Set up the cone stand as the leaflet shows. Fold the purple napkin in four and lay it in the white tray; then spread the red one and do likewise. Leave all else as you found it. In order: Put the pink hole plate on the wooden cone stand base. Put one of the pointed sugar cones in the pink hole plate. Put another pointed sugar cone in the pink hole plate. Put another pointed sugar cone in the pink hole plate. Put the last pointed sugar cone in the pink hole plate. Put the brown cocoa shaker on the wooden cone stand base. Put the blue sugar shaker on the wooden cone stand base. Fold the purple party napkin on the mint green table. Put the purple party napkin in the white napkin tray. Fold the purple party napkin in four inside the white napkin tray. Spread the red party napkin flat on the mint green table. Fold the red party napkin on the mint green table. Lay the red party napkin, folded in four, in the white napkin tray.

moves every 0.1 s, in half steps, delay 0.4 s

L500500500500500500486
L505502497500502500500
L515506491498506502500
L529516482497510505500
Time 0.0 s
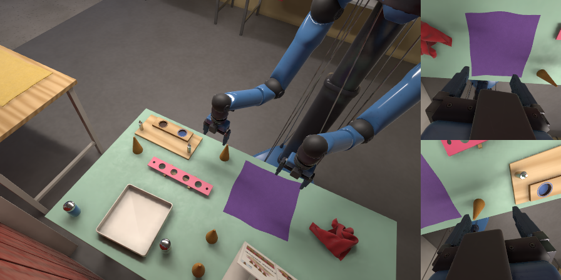C554 R523728417500600500417500556094e588685460 L594711357500600500417500556094e661676393

L546528473495516505500
L562536465495522505500
L571542459496526503500
L577546456498528500500
L579546456501530496500
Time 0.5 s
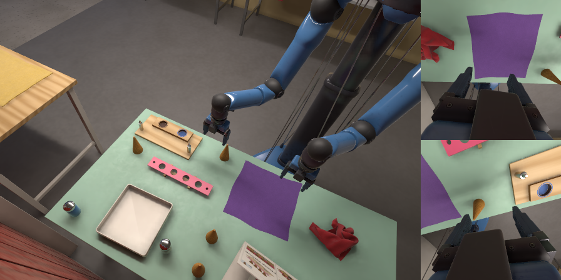C554 R523728417500600500417500556094e588685460 L598713354498600498421499561080e664678394

L579546456503530493500
L579546456503528493500
L579546458501528494500
L579546456500528498500
L579546456500528498500
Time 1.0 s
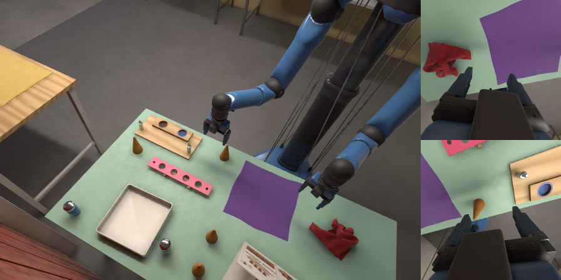C554 R523728417500600500417500556094e588685460 L619726342497600498440499580080e678684395

L579544456500528498500
L573540459500528500500
L564538465500524500500
L548528472498518498500
L531518482498512498500
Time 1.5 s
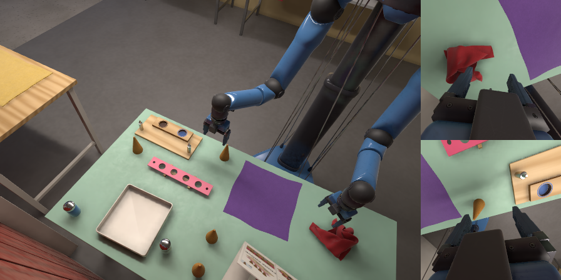C554 R523728417500600500417500556094e588685460 L641739330500600500463500593080e687686394

L517508493
hold
L500500500500500500500
L500500500
hold
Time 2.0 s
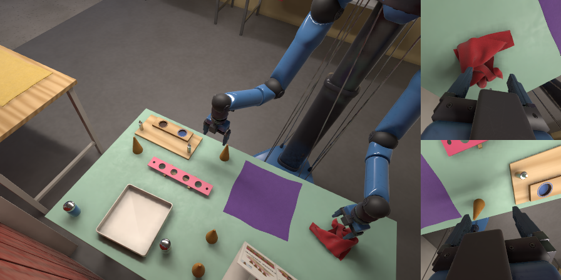C554 R523728417500600500417500556094e588685460 L655747322500600500481500598080e692686393

B501498498
B505494492
B509488484
B514483476
B518477469
B522471462
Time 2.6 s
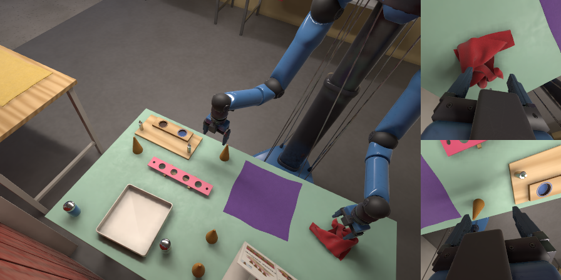C554 R523727417500600500417500556094e588685460 L654747322500600500481500598080e691686392

R496502501 B524467457
B527464452
B529460447
B531458444
B531456442
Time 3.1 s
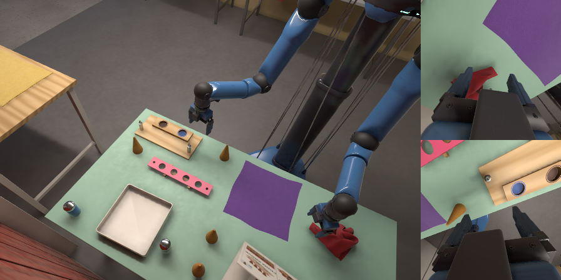C554 R505727432500600500423500564094e574685468 L627747323500600500491500600080e670686390

B532455441
B532456442
B531457443
B530458445
B529461448
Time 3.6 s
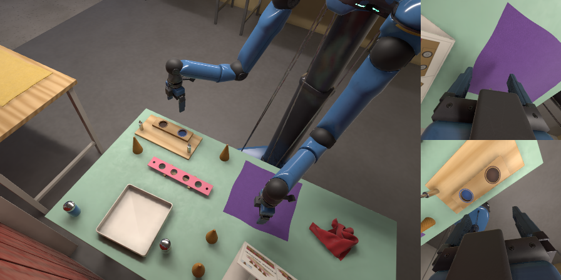C554 R471728471500600500440500580094e550685488 L564747338500600500514500599080e627686392

B526465453
B523469458
B520474464
B516479471
B512485479
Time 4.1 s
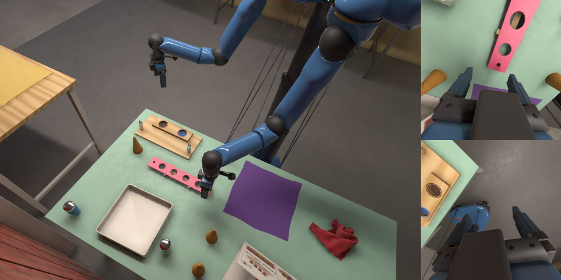C554 R448728515500600500458500591094e528685515 L511747365500600500535500594080e583686404

B508490487
B504496494
hold
hold
hold
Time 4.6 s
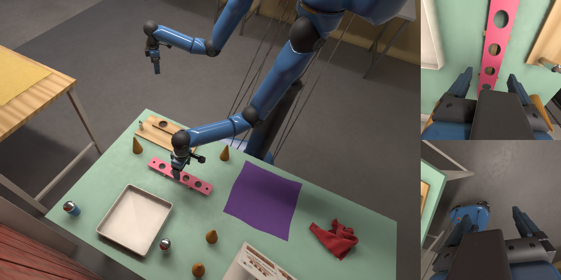C554 R440728539500600500469500595094e519685532 L485747383501600500545500589080e559686416

hold
hold
hold
L498500500
L496500501
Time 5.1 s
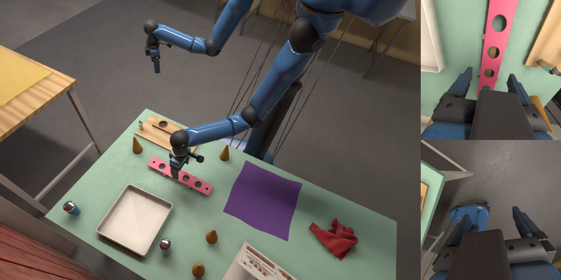C554 R441727540500600500470500595094e518685534 L485747384500600500546500589080e557686417

L496498501
hold
L498500502
hold
hold
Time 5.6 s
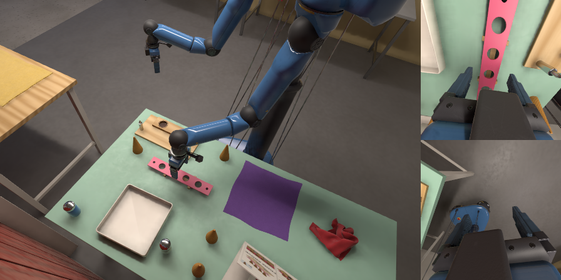C554 R440728540500600500470500595094e518685534 L484747384500600500546500589080e557686417

hold
hold
L500506500
L500516500
L502530500
L504540499
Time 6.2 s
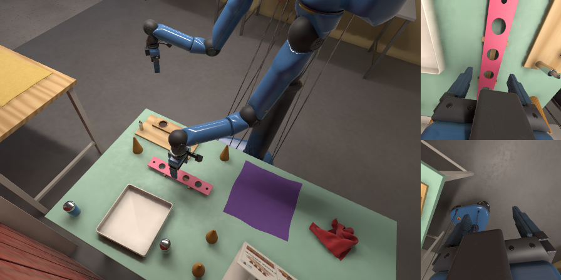C554 R440728540500600500470500595094e518685534 L484747384500600500546500589080e557686417

L504542499
L502540500
L500536500
L500530500500500500466
L500522500
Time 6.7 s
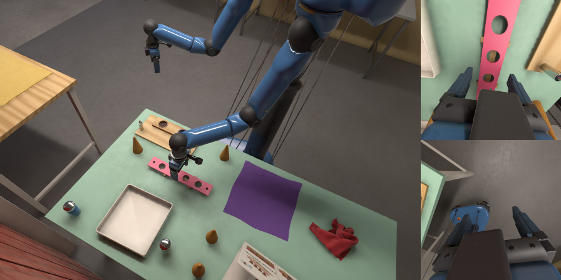C554 R440728540500600500470500595094e518685534 L484752384500600500546500589080e556686416

L500514500
L500508500
hold
L502502500
hold
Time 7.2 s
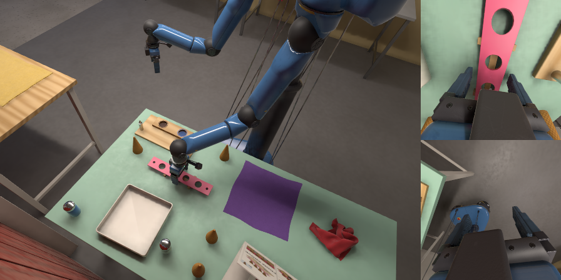C554 R440728540500600500470500595094e518685534 L484763384501600500546500589080e555685416

L502502500
hold
hold
L500496500
L500486500
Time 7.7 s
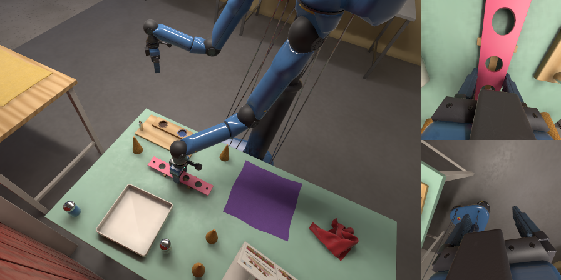C554 R440728540500600500470500595094e518685534 L484764384500600500546500589055e554685416

L498468502
L499454506
L493440516
L487430527
L483428540500500500500
L479432551
L473442560
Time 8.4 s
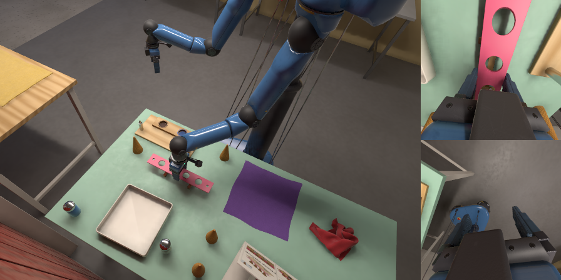C554 R440728540500600500470500595094e518685534 L484756385500600500546500589055e556686416

L468456567
L466474576
L463488583
L462496587
L460498587
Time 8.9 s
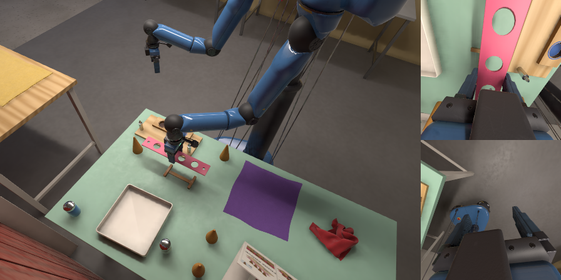C554 R440728540500600500470500595094e518685534 L479740397500600500546500589055e555686420

L462500585
L465502580
L472512565
L481520547
L489526525
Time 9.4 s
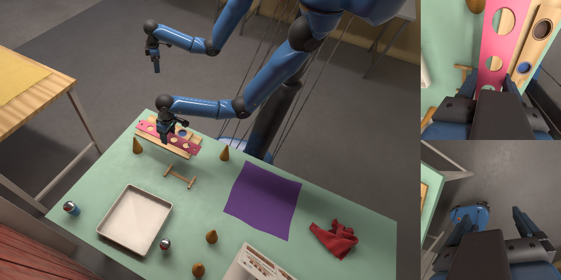C554 R440728540500600500470500595094e518685534 L467736422501600500546500589055e548684426

L496528509
L500522502500500500500
L500514500
hold
hold
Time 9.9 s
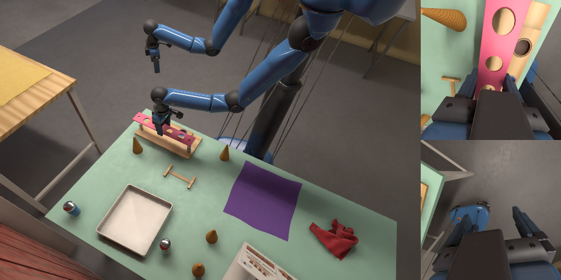C554 R440728540500600500470500595094e518685534 L461741436500600500546500589055e541680431

hold
hold
L502500500
L502504500
L500508500
L500510500
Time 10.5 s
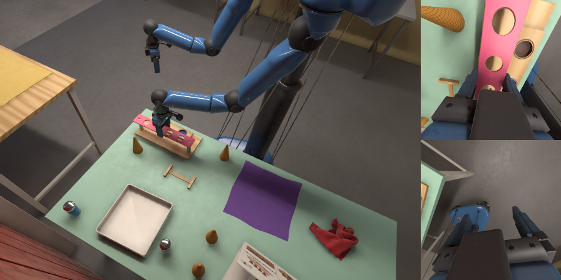C554 R440728540500600500470500595094e518685534 L461744436500600500546500589055e541680431

L502514500
L502516498
L502518498
L500518500
L500512500
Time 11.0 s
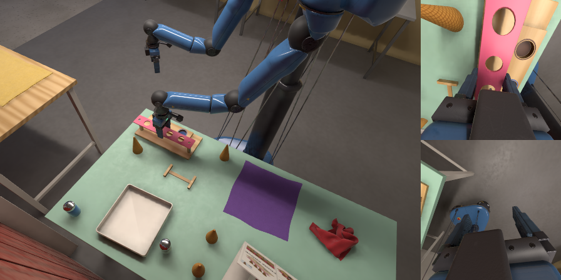C554 R440728540500600500470500595094e518685534 L461747436501600500546500589055e540680431

L500506500
hold
L500502500
hold
hold
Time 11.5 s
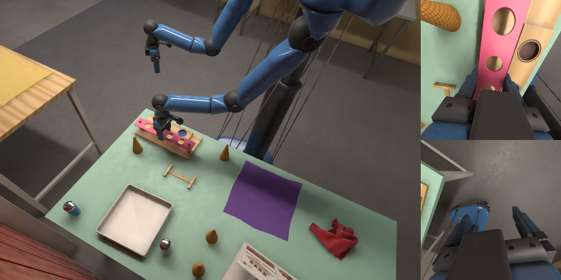C554 R440728540500600500470500595094e518685534 L461751435500600500546500589055e540680431

L500502500500500500525
hold
hold
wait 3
L502496502
L502486502
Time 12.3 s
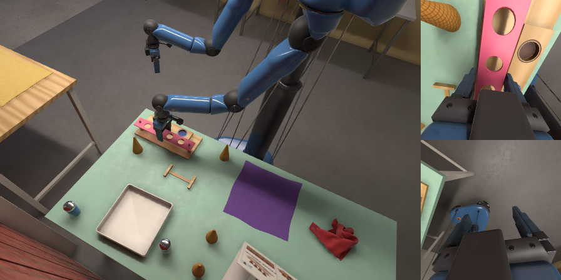C554 R440728540500600500470500595094e518685534 L461751435500600500546500589063e540680431

L504474499
L509460496
L525454493500500500464
L549458488
L572468482
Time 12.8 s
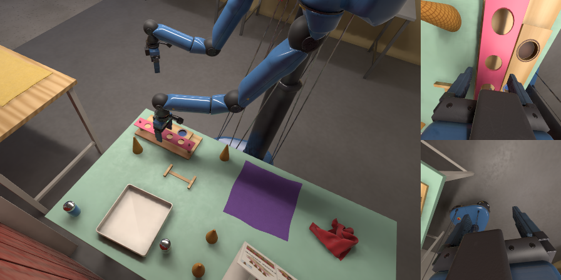C554 R440728540500600500470500595094e518685534 L461750436500600500546500589080e540680431

L591480476
L601488474
L605490473
L604490471
L604490471
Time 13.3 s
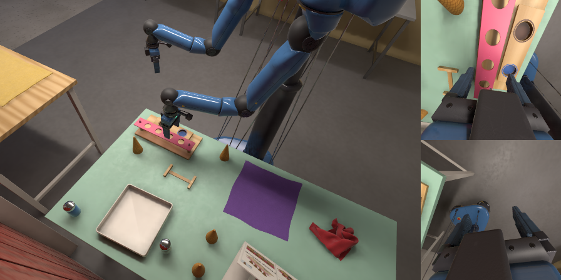C554 R440728540500600500470500595094e518685534 L474739432500600500546500589068e552685430

L605492473
L607492473
L607490473
L605490473
L597490475
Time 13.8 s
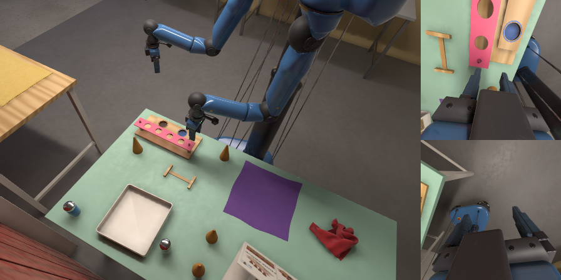C554 R440728540500600500470500595094e518685534 L503735425500600500546500589044e579691428

L587492477
L568494483
L543496490
L521498494
L507498496
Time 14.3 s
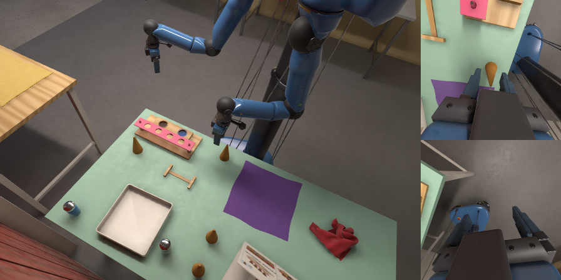C554 R440727540500600500470500595094e518685534 L531733417500600500546500589044e606688433

L502500500
hold
hold
L500508500
L500520500
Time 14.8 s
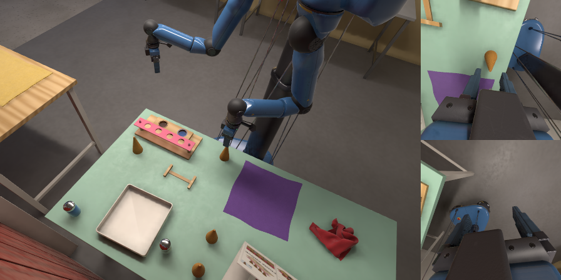C554 R440728540500600500470500595094e518685534 L539732415500600500546500589044e615685438

L502536500
L502548500
L500552500
L500550500500500500496
L500542500
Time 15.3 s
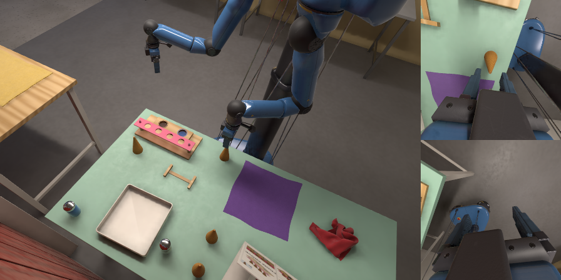C554 R440728540500600500470500595094e518685534 L539735415500600500546500589044e615685438

L500532500
L500522500
L500514500
L500508500500500502496
L502504500
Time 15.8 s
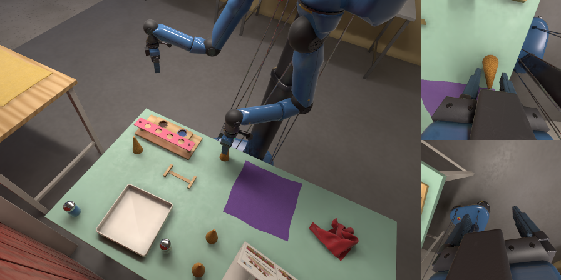C554 R440728540500600500470500595094e518685534 L539748415501600500546500589044e615685438

L502502500500500500496
L500502500
L500502500500500500496
L500500500
L500500500500500500496
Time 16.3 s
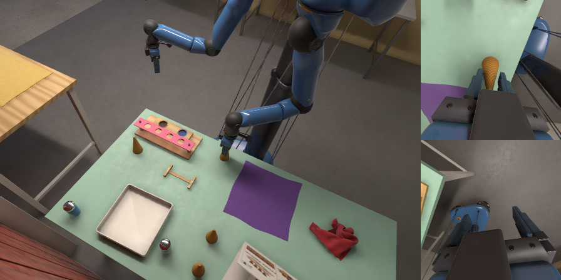C554 R440728540500600500470500595094e518685534 L540752415500600500546500589032e616685438

hold
L500498500
L500492500
L500484500
L499472504502500500500
L494462509506502501500
L487460519515504501500
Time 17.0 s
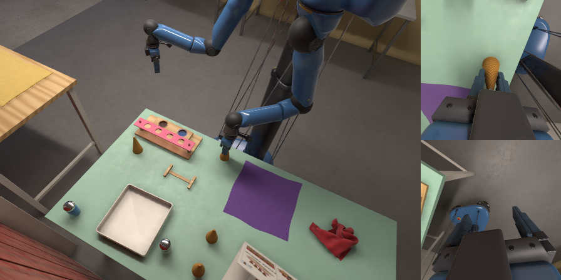C554 R440728540500600500470500595094e518685534 L539752415500600500546500589028e616685438

L481464528521504502500
L475472538527506505500
R500500498500500500472 L468478545532506506500
R502496487496502501500 L466480545534506506500
R507492474492504502500 L466480543534506508500
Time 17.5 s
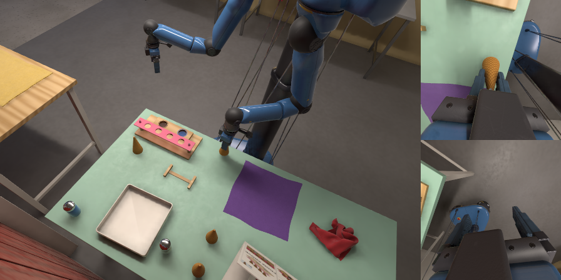C554 R440728540500600500470500595094e518685534 L537743418499600508547494588028e615685438

R513486451489506504500 L465478541534506509500
R516482427483510505500 L465476538535504511500
R519478411476512505500 L464476534535502511500
R521474400472514503500 L463476530533502512500
R523472398471512500500 L462476526533502514500
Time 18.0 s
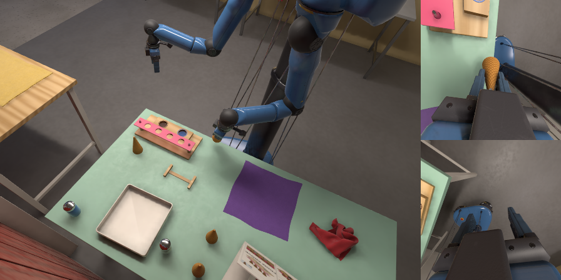C554 R441727537499600497471503596075e519685533 L529737429495594534553473581028e607688437

R523474400468508494500 L462476524532500516500
R522474404466506491500 L459476520532500516500
R523474408467504486500 L460474516532498516500
R523474412468504484500 L459474510530498519500
R522474414468504482500 L460474506530496519500
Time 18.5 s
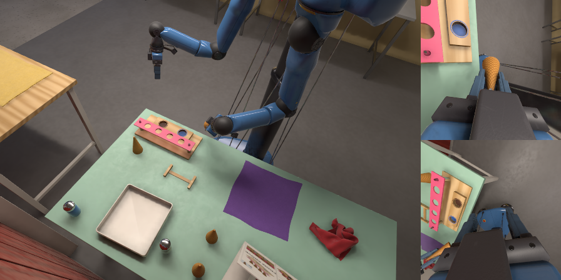C554 R447720510495596473482525595066e525687530 L518730439486574565560454566028e599689436

R523474418471502477500 L461474500530494519500
R523476422476500472500 L460474496528494519500
R522476426478500470500 L460474492529494521500
R519476431480502469500 L461474487529492521500
R519478433481502467500 L462474481526490519500
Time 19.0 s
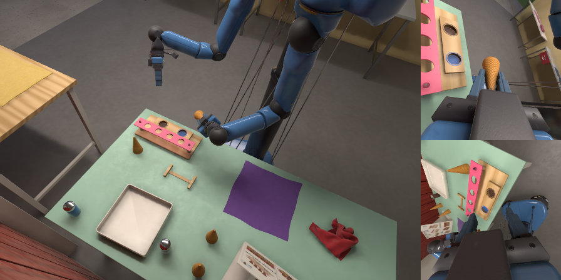C554 R453713485506584446492554584066e525687528 L507723442473549583567447552028e592690433

R521478433483500467500 L465474476524490520500
R520478437486502468500 L466472470525488522500
R519478441491504467500 L467474466525488522500
R518480446497504466500 L470474463525488522500
R517482450501506465500 L471474457525486522500
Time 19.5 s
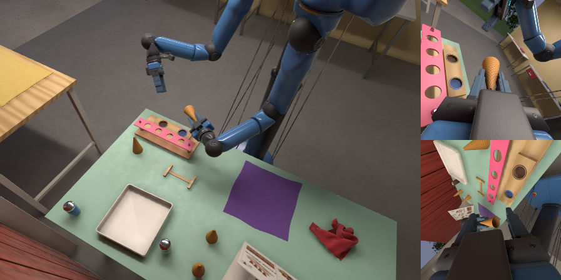C554 R459707465529567431512569572066e519685524 L496716439461519590574448543028e585691430

R515482452503506465500 L472474452525484522500
R515484452503506465500 L476474450522484520500
R515482450503506465500 L478478451520484518500
R515482452503506465500 L484482458518486517500
R514484456504506469500 L488486472513490512500
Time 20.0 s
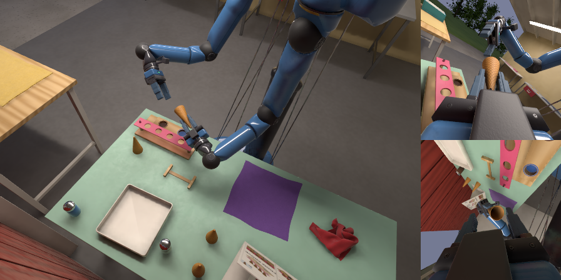C554 R464701449545552427537563568066e513682518 L487708428449488585579454541028e578691424

R511486463503506475500 L493490483505494507500
R507490474500504482500
R506494487500502488500
R503496493
L500500500
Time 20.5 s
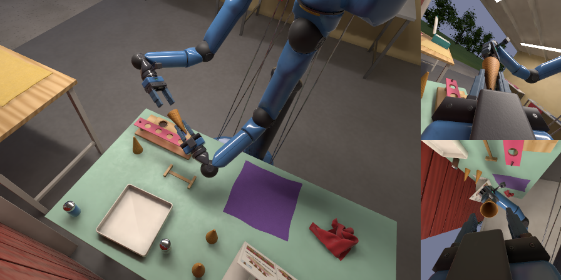C554 R468697436556538426559545567066e508678512 L482703417443467575580460544028e572690419

hold
hold
R505502495
R512506487500500498500
R520510478
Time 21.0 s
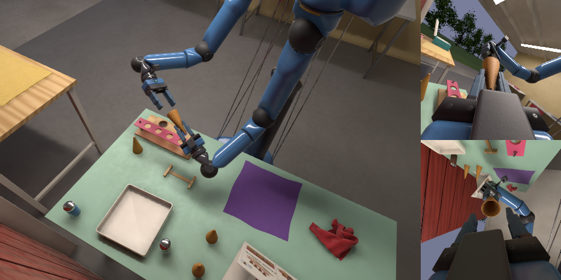C554 R469695433557534425563540567066e507677511 L482703416442466574580460544028e572690419

R525514471498500498496
R527514470
R523512473
R517508480
R510504488500500500496
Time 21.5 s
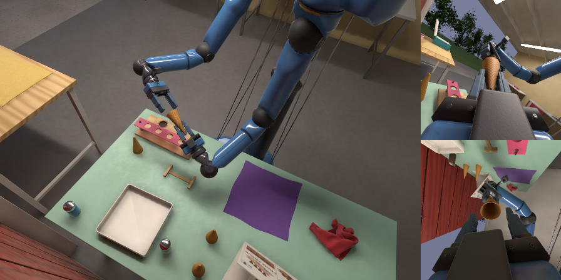C554 R472697429558533425563540566066e509678510 L482703416442466574580460544028e572690419

R505502493
R503500495498500500496
R502500498
R502500500500500500496
hold
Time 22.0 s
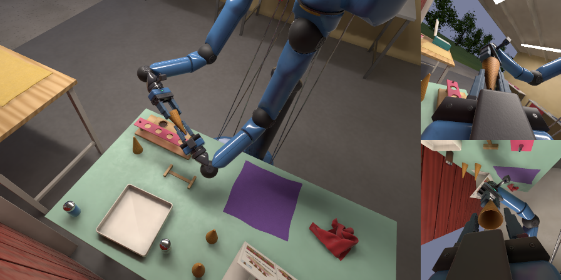C554 R477700423558532425563540566058e511679508 L482703416442466574580460544028e572690419

R500500500500500500496
R500500500
hold
L500498500502500500517
hold
hold
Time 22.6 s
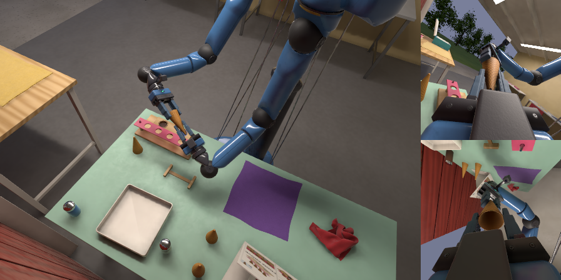C554 R477700423558532425563541566051e511679508 L482703416443466574580460544028e572690419

hold
hold
hold
L502500500
L507504495
L512506487
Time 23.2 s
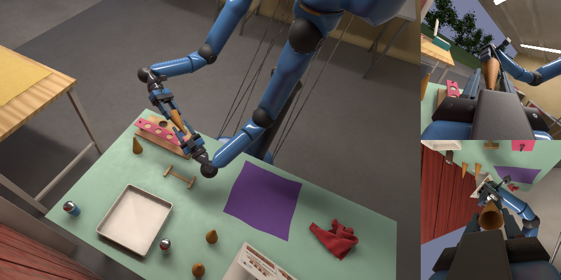C554 R477700423558532425563540566051e512679508 L482703416442466574580460544045e572690419

L516508477498500498500
L518510468497502496500
L508508468496504489500
L491502473492506481500
L475494485487508476500
L462490491484510473500
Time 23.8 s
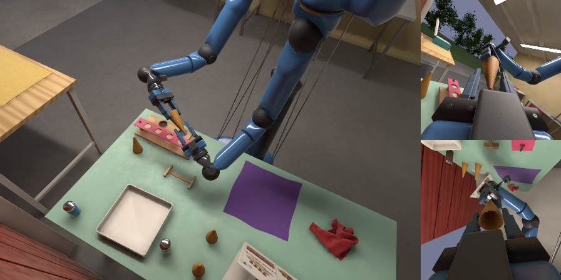C554 R477700423558532425563541566051e511679508 L484704413442467574580460544045e572690418

R497496507 L458490494484510469500
R492494512 L460492496484506469500
R485494519502500500500 L464496495484504469500
R484494523505500503500 L468500492482502469500
R488498521510500508500 L470502492480502469500
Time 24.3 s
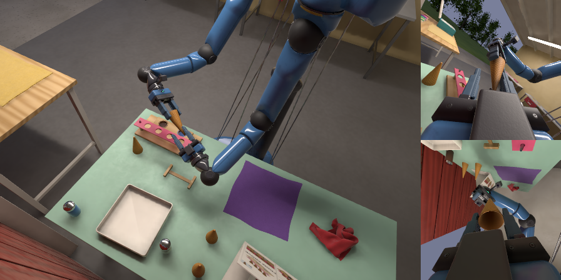C554 R477700423558532425563541566051e511679508 L480704407443484580574449543045e568688413

R494506513517500513500 L474504493480500469500
R503516504522500518500 L480506494480498469500
R509524496527500521500 L488506492478496472500
R513526493529500521500 L495506493477494474500
R515524495529500521500 L501508494477492474500
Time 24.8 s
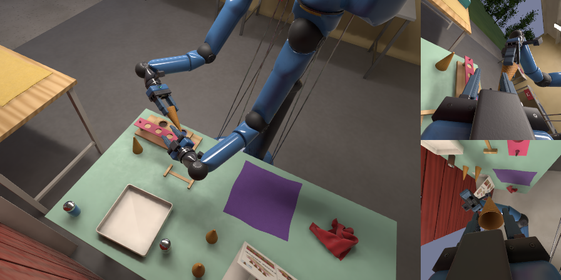C554 R473699428557536426562540567051e510679509 L470704405446516583559436550045e561686409

R513524495529500523500 L505510493477490474500
R511524496529500523500 L511510496475490476500
R511524496529500523500 L522510496473488479500
R511524496529500523500 L530510496474486481500
R513522495529500523500 L538512499474484483500
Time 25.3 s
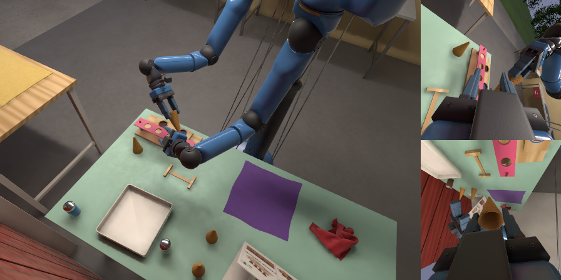C554 R476705427547563439555533577051e514680507 L467706403451547574538435566045e558685409

R513520495529500523500 L547512499472484483500
R511520496529500523500 L555512499473482485500
R509522496529500523500 L563514500471482487500
R511522496529500523500 L572516502473482485500
R512520498529500523500 L578516503475480485500
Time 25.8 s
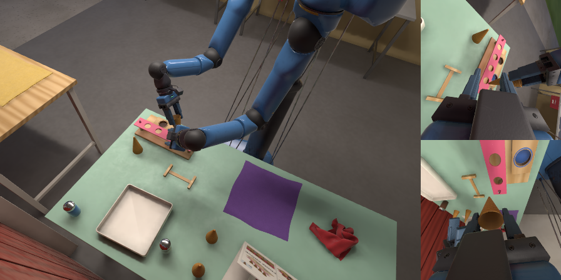C554 R479712426531586460549521584051e518680502 L474709402455573552516449585045e564688415

R510516498526500519500 L586518499475480485500
R507512496522500516500 L590520501473480487500
R505508497515500513500 L592524500473480489500
R504506499510500508500 L596528499474482493500
L589528499473482505500
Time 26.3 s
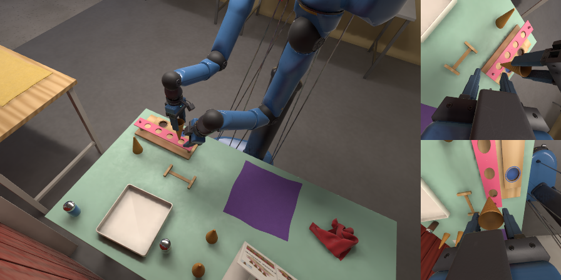C554 R482718425510599487546507588051e523679495 L492713402460589522493473596045e580691426

L575524497473484518500
L555514499477490519500
L533508500484494513500
R500500500 L514504499
hold
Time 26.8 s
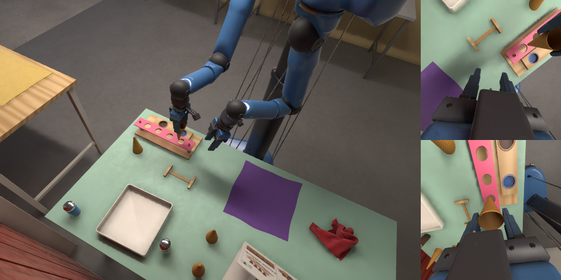C554 R483721424500600500546500589051e525677490 L518720401464593491474499596045e608687441

L498500498500500500500
hold
hold
R502506500499500496500
R504516499496500491500
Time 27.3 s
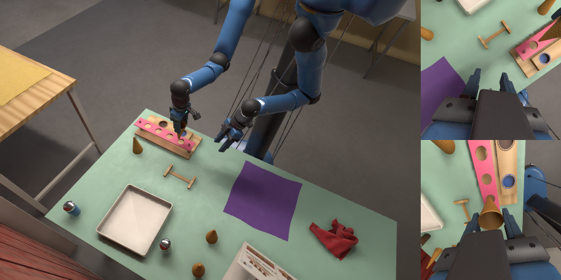C554 R483720424500600500546500589051e525677491 L526722401455587478468507595045e624679448

R504530499496500489500
R504544499497500486500
R500552498
R500552498498500498500
R502542500
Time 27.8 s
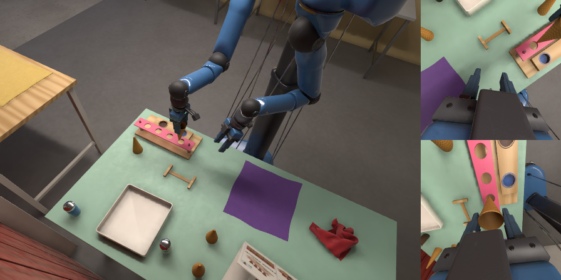C554 R483722424504600499546500589051e524677491 L526722401455587478468507595045e624679448

R502532502
R500522500
R500514500500500500517
hold
hold
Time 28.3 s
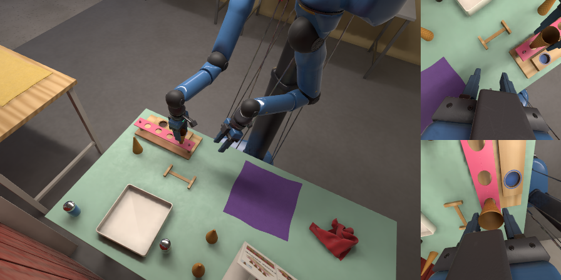C554 R484735424510599497546498589051e523677491 L526722401455587478468507595045e624679448

R500500500
hold
hold
R500498500
hold
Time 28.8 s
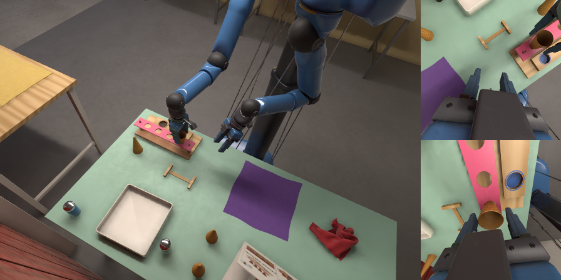C554 R484739424510599497546498589065e523677491 L526722401455587478468507595045e624679448

hold
hold
R500492500
R500482500
R499468504
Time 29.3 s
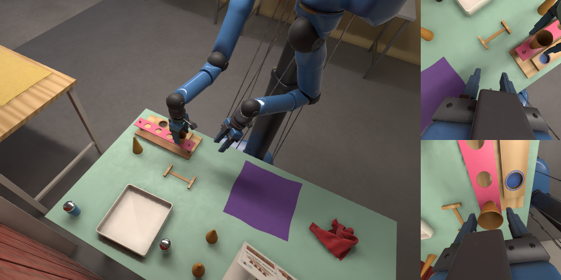C554 R484739424510599497546498589068e523677491 L526722401455587478468507595045e624679448

R498458511500496500500 L498500500
R493458526500490502500 L489500504
R486464544499486506500 L475500507500502500500
R480478565500480508500 L451500510500504500500
R475488580500474510500 L430500516502506502500
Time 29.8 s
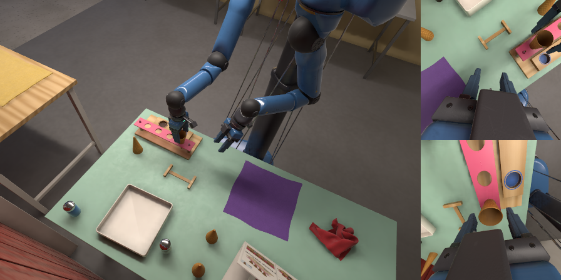C554 R484736424510599497546498589068e523677492 L526722401455587478468507595045e624679448

R473494589500470510500 L410500520502508502500
R471496591500468510500 L398500522502510500500
R471496589500470510500 L395498525502510500500
R471496589500470512500 L395498525502510502500
R473494589500470512500 L397498524504508501500
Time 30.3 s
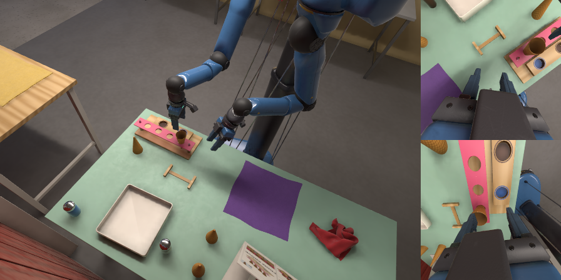C554 R480727438504600497530502595068e527683501 L515722403454587480471506595045e617684439

R475494589500470512500 L399498524504508501500
R473494589500470512500 L396498523502510502500
R472496587502470510500 L396500523502510502500
R475496578502474510500 L399506524502510502500
R478496565500478510500 L401514524502510502500
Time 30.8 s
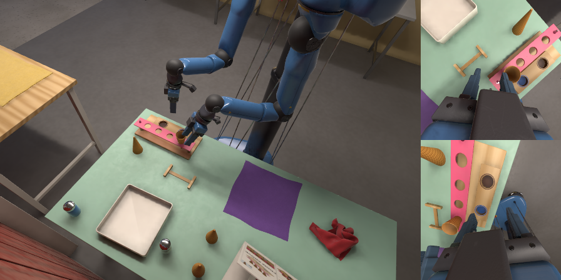C554 R472725461495600496503504600068e533688516 L489723409452587485479505598045e591691430

R487496545499484506500 L402524521502510500500
R493498528501490504500 L406532519502508500500
R496498513 L416534519502508502500
R498500502 L430534516502506502500
L453524509500504502500
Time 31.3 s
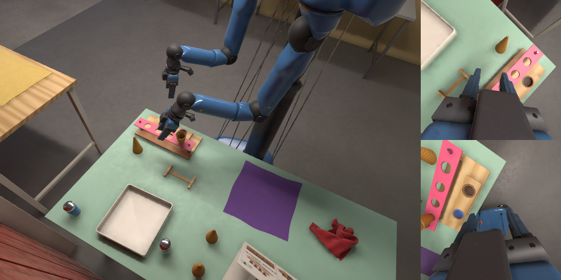C554 R465724486486599492474504596068e540690526 L457724417451587492488502599045e564689427

L474514505500502502500
L490506502
hold
L502500500
hold
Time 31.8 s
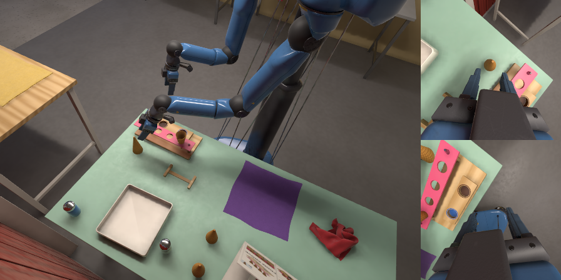C554 R464724490484598492470503595068e542690527 L436733421451587497495501600045e545682427

hold
hold
L496506499
L490516500
L484530499
L475542499
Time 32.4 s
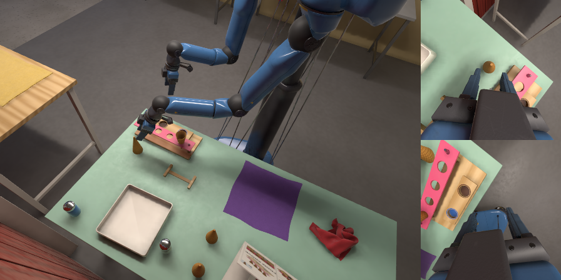C554 R464723490484598492470503595068e541690527 L435734422450587497495500600045e544682427

L473546499
L475542499500502500496
L479536498
L484528499
L490518500500498500496
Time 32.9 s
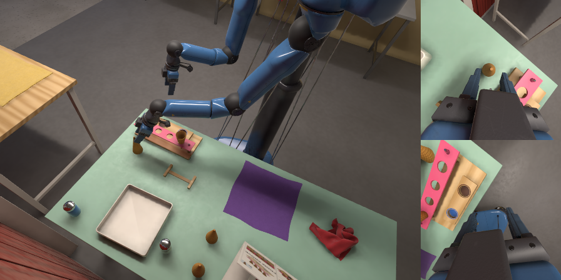C554 R464723490484598492470503595068e541690527 L431740421450587497495500600045e539679427

L494510499
L496506501500500500496
L498504500
L500502500500500500496
L500502500
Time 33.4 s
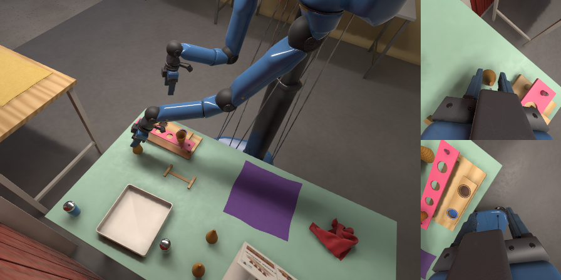C554 R464723490484598492470503595068e541690527 L425750421450587497495500600037e530674426

L500502500500500500496
hold
hold
L500494500
L502484500
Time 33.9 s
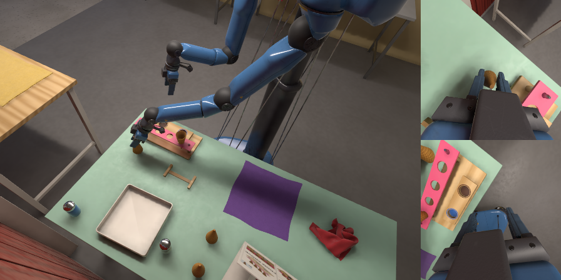C554 R464723490484598492470503595068e541690527 L425751421450587497495500600030e529673426

L502466500502500502500
L506450499505500505500
L512434500512500510500
L520426500517500513500
L526422499522500518500
R500498500500500500497 L531420500527500521500
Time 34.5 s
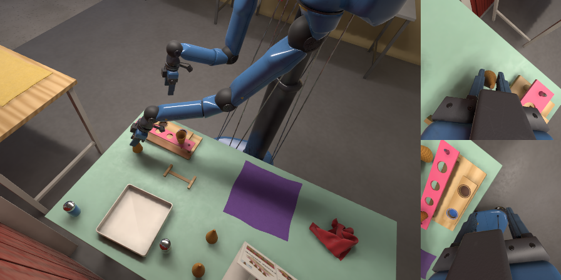C554 R464724490484598492470503595068e541690527 L425747421450587498495500600029e531674426

R501496496498500498500 L533418500529502523500
R502494487493502495500 L532420498529502523500
R501490475488506492500 L532434498529500523500
R503486465483510487500 L533450500529500523500
R504482456478510484500 L532466498529500523500
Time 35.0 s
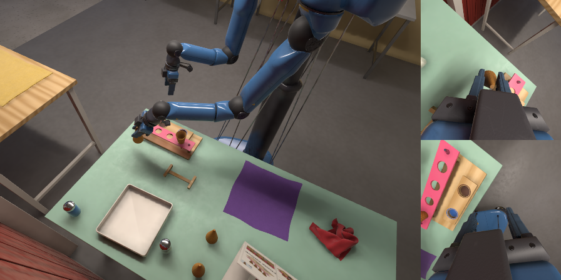C554 R464723490484598492470503595068e541690527 L430729421440579510496484599029e546683424

R502478451474510483500 L532480498529500523500
R504478448474512481500 L534488497529500523500
R504478450475512478500 L534492497529500521500
R505478452477508476500 L534492495529500521500
R505478452477506476500 L536494495529500523500
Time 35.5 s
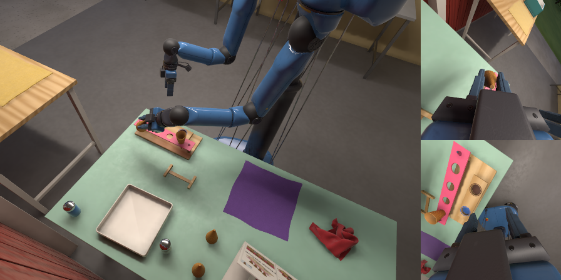C554 R464720482493598480477518596065e537690525 L440710420424557531503456590029e561688423

R505478454477508474500 L536494495529500523500
R506478456478508474500 L536492495529500523500
R506478456482506473500 L536490495529500523500
R506478458484506473500 L536490495529500523500
R504478460486506470500 L536492495527502521500
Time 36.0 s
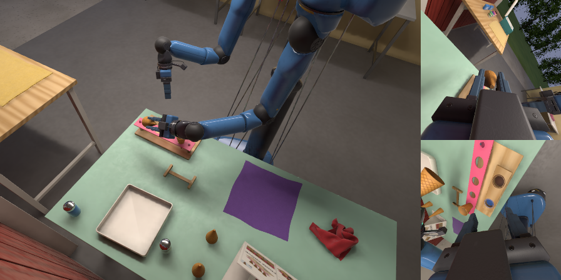C554 R465714468510590458492543590065e529688522 L450708419415530543515435574029e574690425

R505480462488506468500 L538492495527502521500
R505480462489506467500 L537490493529500523500
R505480462490506469500 L537490493529500523500
R505478464490508469500 L539490492529500521500
R505478464491508467500 L539490490529500521500
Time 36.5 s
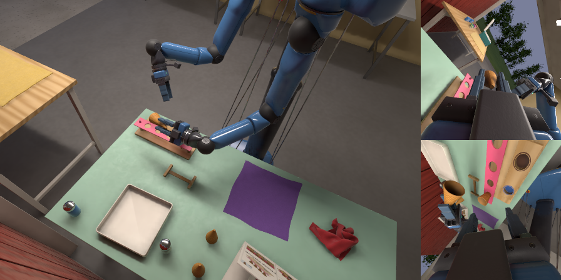C554 R467709457527578443510556582065e521685519 L459706418412501547529423556029e581691427

R503480465493508467500 L539490490529500523500
R503480465496508468500 L537492491527500523500
R503480465498508468500 L535494491524500520500
R502480467498508468500 L529494492522500516500
R502482471497508472500 L522496496515500513500
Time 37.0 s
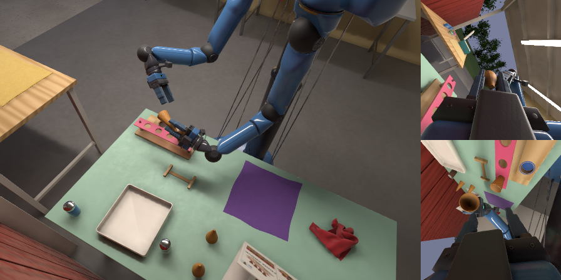C554 R468702445546558433536557574065e513681515 L471703415415468543547418532029e584691429

R501484475497508476500 L512496498508500509500
R500488482498506482500 L506498499505500503500
R500492490498504490500
R501496496
R502500500500500498500
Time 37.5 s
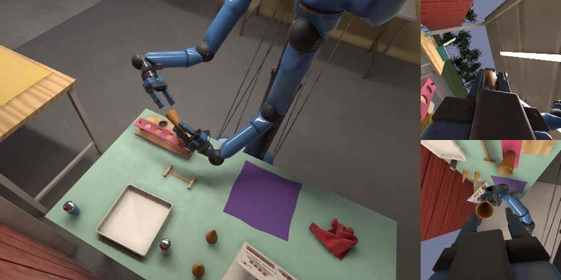C554 R469698437556542428555546570065e508678512 L479702413422447533560422516029e583691428

R500500500
hold
R500500500
R505502495
R512504487
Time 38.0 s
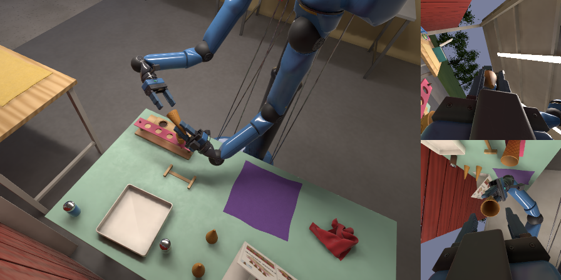C554 R469696433558534426563540567065e507677511 L480701413424444532562423513029e583691428

R520506476
R524510469500500502496
R524512469
R523512473
R517508480500502500496
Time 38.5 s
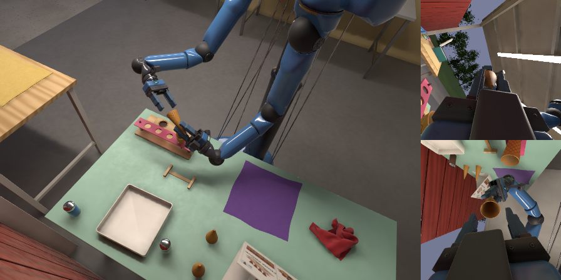C554 R470696432558534426563540567065e508678510 L480701413424444532562423513029e583691428

R510504488
R505502493500500500496 L500498502
R504502497
R502500498500500500496
R502500498
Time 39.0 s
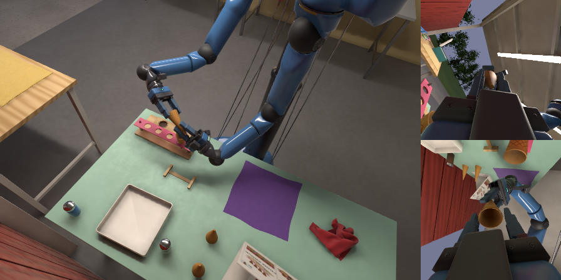C554 R476699424557535426563540567058e511679508 L480702413424444532562423513029e583691428

R502500498498500500496
hold
R500500500500500500500
hold
L500500500500502500517
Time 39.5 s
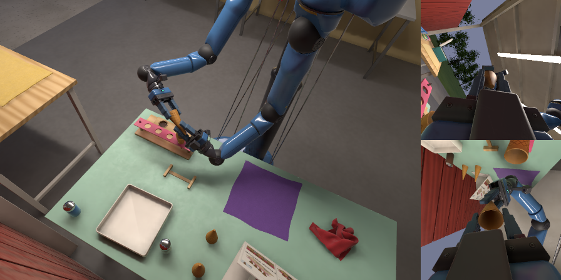C554 R477700423557535426563540567051e512679508 L480701413424444532562423513029e583691428

hold
L500498500500500500500
hold
hold
R497496505 L505504495
R492494512 L512506487
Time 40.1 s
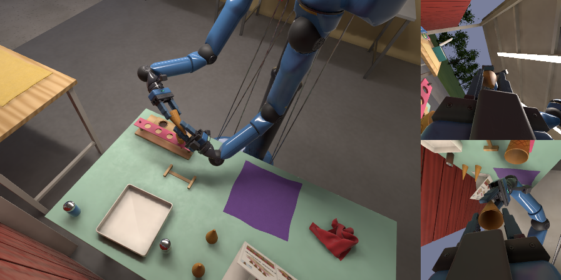C554 R477700423557534425563540567051e512679508 L480701413424444532562423513041e583691428

R485490519 L519510474500500498500
R482488524502500502500 L525516462497500496497
R482492522509500506500 L528520454492502491500
R485496519514500511500 L525518450489502484500
R492500512520500517500 L519516451484504479500
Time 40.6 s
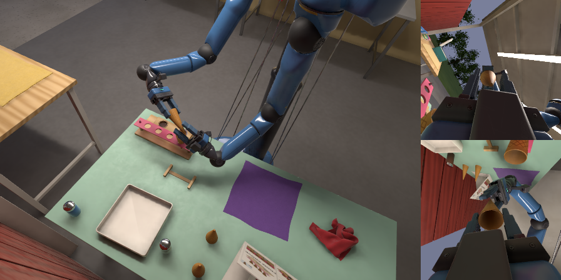C554 R475699424557534425563540567051e511679508 L482702411424444532562423513046e583691428

R497504505524500520500 L515516454481504475500
R498506500527500521500 L515516452478504472500
R498508500525500524500 L515516452478504470500
R498508500521500524500 L513516453478504472500
R496506501522502526500 L513516455480504471500
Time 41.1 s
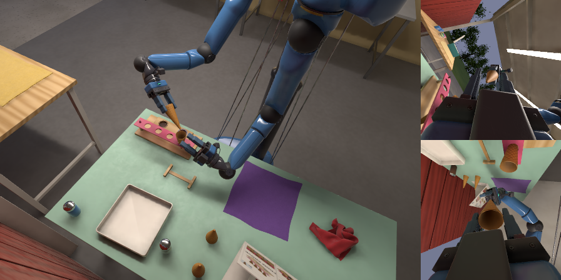C554 R472698429554547430560538571051e510678509 L488707399419457538553417519043e582691427

R496504501522502526500 L515516454480504471500
R496504501520502527500 L517516452478504472500
R496504501520504529500 L517516452478506472500
R496504501520504529500 L517516452478506472500
R495508503521504524500 L517516452478504472500
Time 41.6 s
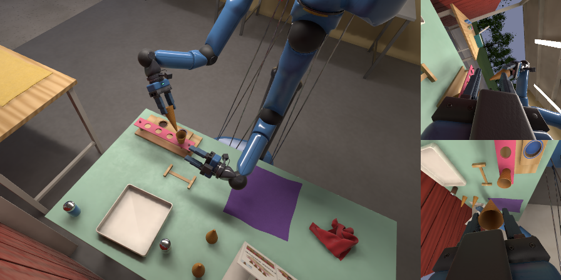C554 R470700429537574444551533579051e512678505 L493712385412493548528411537043e581691423

R495514503523504522500 L519516451478504472500
R496526503524502520500 L519516451478504472500
R497538505527502515500 L519518451478504472500
R497550505531502510500 L521516449480506469500
R499554504532502508500 L521514449480506469500
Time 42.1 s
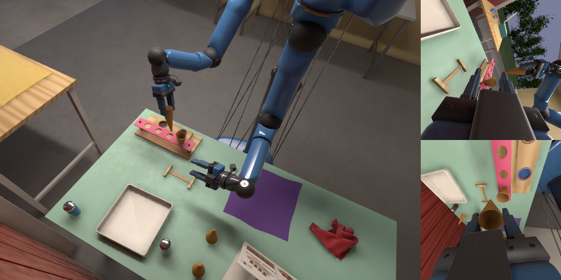C554 R469702430515591460546529584051e516679502 L498717371417526550506416555043e578690415

R499552506530502508500 L521516449478504472500
R499544506526502507500 L521516449478504472500
R501530504517502503500 L521514449478504472500
R501518504511500502500 L521512449478504472500
R500508502 L522512449478506472500
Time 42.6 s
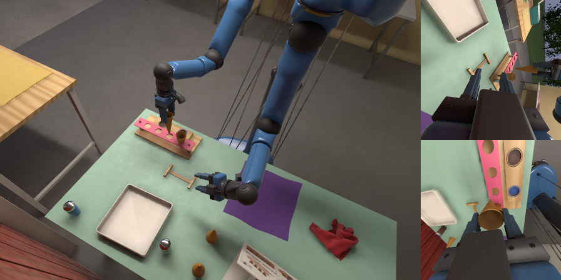C554 R468714431503599488545510589051e518678496 L504722357432558545487430571043e574688405

L522514449478506470500
L522512447478504470500
L522510447478504472500
L524512446478504472500
L524512446478504472500
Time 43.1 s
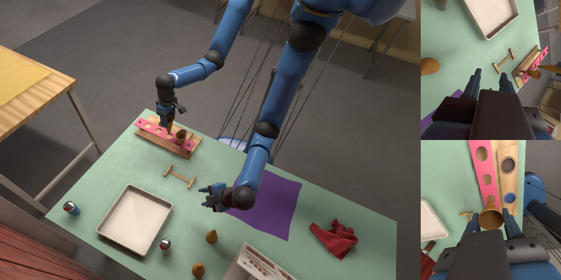C554 R468721432500600500545500589051e519676493 L509726343450580534476449583043e570684397

L524510446478504472500
L524508448478504472500
L521506453480504473500
L516506458483504477500
L513504471487502484500
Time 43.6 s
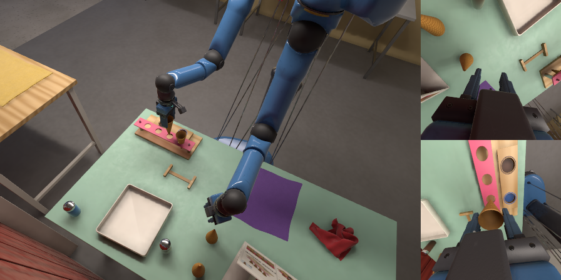C554 R468721432500600500545500589051e519676493 L516730327479596515469478592043e565680390

L507502482492502491500
L505500493
hold
hold
hold
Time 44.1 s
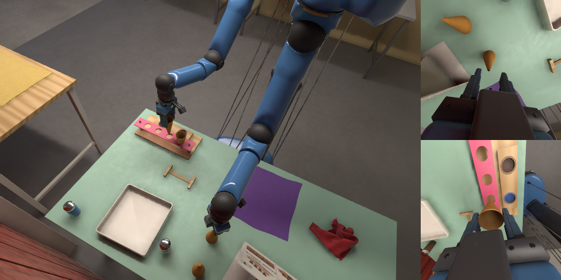C554 R468721432500600500545500589051e519676493 L521731316499600501469499595043e560677385

R502508500 L500508500
R502518500 L500520500
R504532499502500500500 L500536502
R504544499 L500548502
R502550500 L500552500
R500548500 L500550500498500500496
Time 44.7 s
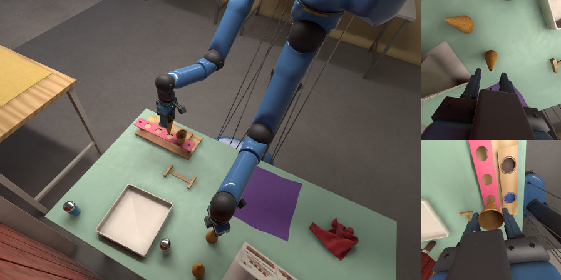C554 R468721432500600500545500589051e519676493 L521732315500600500470500595043e560676385

R500540500 L500542500
R500532500 L500534500
R500522500 L500522500
R500512500500500502517 L500512500500500500496
L500506500500500500496
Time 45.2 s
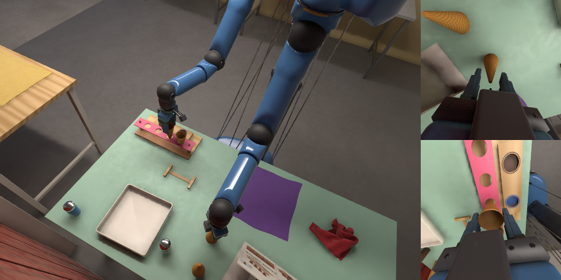C554 R469733432500600501545499589051e519676493 L521745315500600500470500595043e559676385

L500504500500500500496
L500502500500500500496
L500500500500500500496
L502500500500500500496
L502500500500500500496
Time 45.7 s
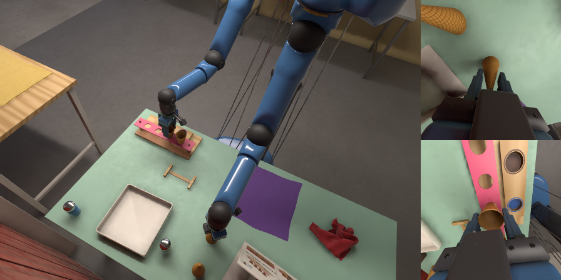C554 R469739431500600501545499589051e520676493 L521751315500600500470500595035e559675384

hold
hold
L500500502500500500496
hold
hold
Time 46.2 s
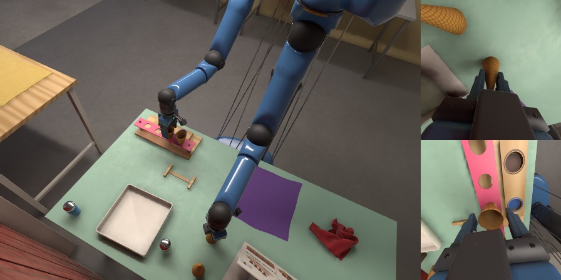C554 R469739431500600501545499589068e520677493 L521751315500600500470500595028e559675383

hold
R500492500 L500492500
R500480500 L500484500
R500464502498500498500 L497470505502500502500
R498452500495500497500 L493462514505500503500
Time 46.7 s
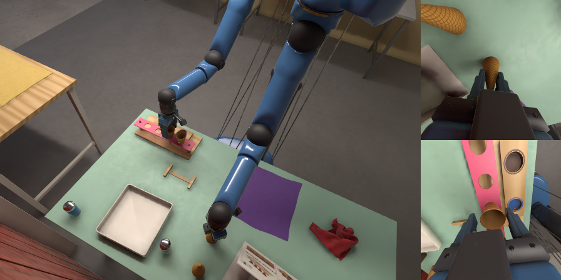C554 R469739431500600501545499589068e520677493 L521751315500600500470500595027e559675384

R496450499490500492500 L485460527510500508500
R491452498485500487500 L478464541519500513500
R487460496478500482500 L468470553524500518500
R485468495473500479500 L461476561527500521500
R482470493471500479500 L460480565529500523500
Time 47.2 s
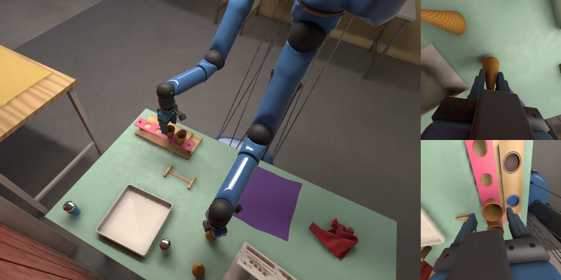C554 R469730431502600498545501589068e519677494 L520744317498600502470497595027e559676385

R482468493471500479500 L462478565531500522500
R485468495471500477500 L462476565531500522500
R485470497471500477500 L462476565529500523500
R483468495471500477500 L462476565529500523500
R483466495471500477500 L462476565529500523500
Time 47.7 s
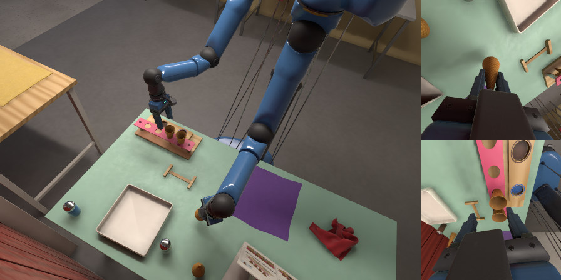C554 R465720430519595475547514587068e513676497 L510737333480595525473470591027e561678388

R483466497471500477500 L464476564529500523500
R483468497471500477500 L463474562529500523500
R483466497471500479500 L463474562529500523500
R483466497473500479500 L464474564529500523500
R483464497473500477500 L463474562529500523500
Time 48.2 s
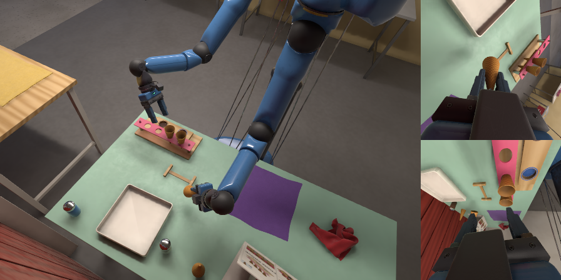C554 R460712429537580453550525582068e505673501 L501731349463580547481444581027e562680391

R481464498471502477500 L463472560529500521500
R484468499474502481500 L465472560529500521500
R485472499478500484500 L465472560529500523500
R490480500486500489500 L465472560529500523500
R494488499491500494500 L467472560529500523500
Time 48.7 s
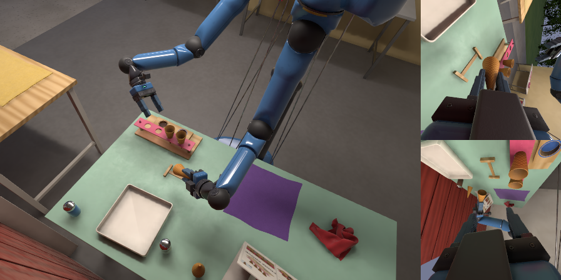C554 R456702428552555434557535574068e496667503 L490724367449555566496421562027e563682395

L467472560529498523500
L467472558529498521500
L468472557529500521500
L468472557529500523500
L468470557527500523500
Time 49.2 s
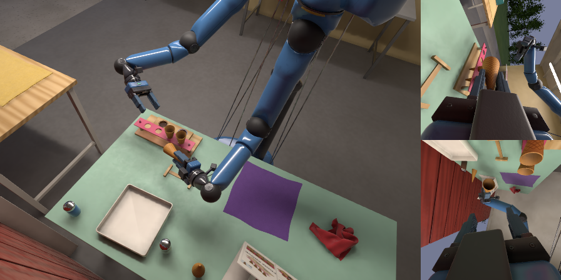C554 R452696427557534426563540567068e490662504 L479715385440519578516408535027e562684400

L468472555527500521500
L471474551526500519500
L476478542522500516500
L485486527514500511500
L493492516509500506500
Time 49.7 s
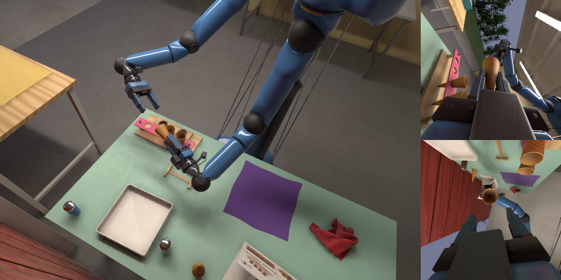C554 R452696427557534426563540567068e490662504 L470708402440485578535407510027e560685405

L498496509505500503500
hold
L500498500
hold
hold
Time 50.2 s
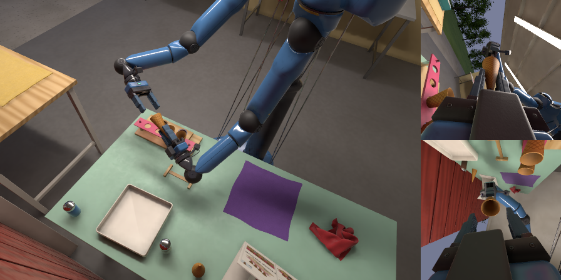C554 R452696427557534426563540567068e490662504 L465704410442467575546411496027e555684408

hold
R505500495
R512504487
R520508476500498500500
R526510468500498500496
R526512468
R523512471
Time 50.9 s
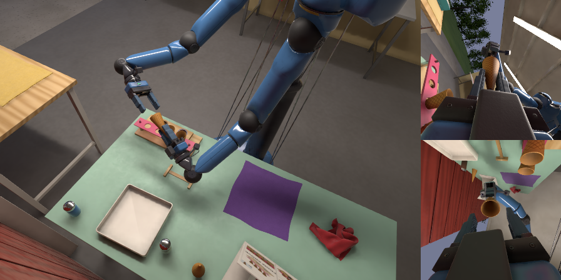C554 R452696427557534426563540567068e490662504 L465703410442466574546411495027e555684408

R517508480
R510506488
R505502495500500500496
R504500497
R504500497500500500496
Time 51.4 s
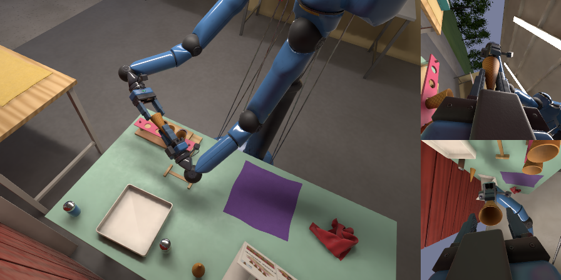C554 R458699419558534426562540567068e493663500 L465703410442466574546411495027e555684408

hold
R500500500500500500496
hold
R500500500500500500496
hold
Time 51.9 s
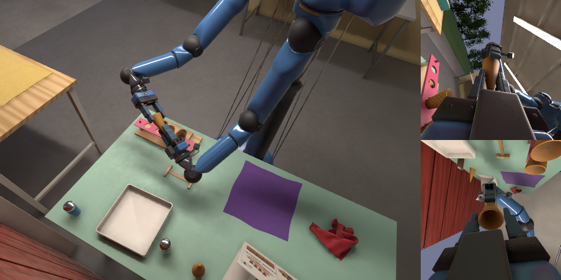C554 R460700417558534426562540567056e494664499 L465703410442466574546411495027e555684408

L500500500500500500517
hold
R502498500500500500496
hold
R500500502 L502500500
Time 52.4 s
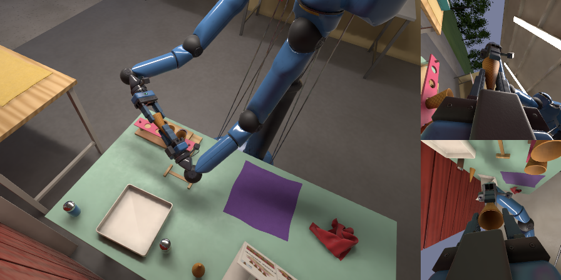C554 R460700417558534426562540567051e494664499 L465703410442466574546411496027e555684408

R497498507 L505502495
R492494512 L512504487
R485492519502500500500 L520510478498500500500
R481490526505500503500 L526516468495498497500
R483490526509500506500 L528516468491498494500
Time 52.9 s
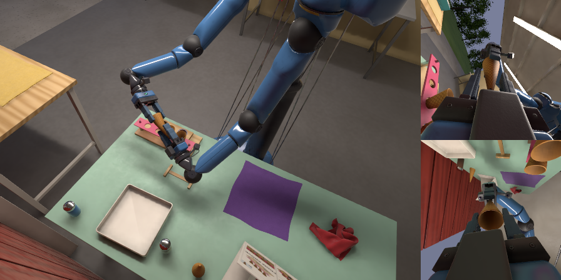C554 R460700417558534426562540567051e494664499 L465703410442466574546411495044e555684408

R487494525514500511500 L526516475484498489500
R492500522520500517500 L521516484478498484500
R499504516524500520500 L517514493474498483500
R501506514527498521500 L513512495472498481500
R501508514527498521500 L513512495472498481500
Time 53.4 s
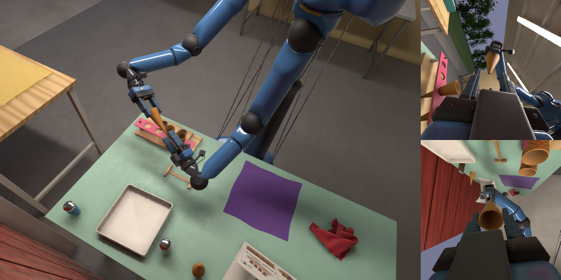C554 R456698423557540428561538570051e493664501 L471707403440473575543410501044e557684405

R501506514527500521500 L513512495470498481500
R499506515527500521500 L515512493469498480500
R499506515525502524500 L515512491471496479500
R499504515523502524500 L515514493472496481500
R497504515520502527500 L515512493472498481500
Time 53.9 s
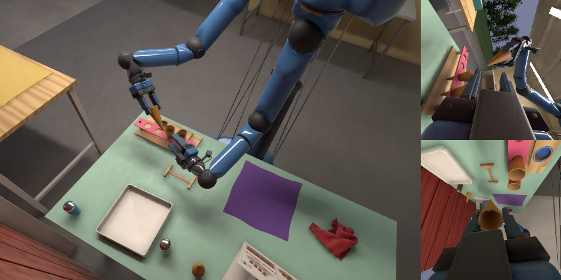C554 R455699428547566441554532578051e497667501 L476711401437504577526407526044e566687410

R496504513516502529500 L515512493472498481500
R496506513514502530500 L515512491470498481500
R496510511516502529500 L516512491469498480500
R496522513521502524500 L516510491471496479500
R499536515524502518500 L516510491472496481500
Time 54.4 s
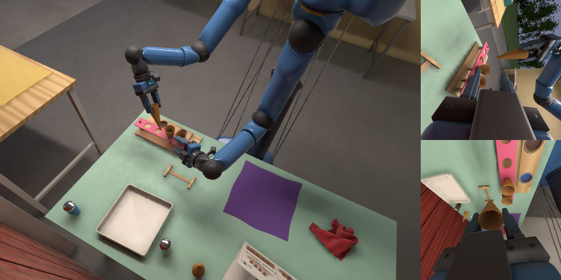C554 R454701432529585456549526583051e502670500 L479715398438534571509414550044e571689415

R501550516529502513500 L516510489472498481500
R501556516532502508500 L518510488471498479500
R501554514530502506500 L518510488471498479500
R500546512525502505500 L516510489470496481500
R502532510517502505500 L518508488470496481500
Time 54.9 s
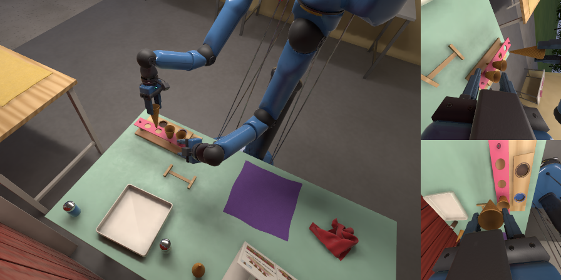C554 R454708436506597475544520587051e509674499 L484718395446566553491433574044e573690418

R502518508511502502500 L520508488471498479500
R501508504 L518506488471498479500
R500502500 L518506488471496479500
L520508488471496479500
L518506486472498481500
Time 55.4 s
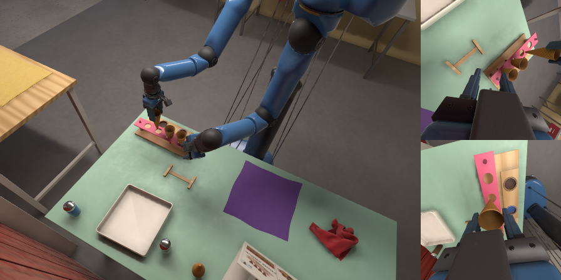C554 R454719439501600498545502589051e511673494 L489721392458585532479457588044e574690421

L516502489474498483500
L515502491477498486500
L511502494484498489500
L507502496491500494500
L504500497495500497500
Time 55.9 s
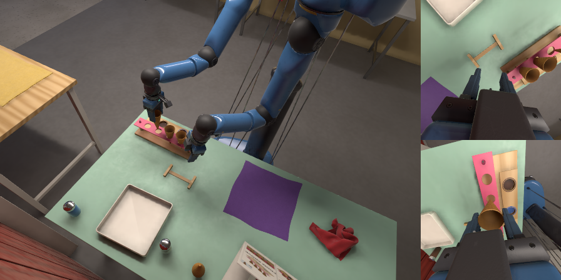C554 R454721439501600500546500589051e511673494 L494723388476597505471487595044e574690423

hold
hold
hold
R502506500
R502516500502500500500
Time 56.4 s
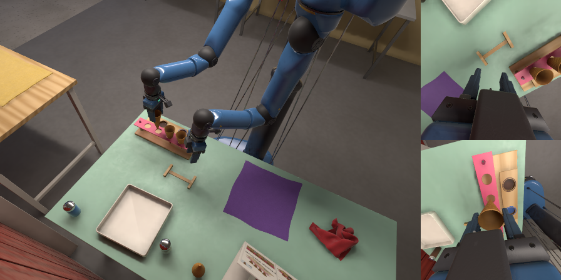C554 R454721439501600500546500589051e511673494 L496723387484598492469503595044e574690424

R504532499
R504546499502500500500
R502552500
R500550500
R500542500
R500532500
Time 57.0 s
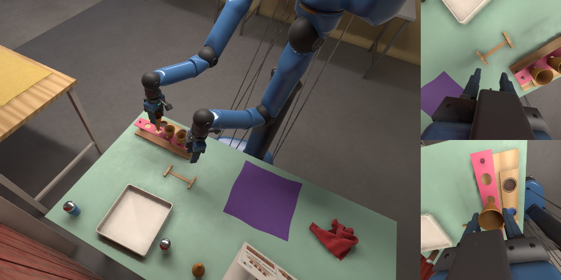C554 R454725439501600501546499589051e511673494 L496723387484598492469503595044e574690424

R500520500
R500512500500500500517
hold
hold
R500500500
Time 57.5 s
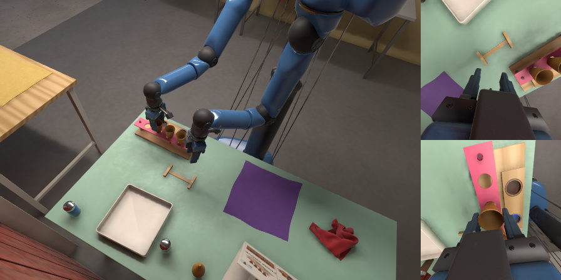C554 R454737439501600501546498589051e511673494 L496723387484598492469503595044e574690424

hold
hold
R502498500
hold
hold
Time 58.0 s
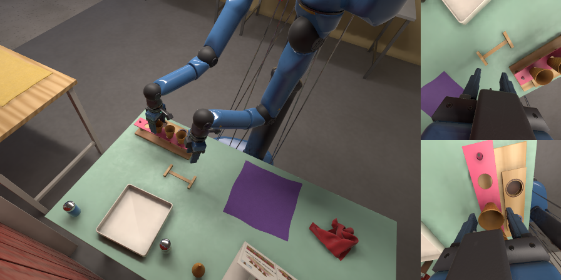C554 R454739439501600501546498589068e511673493 L496723387484598492469503595044e574690424

hold
R500490500 L500500492500496500500
R500480500 L502498479498492502500
R500462500 L504496458496484503500
R500444500498500502500 L507496442495478505500
R500424500497500505500 L508496427493472505500
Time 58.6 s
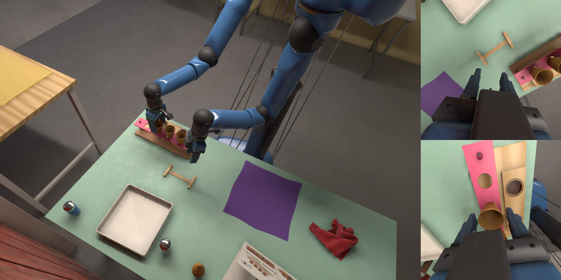C554 R454739439501600501546498589068e511673493 L496723387484598492469503595044e574690424

R500412500497500505500 L508496419493468505500
R498414498495500505500 L510496415493468505500
R498424498493500505500 L510494415491468506500
R498444500 L510494415491466506500
R498466500498500502500 L510494415491466506500
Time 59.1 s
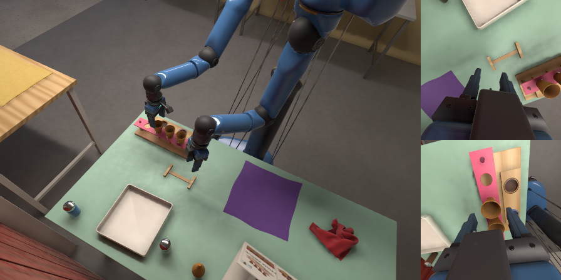C554 R454729439500600500546500589068e512674494 L497723376483598487456505590044e572690422

R500484498 L510496416491468506500
L510496415491468506500
L510494415491466506500
L510494416491466506500
L510494416491468506500
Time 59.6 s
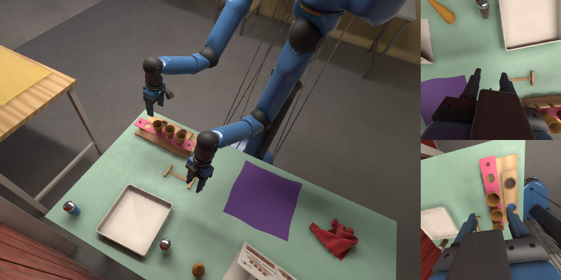C554 R454708439495600495546507589068e512674494 L500721350484595473427507568044e568689415

L510494416491468506500
L510494416491466508500
L512494416491466508500
L512494416491468506500
L510494418493468505500
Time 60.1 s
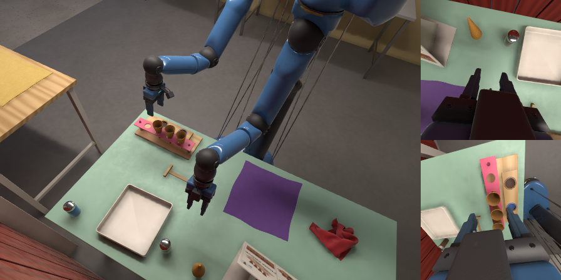C554 R454708439495600495546507589068e512674494 L503720326490592462409507541044e562685405

L510494427493470505500
L508494437493476505500
L506496456495484503500
L503496475496490503500
L502498491
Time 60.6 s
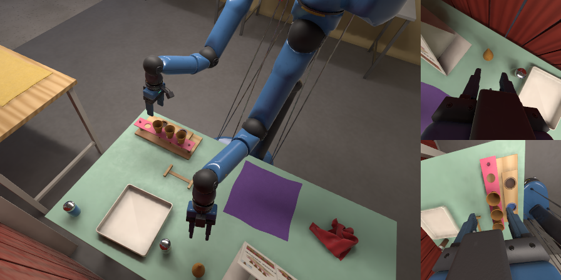C554 R454708439495600495546507589068e512674494 L506719302498588453401503510044e556679392

L502498498500498500500
hold
hold
R500500500 L498502502
R500510500e500510500 L498510502e500512502
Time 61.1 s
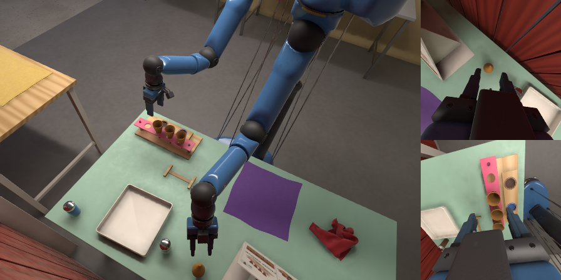C554 R454708439495600495546507589068e512674494 L508718291502586450400500495044e553674385

R500526502e500528500 L500524500e500528500
R500540502e500540502 L500540500e500540500
R500546500e502542502 L500546500e500542502
R500548500e502542502 L500548500e500540502
R500540500e500540500 L500540500e500540500
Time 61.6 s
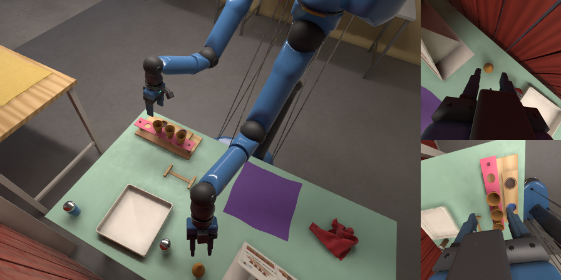C554 R454709439495600495546507589068e512674494 L507719291503587450400500495044e552675385

R500526500e498538498 L500526500e500540500
hold
hold
hold
L502502502
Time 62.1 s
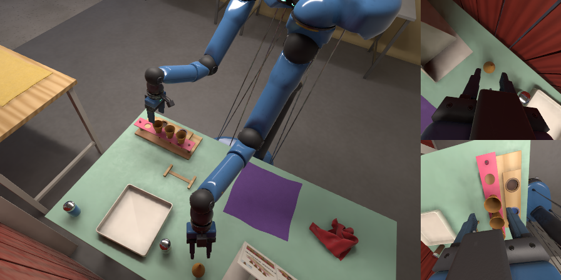C554 R454721439495600495546506589068e512686494 L507732291503587450400500495044e553686385

hold
hold
hold
L502502500
L502502500
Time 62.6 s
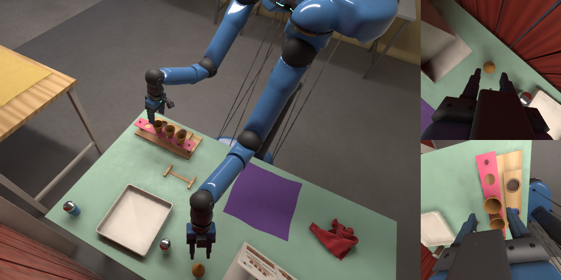C554 R454722439495600495546507589068e512688494 L507733291503587450400500495044e552689385

L502502500
L502502500
hold
hold
L500500498
L501506496
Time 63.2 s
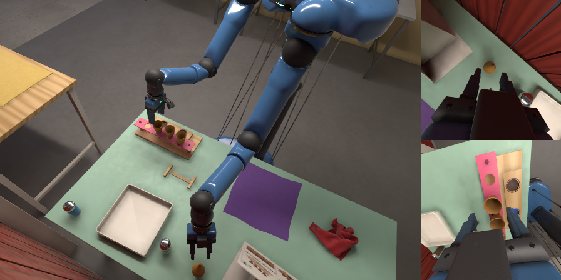C554 R454722439495600495546507589068e512688494 L508734291503587450400500495044e553689385

L500516492
L499530484
L499542476
L501546475
L499542476500502500496
L500536480
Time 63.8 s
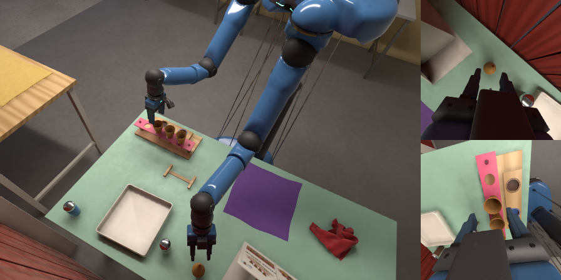C554 R454722439495600495546507589068e512688494 L508736290503587450400500495044e552688384

L501528484
L500518490
L501510496500500500496
L501506496
L500504498500500500496
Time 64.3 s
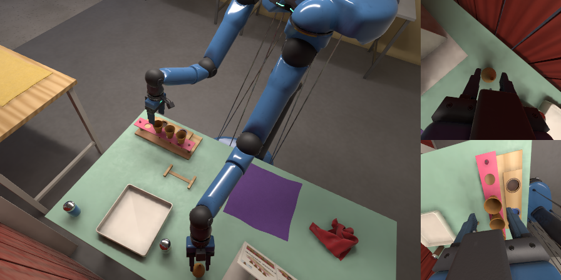C554 R454722439495600495546507589068e512688494 L508747283503587450400500496044e550683378

L500502498
L500502500500500500496
hold
L500500500500500500496
hold
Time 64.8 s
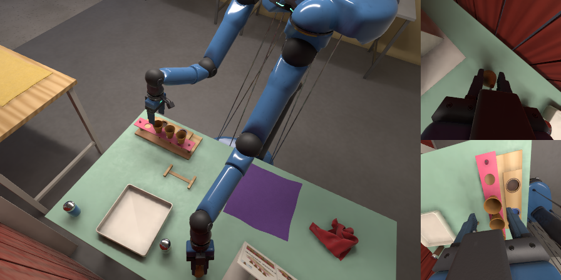C554 R454722439495600495546507589068e512688494 L508751281503587450400500496032e549680375

hold
R500500498496500499500 L502492500
R502498498491498498500 L500484502
R501494496485498497500 L498472509502500502500
R500492492478498494500 L495464517507500503500
R502490491472496491500 L488464533513500504500
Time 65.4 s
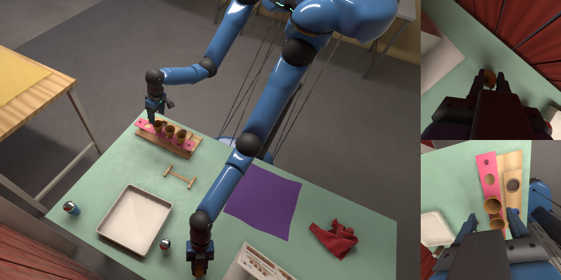C554 R454722439495600495546507589068e512688494 L508751281502587450400500496029e549680375

R502490489469496490500 L479470551522500506500
R502490489467496488500 L475482568528500509500
R500486488467496488500 L471490579533500510500
R500486490467496490500 L468492584534500509500
R502486489467498490500 L468490586535500511500
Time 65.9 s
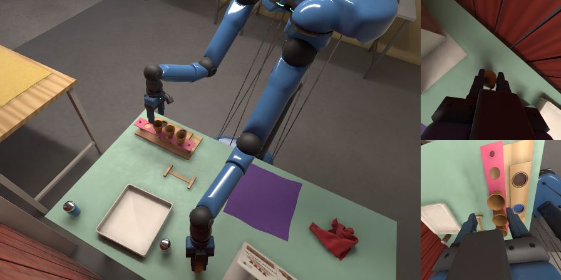C554 R454721437500598478544520588068e512690498 L506743285501589455400499496029e550683378

R502486489467498490500 L470490585535500511500
R502486489467496490500 L470490585537500511500
R502486491467496490500 L468490586537500511500
R502484491467496488500 L468488586535500511500
R500484492467496488500 L468488586535500511500
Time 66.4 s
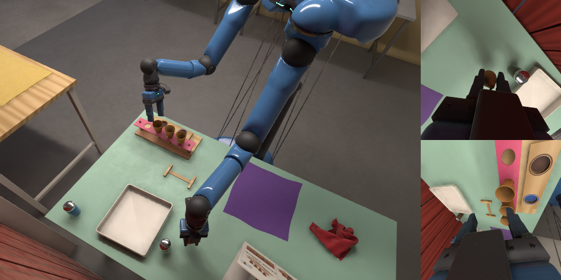C554 R454718434510587452544539581068e511693505 L499740304493598479401492494029e550685382

R500484492467496490500 L468488584537500511500
R502484491467496490500 L468486584537500511500
R502484491467496490500 L470486585535500511500
R501484494472498491500 L470486585535500511500
R499486496476498492500 L468484584537500511500
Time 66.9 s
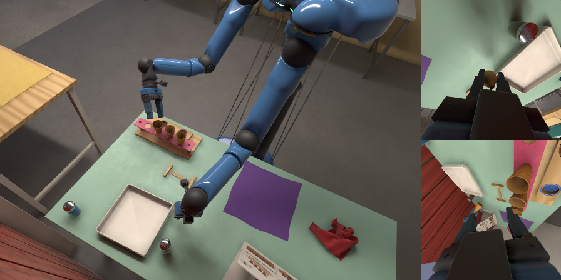C554 R455714431520567428547558567068e511694510 L491737328482598512402483490029e549687384

R502490498482498493500 L468484584537500511500
R500494498489500496500 L470484583535500511500
L470484583535500511500
L469482582535500511500
L469482582535498511500
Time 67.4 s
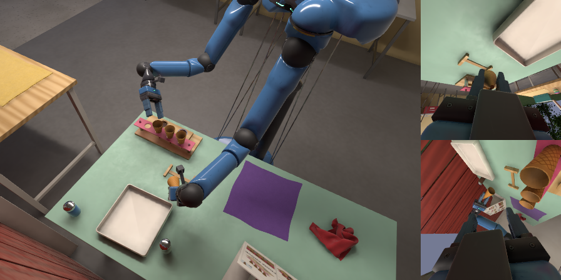C554 R455709429528539412551571548068e511695513 L481733354472584546404477483029e549688388

L469482582535500511500
L471480581535500511500
L471480579535500511500
L471480579534500509500
L472480577534500509500
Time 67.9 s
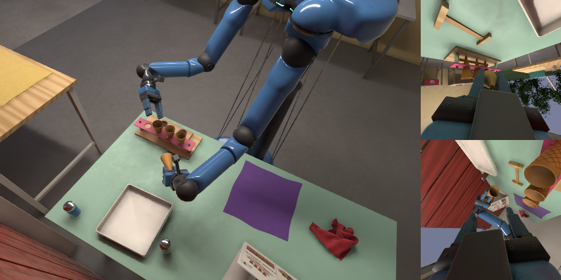C554 R455708429528534410552573544068e511695514 L472728376464562570407474475029e549691393

L475482568531500510500
L479486557526498509500
L486490542520498506500
L492492524511500504500
L496496509
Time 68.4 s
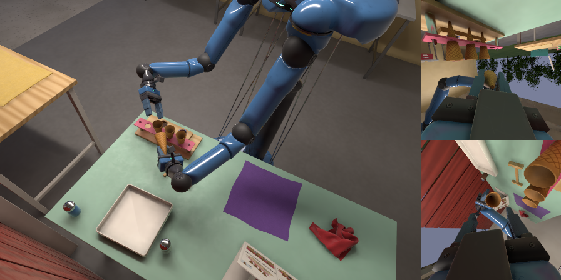C554 R455708429528534410552573544068e511695514 L465723397460535585409475468029e549694399

L498498502502500502500
hold
hold
R505502493
R507506484
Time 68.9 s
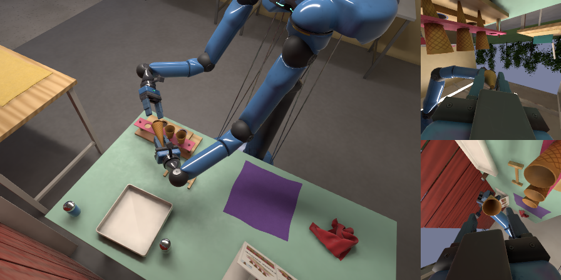C554 R455708429528534410552573544068e511695514 L460720409458517589411476462029e548695403

R511512473
R513516465500500502496
R513516463
R511512465
R509508476500500500496
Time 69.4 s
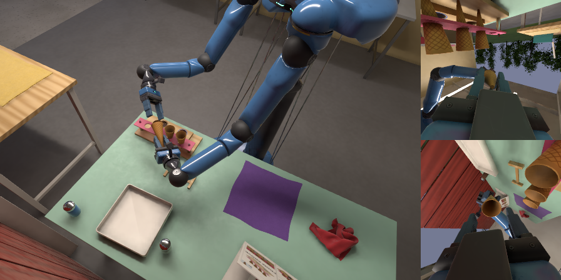C554 R456709427528534410552573544068e511695513 L460720409458516589411475462029e548695403

R506506487
R503504493500500500496
R501500496
R502500498500502500496
R502500498
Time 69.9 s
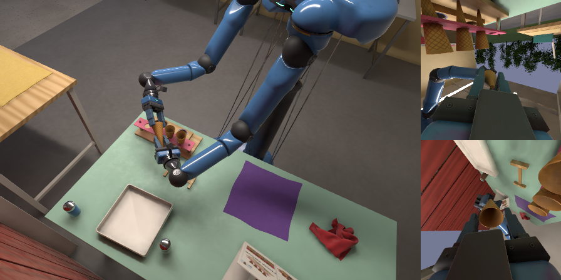C554 R458713418528535411552573545060e512694509 L460720409458516589411475462029e548695402

R502500500500500500496
hold
hold
R500500500 L500500500500500500517
R500500500500500500496
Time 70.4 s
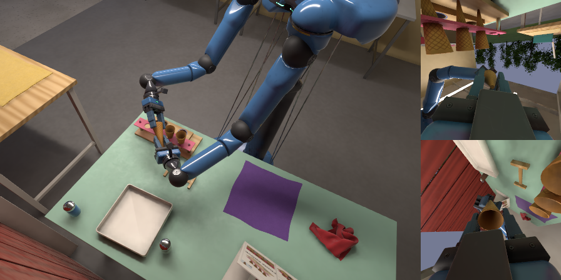C554 R459714417528535410552573544052e512694509 L460720409458516589411475462029e548695403

hold
hold
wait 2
R501498504 L502500498
R498496509 L504504491
R495490517 L508508478498500498500
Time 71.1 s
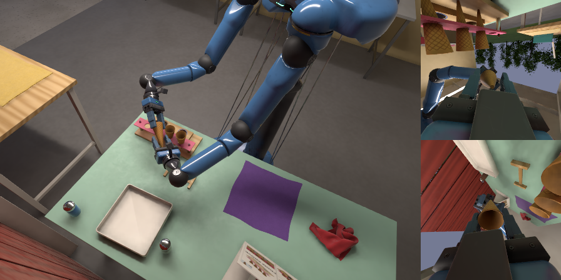C554 R459714416528535410552573544051e512694509 L460720409458516589411475462046e548694402

R491484528 L513514463
R489478535507500503500 L515518450494502499513
R487472535513502506500 L514520446486502501500
R484472534520502506500 L512518447478502500500
R485480529524504509500 L513516451469504498500
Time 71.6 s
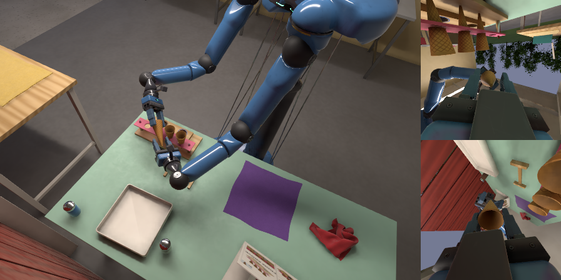C554 R458712419528535410552573544051e512694510 L461721405458517589411476462046e548694401

R485490527529504511500 L511516453465504499500
R485500527531504510500 L509516451465504499500
R483504528531506512500 L509514451465506499500
R483506528531506512500 L509516453465506499500
R483504528531506512500 L509516451465504499500
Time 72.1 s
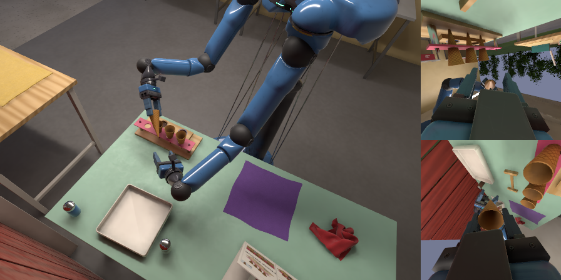C554 R454706429522551417549568555051e511694512 L465727391460534585410469470059e546690394

R483504528529506515500 L508514449465504499500
R483504530529506515500 L508512449465504499500
R483504530529506515500 L509512451465504499500
R483502530528506517500 L509514451467504498500
R483502530528506519500 L508514449467504498500
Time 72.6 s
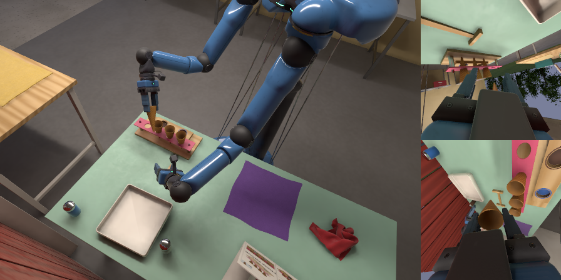C554 R449707436511575435545554571051e509693509 L467731377464561571408463486059e545688391

R483510530528506517500 L510512449465504499500
R485522527529506511500 L510512449465504497500
R487536525528504507500 L508512449465504497500
R490548520525504503500 L506512448465504499500
R495548515518504498500 L508512447465504499500
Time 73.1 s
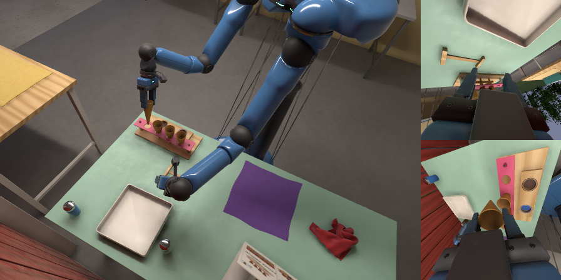C554 R445709445494591458542540581051e509692506 L470735362468581549408462503059e545688390

R498536511512502498500 L508510447465504499500
R499520506508500498500 L508508447465506499500
L510510449465506499500
L510508449465504499500
L508508447465504499500
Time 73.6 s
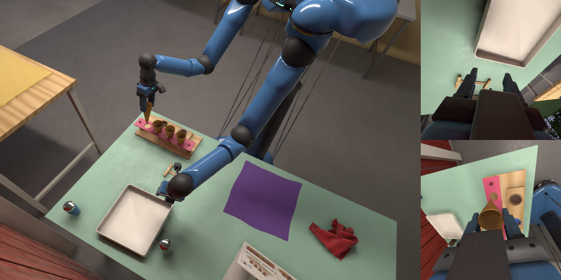C554 R442719450490597478544524586051e510691504 L472738349470593524407466517059e546689392

L508508447465504499500
L508508447465504501500
L508506447465504501500
L508504447465504499500
L508506447465504499500
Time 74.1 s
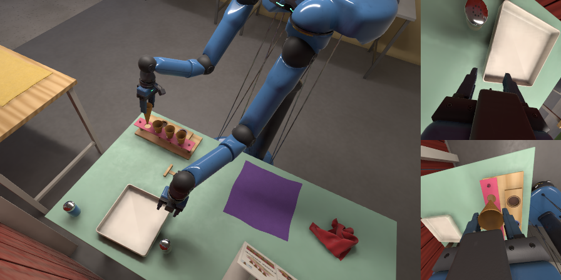C554 R442721451491598482544521587051e510691504 L474741333472596490408477533059e548691394

L508506447465504499500
L509504451467502498500
L508502458469502500500
L506502468476504501500
L504502479486502501500
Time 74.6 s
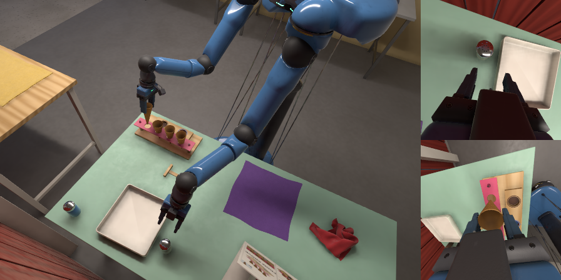C554 R442721451491598481544521587051e510691504 L477743318472588461410490543059e550693396

L502500489492500500500
hold
hold
L500500500
hold
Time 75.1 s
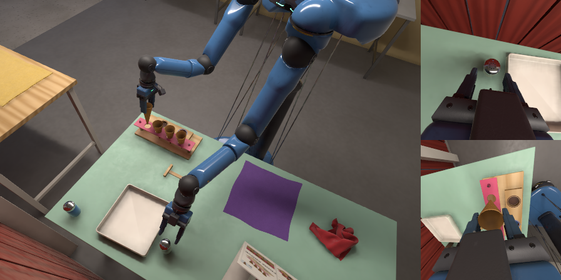C554 R442721451491598481544521587051e510691504 L478744309471577444411500546059e552695398

R500502498502500500492 L499502496
R499508496504500499500 L496508493
R499516494508500498500 L489518484
R496528491513500495500 L482530473
R493536487517500493500 L482534469
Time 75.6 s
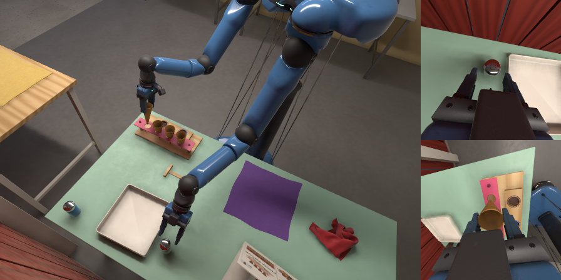C554 R442722451491598482545520587051e510691504 L478744308471577443411501546059e552695398

R493542485517500493500 L484536473
R493540487515500495500 L488528480500500500492
R496536491511500496500 L493514487
R499530496507500496500 L497506495
R502524500 L500502498
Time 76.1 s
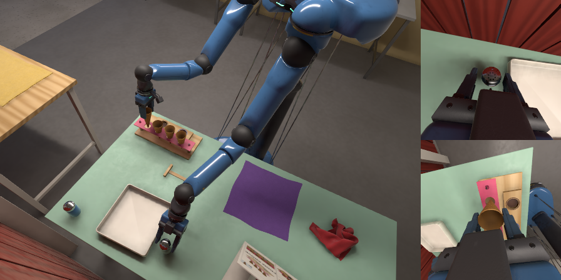C554 R440729448495600493545508589050e507688499 L474751302471577443411501546059e547690392

R500518500 L500502500500500500492
R500512500
R500506500500500500518 L498500498500500500492
R500502500
L500500500
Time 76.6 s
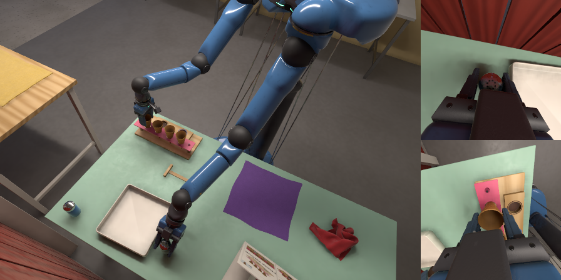C554 R440738447499600501545499589050e504684495 L473755299471577443411501546046e543685387

hold
R500500500 L502500502500500500492
hold
hold
L500500500
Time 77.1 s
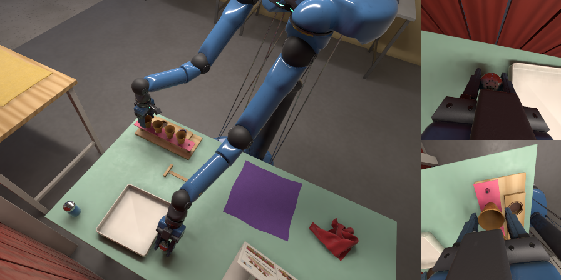C554 R440739447499600501545499589068e503683495 L472755299471577443411501546043e543685387

hold
hold
hold
R500490500 L500492500
R500480502 L500480500
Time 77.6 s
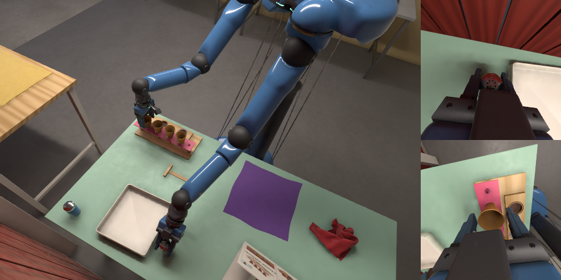C554 R440740447499600501545499589068e503683495 L472755299471577443411501546043e543685387

R501468506 L500458500
R503458514500498502500 L500438502
R504456532499494506500 L501420504
R508464551500488510500 L499406504
R510478573500482512500 L499398506
R512490591501480516500 L498400511
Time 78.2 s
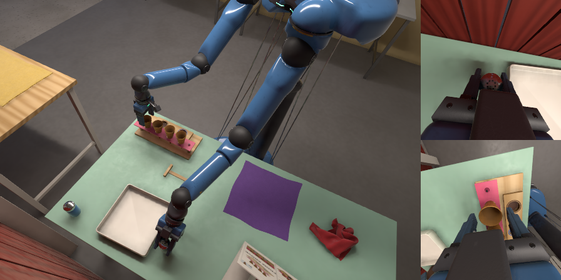C554 R440734447499600501545500589068e504684495 L472749299471577443411501546043e544686388

R513496597503478516500 L497414525
R514496599505478513500 L494434544
R514496601507478513500 L491460569
R514496601509478513500 L489482588
R514494601510478510500 L489494598
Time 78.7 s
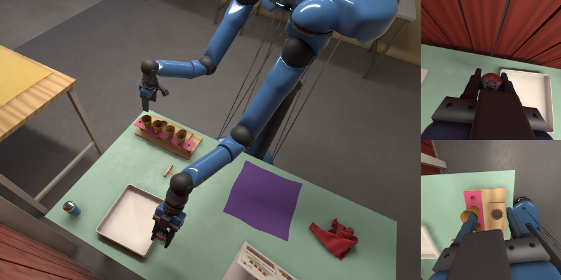C554 R442727466486599500531504595068e512693505 L472723302471577443411500546043e546688391

R514494599510478510500 L490498604
R514496599510478510500 L488500606
R514496599510478510500 L488500604
R515496599510478508500 L488500604
R515494597509478506500 L486502605
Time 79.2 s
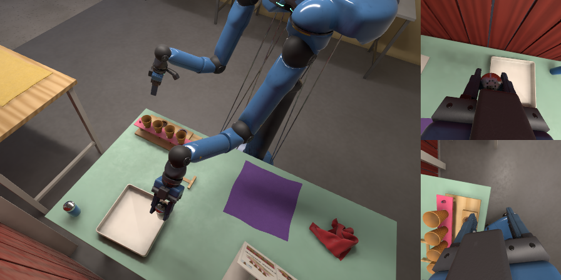C554 R446725494475597502509500600068e526702520 L470715324471577443411501546043e548694401

R515494597509478504500 L486502605
R515496597509478502500 L488500606
R515496589508482500500 L488500606
R515496575508484498500 L488500604
R508498551506488499500 L488500604
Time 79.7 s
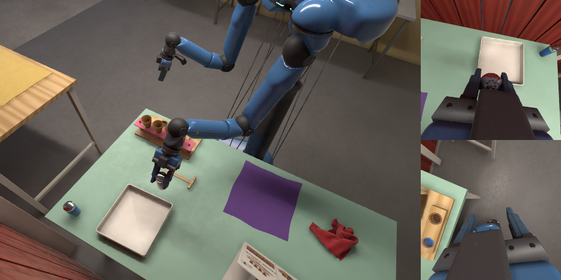C554 R450724518467594503490493599068e539705529 L467715350471577443411501546043e552699414

R504500530504494499500 L486500605
R503500514 L488502602
L488500602
R500498500500500500500 L488498604
L488500604
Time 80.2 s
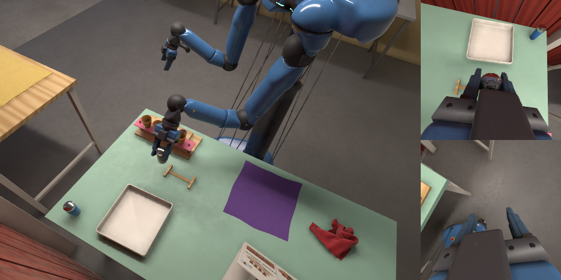C554 R453723541466594503473486595068e544706532 L463715383471576442411501546043e554701424

L488500606
L488500606
L488500604
L488500602
L488500604
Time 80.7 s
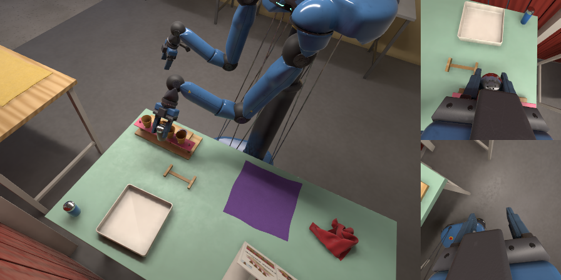C554 R454723542466594504472486595068e544705532 L460716412471576442411501545043e551700433

L490502602
L491514587
L492532571
L495556546
L499574525
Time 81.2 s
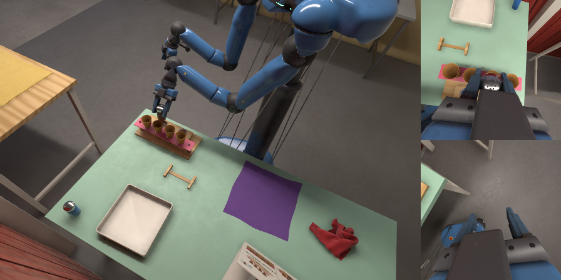C554 R454723542466594504472486595068e544706532 L457716438471576442411501545043e544695444

L500580508
L500576502
L502564500
L502546500
L500528500
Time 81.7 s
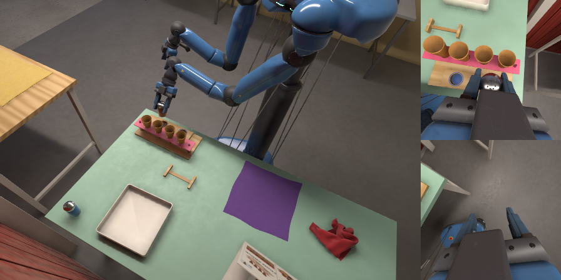C554 R454723542466594504472486595068e544706532 L455730456471576442411501545043e542692451

L500516500
hold
hold
hold
hold
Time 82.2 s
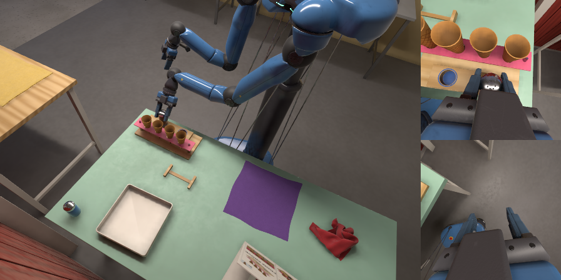C554 R454723542466594504472486595068e544705532 L455744455471577442411501546043e542693451

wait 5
L500500500
L500502500
L500506500
L498510500
L498514500
L500518500
L500520500
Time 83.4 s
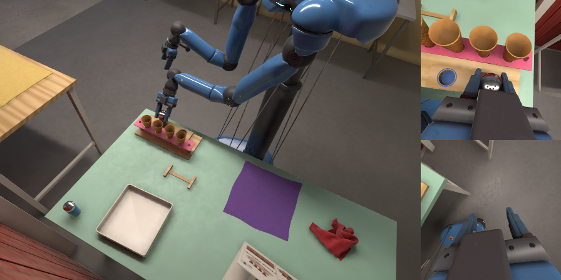C554 R454723542466594504472486595068e544705532 L455745455471577443411501546043e542692451

L500518500
L500512500
L500506500
L500502500
hold
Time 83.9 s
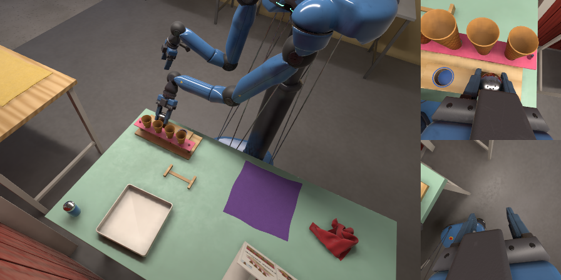C554 R454723542466594504472486595068e544706532 L455749455471577442411501546043e541692452

hold
R500490500500500502500 L500500500500500500517
R500478500501500506500
R498466500500500508500 L500492500
R498460500500500510500 L500482500
R498464500502500508500 L502464498
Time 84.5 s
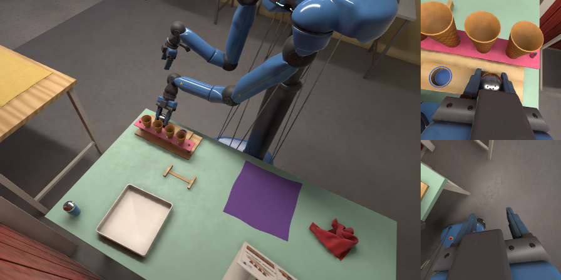C554 R454723542466594504472486595068e544705532 L455751455471577443411501546043e541692452

R500474500501500506500 L501448494
R500486500 L500436482
L500428467
L499424451
L496424438
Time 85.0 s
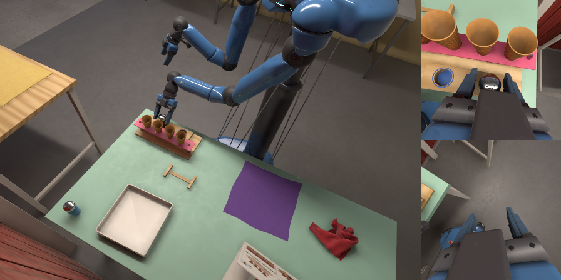C554 R453715542460591504473484595068e543705532 L455749455471577443411501546060e542692451

L497426431
L499426431
L499426431
L497426431
L496430429
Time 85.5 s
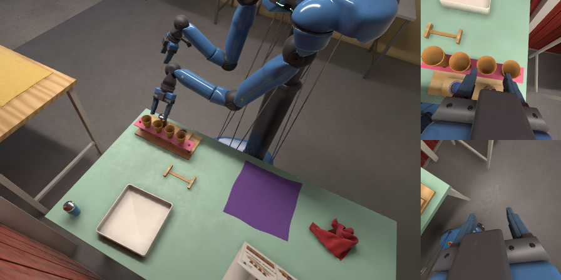C554 R453713542458591504473483595068e543705532 L454727445471577443411500546060e543695446

L498436427
L496452419
L497468413
L498482407
L497494401
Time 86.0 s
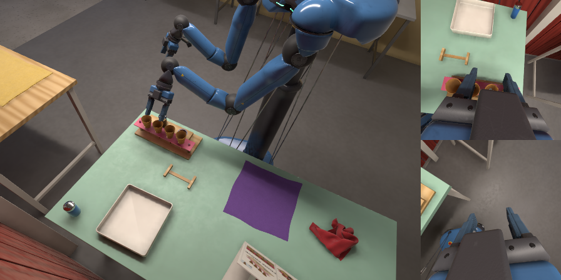C554 R453713542458591504473483595068e543705532 L453707425471577443411500546060e541694440

L496498399
L497500401
L497500401
L496498399
L496498399
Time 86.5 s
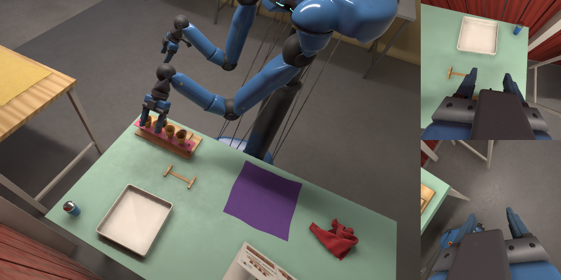C554 R453713542458591504473483595068e543705532 L452699400471577443411501546060e538694431

L497498401
L497500401
L496498399
L497498401
L497498401
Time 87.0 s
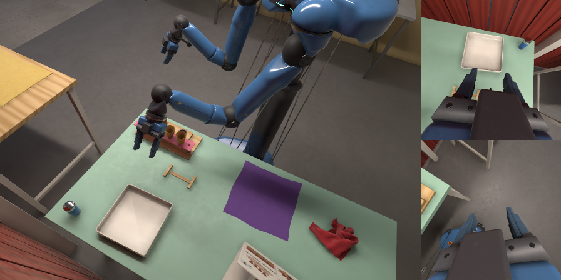C554 R453713542458591504473483595068e543705532 L451699372471577443411501546060e537692419

L496500399
L497500401
L497498401
L497498403
L497498411
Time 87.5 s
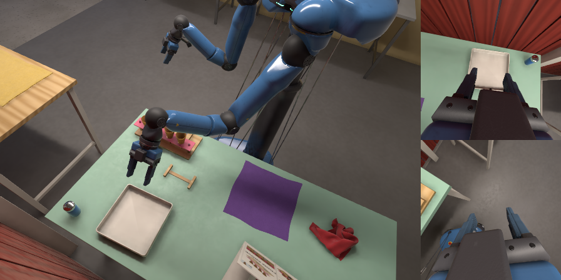C554 R453713542458591504473483595068e543705532 L450699344471577443411501546060e533687406

L497498425
L498498447
L498498470
L500498488
hold
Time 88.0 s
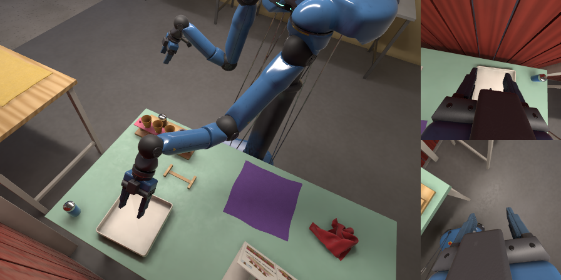C554 R453713542458591504473483595068e543705532 L449699316471577443411501546060e529678392

hold
hold
hold
B502498500
B506494500
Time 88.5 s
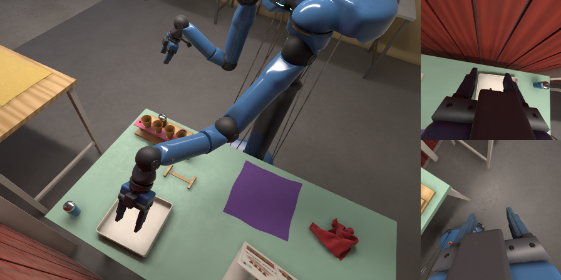C554 R453713542458591504473483595068e543705532 L449699308471577443411501546060e528674387

B511489500
B516484500
B520480500
B524476500
B527473501
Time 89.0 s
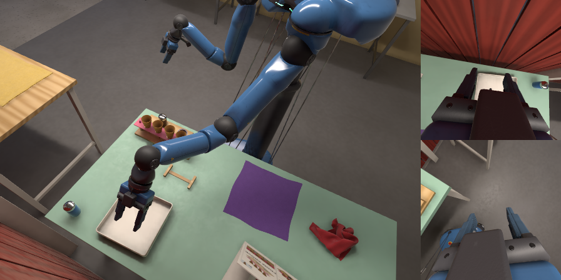C554 R452713542458591505473483595068e542705533 L448699308471577443411500546060e527674388

B529470501
B531469501
B533467500
B534466500
B534466501
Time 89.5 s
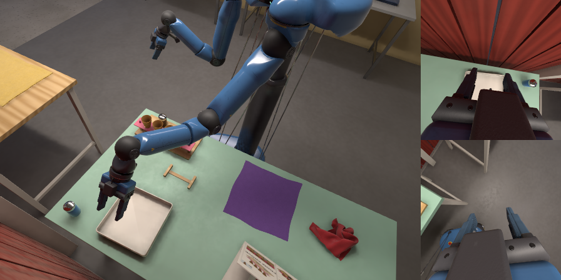C554 R435713551458591504473483595068e527705540 L431699317471577443411501545060e512674396

B533466501
B532467500
B531469500
R502498500 B529471501
B526474501
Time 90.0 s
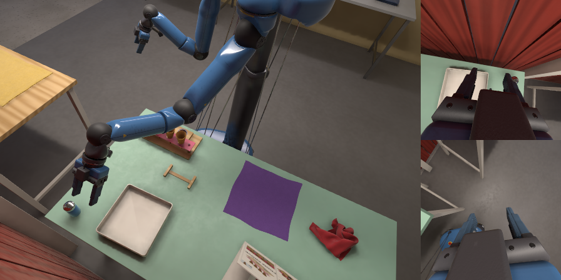C554 R411713563458591504473483595068e503705552 L407699329471577442411501545060e489674408

B523477500
B519481500
B515485500
B510489500
B506494500
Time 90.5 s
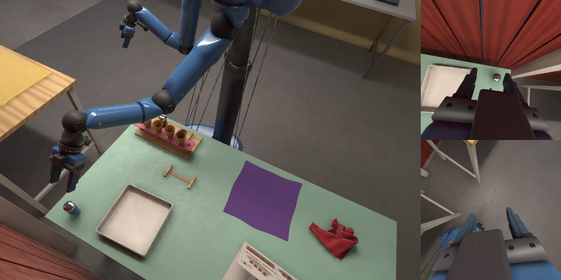C554 R390713574458591504473483595068e482705563 L387699339472577442411501545060e468674418

hold
hold
hold
hold
hold
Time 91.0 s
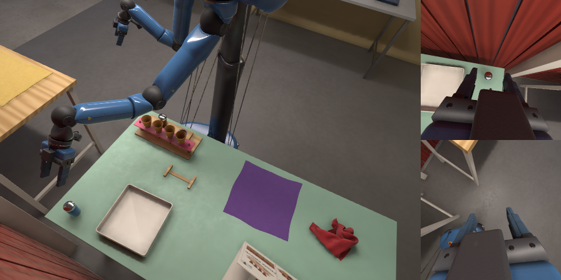C554 R382713578458591504473483595068e473705568 L379699344472577442411501545060e459674423

hold
hold
hold
hold
R502500500 L502502500
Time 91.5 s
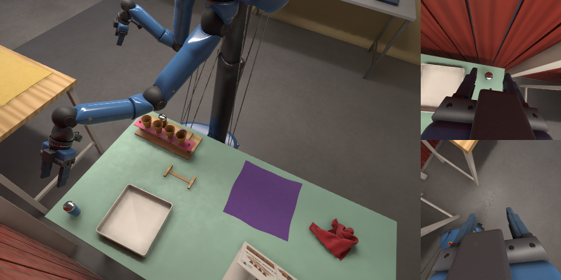C554 R383713577458591504473483595068e473705568 L380699343471577442411501545060e459674423

R500510500e500510500 L500510500e500510500
R500522500e500524500 L500522500e500522500
R500534500e500536500 L500532500e500534500
R500544500e502540500 L500542500e500540500
R500550500e506542499 L500550500e500544502
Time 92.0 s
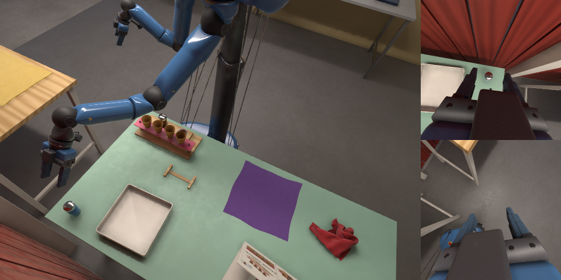C554 R383713577458591504473483595068e473705568 L380699343471577442411501545060e459674423

R500546500e504540499 L500548500e500542502
R500540500e502540500 L500540502e500540500
R500538502e500540500 L500538502e500540500
R500540502e500540500 L500538500e500540500
R500540500e500540500 L500538500e500540500
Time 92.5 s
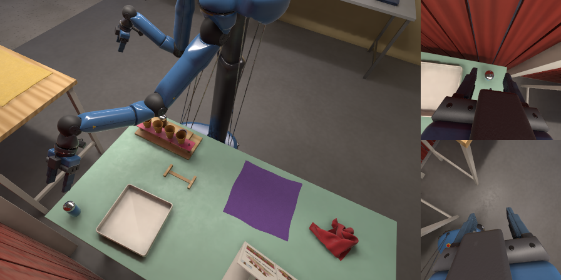C554 R383725577458591504473483595068e474715568 L380711343472577443411501545060e459684423

R502538500e500540500 L500538500e500540500
R502536500e498540500 L500538500e500540500
R500538500e498540500 L500538500e500540500
R500540500e500540500 L500538500e500540500
R500540500e500540500 L500538500e500540500
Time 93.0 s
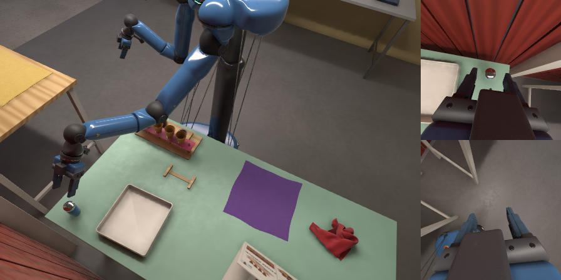C554 R383737577458591504473483595068e474726568 L380722343471577442411501545060e459695423

R500536500e498540500 L500536500e500540500
R500528500e492540502 L502528500e498538498
R500514500e492526502 L502516500e498526498
L500504500
hold
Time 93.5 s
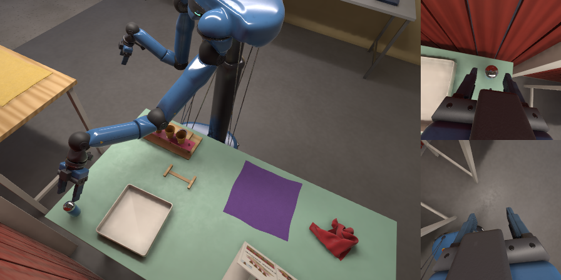C554 R383747577458591504473483595068e474737568 L380732343471577442411501545060e459706423

hold
hold
hold
L500508500
L500516502
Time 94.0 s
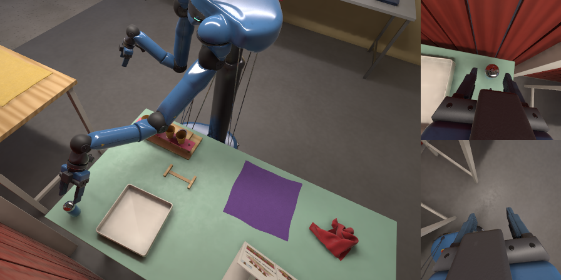C554 R383750577458591504473483595068e472743568 L380736343471577442411501545060e458711423

L498524502
L496528501500502502500
L496524501
L498518500
L500508500
hold
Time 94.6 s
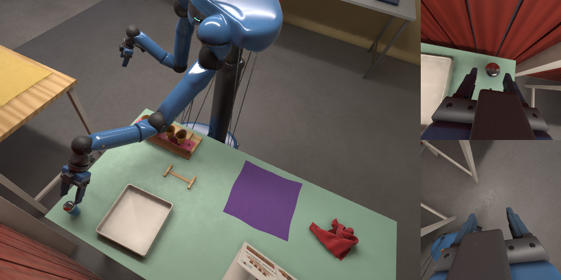C554 R383750577458591504473483595068e473743568 L380740343472577443411501545060e459712424

hold
hold
L497506496
L494514489
L492524479
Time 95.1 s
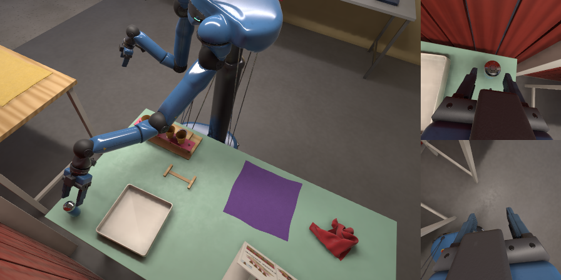C554 R383750577458591504473483595068e473743568 L379744343470577443411500546060e460713424

L488534472
L488536472
L489530478500500500492
L493520485
L496510491
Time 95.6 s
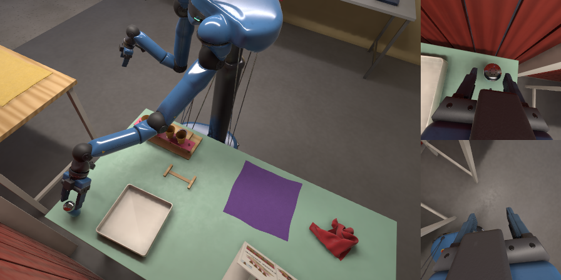C554 R383750577458591504473483595068e473743568 L377748340471577443411500546060e458711422

L497504496
L498502498500500500492
L500502498
L500502498500500500492
hold
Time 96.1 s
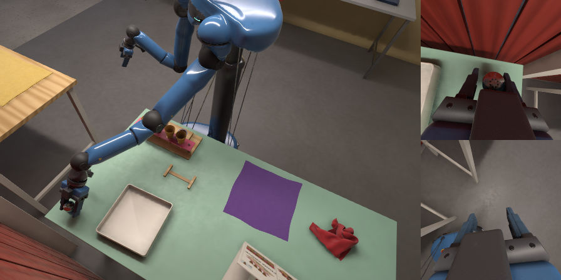C554 R383750577458591504473483595068e473743568 L375754335471577443411500546052e455704418

hold
hold
L500492500500500500492
L500482502
L498466509
L492454520
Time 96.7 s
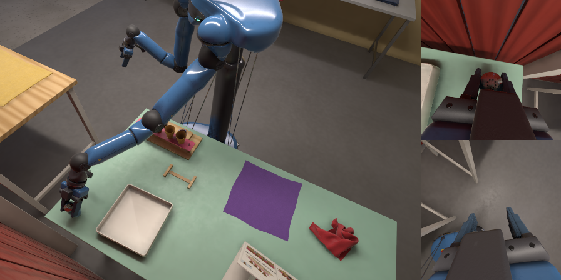C554 R383750577458591504473483595068e473743568 L375755335471577443411500546043e455703418

L481454538500502500500
L471462559500504500500
L463474579500504502500
L459480590
L458484596500502500500
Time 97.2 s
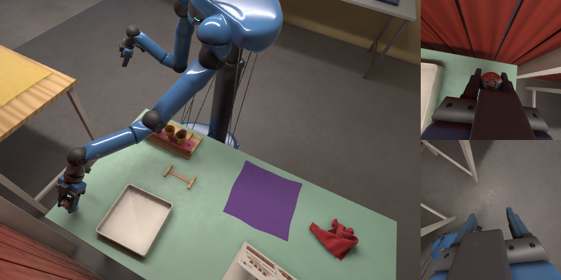C554 R383750577458591504473483595068e473743568 L373747338470577443411500546043e455704419

L456484596500504500500
L456484596500504502500
L458484598500504502500
L464484597500504502500
L471482600500504502500
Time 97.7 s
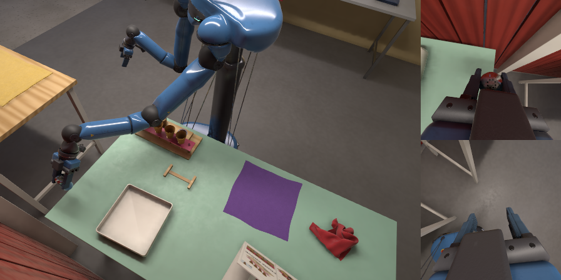C554 R383750577458591504473483595068e473743568 L362741362468577444413499549043e451709430

L477482602500504502500
L481482602500504502500
L484482603500504500500
L484484603500504500500
L484484605500504502500
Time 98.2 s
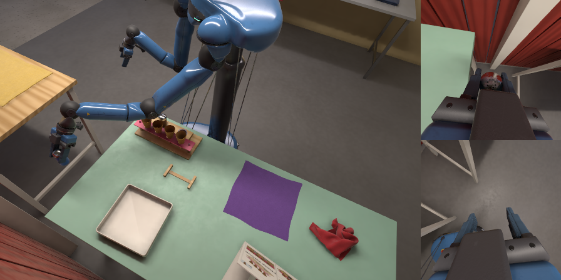C554 R383750577458591504473483595068e473743568 L353737386465576445414498552043e448711443

L486482605500504502500
L492482604502506502500
L498480602
R502500500 L506482603500504500500
L510482604500504502500
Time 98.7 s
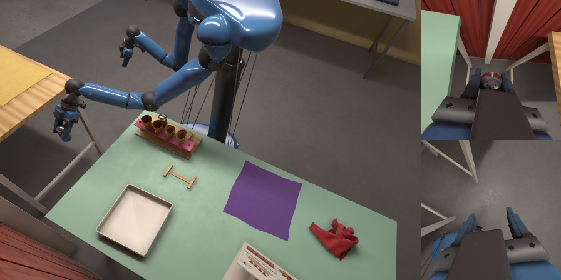C554 R383750577458591504473483595068e473743568 L348732419461575447417496555043e446712456

L512484604500504502500
L513482606500504500500
L514482603500504500500
L516482603500504502500
L522482602500504502500
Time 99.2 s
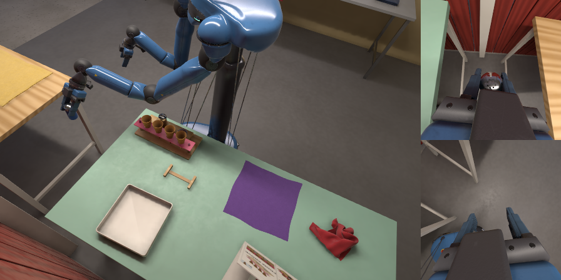C554 R383751577458591504473483595068e473743568 L349727448458575449419495559043e447713469

L530480600500506502500
L535480597
L539482596502504500500
L541480596502504502500
L541482594500504502500
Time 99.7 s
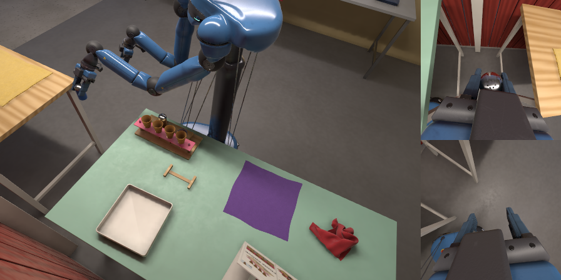C554 R383751577458591504473483595068e473743568 L354722477455575451422494562043e449713483

L537484584500504500500
L533484573500504500500
L522488551
L512494530
L505498513
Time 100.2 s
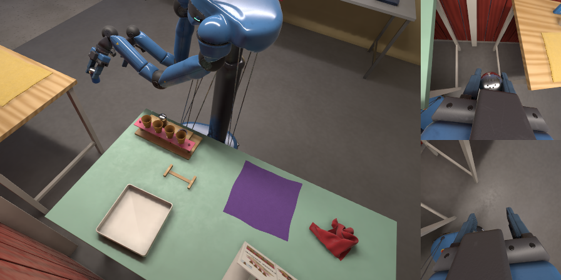C554 R383751577458591504473483595068e473743568 L364717501452574453425492565043e454713496

hold
hold
B499501500
B495505502
B490510505
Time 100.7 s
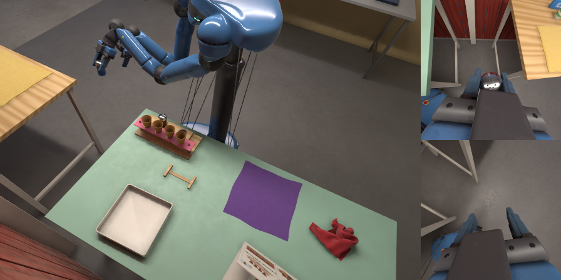C554 R383751577458591504473483595068e473743568 L369715514451574454426492566043e456711503

B484515508
L507494496500502502500 B479520510
B474525512
B470529513
B466532515
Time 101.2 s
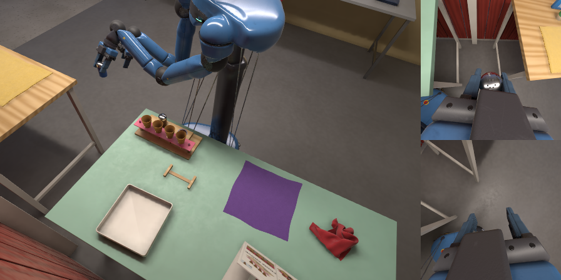C554 R386751574458591504472483594068e475743566 L372715510452574453425493566043e459711501

B462535517
B459537519
L504498499 B458540520
B457541520
B455542520
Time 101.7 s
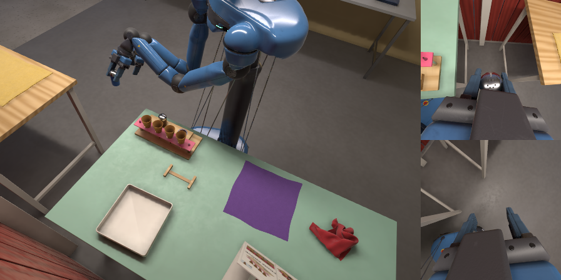C554 R404751558458591501467483593068e492743555 L394715493454574451422492562043e479711489

B455541520
B456541520
B457540520
B459538519
B462535517
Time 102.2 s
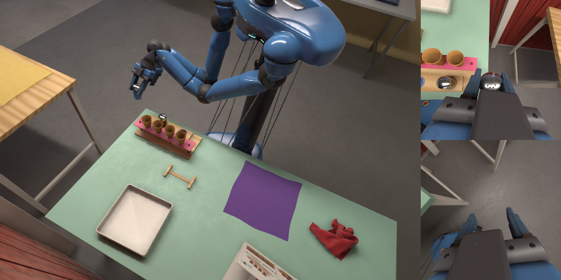C554 R432751535458591498460483590068e520743540 L428715470457574448418492556043e512712473

B466533516
B470529514
B474525512
B478521510
B483516508
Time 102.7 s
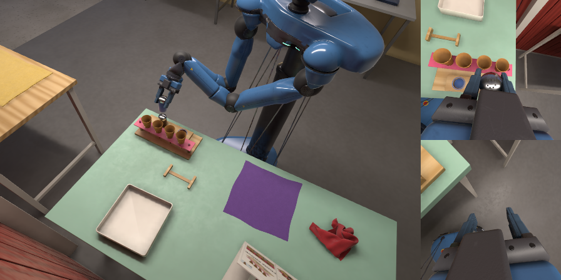C554 R460750517458591495454483587068e548743528 L460715451461574445414492550043e545712460

B489511505
B494506503
hold
hold
hold
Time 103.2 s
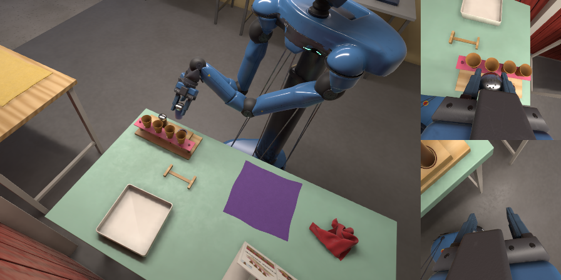C554 R476750507458591494450483585068e564743521 L479715442463574444412492546043e565712453

hold
hold
R497492507500502502500 L504506499
R489484516501504504500 L502520500500500498500
R480470531500508508500 L502540502499500494500
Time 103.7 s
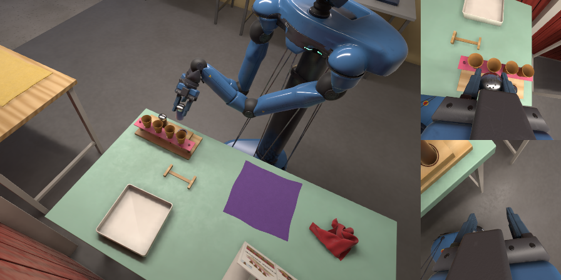C554 R477751507458591493450483585068e566743520 L480715441464574443412492546043e567712452

R470456545500512512500 L505556503500500492500
R463444558501516514500 L507566503500500492500
R459436563499518516500 L508568500499500494500
R458434565499518516500 L506564501499500496500
R458436565501518516500 L504556501501500496500
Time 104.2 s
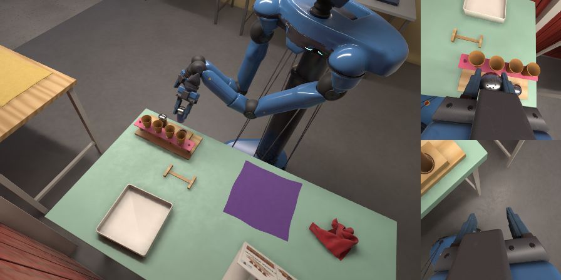C554 R473746512454589495455481587068e564743520 L480722441466575443411495546043e568713452

R463442560501516516500 L502544502
R469450551501514514500 L500530500
R478462535500510510500 L502520500
R488478521501506506500 L502512500
R494490509
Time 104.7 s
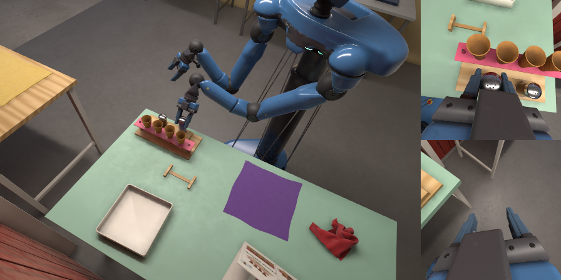C554 R462728529441581504473476593068e552740523 L482739442470577443411500546043e572717451

hold
L500498500
hold
hold
hold
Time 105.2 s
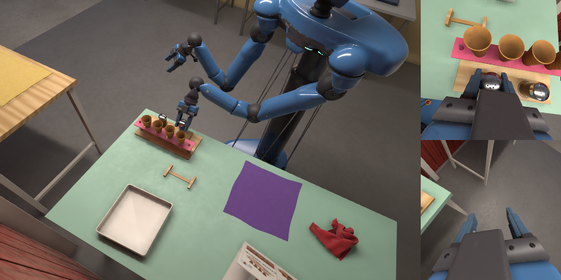C554 R457721536436577508481474594068e545738525 L482744442470577443411499546043e573718450

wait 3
L500502500
L500504502
L498508502
L498512502
L498516502
L500518502
L500520502
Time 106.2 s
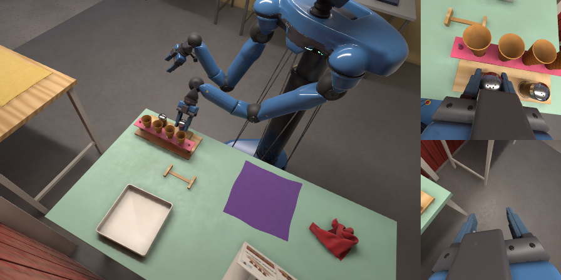C554 R457721536436577508481474594068e545738525 L482744442470577443411499546043e573718450

L500518502
L500512500
L500508500
hold
hold
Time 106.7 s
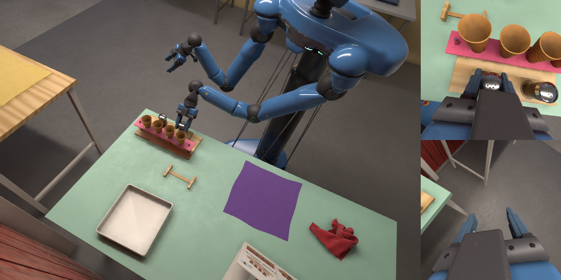C554 R457721536436577508481474594068e545738525 L481750442470577443411500546043e573719450

R502498491500496502492 L502500500500500500517
R506498476503492504500 L502498500
R510498455507486505500 L502492500
R512498436509478506500 L500480500
R514498418511472506500 L500460498
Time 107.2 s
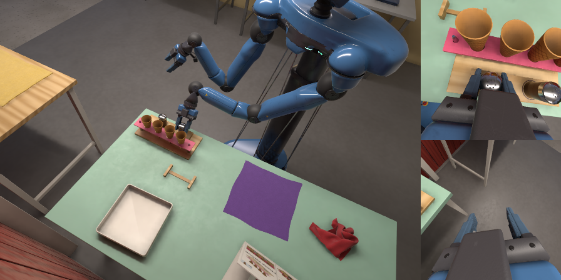C554 R458721536436576508480474594068e545738525 L481751442470577443411500546043e574719450

R518498405511468504492 L501442496500502500492
R519500400511466502500 L506426489498506500492
R521500400512466500492 L508416480498510500500
R521500398512466500500 L512416469498514500492
R521500398512466500500 L514420458498520500492
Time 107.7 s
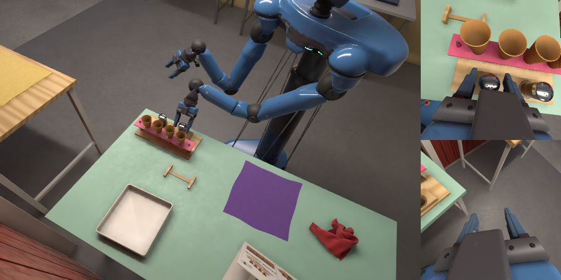C554 R461721519432573501464465586054e551740521 L481745442470577443411499546060e573718450

R522500396512464498500 L519438451497524496500
R522500396510464498500 L522458447495526493500
R523500398510466498500 L523480442494530489500
R523500398512466498497 L525494440493532487500
R522500396512464500500 L526500438493532485500
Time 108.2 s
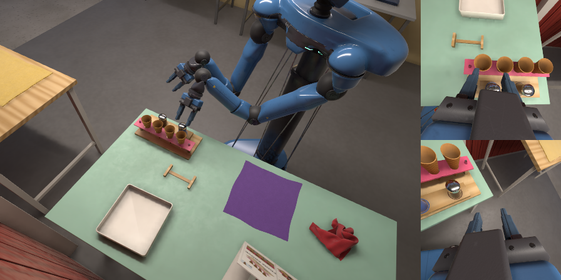C554 R466721491433574488439455565044e553740515 L484723434462576447419500559052e573719448

R524500395510464500500 L526500436491532485500
R525500397510466498500 L528500435491532487500
R523500398510466498500 L528500435491532487497
R523500398510464500500 L528500435490532490497
R523500400510464500500 L528502435490532490500
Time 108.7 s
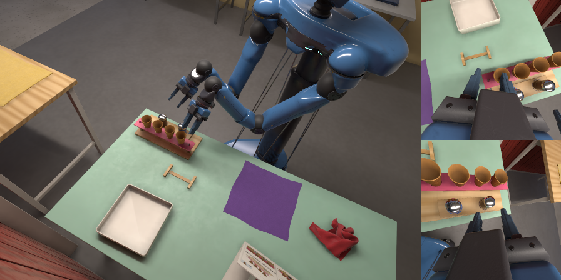C554 R473722461441577475421450536043e550738506 L491719417456578455441512580044e577724438

R523500402512466498500 L528500435490532490500
R524500404513466495500 L528500435488532490500
R524502406513468495500 L528500433488532490500
R523502410513468495500 L530500433487532488500
R522510416517470495500 L530500435485532487500
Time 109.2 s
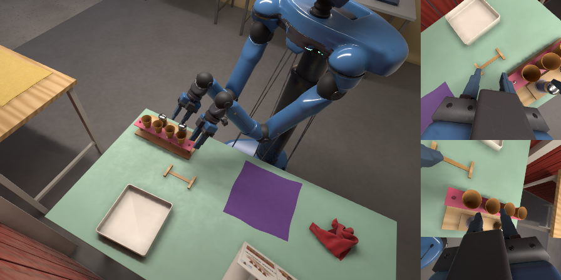C554 R479722433452581466414449502041e546734493 L499719399451579463471525592041e583729427

R520522427519472492500 L528500435485530487500
R519540441520478488500 L528500435485530487500
R516556456524482485500 L528498435484530489500
R512568467527486482500 L528498435482528489500
R511574473527488482500 L528500435481528487500
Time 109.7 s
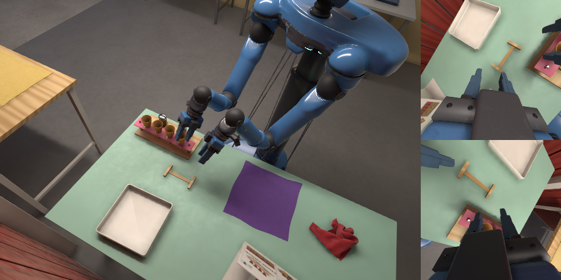C554 R485724407467588467416456468041e541725478 L507719381449580469504538592041e588731417

R512568477523490483500 L528500435479528488500
R509556482520492486500 L528500437477526488500
R506538489515494491500 L529502439477524488500
R505522495509496494500 L527506442481524487500
R504510497 L523520451489522486500
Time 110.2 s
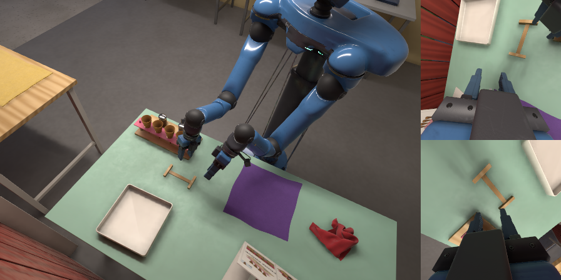C554 R489740397483597484417477449041e538716467 L514719364450581470531549581041e591730408

L520536459496518480500
L519554470503514475500
L516566478511512473500
L517572482515510471500
L517572484516510468500
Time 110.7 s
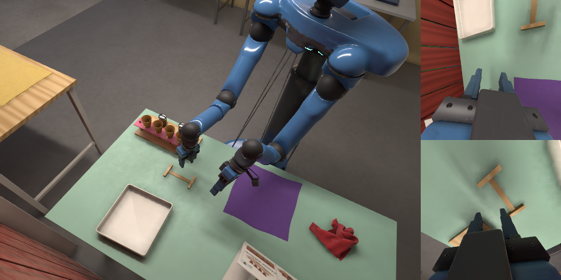C554 R491750394492600495419491443041e537710462 L522723347453583469557555561041e594730401

L514564487515508473500
L512554489512506477500
L511538492509504484500
L507522495504504491500
L504510499501502496500
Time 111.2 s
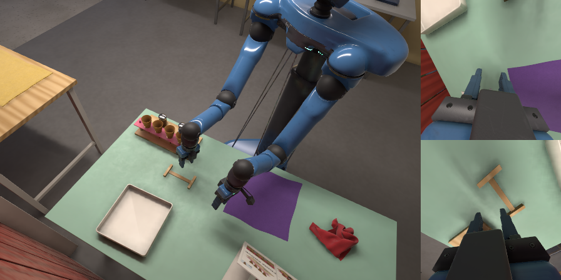C554 R491750394492600495418491443041e537711462 L526740341473595482575532558041e593727396

hold
hold
hold
B500500501
B498498508
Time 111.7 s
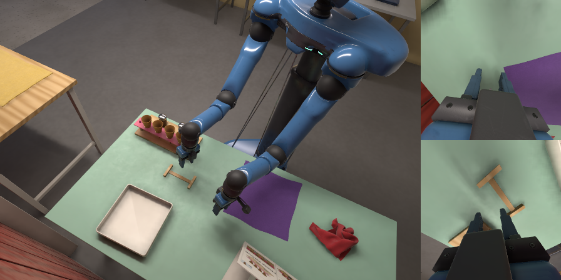C554 R491750394492600495418491443041e537711462 L528750339486598490581518557041e591725394

B493494520
B488489534
B485485547
L503494504 B482482557
R500498502 B480479565
B479478570
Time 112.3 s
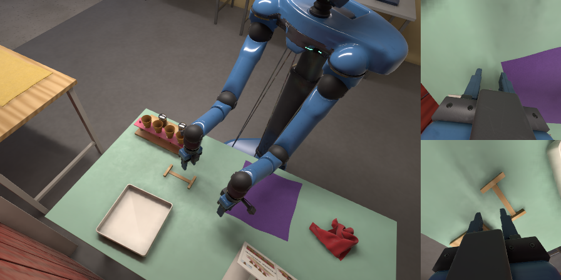C554 R495750391493600495421491439041e538711462 L535750337486598489578517560041e594725395

B478478571
B478478569
B480479565
B483482557
B486486546
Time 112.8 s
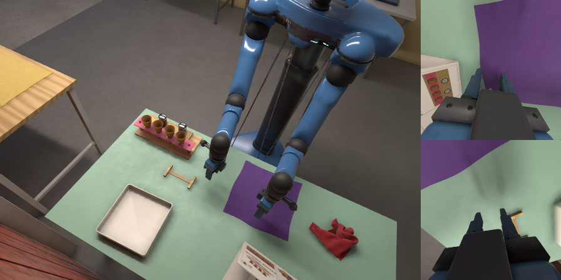C554 R524750379494600493438491422041e548711458 L576750337489598486561518577041e618724406

B490490533
B494495519
hold
hold
hold
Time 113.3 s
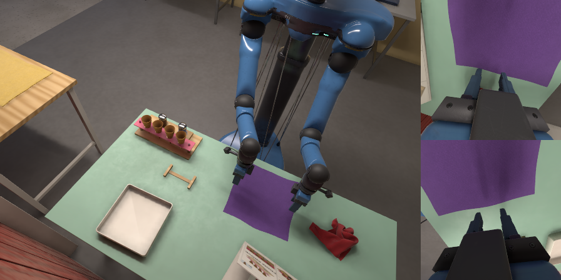C554 R552749375495600492456491411041e558711457 L611749345492598484543518588041e639725422

hold
hold
hold
hold
hold
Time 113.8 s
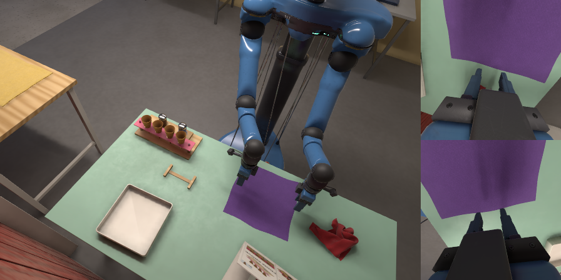C554 R554750374496600492458491410041e560711457 L615750346493598484541518589041e642725424

R500508500 L500504500498500500500
R500516500 L500508500496500501500
R500524498 L500518500500500500500
R500528498 L500526500504500499500
R500524498 L500526500509500496500
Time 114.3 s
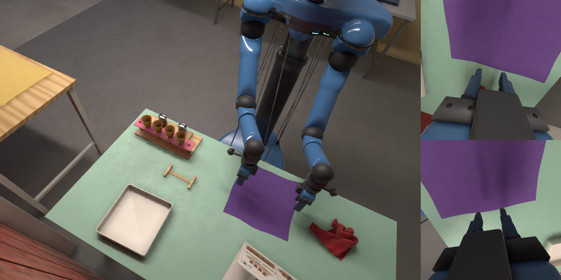C554 R554750374496600492458491410041e560711457 L614750346493598484541518589041e642725424

R500518498 L500524502513500495500
R498510500 L500514502511500496500
L502506502507498496500
R500498500
L500498502500500500500
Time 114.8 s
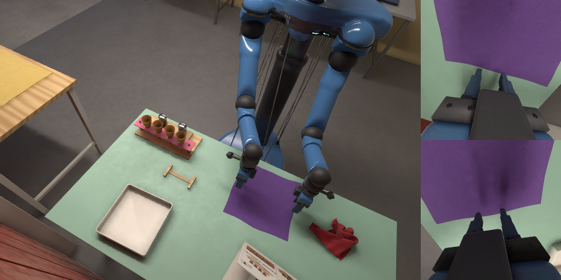C554 R554756374496600492458491410041e560711457 L614756346494599488542514590041e642725425

hold
hold
R498506500502500500500 L498506498502500500500
R496512501505500497500 L498514498504502497500
R494522501507500495500 L495522497507502496500
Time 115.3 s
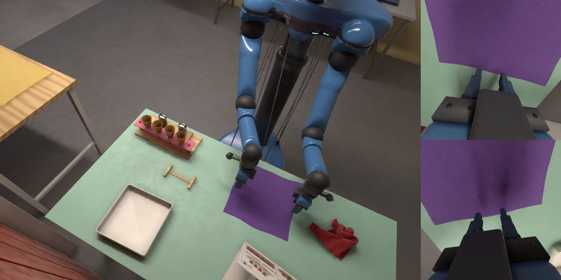C554 R554757374496600492458491410041e560711457 L615757346496600492541509591041e641723423

R494530501509502494500 L493530495509502496500
R494532501509502496500 L493532497507502496500
R496526499 L496526499505500497500
R498518500502500500500 L498516500
R500510502 L500510500
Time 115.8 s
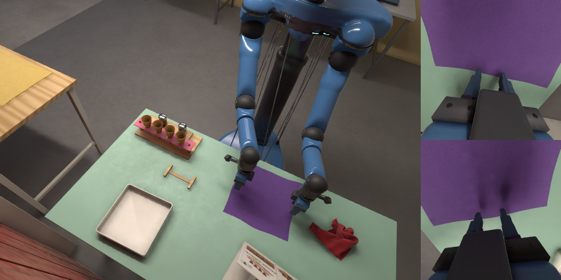C554 R553760374498600495458495409041e559710456 L614760346498600496542505590041e640722421

R500508502500502500500 L500508502500502500500
R500508502500502500490 L500508502500502500490
R500508500500502500490 L500508500500502500490
R500508500500502500490 L500508500502502500490
R500508500500500500490 L500508500502500500490
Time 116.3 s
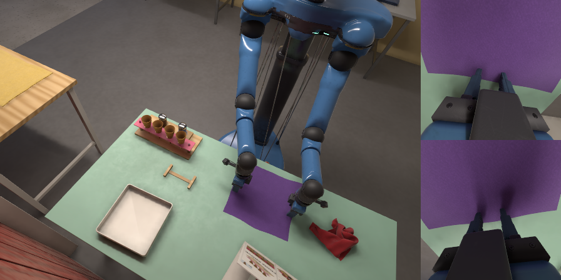C554 R552766374500600500457500410041e558706453 L613766345500600500543500590041e639720419

R500508500500498500490 L502508500500498500490
R500508500500498500490 L502508502500498500490
R500508500500498500490 L500508502500498500490
hold
R500508500500498500490 L500508500502498500490
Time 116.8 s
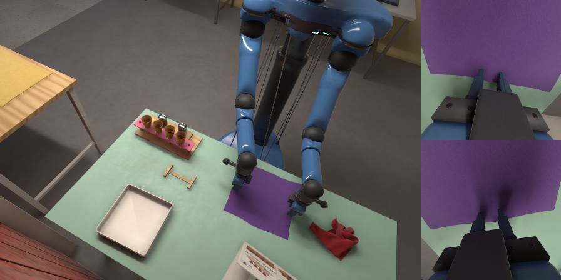C554 R552766374500600500456500410031e558706453 L613766345500600500544500590031e639719419

R500508500500498500490 L500508500502498500490
R500508500500500500490 L502508500500500500490
R500508500500500500491
R500508500500500500494
R498508500500500500495 L502508500502500500494
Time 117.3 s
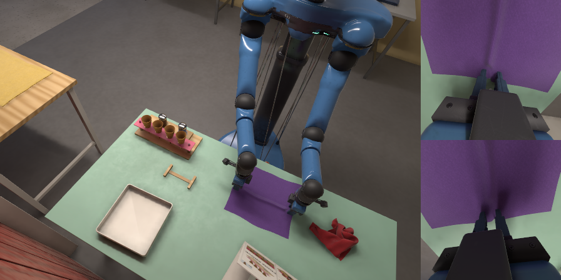C554 R552766374500600500457500410022e558706454 L613766345500600500542500591022e639720419

L502508500502500500494
L502508500500498500494
hold
hold
R498500500 L502500502
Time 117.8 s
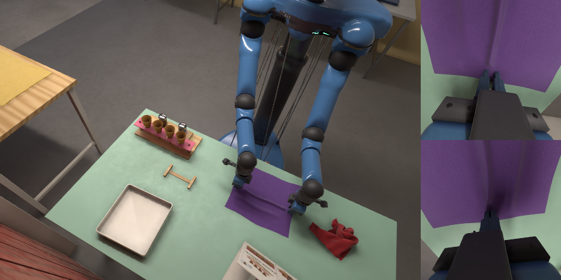C554 R553766374500600499458499409002e558707454 L613766345500600500543500590012e639720419

R498490500 L502490502
R496472493496498503500 L502474502494498501500
R497458484489492506500 L505458503489494506495
R495450476482486512500 L507450507484488509500
R494448471478482514500 L509448506478482513500
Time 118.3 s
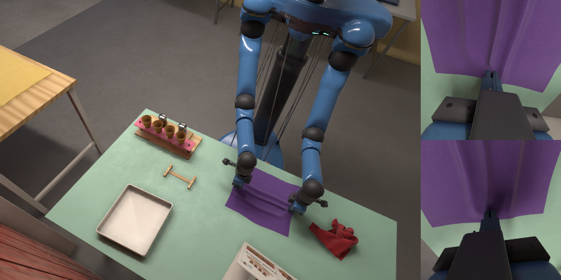C554 R552765374500600500458500409002e558707454 L613765345500600500542500591004e639720419

R493448465477482517500 L509450506477480517500
R492450461477480517500 L507450507477480517500
R495450456479478516500 L506450509479478518500
R495446454479476518500 L506448511481476518500
R496444450483474520500 L506448511485474517500
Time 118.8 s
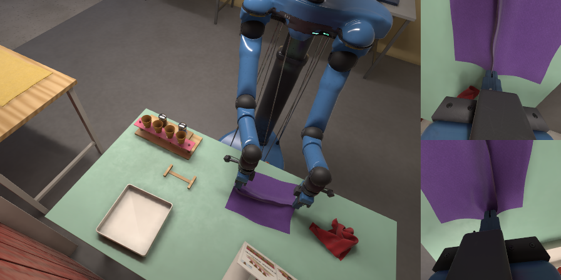C554 R551753368492598485469483406002e559709455 L615753346492598484531517593002e642725425

R497444444488474521500 L504446511487474519500
R501446441490474520500 L503446514490474520500
R503446442490472520500 L500446512490472522500
R503448444488474523500 L498448513490474522500
R505452444488476523500 L496452513490476522500
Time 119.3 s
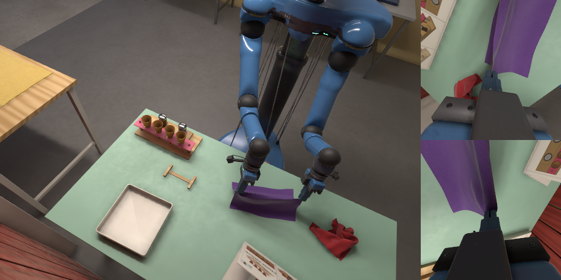C554 R549738354481591464496463407002e562707453 L616738349482591464504537593002e646730432

R506464450486478523500 L496464511489478525500
R507476454485480525500 L494478509485480525500
R508492460481482526500 L494492509482482524500
R509498464478484525500 L493500507480484524500
R507504464479486527500 L491504508479486527500
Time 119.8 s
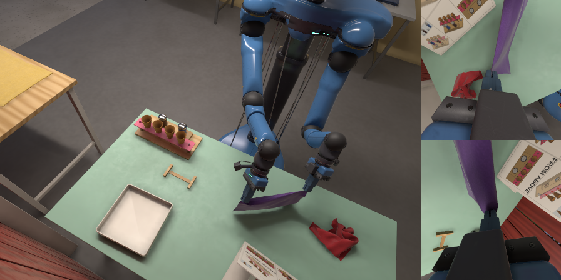C554 R550724338473582450527456414002e564695446 L616724352474582449473544586002e647732436

R509504466481488526500 L491504508479488527500
R509506472484488523500 L492504510484490523500
R504508479489490518500 L491506514490490520500
R496516499504494507500 L486514521504492507500
R487522517516496497500 L481522528518496497500
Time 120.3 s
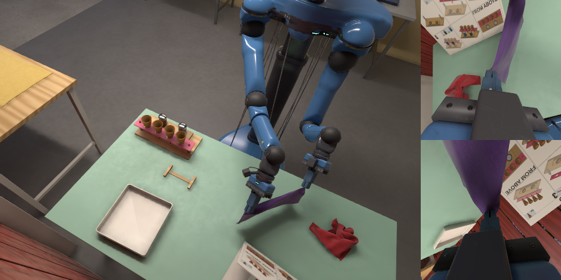C554 R552723327464564432551452429002e568695446 L614723355465564432449548571002e651739450

R479526529524498489500 L478526535526500489500
R477532537531500484500 L477530537531500484500
R476538543533500483500 L474538544533500483500
R471546551531500484500 L471548551533500483500
R467556558531500484500 L468558555531500484500
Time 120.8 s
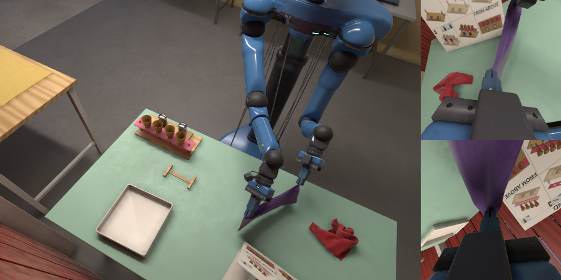C554 R552727326464563431560458432002e568695446 L610727360465563431440542568002e653741459

R463564562529500484500 L465564560530500486500
R465568560526500487500 L463566562526500487500
R467566558522500489500 L465566560522500489500
R468564557518500490500 L468564557519500492500
R470560553515500493500 L472560552515502493500
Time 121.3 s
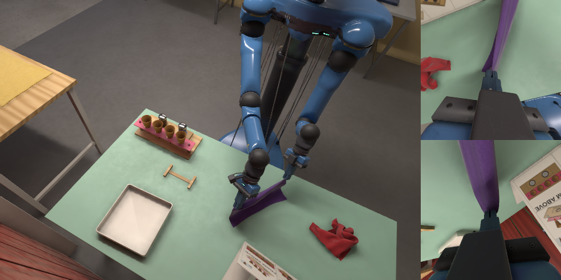C554 R544740340476585453554472421002e561696447 L602740374477585453446528579002e647740456

R472550544515500493500 L474550544515502493500
R479540537515500493522 L479540537515500493522
R485526525511500496500 L485526525511500496500
R491516516507502496500 L491516516508500498500
R497506507
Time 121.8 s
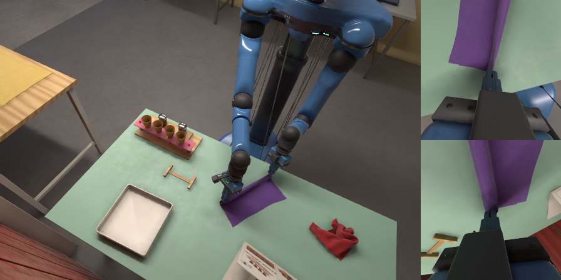C554 R535757354484594468552481417002e554704452 L594757388484594469448519583002e646741461

R500500502
hold
hold
hold
hold
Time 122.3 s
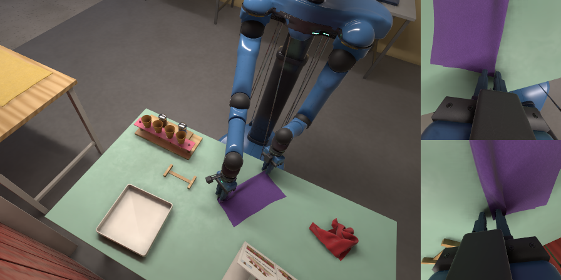C554 R532764360488597477551486415024e551704453 L590764394488597477448514585023e645741462

R497498507 L497498507
R493496514 L493498514
R488498521 L488498521
R485500525 L485498525
R483500530 L483498530
R483498530500500500520 L483498528500500500520
R490492522498502500500 L492492512498504500500
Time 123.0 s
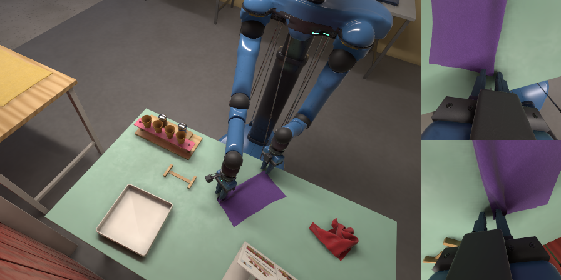C554 R531763361488597477551486415024e551706454 L590763395488597477449513585024e645741462

R498484513496508499500 L500484492494510501500
R504472511491516498500 L506472470490516500500
R505464517489522496500 L508462458486524501500
R508468521492526491500 L509468451490528500500
R510480520498528488500 L508478449493530495500
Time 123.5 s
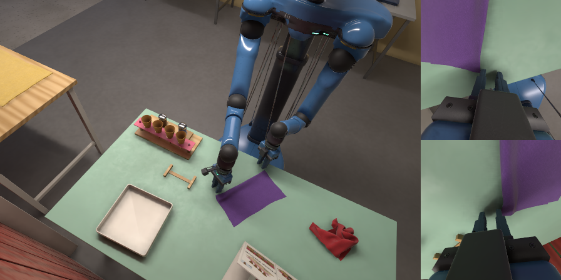C554 R527763368488596477551486415024e550714461 L586763402488597477449514585024e645741464

R512490520501530485500 L506488448496530493500
R516496517503530483500 L502494449500532492500
R518498517505530483500 L500496449503532493500
R520498517505530485500 L499498451503532493500
R523496516503530485500 L497496454503532493500
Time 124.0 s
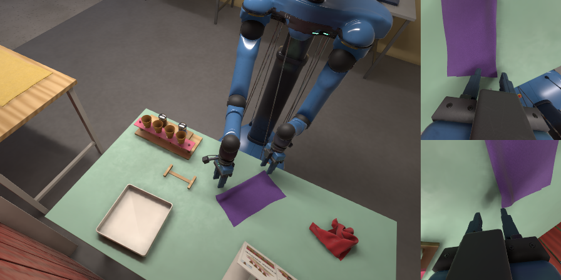C554 R529755374488595472530477407044e551719466 L588755391482594471470523593044e643740459

R525496515503530485500 L495496456503532493500
R527498513505530485500 L493496456503532493500
R528498509503530485500 L492496459503532495500
R530498506503532485500 L490498461505532495500
R530500506504532487500 L488498462505532495500
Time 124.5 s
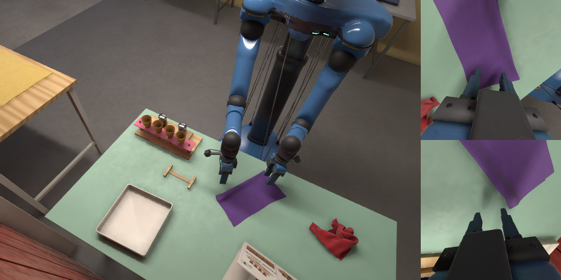C554 R533754378495597477501477403044e551720467 L588754378481596478499522598044e638736447

R531500504504530487500 L487500464505532497500
R533504502504530487500 L488502468505532497500
R535504499504532489500 L486502470505534497500
R534504497504532489500 L486502472507534496500
R533504493502532489500 L487504474507532496500
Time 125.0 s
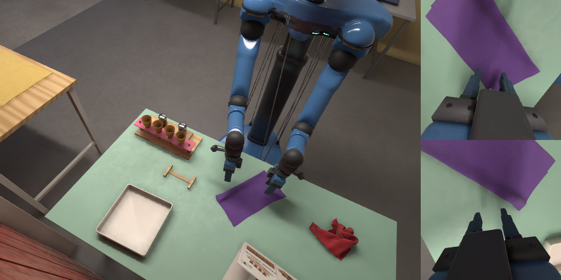C554 R542753381503598481466483408044e553720467 L585753365482598490534516593044e633728434

R533504491502532489500 L485504476507532496500
R533502491502532491500 L486502478508532498500
R533502489502532491500 L486502480508532498500
R532504486502530491500 L486504482508532498500
R530504486503528493500 L487502486508528498500
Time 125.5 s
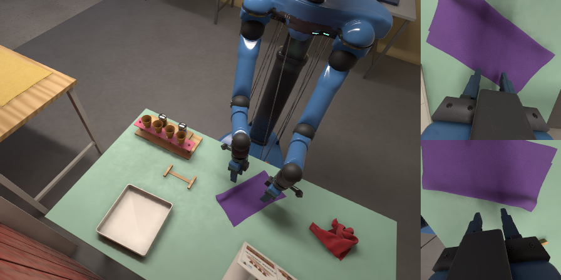C554 R551755380508598482438491422044e556720466 L581755357484599503562508578044e628718422

R522502489503522495500 L492500489506520499500
R513500493502514498500 L495500495504514499500
R505500497
hold
hold
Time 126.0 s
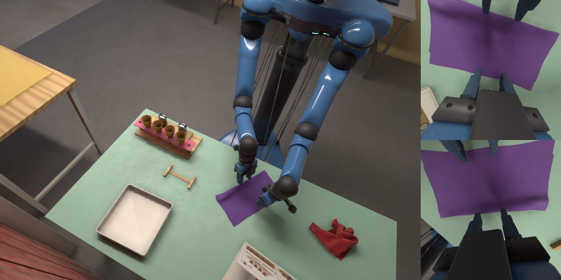C554 R560756377510598482417498444044e559719464 L577756351488598515583501556044e623705412

R500504498 L500506498500500500500
R501512494500502500500 L497514495
R500522490 L496522493500502500500
R501530485500502500500 L495530493
R500530488 L495532493500502500500
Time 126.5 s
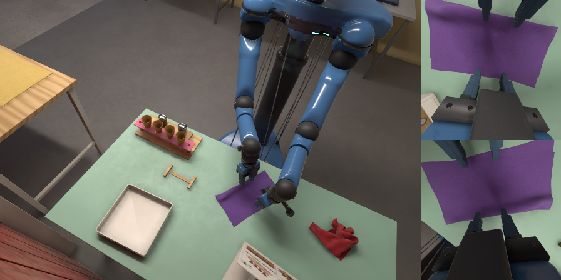C554 R562756376510598482414500450044e560718464 L577756351490598518586500550044e622701410

R500526492 L497528495
R500518498 L500518498
R500510500 L500510500
R500506502500502500500 L500506502500502500500
R500504500500504498490 L500506500500502500490
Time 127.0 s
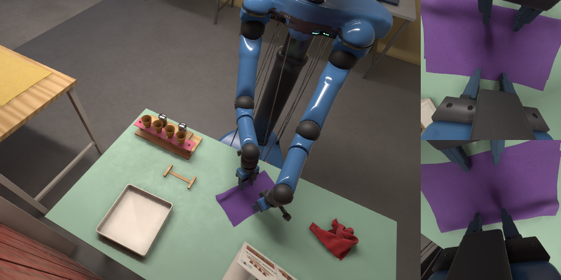C554 R562763373510598482413500451044e560717462 L575763349490598519587499549044e620696407

R500504500500502498490 L500506500500502500490
R500504500500502500490 L500506500500502500490
R500504500502500500490
R500504500502498500490
R500504500500498500490 L500506502500498500490
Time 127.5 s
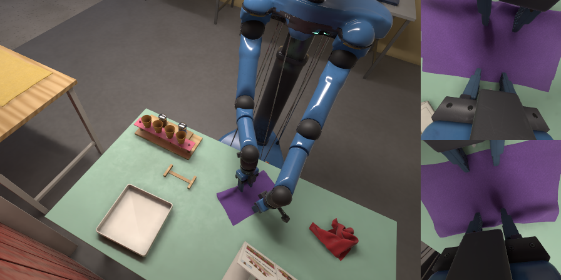C554 R562765372510598481412500452044e560717462 L575765349490598518588500548044e619694406

R500504500500498500490 L500506502502496500490
R500504500500498500500 L500506502502498500490
R500504500500498500490 L500506502500498500500
R500504500500498500490
R500504500500500500493 L502506500502500500490
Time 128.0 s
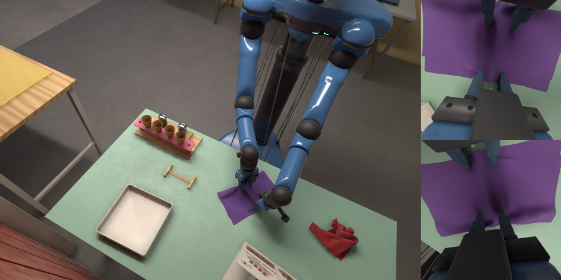C554 R562765372510598482412500452034e560717462 L575765349490598518588500548034e619695407

R500504500500500500493 L502506500502500500490
R500504500500500500493 L500506502500500500493
L500506502500500500493
hold
L500506500502500500495
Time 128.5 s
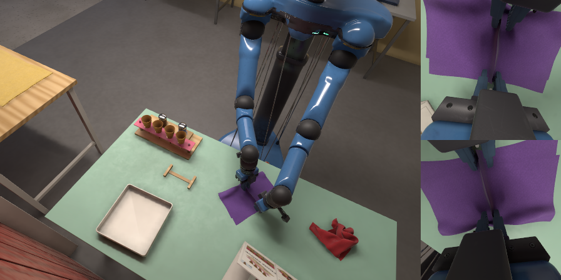C554 R562765372510598481413500451015e560717462 L575765349490598518587500549014e619694406

hold
hold
hold
R500498500 L500502500496500503500
R500490500 L500492502493500504500
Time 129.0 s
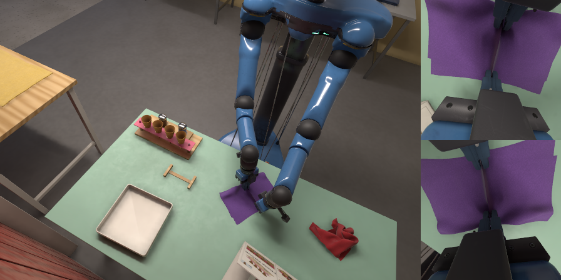C554 R562765372510598481413500451007e560717462 L575765349490598518587500549003e619694406

R500472498502500500495 L500472502498500500500
R500454498500502500500 L500452502505500497500
R500438500496502503500 L500436500502500500500
R500432502493500505500 L500430500495500503500
R500430502485500507500 L500432502485500507500
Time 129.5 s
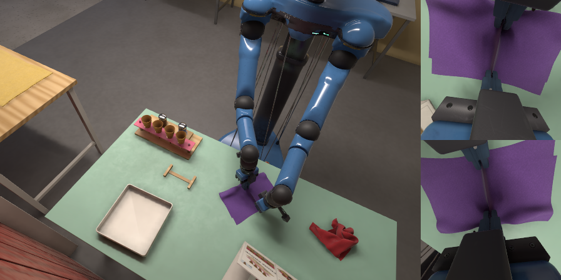C554 R562764372510598482413500451006e560717462 L575764349489598516587502549003e621699409

R500434502480500510500 L500434502480500510500
R500440502474500513500 L502440502474502513500
R500442500471500516500 L500440500471500516500
R493444497471498516500 L495444497471498516500
R486448493473496516500 L490448492473498516500
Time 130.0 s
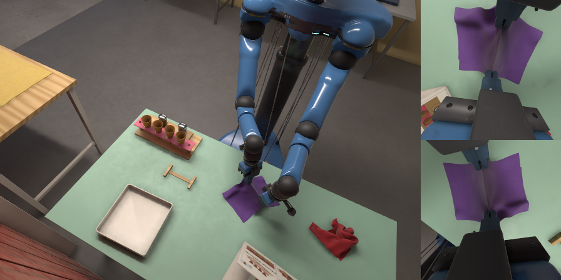C554 R562748372507597475413494452002e561717462 L575748348487598511587506549003e621702411

R470458481477492517500 L477458484476494515500
R451466471481490518500 L463466477481488516500
R435472458485486517500 L449474467485484517500
R425480452487482517500 L441480461487482517500
R420482448489482516500 L437482459487482519500
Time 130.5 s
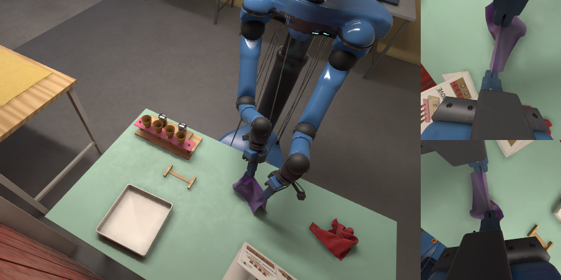C554 R561732371494587451416469455002e563722468 L574731348473595485584531544003e625712418

R419482449489484518500 L437482461487482519500
R419480449488484521500 L437482461488484521500
R420480448488484521500 L437482461488484521500
R420480448486484523500 L438482463486484523500
R422482448485484525500 L436482464485484525500
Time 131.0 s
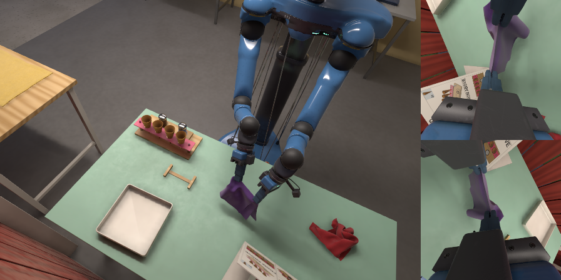C554 R543724360489578438429450450002e557719465 L560724339462587468571550550003e621710418

R424484448483486526500 L436482464483484526500
R422482448483486526500 L436482464483486526500
R422480448485486525500 L436482464485486525500
R425480450487488525500 L438482465487486525500
R432484454490490522500 L443484468490488522500
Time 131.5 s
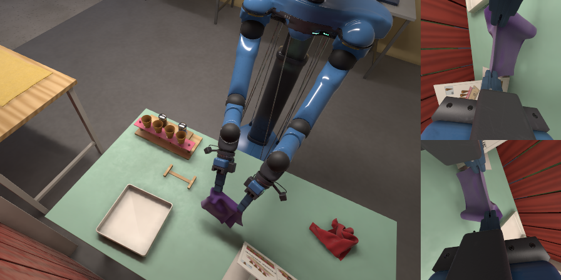C554 R521720345484567427450431447002e547712459 L542719328451573451550569553003e615705417

R441486461493490518500 L450486473493492518500
R458488472496494513500 L466490482496494513500
R474492483499498506500 L482494489498496509500
R490496492498498502500 L493498495
hold
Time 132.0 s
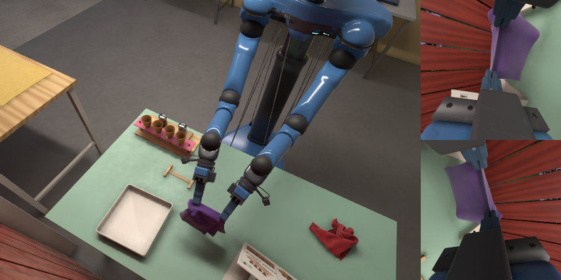C554 R501715331480552417475416453002e538701454 L524715318444553436526584548003e608696416

hold
R498500502 L500500502
hold
hold
B502497500
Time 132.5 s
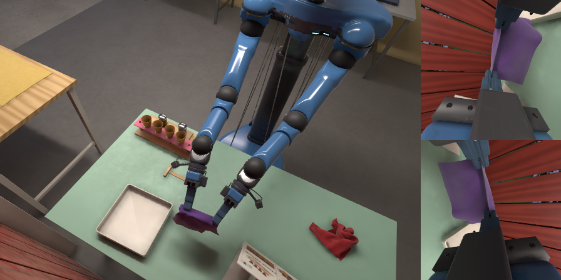C554 R494713326480550415482413454002e534693450 L519713315442548434518586547003e605690414

B506492500
B510486500
B514481500
B517477501
B519474501
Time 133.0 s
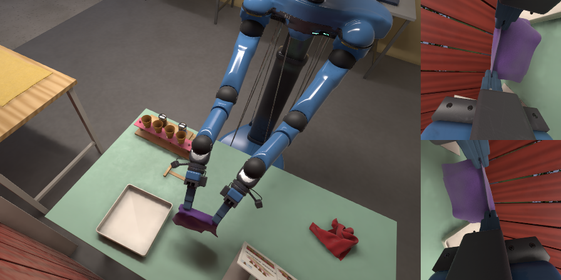C554 R494713326480549415482413454002e534693450 L519713315442548434518586547003e604690414

B521471500
B524468500
B526465501
B527463501
B527462500
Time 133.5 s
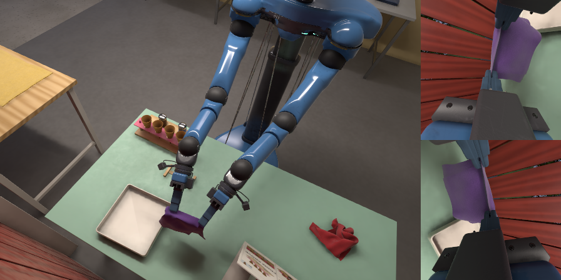C554 R481713324480550415482413454002e520693448 L505714313443548434518586547003e591690412

B528462500
B527463501
B526464501
B525466500
B524469500
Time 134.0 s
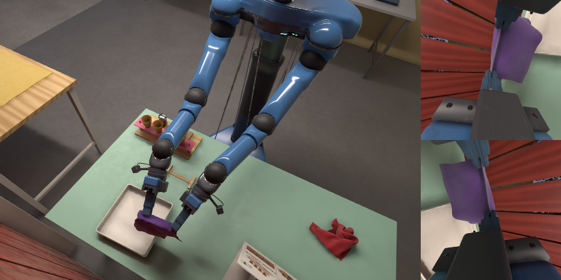C554 R459713320480550415482413454002e496693444 L484714309443548434518586547003e567690408

B521472501
R502498500 B518475501
B515479500
R504494501500500502500 B512484500
B509488500
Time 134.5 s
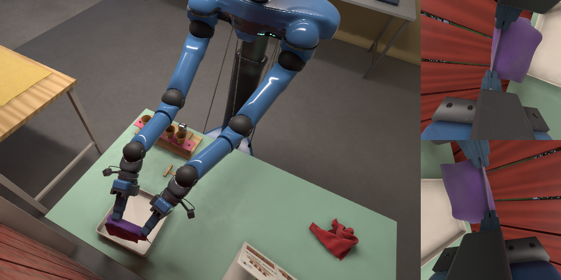C554 R433713316481550415482413454002e472693440 L458713305443548434518586547003e543690404

B505493500
R502498502
hold
hold
hold
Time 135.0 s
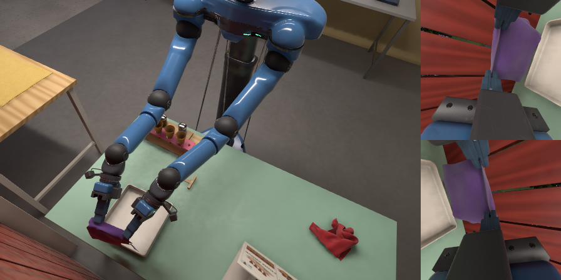C554 R421713313481550415482413453002e459693438 L445714303443548433518586547003e530690402

hold
hold
hold
hold
hold
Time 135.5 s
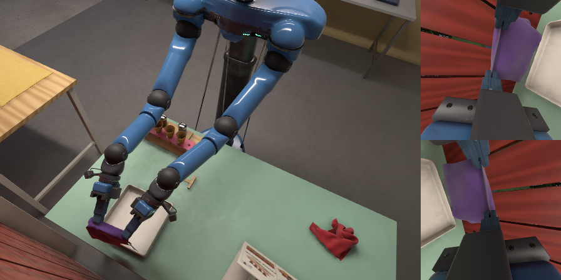C554 R420713313481550415482413453002e459693438 L445713302443548433518586547003e530690402

hold
hold
R500502500 L500502500
R498510502496500503500 L498510500496500503500
R498522502491500506500 L498520502491500506500
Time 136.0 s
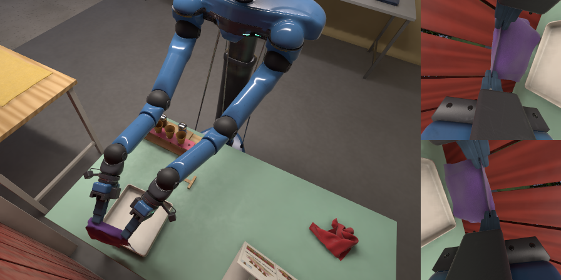C554 R420713313481550415482413453002e459693438 L444714302443548433518586547003e530690402

R497540505485502507500 L499538506485500507500
R498552509485502507500 L498550509485500507500
R501548516498500500500 L503548516496500503500
R507536523513500493500 L509536523511500496500
R512528528522500489500 L511528526524500489500
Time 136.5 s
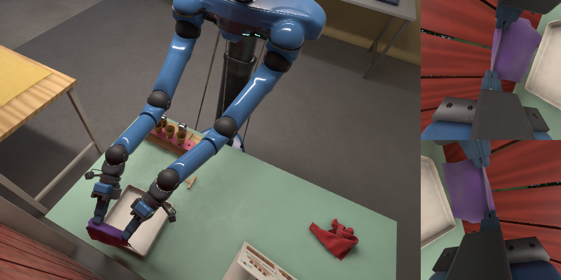C554 R419716314480547414484412456002e459695439 L444716302442545432516588544003e530692403

R514522530528500486500 L514522530529500484500
R514522532531500484500 L514520532531500484500
R515524534533500483500 L515524534531500484500
R516532538533500483500 L516532538531500484500
R518540541533500483500 L519540543531500484500
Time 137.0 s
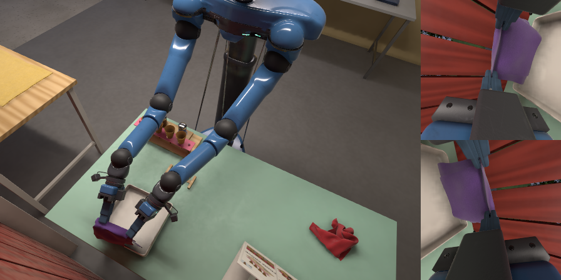C554 R421728318480550416482414453002e460702443 L445728307442548434518586547003e532699406

R519546545531500484500 L521546547533500483500
R522546549532500486500 L521548547531500484500
R522552551528500486500 L522550549528500486500
R522554551522500489500 L522554551522500489500
R522556551515500493500 L522556551513500493500
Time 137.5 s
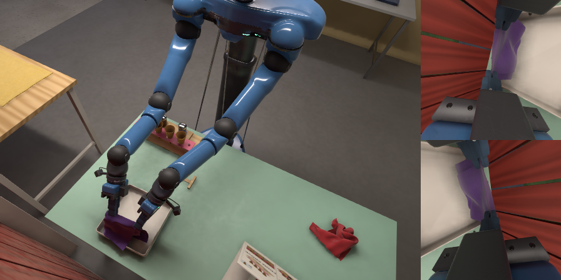C554 R424735327489573433471433432002e459699441 L449735316451571450528567568003e531697406

R522556551 L524556550505500497500
R521552545 L521552547
R518544539500500500520 L518544537502502500519
R511530526 L511530526
R507518515 L507516515
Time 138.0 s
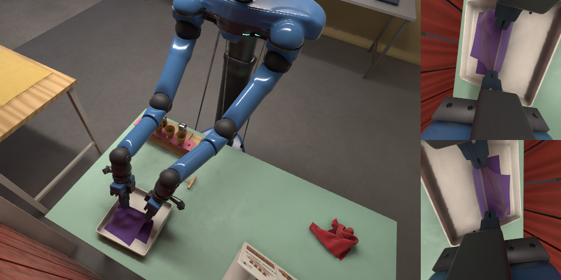C554 R431751342499589454464457417002e460704444 L456751331462587471536544583003e532701408

R504504507 L504504507
R503496505 L501498506
R503494505 L502492508
R504496509 L504494509
R504496511 L506498509
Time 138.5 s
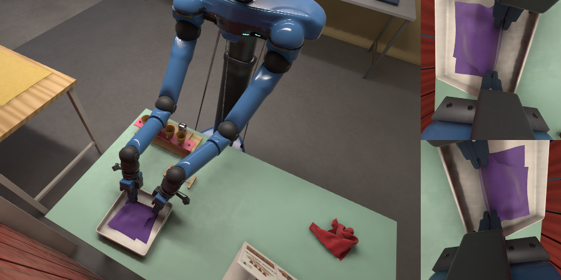C554 R435761351500589454464457417013e464715453 L460761340462588472537542583009e537712415

R504496509 L506498511
R503490505 L504490507
R502480502 L500480502
R500466502 L500464500
R498452500 L500452500
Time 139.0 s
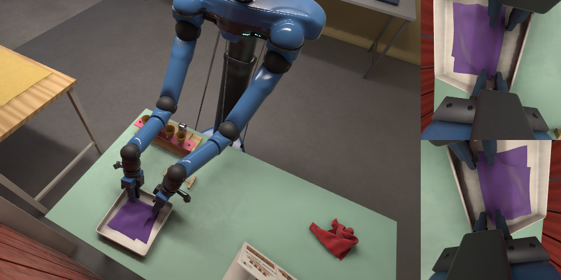C554 R436761353500589454464457417022e465717454 L461761342462588472537542583022e538714417

R498448500 L502448498
R496448503 L505450497
R495452503 L508452498
R495456503 L506454499
R495456503 L505456497
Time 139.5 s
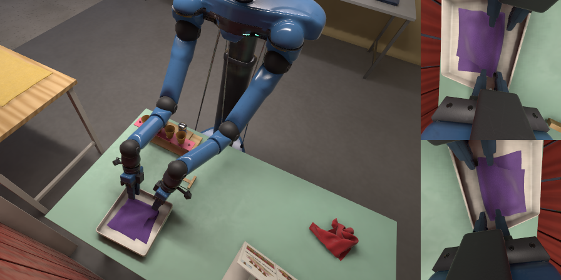C554 R436753354499589454464457417022e465717454 L461753343462588472537542583022e538715417

R495458503 L505460497
R496470503 L504470499
R498482500 L502482500
L502490500
R498498500
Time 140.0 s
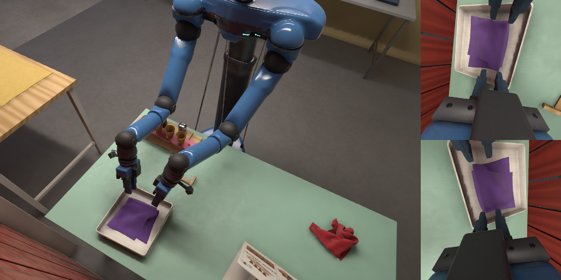C554 R435740355499589454464457417022e463714452 L463740342462588472537542583022e537712415

hold
hold
R498498500500504498520
R494500501500508498500 L500500500
R487502505499514496500
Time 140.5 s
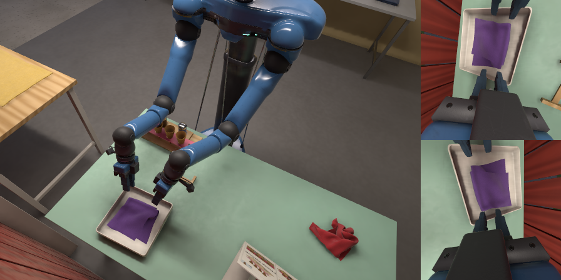C554 R434736355500589454464457417022e462713451 L464735342462588472537542583022e537711414

R481504506498522492500
R474504505496528491500
R471504506496532491500
R471504508498534490500
R473506507498532490500
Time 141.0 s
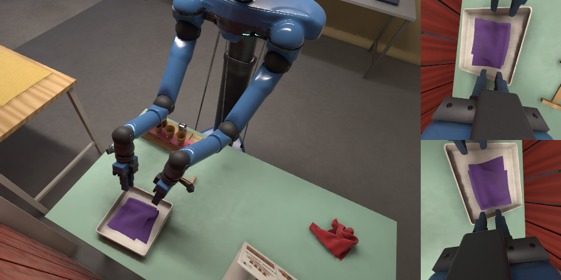C554 R433736355498589454458458420022e462713451 L464735342462588472537542583022e537711414

R473506507496532491500
R471504508496534491500
R469504508498532490500
R471504508498532490500
R473504507496532491500
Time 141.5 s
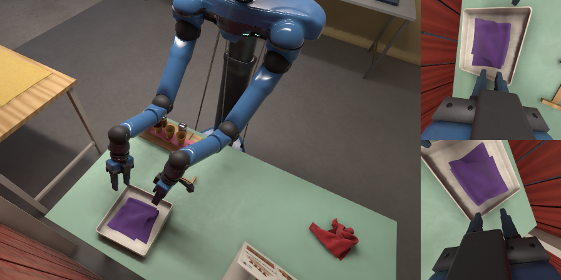C554 R425737357493588453432461438042e460714453 L463735342462588472537542583022e537711414

R471506508496532491500
R471506508498534490500
R471504508498534490500
R471504508496532491500
R471504508496532491500
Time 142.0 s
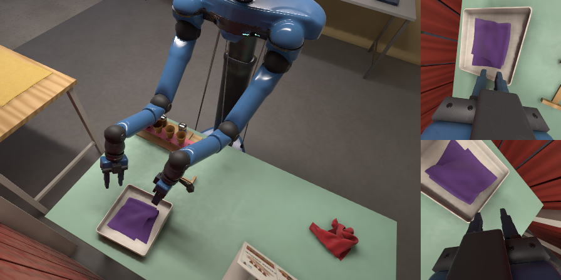C554 R417739359486588454413467464042e458714454 L463735342462588472537542583022e537711414

R471504508498532490500
R471504508498532490500
R471506508498532490500
R473506509496532491500
R473504509496534491500
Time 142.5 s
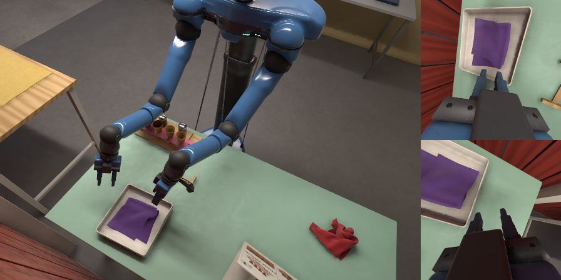C554 R409740361481588456404475491042e456713454 L463735342462588472537542583022e537711414

R471504508498534490500
R471504508498532490500
R473506509496532491500
R473506509496532491500
R473504507498532490500
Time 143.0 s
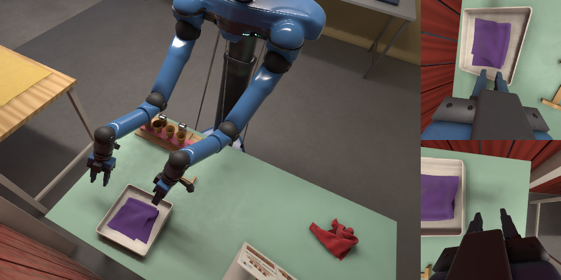C554 R401742363477589461404485523042e453711453 L463735342462588472537542583022e537711414

R475502507498530492500
R479504506496524493500
R485502505497516495500
R491500504500510498500
hold
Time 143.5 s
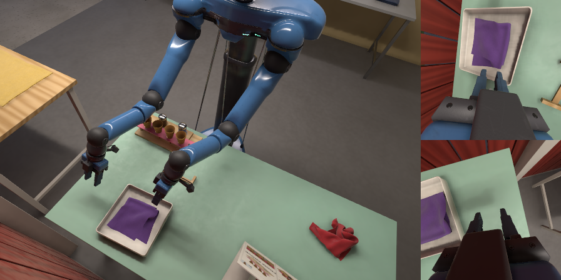C554 R392744366473591467417496555042e449707452 L463735342462588472537542583022e537711414

R500500500500502500500
hold
hold
R502498502 B500500501
B504503509
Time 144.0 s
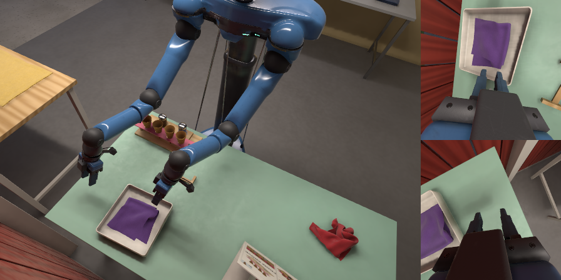C554 R389744367472591470425500567042e447704451 L463735342462588472537542583022e537711414

B510509524
B516514539
B520518549
B523521554
L502500500500500500500 B522520554
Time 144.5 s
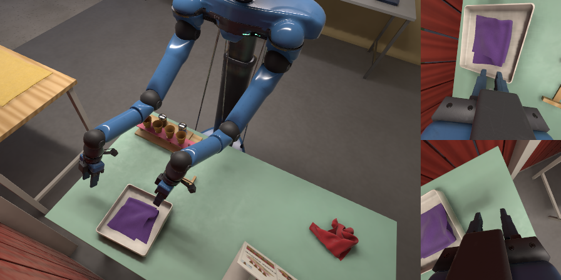C554 R390744365473591469425500566042e448705449 L465735341462588472536542583022e538711413

B518516547
B513512534
B507506518
hold
hold
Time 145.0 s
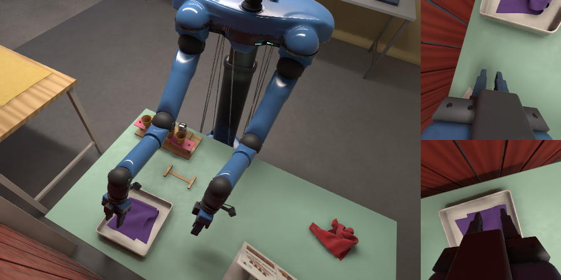C554 R428745320479591465413499550042e465705418 L506736312469588465518542589022e560711399

L496498503
hold
hold
hold
hold
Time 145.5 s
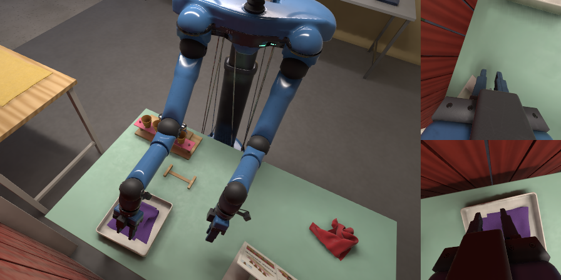C554 R437745313481591464411500546042e472705409 L516735308471588463514542590022e568711396

hold
R498506502
R498516502
R496524503
R496530503
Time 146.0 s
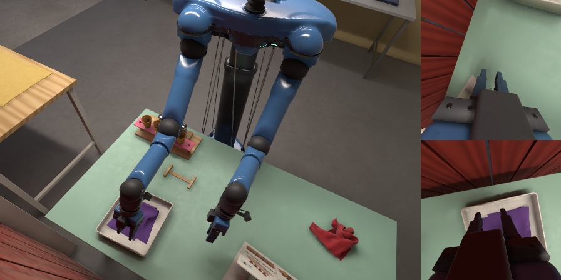C554 R438745312481591464411500545042e472705409 L516735307470588463514542590022e568711396

R496526503
R496518503500500498500
R498508500
hold
hold
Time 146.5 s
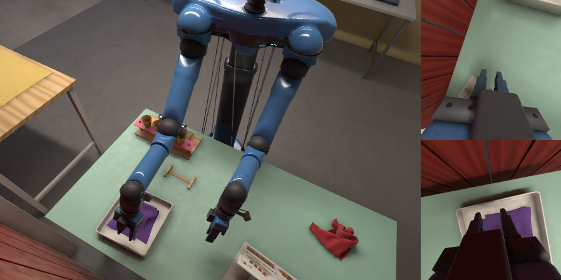C554 R437751313481591464411500546042e472706410 L516735307470588463514542590022e568711396

hold
hold
hold
hold
R502498500
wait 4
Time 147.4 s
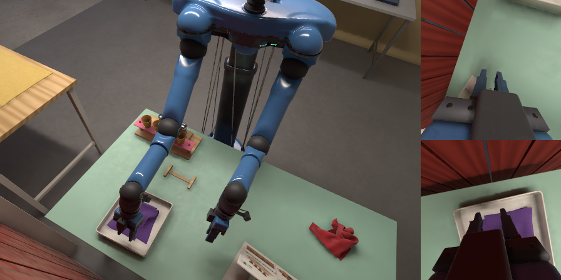C554 R436752313482591464411500546042e472706410 L516735308471588463514542590022e568711396

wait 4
R500506502
R498516502
R498530502
R498540500
R498540500
R498534500
R500524502
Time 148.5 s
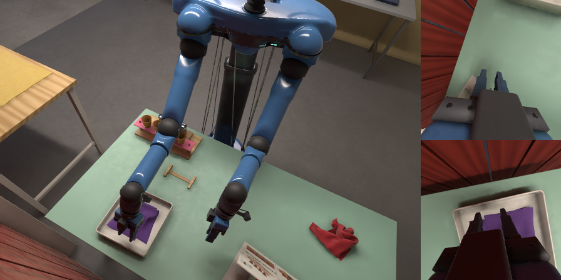C554 R436753313482591464411500546042e472706410 L516735308471588463514542590022e568711396

R500514502
R500510502500502500500
R500510502500502500490
R500510500502502498490
R500510502502502498490
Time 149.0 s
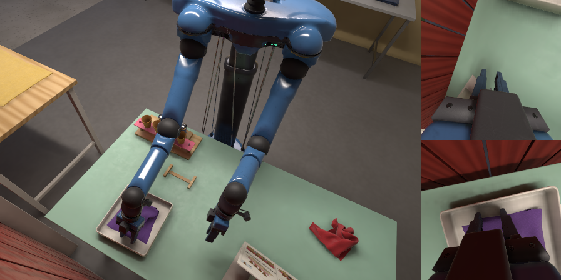C554 R436763313482591464411500546042e471706410 L516735308471588463514542590022e568711396

R500510502500500498490
R502510502502498500490
R502510502502498500490
R502510502502498500490
R500510502502498500490
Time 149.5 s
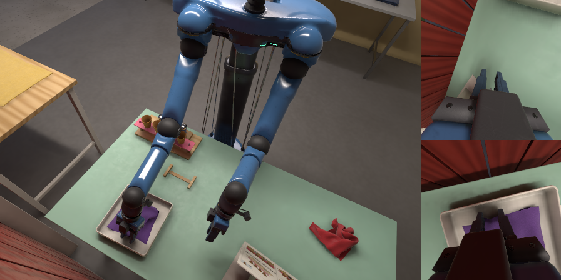C554 R436763313481591463412500547032e472706410 L516735308470588463514542590022e568711396

R502510502502498500490
R502510502500500500490
R502510502500500498493
R500510502502500498493
R500510502
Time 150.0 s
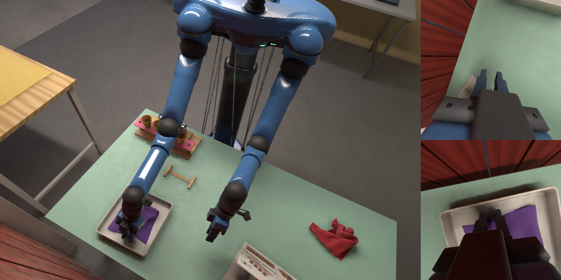C554 R436763313481591463411500545023e472706410 L516735308470588463514542590022e568711396

hold
hold
R500506502
R502500502
R502490502500500500495
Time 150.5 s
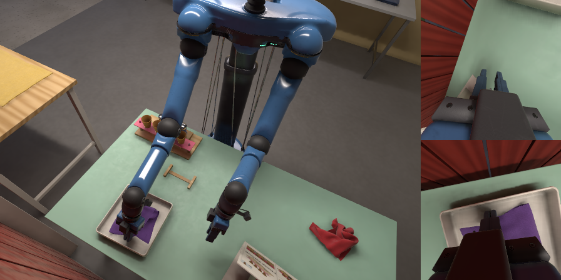C554 R436763313481591463411500545003e472706410 L516735308470588463514542590022e568711396

R504480501
R511476502
R513484502
R513498502
R512508500502500500534
R508510500
R504506499
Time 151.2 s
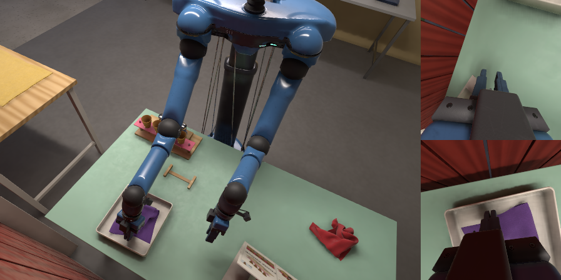C554 R437760313481591463411500545003e472707411 L516735308471588463514542590022e568711396

R504502499
R504498499
R504498499
R505498497
R509498496
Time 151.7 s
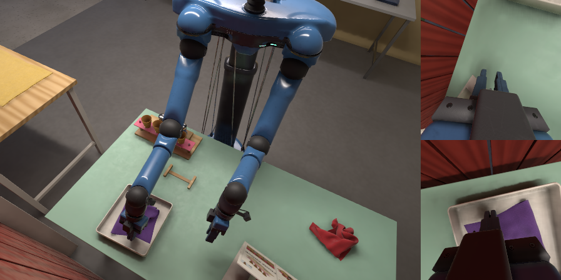C554 R440761313481591464411500545006e474708411 L516735307471588463514542590022e568711396

R510496498
R506490501
R505482503
R505468507
R509454513
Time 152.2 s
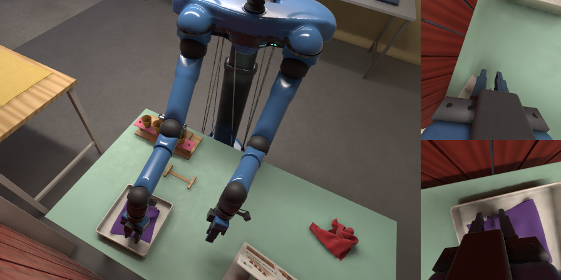C554 R441761312481591464411500545036e474707410 L516735308471588463514542590022e568711396

R516444519
R525438524
R534438526500500500500
R536438526
R527454521
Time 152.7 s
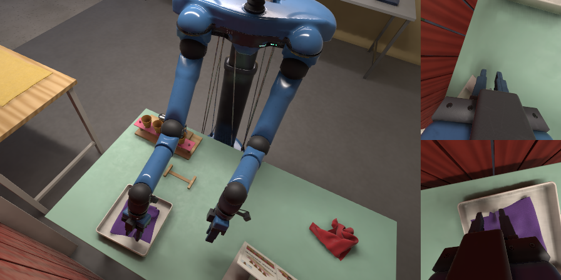C554 R443754314481591464411500545036e475709411 L516735308471588463514542590022e568711396

R517472513
R507488505
R502496502
hold
hold
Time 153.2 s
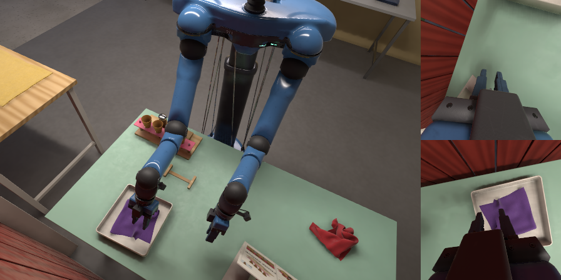C554 R451738320481591463411500545036e479713414 L516735308470588463514542590022e568711396

R497504496500500500464
R495510493
R492520489
R487528486
R484534483
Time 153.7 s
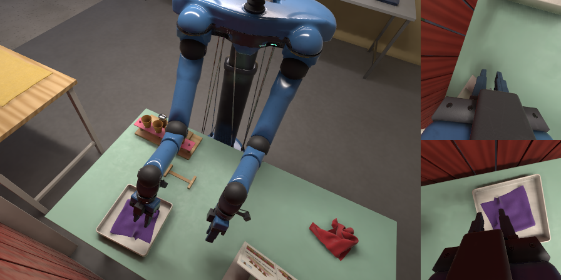C554 R452736321481591464411500545036e479713414 L516735308471588463514542590022e568711396

R486534480
R486534482
R486534482
R486534480
R484534481
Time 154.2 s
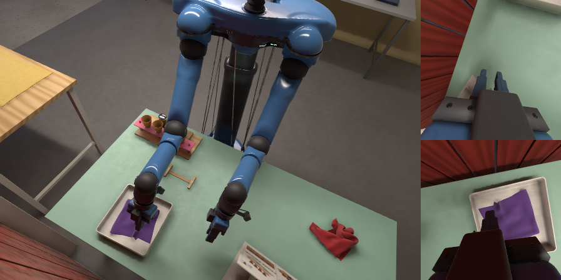C554 R449743317481591464411500545000e478712413 L516735308471588463514542590022e568711396

R487534484
R489532488
R493530493
R497528496
R500528500
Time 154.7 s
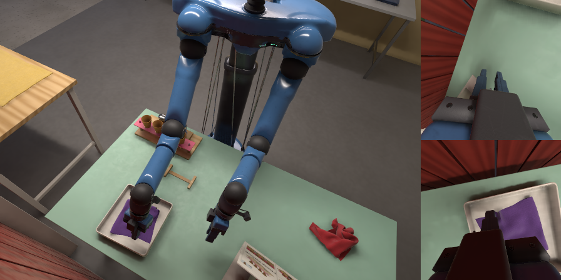C554 R445754311481591464411500545000e476708410 L516735308471588463514542590022e568711396

R500522500
R500514502
R500508500
R504504499
R508504498500502500500
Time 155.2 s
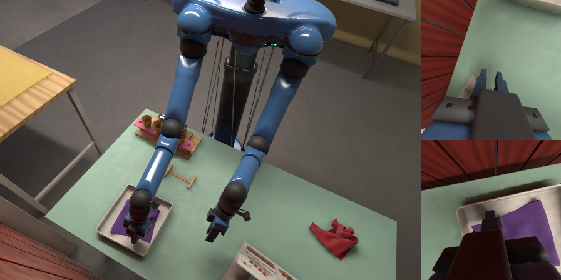C554 R443762310481591464411500545000e475705408 L516735308471588463514542590022e568711396

R511504496
R517504493
R521504492
R523504491
R521504492
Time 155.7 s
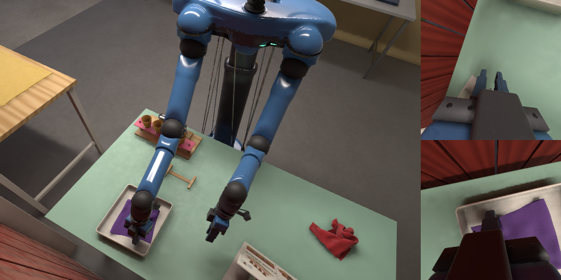C554 R444763310481591463411500546000e475705408 L516735308470588463514542590022e568711396

R519504492
R515504495
R509502496
R506498499
R504490501
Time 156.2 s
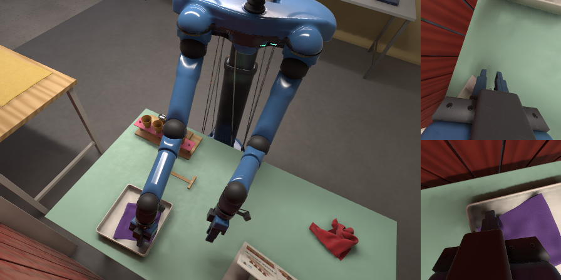C554 R449763307481591464411500546000e478703406 L516735308470588463514542590022e568711396

R502472502
R503458505500500500536
R511444516
R522436526
R527432533
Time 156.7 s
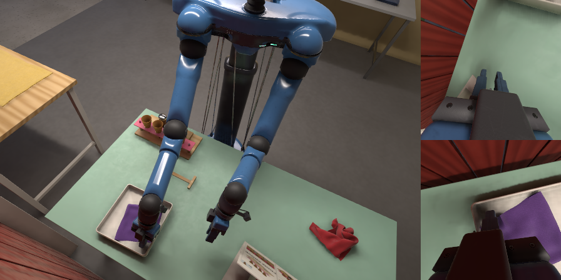C554 R451762306481591464411500546000e479703406 L516736307471588463514542590022e568711396

R530432537
R524446530
R514468520
R506484509
hold
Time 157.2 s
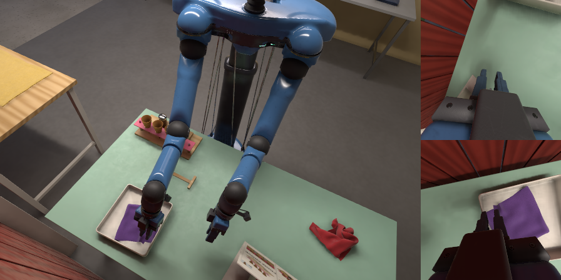C554 R456745313481591463411500546023e481709410 L516735308471588463514542590022e568711396

hold
hold
R500500502 L507500505500496502505
L516500511501492504500
L532502518503484505500
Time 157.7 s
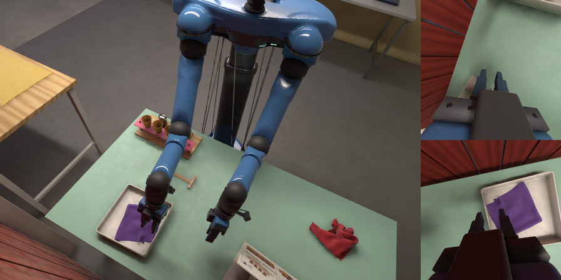C554 R459739316481591464411500546036e483712412 L516735308471588463514542590022e568711396

R502498502500498500506 L546504526504476507500
R513500504 L557506532504472509500
R526502507502496500500 L564506536504468511500
R549502513506490499500 L567506538504466511500
R573502516508486498500 L567506538504466511500
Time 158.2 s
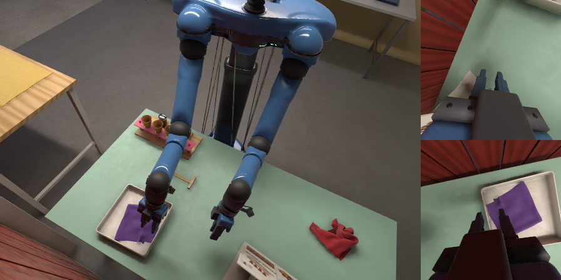C554 R459739316481591464411500546036e483712412 L521736311471588462504541591027e570714398

R590506521510484498500 L567506538504466511500
R599506525510482500500 L569506537505466513500
R603506527510482500500 L567506538505466513500
R605506526512482498500 L567506538506466511500
R603508527512480498500 L567506538506466511500
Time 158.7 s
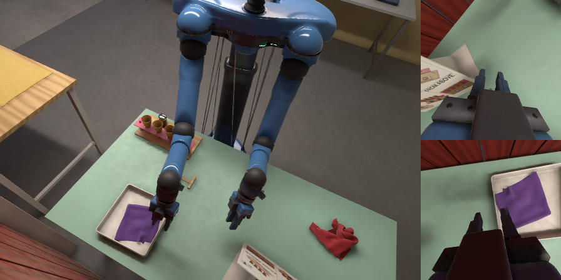C554 R470740319484593466408499539042e487714413 L537737320474586457475537589027e579726409

R603508527512480498500 L567506538504466511500
R603508527510480498500 L567508538504466511500
R603506527508480498500 L567508538506466511500
R603506527508482498500 L567506540506468511500
R605506524505482497500 L567506540504468511500
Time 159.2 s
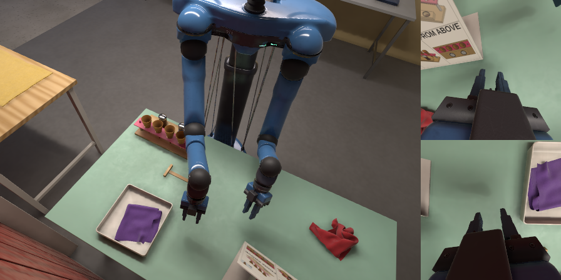C554 R501742327491596474402496520042e499716415 L558739331479585452440527575027e588735421

R605506524504480497500 L567506538504466511500
R603506527505480497500 L565506538504466511500
R603506527507480496500 L565508540504466511500
R601506527510480498500 L565508538504466511500
R601506527514482499500 L560506533504470511500
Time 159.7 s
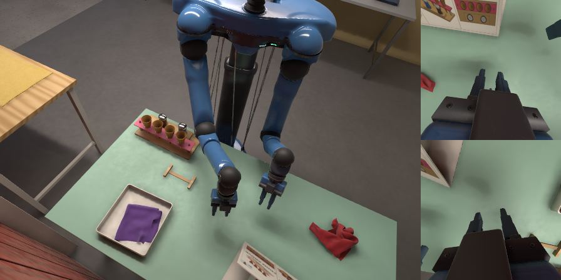C554 R530744334497598480400497501042e511716417 L577741342485585450416516552027e595740432

R601506527516482501500 L552504528504474509500
R591504525515482501500 L537504521503482505500
R576504524515484501500 L521502512502490502500
R552502516511490502500 L507500507
R532500508506494501500 L502500502500498500500
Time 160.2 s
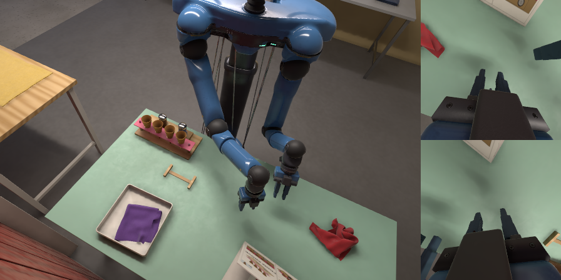C554 R559746341501599490402499483042e524711417 L594743352491586450403504524027e600742443

R515500505 L500500500
hold
hold
hold
hold
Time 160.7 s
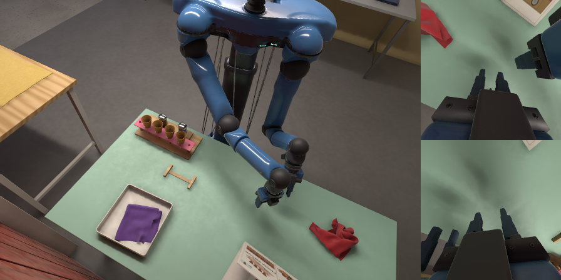C554 R575747346499600500404499472042e534700414 L598743355493586450401502517027e600742446

B499503499
B498508497
B497514495
B496520493
B495525491
R502500500 B494530489
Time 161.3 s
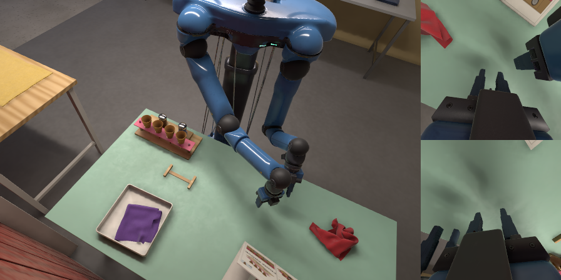C554 R575747346500600500404500472042e535700414 L599743355493586450402502517027e601742446

B493534487
B492538485
B492541484
B491545483
B491547483
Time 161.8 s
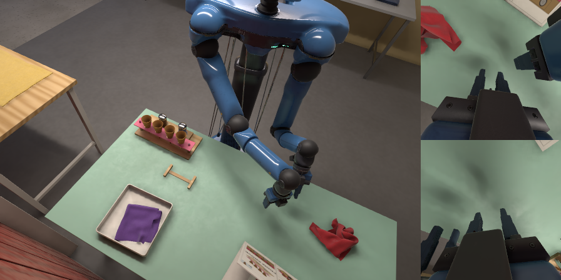C554 R584747345500600500403500476042e545700414 L608743353491586450402502521027e611742445

B490549482
B490550481
B490550480
B490550481
B490550481
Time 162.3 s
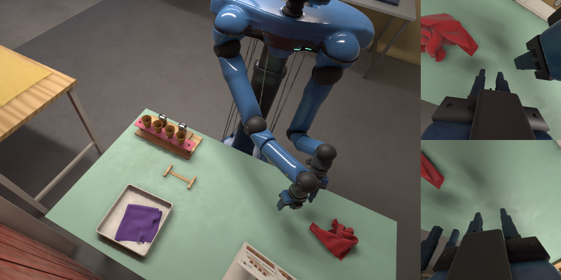C554 R600747342500600500402500482042e564700414 L624743349488586451404502527027e633742440

B491549482
B491546483
B491543484
B492540485
B493536486
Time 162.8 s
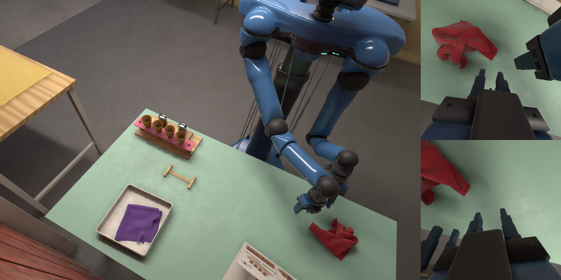C554 R618747338500600500401500489042e587700412 L642743343484586452406502534027e658742434

B493532488
B494527490
B496522491
B497517493
B497511496
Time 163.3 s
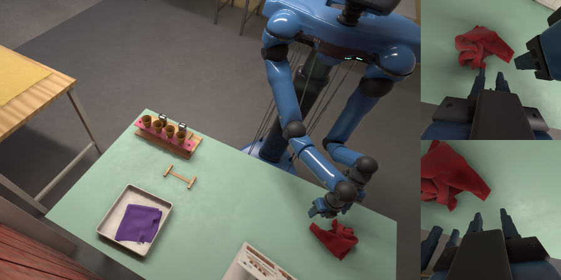C554 R632747334500600500400500495042e606700410 L657743337481586453408501540027e678742426

B498505498
hold
hold
hold
hold
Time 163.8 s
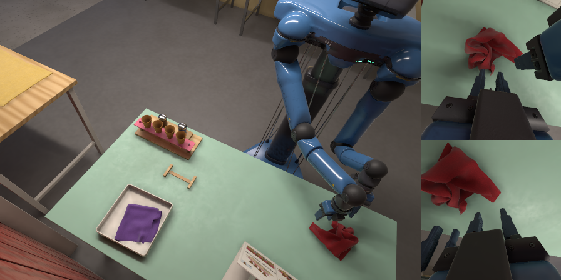C554 R638747332500600500400500498042e616700408 L663743334480586454409501542027e688742423

hold
hold
hold
hold
R498506500 L498506500502500500500
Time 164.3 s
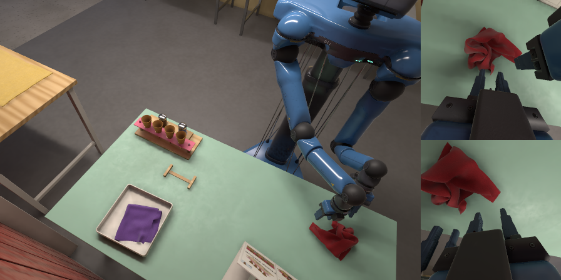C554 R638747332500600500400500498042e616700408 L662743334480586454409502542027e688742423

R496516499 L496516501506500499500
R494524499 L496524501508500498500
R493528497 L494530501509500496500
R494526499 L494526501509500496500
R496518499 L496518501508502498500
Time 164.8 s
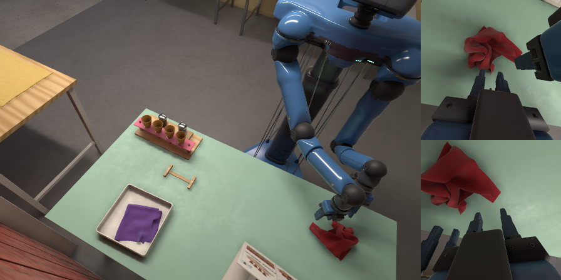C554 R638747332500600500400500498042e616700408 L662744335480587454409501542027e688742423

L498510500
R500502500
hold
hold
R500498500
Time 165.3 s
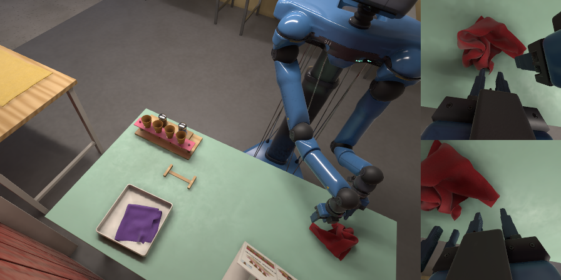C554 R636754332500600500400500498042e615701408 L661751335482591462410500543027e688742421

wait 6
R500506500 L500506500
R500516500 L500514500
R500530500 L500526500
R500540500 L500534500
R500540500 L500536502
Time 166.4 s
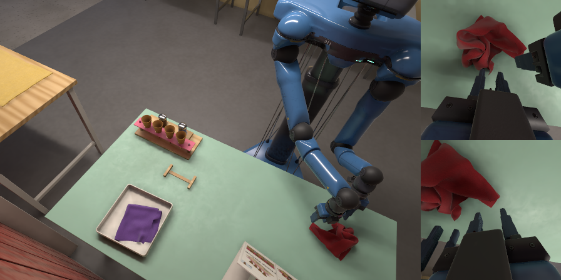C554 R636754332500600500400500498042e615701408 L661751335482591462410500543027e688742421

R500534500 L500532502
R500524500 L500524500
R500514500 L500512500
R500506500500502498500 L500506500
R500504500500504500460 L500502500500500498473
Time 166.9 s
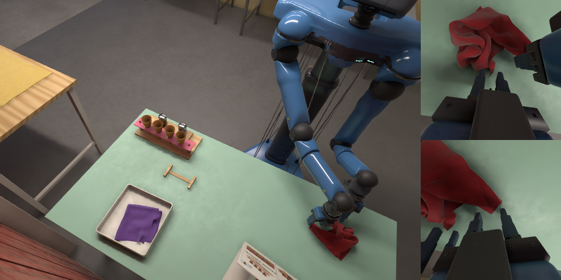C554 R636764331500600500400500498042e615701408 L661760335482591462410500543027e689743425

R500504500500502500460 L500500500500502498500
R500504500500502500460
R500504502500500500463
hold
R500504500500498500500 L500500500500498502500
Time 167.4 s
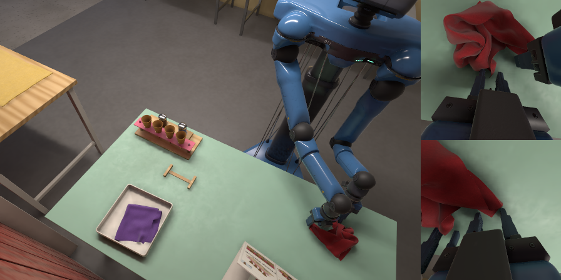C554 R636766331500600500400500499042e615701408 L661762335482591462410500543027e689743427

L500500498
R498504500500498500500 L500500498500498500500
L500500500500498500500
R498504500500498500500 L500500500
hold
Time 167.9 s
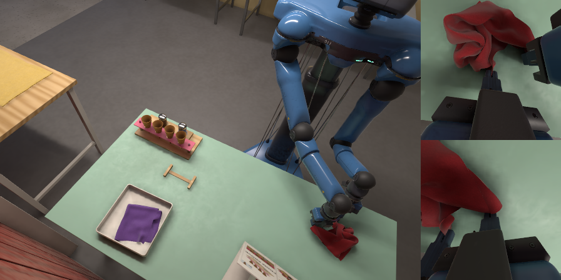C554 R636766331500600500400500499002e615701408 L661762335482591462410500543002e689743427

hold
R498500500 L500496500
R498490500e500488502 L500484500e500484500
R500472500e500468500 L500468500e500468500
R500454500e500458500 L500456500e500460498
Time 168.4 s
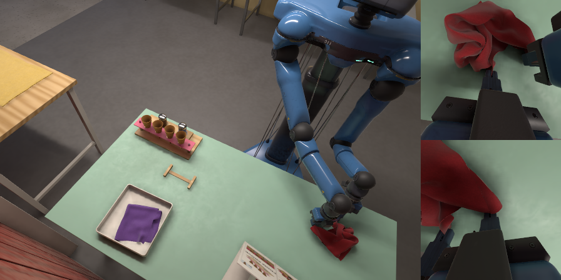C554 R636766331500600500400500497002e615701408 L661762335482591462409500542002e689743427

R500444502e500462502 L500448502e499458494
R500452500e500460500 L500452502e499460496
R500462500e500460500 L500462500e500462500
R500462500e500462500 L500462498e500462500
R500460500e500462500 L500460500e500460500
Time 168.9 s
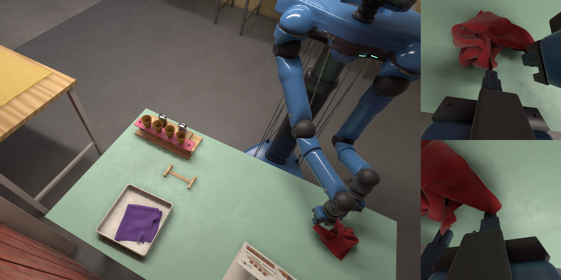C554 R636759331500600500400500497002e615695408 L661754334482591462409500542002e689737427

R500460500e500460500 L500460502e500460500
R500462500e500460500 L500464502e500460502
R500468502e500460500 L500470500e501460504
R500482500e500468500 L500482500e501468506
hold
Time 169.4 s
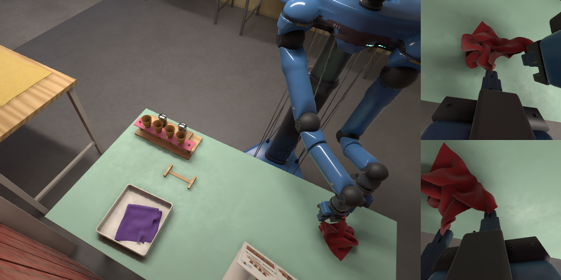C554 R636747331500600500400500497002e615685408 L661743334482591462409500542002e689726426

hold
R500498500
hold
hold
hold
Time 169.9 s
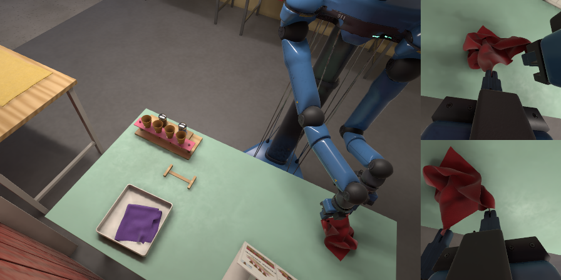C554 R636742331500600500400500497002e615676408 L661737335482591462409500542002e689718427

R492494500498498500500 L496492499500502500500
R482486500498494502500 L489486496500508498500
R465476497499490504500 L480476490496514493500
R450466496497484505500 L471464485496522491500
R438458494495480507500 L462454483496528489500
R429452494496478509500 L458450482493530487500
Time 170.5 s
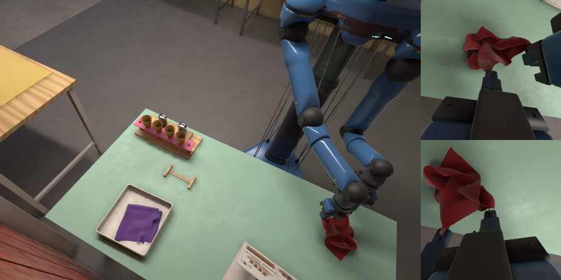C554 R635741331500600499400500496002e615677409 L660736334482591462410500543002e689718427

R427450494496478509500 L457450480491530487500
R427452494496478509500 L459452480492532489500
R428456496496478509500 L459456478492532489500
R428460496496478509500 L459460478489530488500
R428464496494478509500 L459462478487530488500
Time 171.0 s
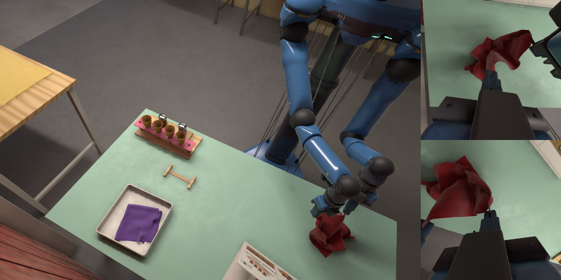C554 R619730330494600495402493479002e609681410 L651725330482591461423512563002e685716416

R428464498494478509500 L458464476486530491500
R429464500496478509500 L458466476486530491500
R429466500496478509500 L458466476487530488500
R431466499494478509500 L458468474489530488500
R431466499494478509500 L458470472491532487500
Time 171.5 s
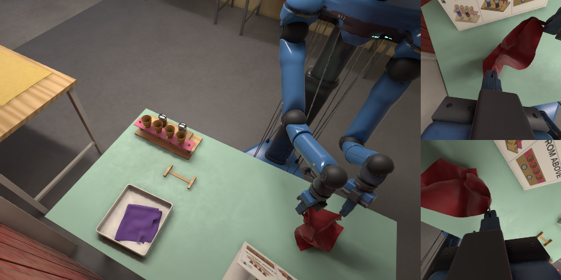C554 R599718328488598487410484459002e601684412 L639714323480589458447526581002e678713405

R429466502496478509500 L456470472491532487500
R429466502496478509500 L456470472491530485500
R429466502496478509500 L455472470493530485500
R429468504494478509500 L455472470495530485500
R432468505493478507500 L455472470495530485500
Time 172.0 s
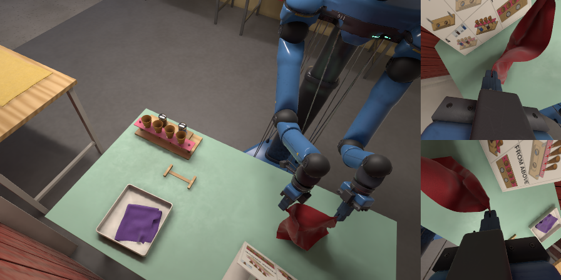C554 R579709328483596479423474442002e592686413 L627705316477587456477540589002e670708396

R432468505495478507500 L457474470497530484500
R432468505496478509500 L457474468497530484500
R434468505494478509500 L457474468499530484500
R442470505493480507500 L460478471499526484500
R450476506495484507500 L467480476498522488500
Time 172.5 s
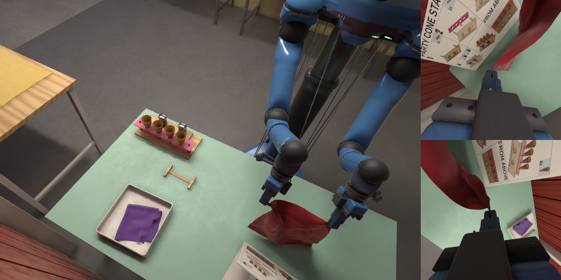C554 R559700329482594471439466428002e583686414 L615698307478588458510545589002e661699385

R464484505497488505500 L478486484498516492500
R480490502499494504500 L488490492499510494500
R492494502500498502500 L495494497
hold
hold
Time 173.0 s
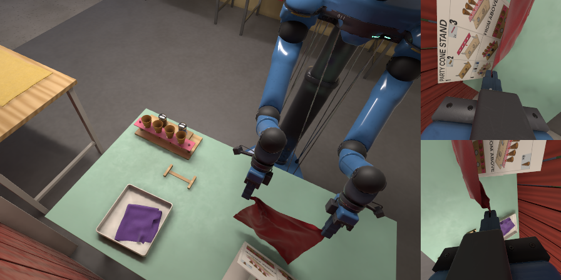C554 R543692331481591463456458420002e574685415 L604692299480590462538543582002e652687376

hold
hold
hold
hold
hold
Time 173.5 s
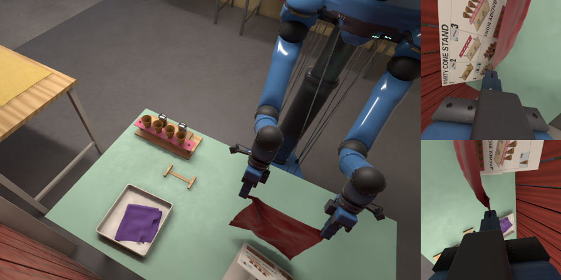C554 R541691331481591462458458420002e572684415 L603691298481591462541543581002e651684375

hold
hold
hold
hold
hold
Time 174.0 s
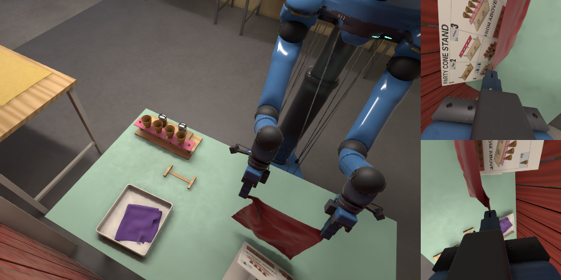C554 R541691331481591462458458420002e572684415 L603691299481591462541542581002e651684375

hold
R502508510 L505508507
R508520521 L512520518
R516538538 L521536535502500500500
R523550553 L528550549
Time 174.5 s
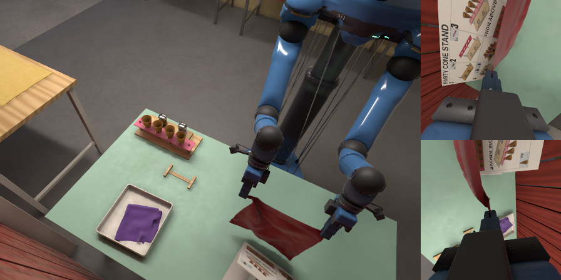C554 R541691331481591462458458420002e572684415 L603691299481591462541542581002e651684375

R528558560504500499500 L532558557502500500500
R530560561 L532560561504500497500
R530560561505500497500 L530560561505502497500
R530560561505500497500 L530560561505500497500
R530562561505500497500 L530562561505500497500
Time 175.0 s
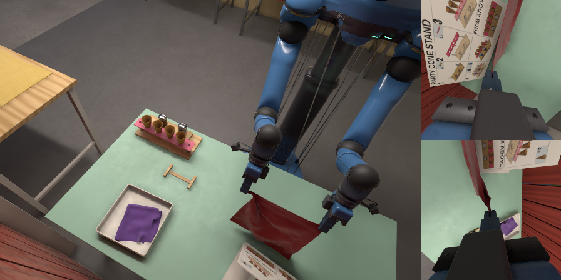C554 R544700338481591462458458420002e575693422 L607699306481591463541542581002e655693381

R530562561505500497500 L530562561505500497500
R532560561505498497500 L530560561505500497500
R532560559 L530560561
R530562557504500499500 L530562557504500499500
R527560554 L529560553
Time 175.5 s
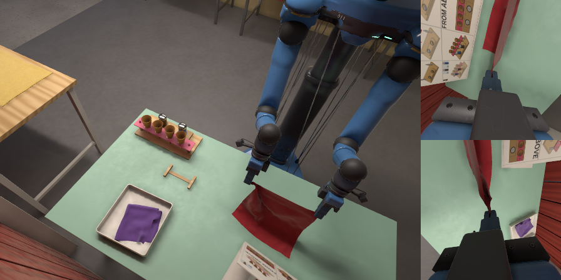C554 R554718357483593467457463418002e582706439 L617718324483593467542537583002e664706397

R527560552 L527560552
R526560550 L526560550
R524560550 L526560550
R524560550 L524560550
R526560550 L524560550
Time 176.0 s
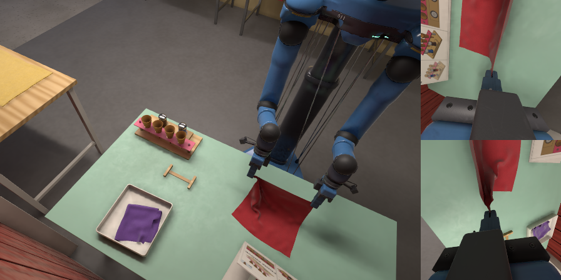C554 R562735373484594469457466416002e588715459 L625735340484594470542534584002e676715414

R526558550 L526558550
R524552548 L524552548
R523544544 L521544545
R522536540 L520536541
R517528535500500500518 L519526535500500500518
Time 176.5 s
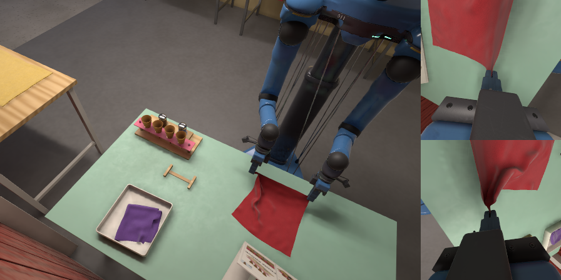C554 R568751386484594470457466416002e594718479 L631750353484594470542534584002e688718431

R511518524 L513516524
R507510515 L507510515
R506502511 L506504511
R506498511 L506498509
R507496513 L507496513
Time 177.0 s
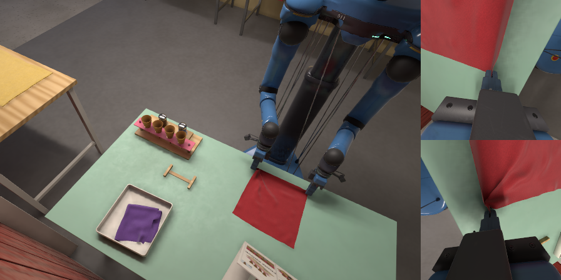C554 R575763398484594469457466416002e596717494 L638762366484594470542534584002e699717443

R507496517 L507496517
R510498520 L510498520
R510498520500500498522 L510498520500500500522
R506490511 L507490513
R503480504500500500500 L503480504
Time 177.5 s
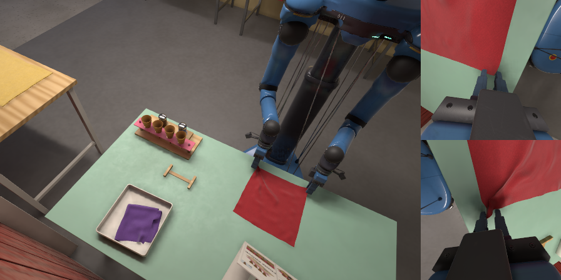C554 R577763402484594469457466416020e597717498 L639763369484594470542534584020e701717446

R500468500 L500470500
R500462500 L498460500
R500466500 L500464500
R500474500 L500476500
L500488500
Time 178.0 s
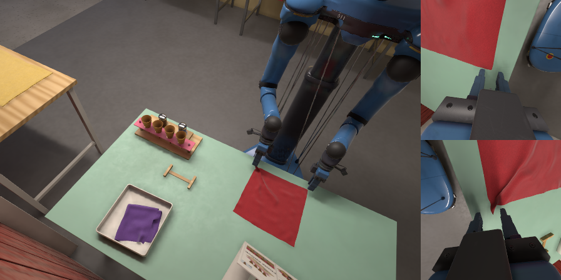C554 R578760405485594469457466417042e597716502 L641759373484594470542534584035e704716449

hold
R500500500
hold
hold
R498500492502500500500 L495500493502500498500
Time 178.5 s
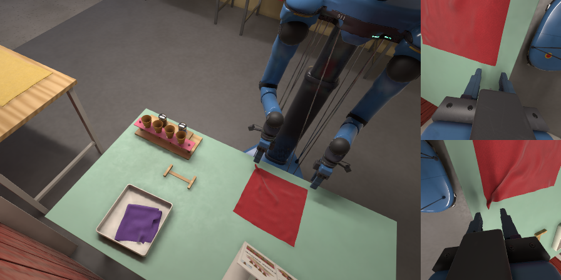C554 R578753405485594469457466417042e597716501 L641753372484594470542534584042e703716447

R494502481505500497500 L489502484505502497500
R489504465509502494500 L479504467509502494500
R486506450513504493500 L470506451513502493500
R483508436516504491500 L461508438516504491500
R480510431520502490500 L458510433520504490500
R480508429520502490500 L458508431520502490500
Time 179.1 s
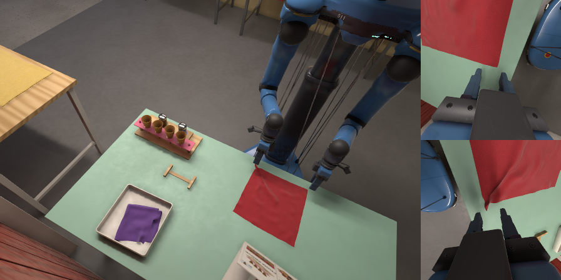C554 R577754402486595472456469416042e596717497 L640753370485595472544531584042e701717445

R482506430518504490500 L459506435518502490500
R483506436516504491500 L462506440516504491500
R485504446515502491500 L468504449515504491500
R489502463511502494500 L477502466509502494500
R494500479505502497500 L488500480505500497500
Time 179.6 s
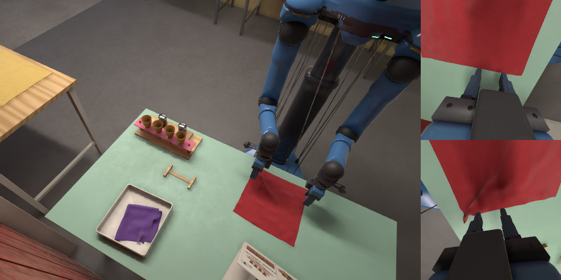C554 R572756384494599489452488413042e592717470 L628756352494599490548512587042e682717422

L494498491
hold
hold
hold
R500506500 L500508500
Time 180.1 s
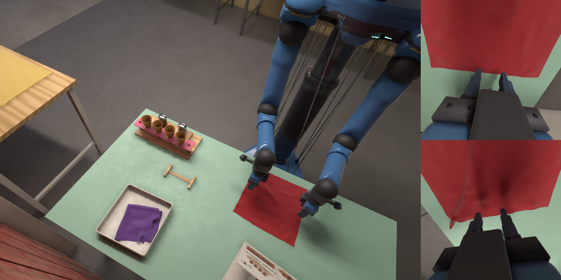C554 R569757373500600500449500414042e587712450 L622757342500600501550499586042e669711405

R498514500 L500516500500502500500
R497524505500502500500 L502524502
R495530507 L502532502500502500500
R497530507 L502532502
R499526504 L502528502
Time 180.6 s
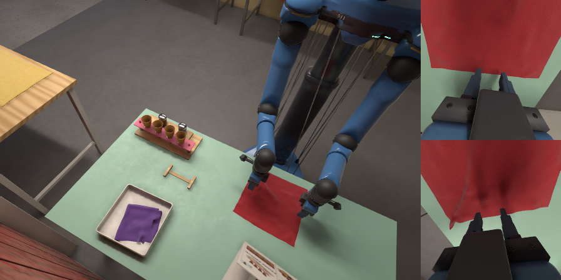C554 R569758373500600500449500414042e587712450 L622758342500600500550500586042e669711405

R498520502 L500520500
R498512500500502500500 L500512500
L500508500500502500500
R500508500500502500490 L500508500500502500490
R500508500500502500490 L500508500500502500490
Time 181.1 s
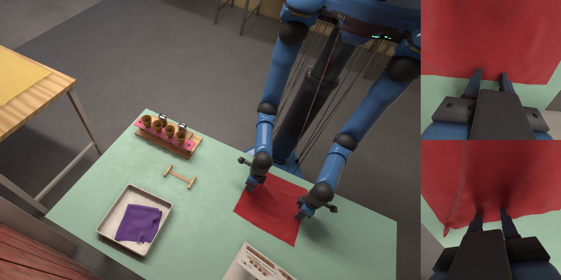C554 R569766374500600500449500414042e587713452 L622766342500600500551500586042e670711406

R500508500500502500490 L500508500500502500490
R500508500500500500490
R500508500500498500490
R500508500500498500490 L500508500500498500490
R500508500500498500490 L500508500500496500490
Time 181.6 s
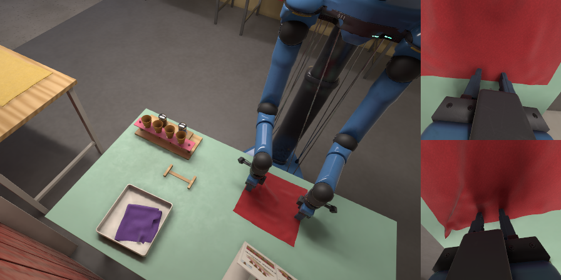C554 R568766374500600500447500415032e587713452 L622766342500600500553500585042e670711406

R498508500500498500490 L500508500500498500490
R498508500500498500490 L500508500502498500500
R500508500500498500493 L500508500500498500490
R500508500500500500494 L500508500500500500490
R500508498500500498495 L500508500500500500493
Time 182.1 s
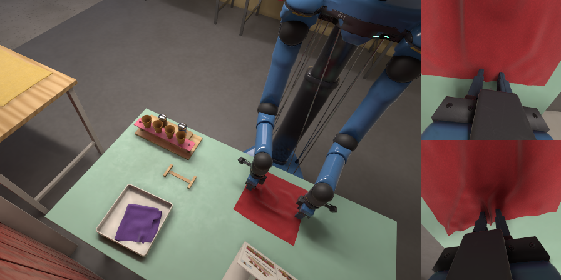C554 R569766374500600500448500415016e587713452 L622766342500600500552500586031e670711406

L500508500500500500493
hold
hold
hold
hold
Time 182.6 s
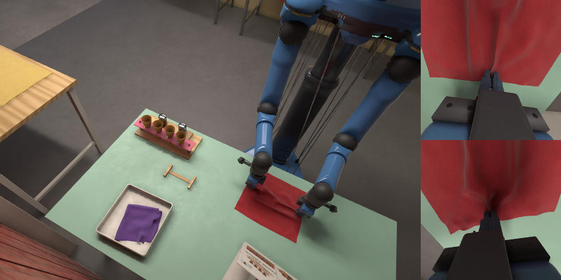C554 R569766374500600500449500414004e587713452 L622766342500600500551500586007e670711406

R498502500 L500502498
R498492500500500500500 L500492500
R496472503498498502500 L499470506498498502495
R495450507493496505500 L502448518495496505500
R494434513487490507500 L506432531487490507500
R493426516484486509500 L509426543484484509500
R491426516482484514500 L510426549482482512500
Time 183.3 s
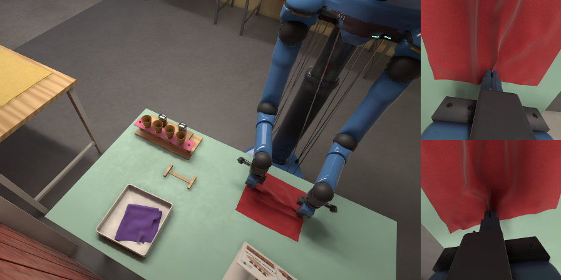C554 R568765374500600500449500414002e587713452 L622765342500600500551500586003e670712406

R491430516480482514500 L508430549480482514500
R493436514478480514500 L508436551478482514500
R493440514479480518500 L507440556477482517500
R493440516478482521500 L507440558477480519500
R493442516477482519500 L507440558479480518500
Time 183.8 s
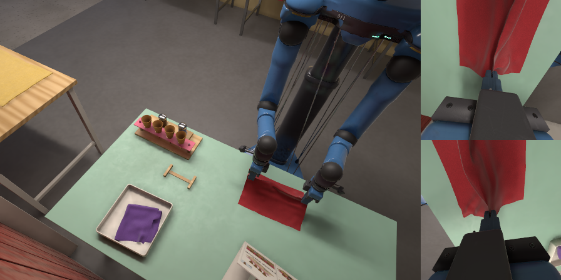C554 R566747378493599486458485410002e589715459 L624747351493599487541515590002e676716416

R495450515478482521500 L505450556480482520500
R494462513478482523500 L503462556478482523500
R496478511478484523500 L503478555478484523500
R498492511480486522500 L502494553480486522500
R498502511482486520500 L501502547482486522500
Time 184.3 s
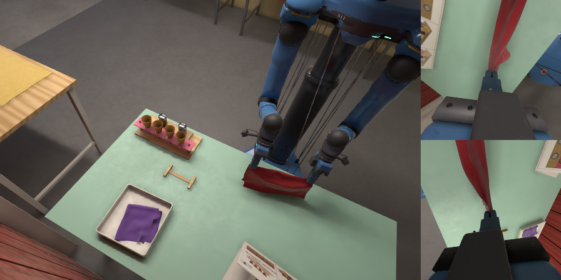C554 R564730382481591464480460410002e591717470 L626730366481591464520539590002e688718431

R499508504487488517500 L501506536487488517500
R498514490501492506500 L500512512503492505500
R498520478515496495500 L500520490517496495500
R496524468526498489500 L499524474526498489500
R499524465531498484500 L497526466530500486500
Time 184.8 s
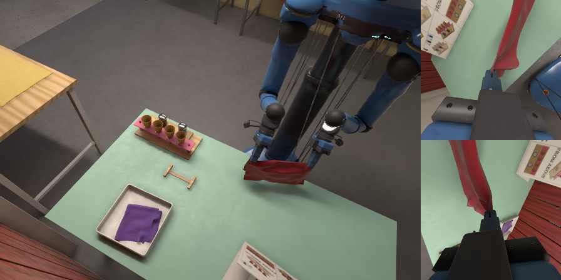C554 R563725385471577443504442419002e595718487 L626724381471577443496558581002e709716441

R501524465531500484500 L499524464529500484500
R501526463529500484500 L501524463529500484500
R502532457528500486500 L502534457528500486500
R500544449524500489500 L502546449524500487500
R501554441520500490500 L501554441522500487500
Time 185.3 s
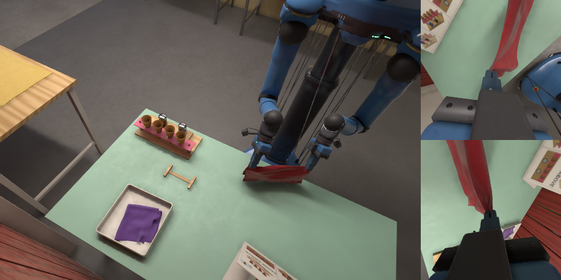C554 R563730380475584452506452413002e593718474 L627729380475584452494548588002e702717440

R500558437520500488500 L500558437520500490500
R500560437520500488500 L498560437520500490500
R500558439520500490500 L499558441520500490500
R501556443518500490500 L501556445518500490500
R500552447516500491500 L500552449516500491500
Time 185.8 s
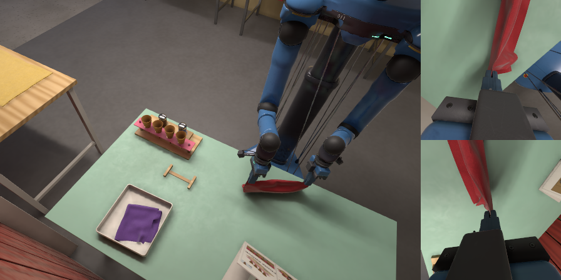C554 R563742366489597478501478402002e587713452 L627741365489597479499522598002e685718428

R499544455511500494500 L499544455511500494500
R501534463504500497522 L501534463505500497522
R501524475 L501522475
R501512485 L499512486
R501506494
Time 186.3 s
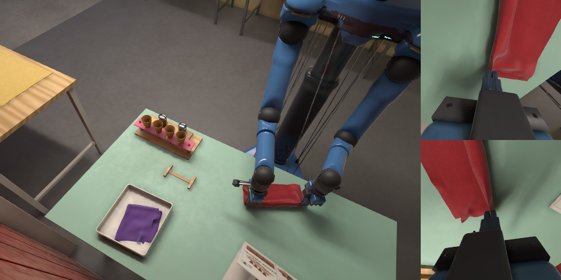C554 R563758349499600498499498400002e582700429 L626758349499600498500502600002e675714413

hold
L500500500
hold
hold
hold
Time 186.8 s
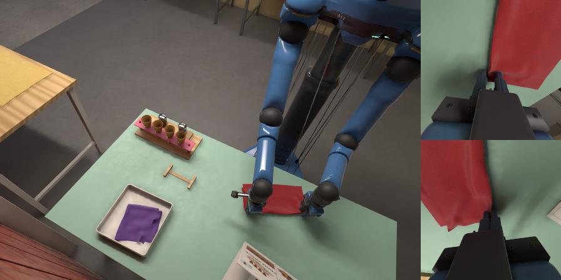C554 R563764343500600500499500400013e580692420 L626763342500600501500499600024e672712407

R501498494 L501500494
R499498486 L501500485
R499498476496500501500 L500498478
R500500471490500502500 L498498472
R501500465488500502500 L499500465
R500498469490502502520 L499498465500500500520
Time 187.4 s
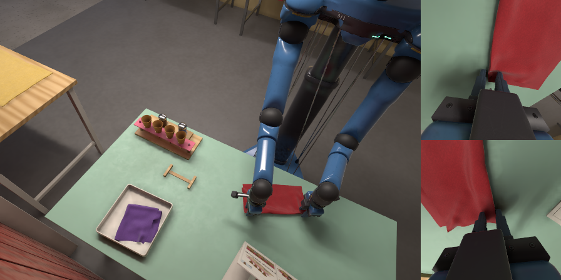C554 R563764343500600500499500400024e580692420 L626764342500600500501500600024e672712407

R502488487494506501500 L497488476498504502500
R506478511498510498500 L496476489498512502500
R511464533503520495500 L490464492500522502500
R515458546507528493500 L486456489501528504500
R518468551505532493500 L481466487501532504500
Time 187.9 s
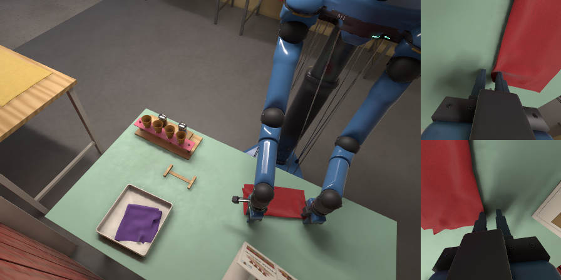C554 R563764335499600492499492400024e580687415 L626764334500600501501499600024e669709401

R521482553503534493500 L480482490501534504500
R524492550500536492500 L476492491501536504500
R525498546498536492500 L474496493501536504500
R525498544499534494500 L475496497501534506500
R527498542499534494500 L474496501503534505500
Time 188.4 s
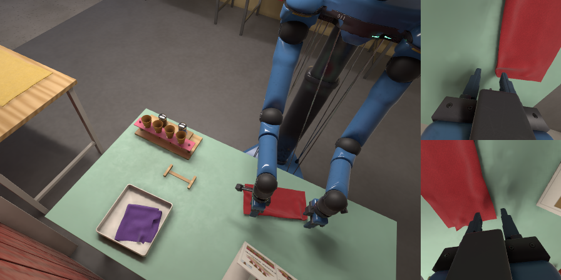C554 R566755343501600494478494403044e582697425 L623755330497600501522499598044e667707396

R530498539498536492500 L472496503503534504500
R531498535498536492500 L472496503503534504500
R529498531497534495500 L471498508503534504500
R528500529497534495500 L471498508503534504500
R530502527497534495500 L472500512503536504500
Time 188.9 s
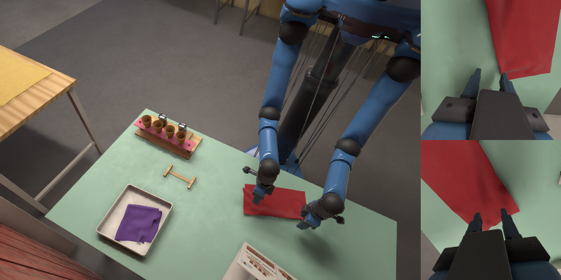C554 R573754356505599491446495416044e586707439 L616754329493600505554500584044e663704392

R529502525497534495500 L471500516503536504500
R529502523497534496500 L471502518503534504500
R529504521495534497500 L473504520505534503500
R526506517495534495500 L474504522505534503500
R523504514497534495500 L476504523505534503500
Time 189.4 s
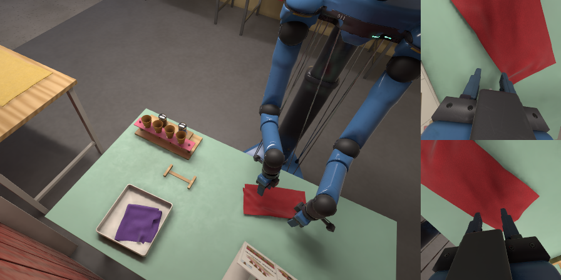C554 R582754364507599486421497439044e589712450 L608753331493599510579500561044e659700390

R525504511495534497500 L477504527504534501500
R523504512495534497500 L477502529504534501500
R520504510495534497500 L479502529504534501500
R518504509496532499500 L483504528504532501500
R515502505498522498500 L488502521502524502500
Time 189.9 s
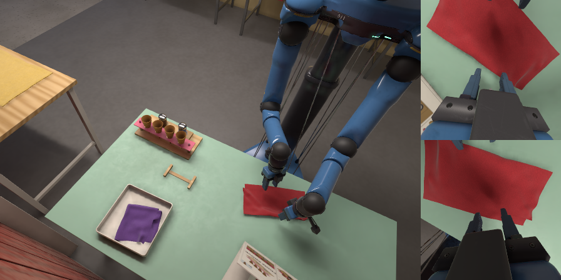C554 R589755370505598480405499469044e592715459 L600754337494599516595500532044e654698389

R509502502500514498500 L493500514502514500500
hold
hold
hold
R504502497500502500500 L502502498500502500500
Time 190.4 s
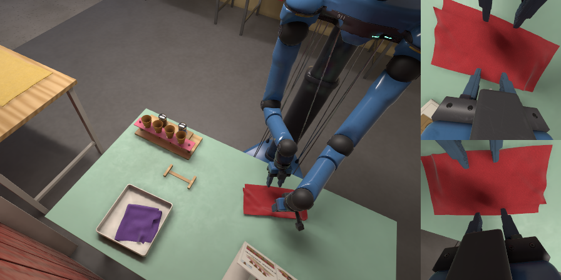C554 R594756372500597475400500498044e594716465 L595755344499598521600500502044e650696390

R507504493502504500500 L501504494500504500500
R509506484504508499500 L502506489500508500500
R512506477504510501500 L504508487500510500500
R511506482504508501500 L504508489500508500500
R508506488504506499500 L503506493500506500500
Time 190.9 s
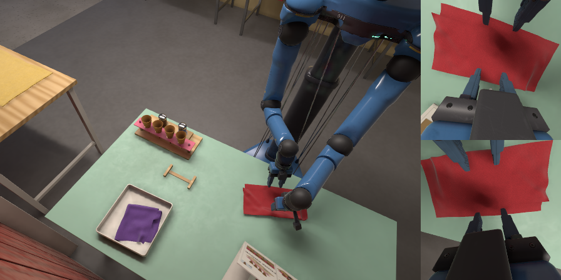C554 R595756372500597475400500502044e595716464 L595756344500598521600500499044e649696390

R503506495 L502506498
R500510500 L500510502
R500518502 L500518502
R500524500 L500526502
R500524500 L500526500
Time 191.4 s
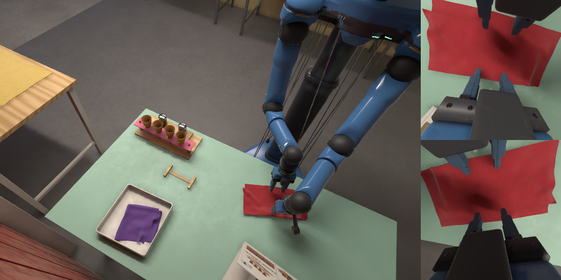C554 R598758367498598479400500509044e595715458 L595758341502598521600500491044e648694388

R500522500 L500522500
R500516500 L500516500
R500508500 L500508502
R500506502 L500506502
R500506502500502500490 L500506500500502502490
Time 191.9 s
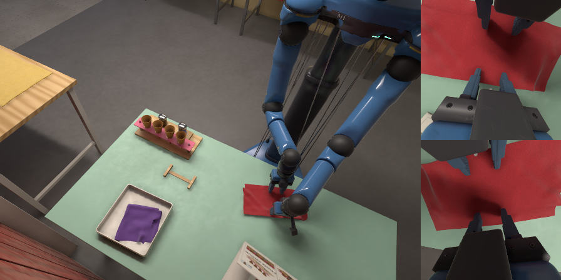C554 R598764367498598479400500509044e595715459 L596764342502598521600500491044e648693387

R500506500500502500490 L500506500500502502490
R500506500502502498490 L500506502500502500490
R500506500502500500490
R500506502500498500490 L500506500500498500490
R500506502500498500490 L502506500500498500490
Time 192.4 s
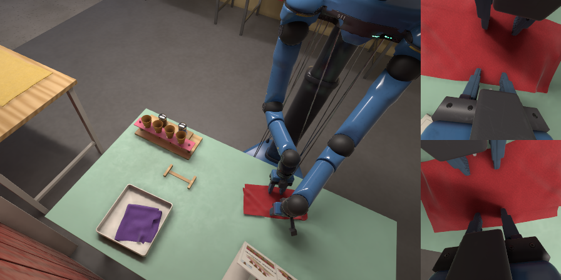C554 R598765367498598479400500510044e595715459 L596765342501598521600501491044e648693387

R500506500502498500490 L502506500502498500490
R500506500502498500490 L500506500502498500490
R500506500500498500493 L500506500500498500490
R498506500500498500495 L500506502500498500490
L502506502502498500490
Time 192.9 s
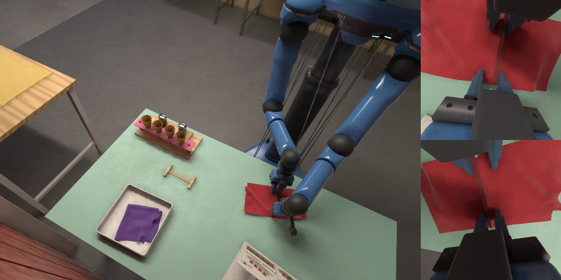C554 R598765367498598479400500509015e595715459 L596765342502598520600500491034e648693387

L500506502502500500492
L500506502500500500495
hold
R500506502500500500490
L502506500
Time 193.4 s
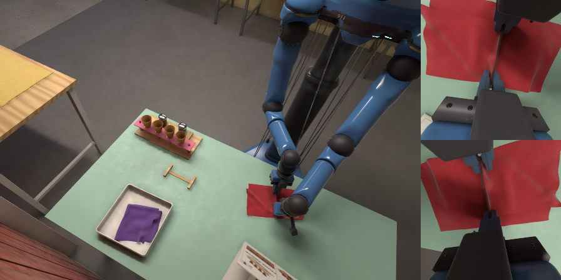C554 R598765367499598479400500507005e595715459 L596765342501598521600500493007e648693387

hold
L502506502502500500490
hold
R498502502 L500500500
R498492502502502500500 L500492500
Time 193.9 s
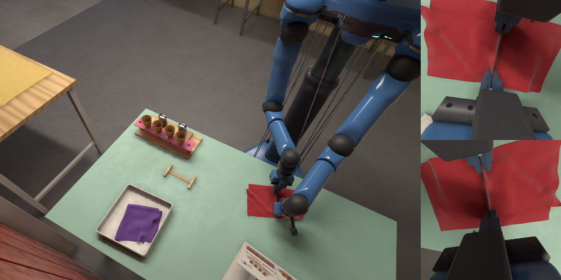C554 R598765367499598478400500507003e595715459 L595765342501598521600500493005e648693387

R498474500 L500472500
R498454500 L500452500498502500500
R500440502496500503500 L500438500496502503500
R500430502491500506500 L500430500493500504500
R500432502485502509500 L500432500485500507500
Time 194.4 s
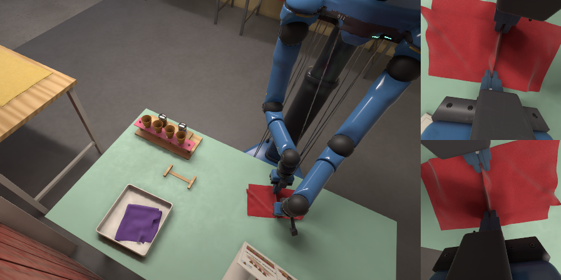C554 R598764367499598479400500508003e595715459 L595764342501598521600500493004e648693387

R500438502478502511500 L500436500478500511500
R500440502472500514500 L502440500472500514500
R500442500471498516500 L502442500470500514500
R498446498473496516500 L499446496471496516500
R489450494476494515500 L496452491474492515500
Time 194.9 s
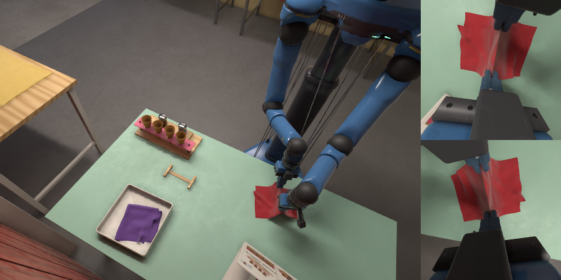C554 R598746367494595470400496509003e596715460 L595746342497599512600504491004e651698391

R477460484485486515500 L490460482484486513500
R465470476493478514500 L484470473493480514500
R455476468499474515500 L483478465498472513500
R449482461505470513500 L480482461505468513500
R447484459507468513500 L478484462507466515500
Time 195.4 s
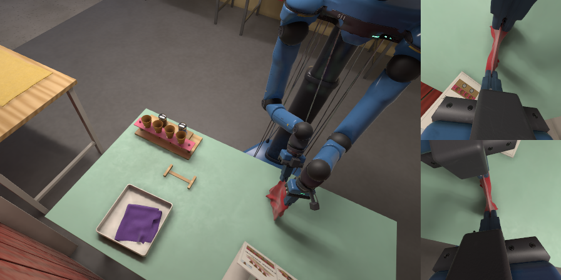C554 R597732367483584448401486508003e596717468 L595732341484598488599515492002e657705400

R445482460507468515500 L478484462505466513500
R447482459507466515500 L479482465505468513500
R447482458507466515500 L479482467507468513500
R447482458507468513500 L480484469507466513500
R448484455507468513500 L477484468505466513500
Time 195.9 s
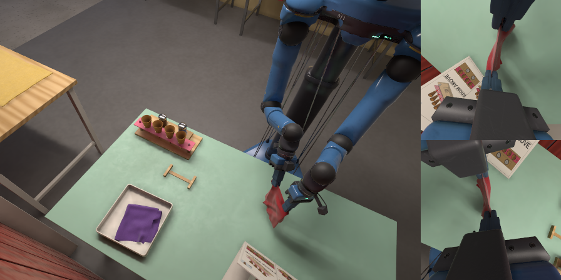C554 R583726356488582444406472480003e594716461 L589725331475595483594529521002e655702396

R448484453507468515500 L476484470505468513500
R448482453507468515500 L476482472507468515500
R448480453507466513500 L477482474507468515500
R452482452507466513500 L477482474507468513500
R451482450507468515500 L475482474507468513500
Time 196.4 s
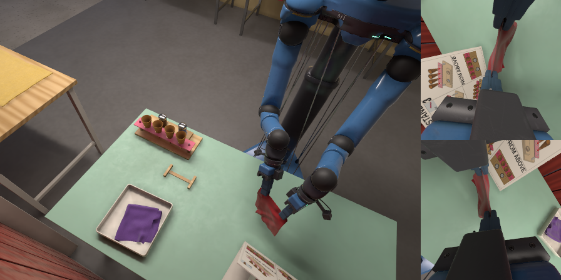C554 R569721344494584446422463450003e587710446 L583721323469593480578537550002e651697390

R452482452507470515500 L475482476507468513500
R459482455507472513500 L476484480504470511500
R464486462504474509500 L478486484504476509500
R475490474504482507500 L486490489504484507500
R485492485501490506500 L493494493501490506500
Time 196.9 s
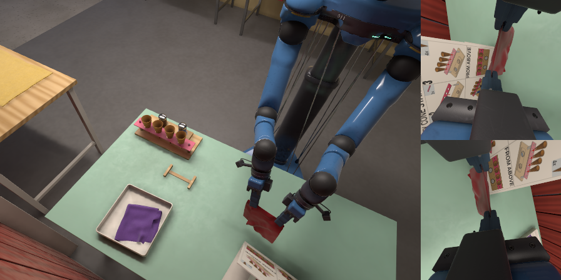C554 R555716331498587451447458427003e579700430 L576716315464590476553541574002e648692386

L498496498500494502500
hold
hold
hold
hold
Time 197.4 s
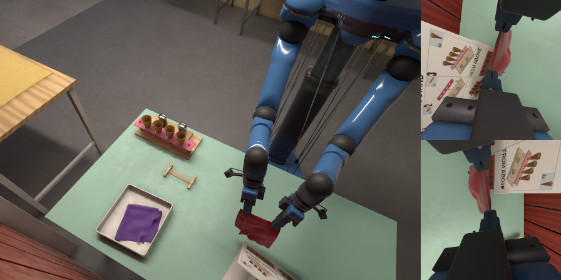C554 R548714323500589454464457417003e573690420 L572713312462588472536542583002e645688384

hold
L502500500 B502495500
B504487500
B507478500
R490502502 B509471500
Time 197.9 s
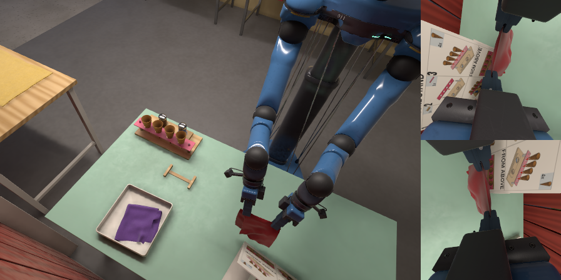C554 R548714323500589454464457417003e573690420 L572713312462588472536542583002e645688384

B511463499
B513456499
B516450500
B518446500
B518442500
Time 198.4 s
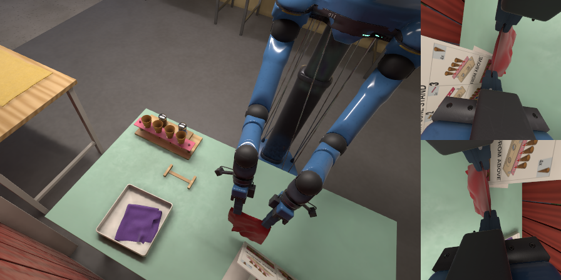C554 R537713324500589454464457417003e564690422 L561713313462588472536542583002e636688385

B519438499
B520436499
B521436499
B520435500
B520437500
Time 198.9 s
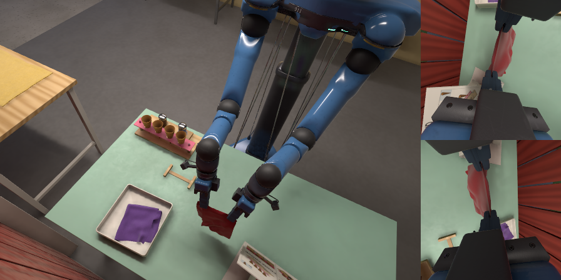C554 R506714330500589454463457417003e534690427 L529713319462588472536542583002e606688390

B519439500
B518443499
B516447499
B515453499
B513459500
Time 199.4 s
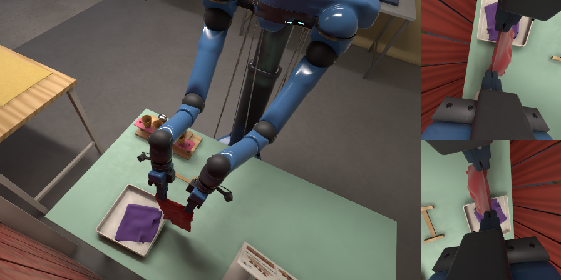C554 R471714336500589454463457417003e497690433 L495713325462588472536542583002e569688397

B511466500
B508474500
B506482500
B503490500
hold
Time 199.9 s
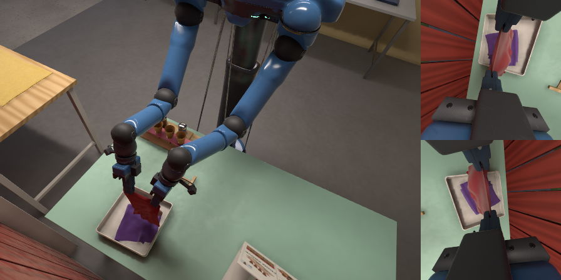C554 R442714341500589454463457418003e467690439 L465713330462588472537542583002e539688402

hold
hold
hold
hold
hold
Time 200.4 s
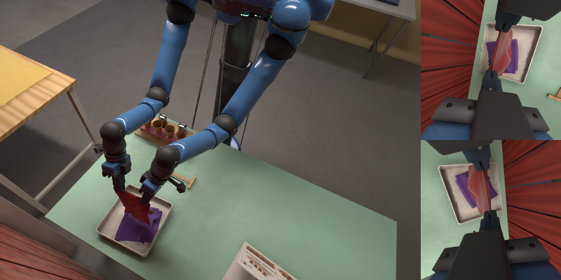C554 R433714343500589454463457418003e458690440 L456713332462588472536542583002e530688403

hold
hold
hold
hold
hold
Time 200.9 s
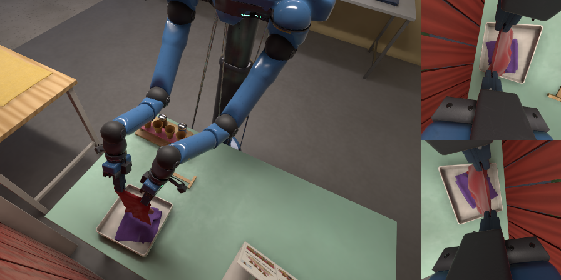C554 R433714343500589454463457418003e458690440 L456713332462588472536542583002e530688403

hold
R494500491496500503500 L494500491495500503500
R489500476491500506500 L489500478489500506500
R479502455482500510500 L482504459482500510500
R472502438474500513500 L472506440474500513500
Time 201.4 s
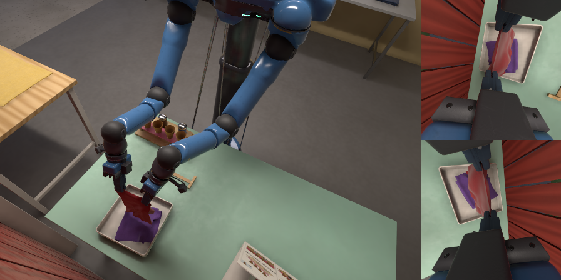C554 R433714343500589454463457418003e458690440 L457713332462588472536542583002e530688403

R466506431471500516500 L466506431470500514500
R466510429471500516500 L466510431470500514500
R469526437478500513500 L470526439478500513500
R474542450487500507500 L476542450487500509500
R487550474500500500500 L488550472500500500500
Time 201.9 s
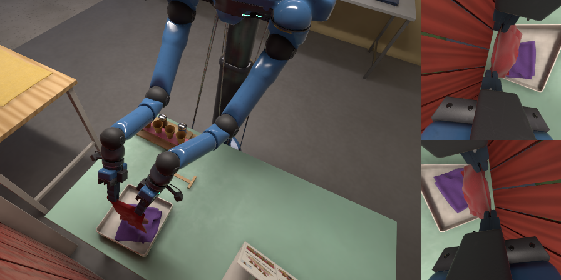C554 R429714333494582443466445424003e458689439 L452714323456581461533555577002e530688402

R500554498513500493500 L500552498513498493500
R511548526522500489500 L511546526522498489500
R520542547526500487500 L520542549526500487500
R526548558526500487500 L526546558524502487500
R528554562522500489500 L528554562520500490500
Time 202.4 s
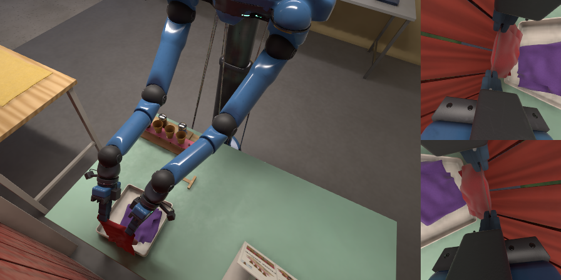C554 R421723319489572432471432432003e456682434 L445723308450571450529568568002e527681397

R528560562515500493500 L529564564516500491500
R527568562511500496500 L527566562511500494500
R526568560507500496500 L526566558507500496500
R525564556 L525564556
R522558549 L522558549502500500500
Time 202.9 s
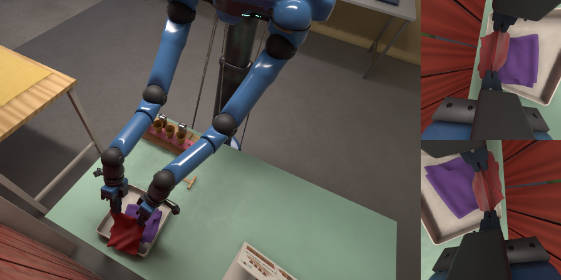C554 R428739332498587451464453419003e456684435 L451739322460586467535547581002e528683399

R518548537500500500519 L518548539502500500520
R511532524 L511532524500500500500
R505518515 L507520513
R502506508 L504506507
R503498505 L504498507
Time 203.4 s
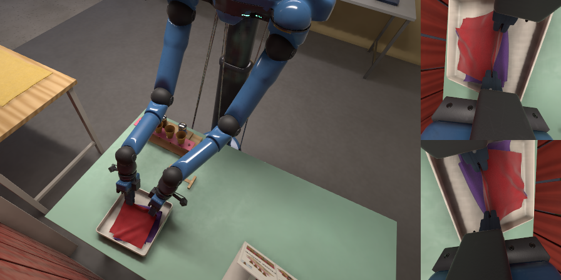C554 R434757348500589454463457417003e461698448 L458757337462588472536542583002e535696410

R503494505 L502492508
R504494509 L504496509
R504496511 L504498509
R504498511 L504498509
R503490505 L503490505
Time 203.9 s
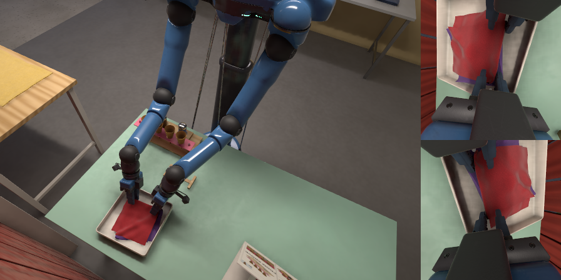C554 R436760351500589454463458417022e463701453 L459760340462588472536542583022e538700413

R502480502 L500480502
R500466500 L500464500
R500454500 L502452502
R498448500 L504448499
R496448503 L504450499
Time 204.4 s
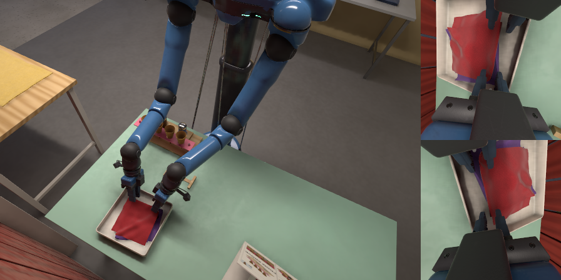C554 R437758353500589454463457417022e464703455 L460758342462588472536542583022e539701415

R495452503 L504452497
R495454503 L505456497
R494456501 L507458496
R494460501 L507460496
R496472503 L504468497
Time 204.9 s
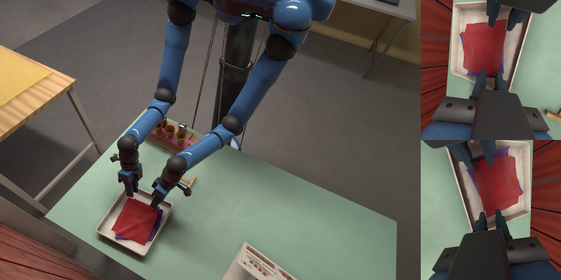C554 R436745353500589454463457417022e463703455 L461745342462588472536542583022e539702415

R496482503 L502480500
R498490500 L502492500
hold
hold
R504496511500500500540 L508494509500500500540
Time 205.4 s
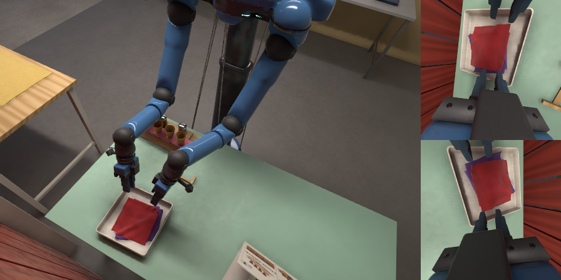C554 R435735354500589455463458417022e462702453 L462735341462588472536542583022e539701414

R507490525500500500540 L518488521500500500540
R511480547500500500540 L532480537500500500540
R515472564500500500540 L543474551500500500540
R517470576500500500536 L548470558500500500538
R517468578 L550468559
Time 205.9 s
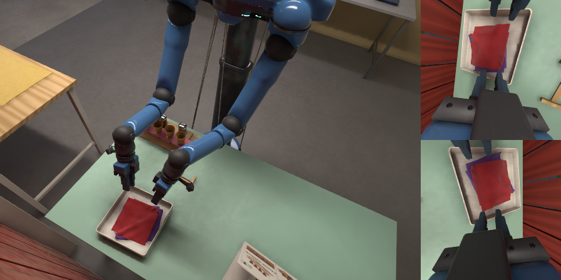C554 R435734356500589455463458417022e462702454 L464733343462588472536542583022e540701415

R517470574 L550470557
R516472568 L547474552
R512480551 L534480540
R508488531 L521486524
R503496514 L508494511
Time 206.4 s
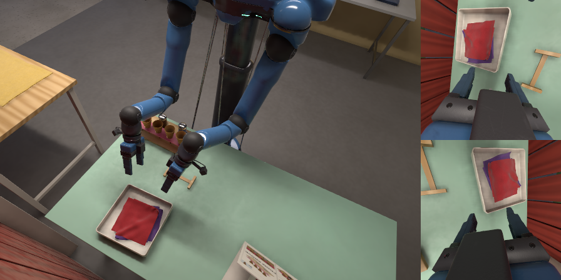C554 R439726374499589454463457417071e466709466 L476726357462588471536543583070e548709424

hold
R500500500
L500500500
hold
hold
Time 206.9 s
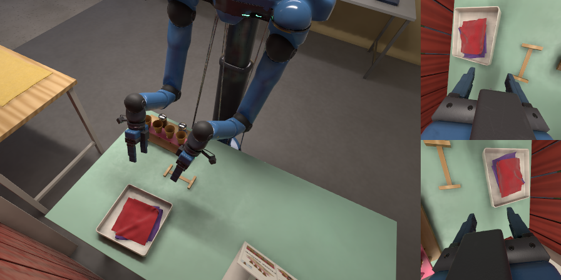C554 R442722384499589454463457417071e468712473 L483721365462588472536542583070e553712429

hold
hold
hold
hold
hold
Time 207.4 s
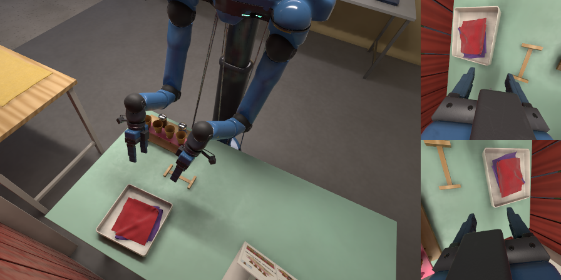C554 R442722384500589454463457417071e468712473 L483722365462588472536542583070e553712429

hold
hold
hold
hold
hold
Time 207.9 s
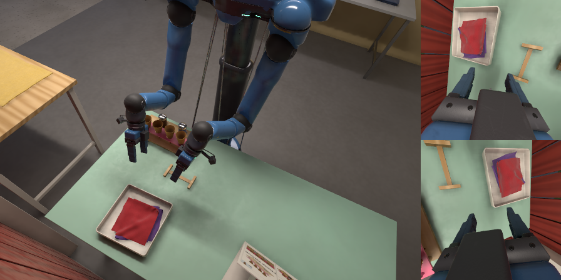C554 R442722384500589454463457417071e468712473 L483722364462588472536542583070e553712429

hold
hold
hold
hold
hold
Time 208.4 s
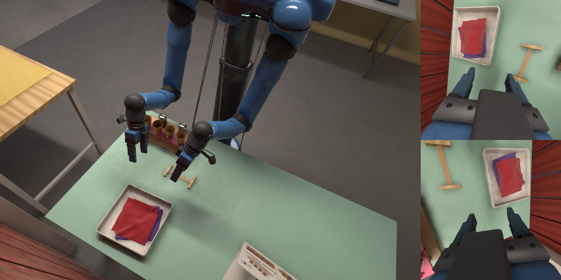C554 R442722384500589454463457417071e468712473 L483722365462588472536542583070e553712429

done
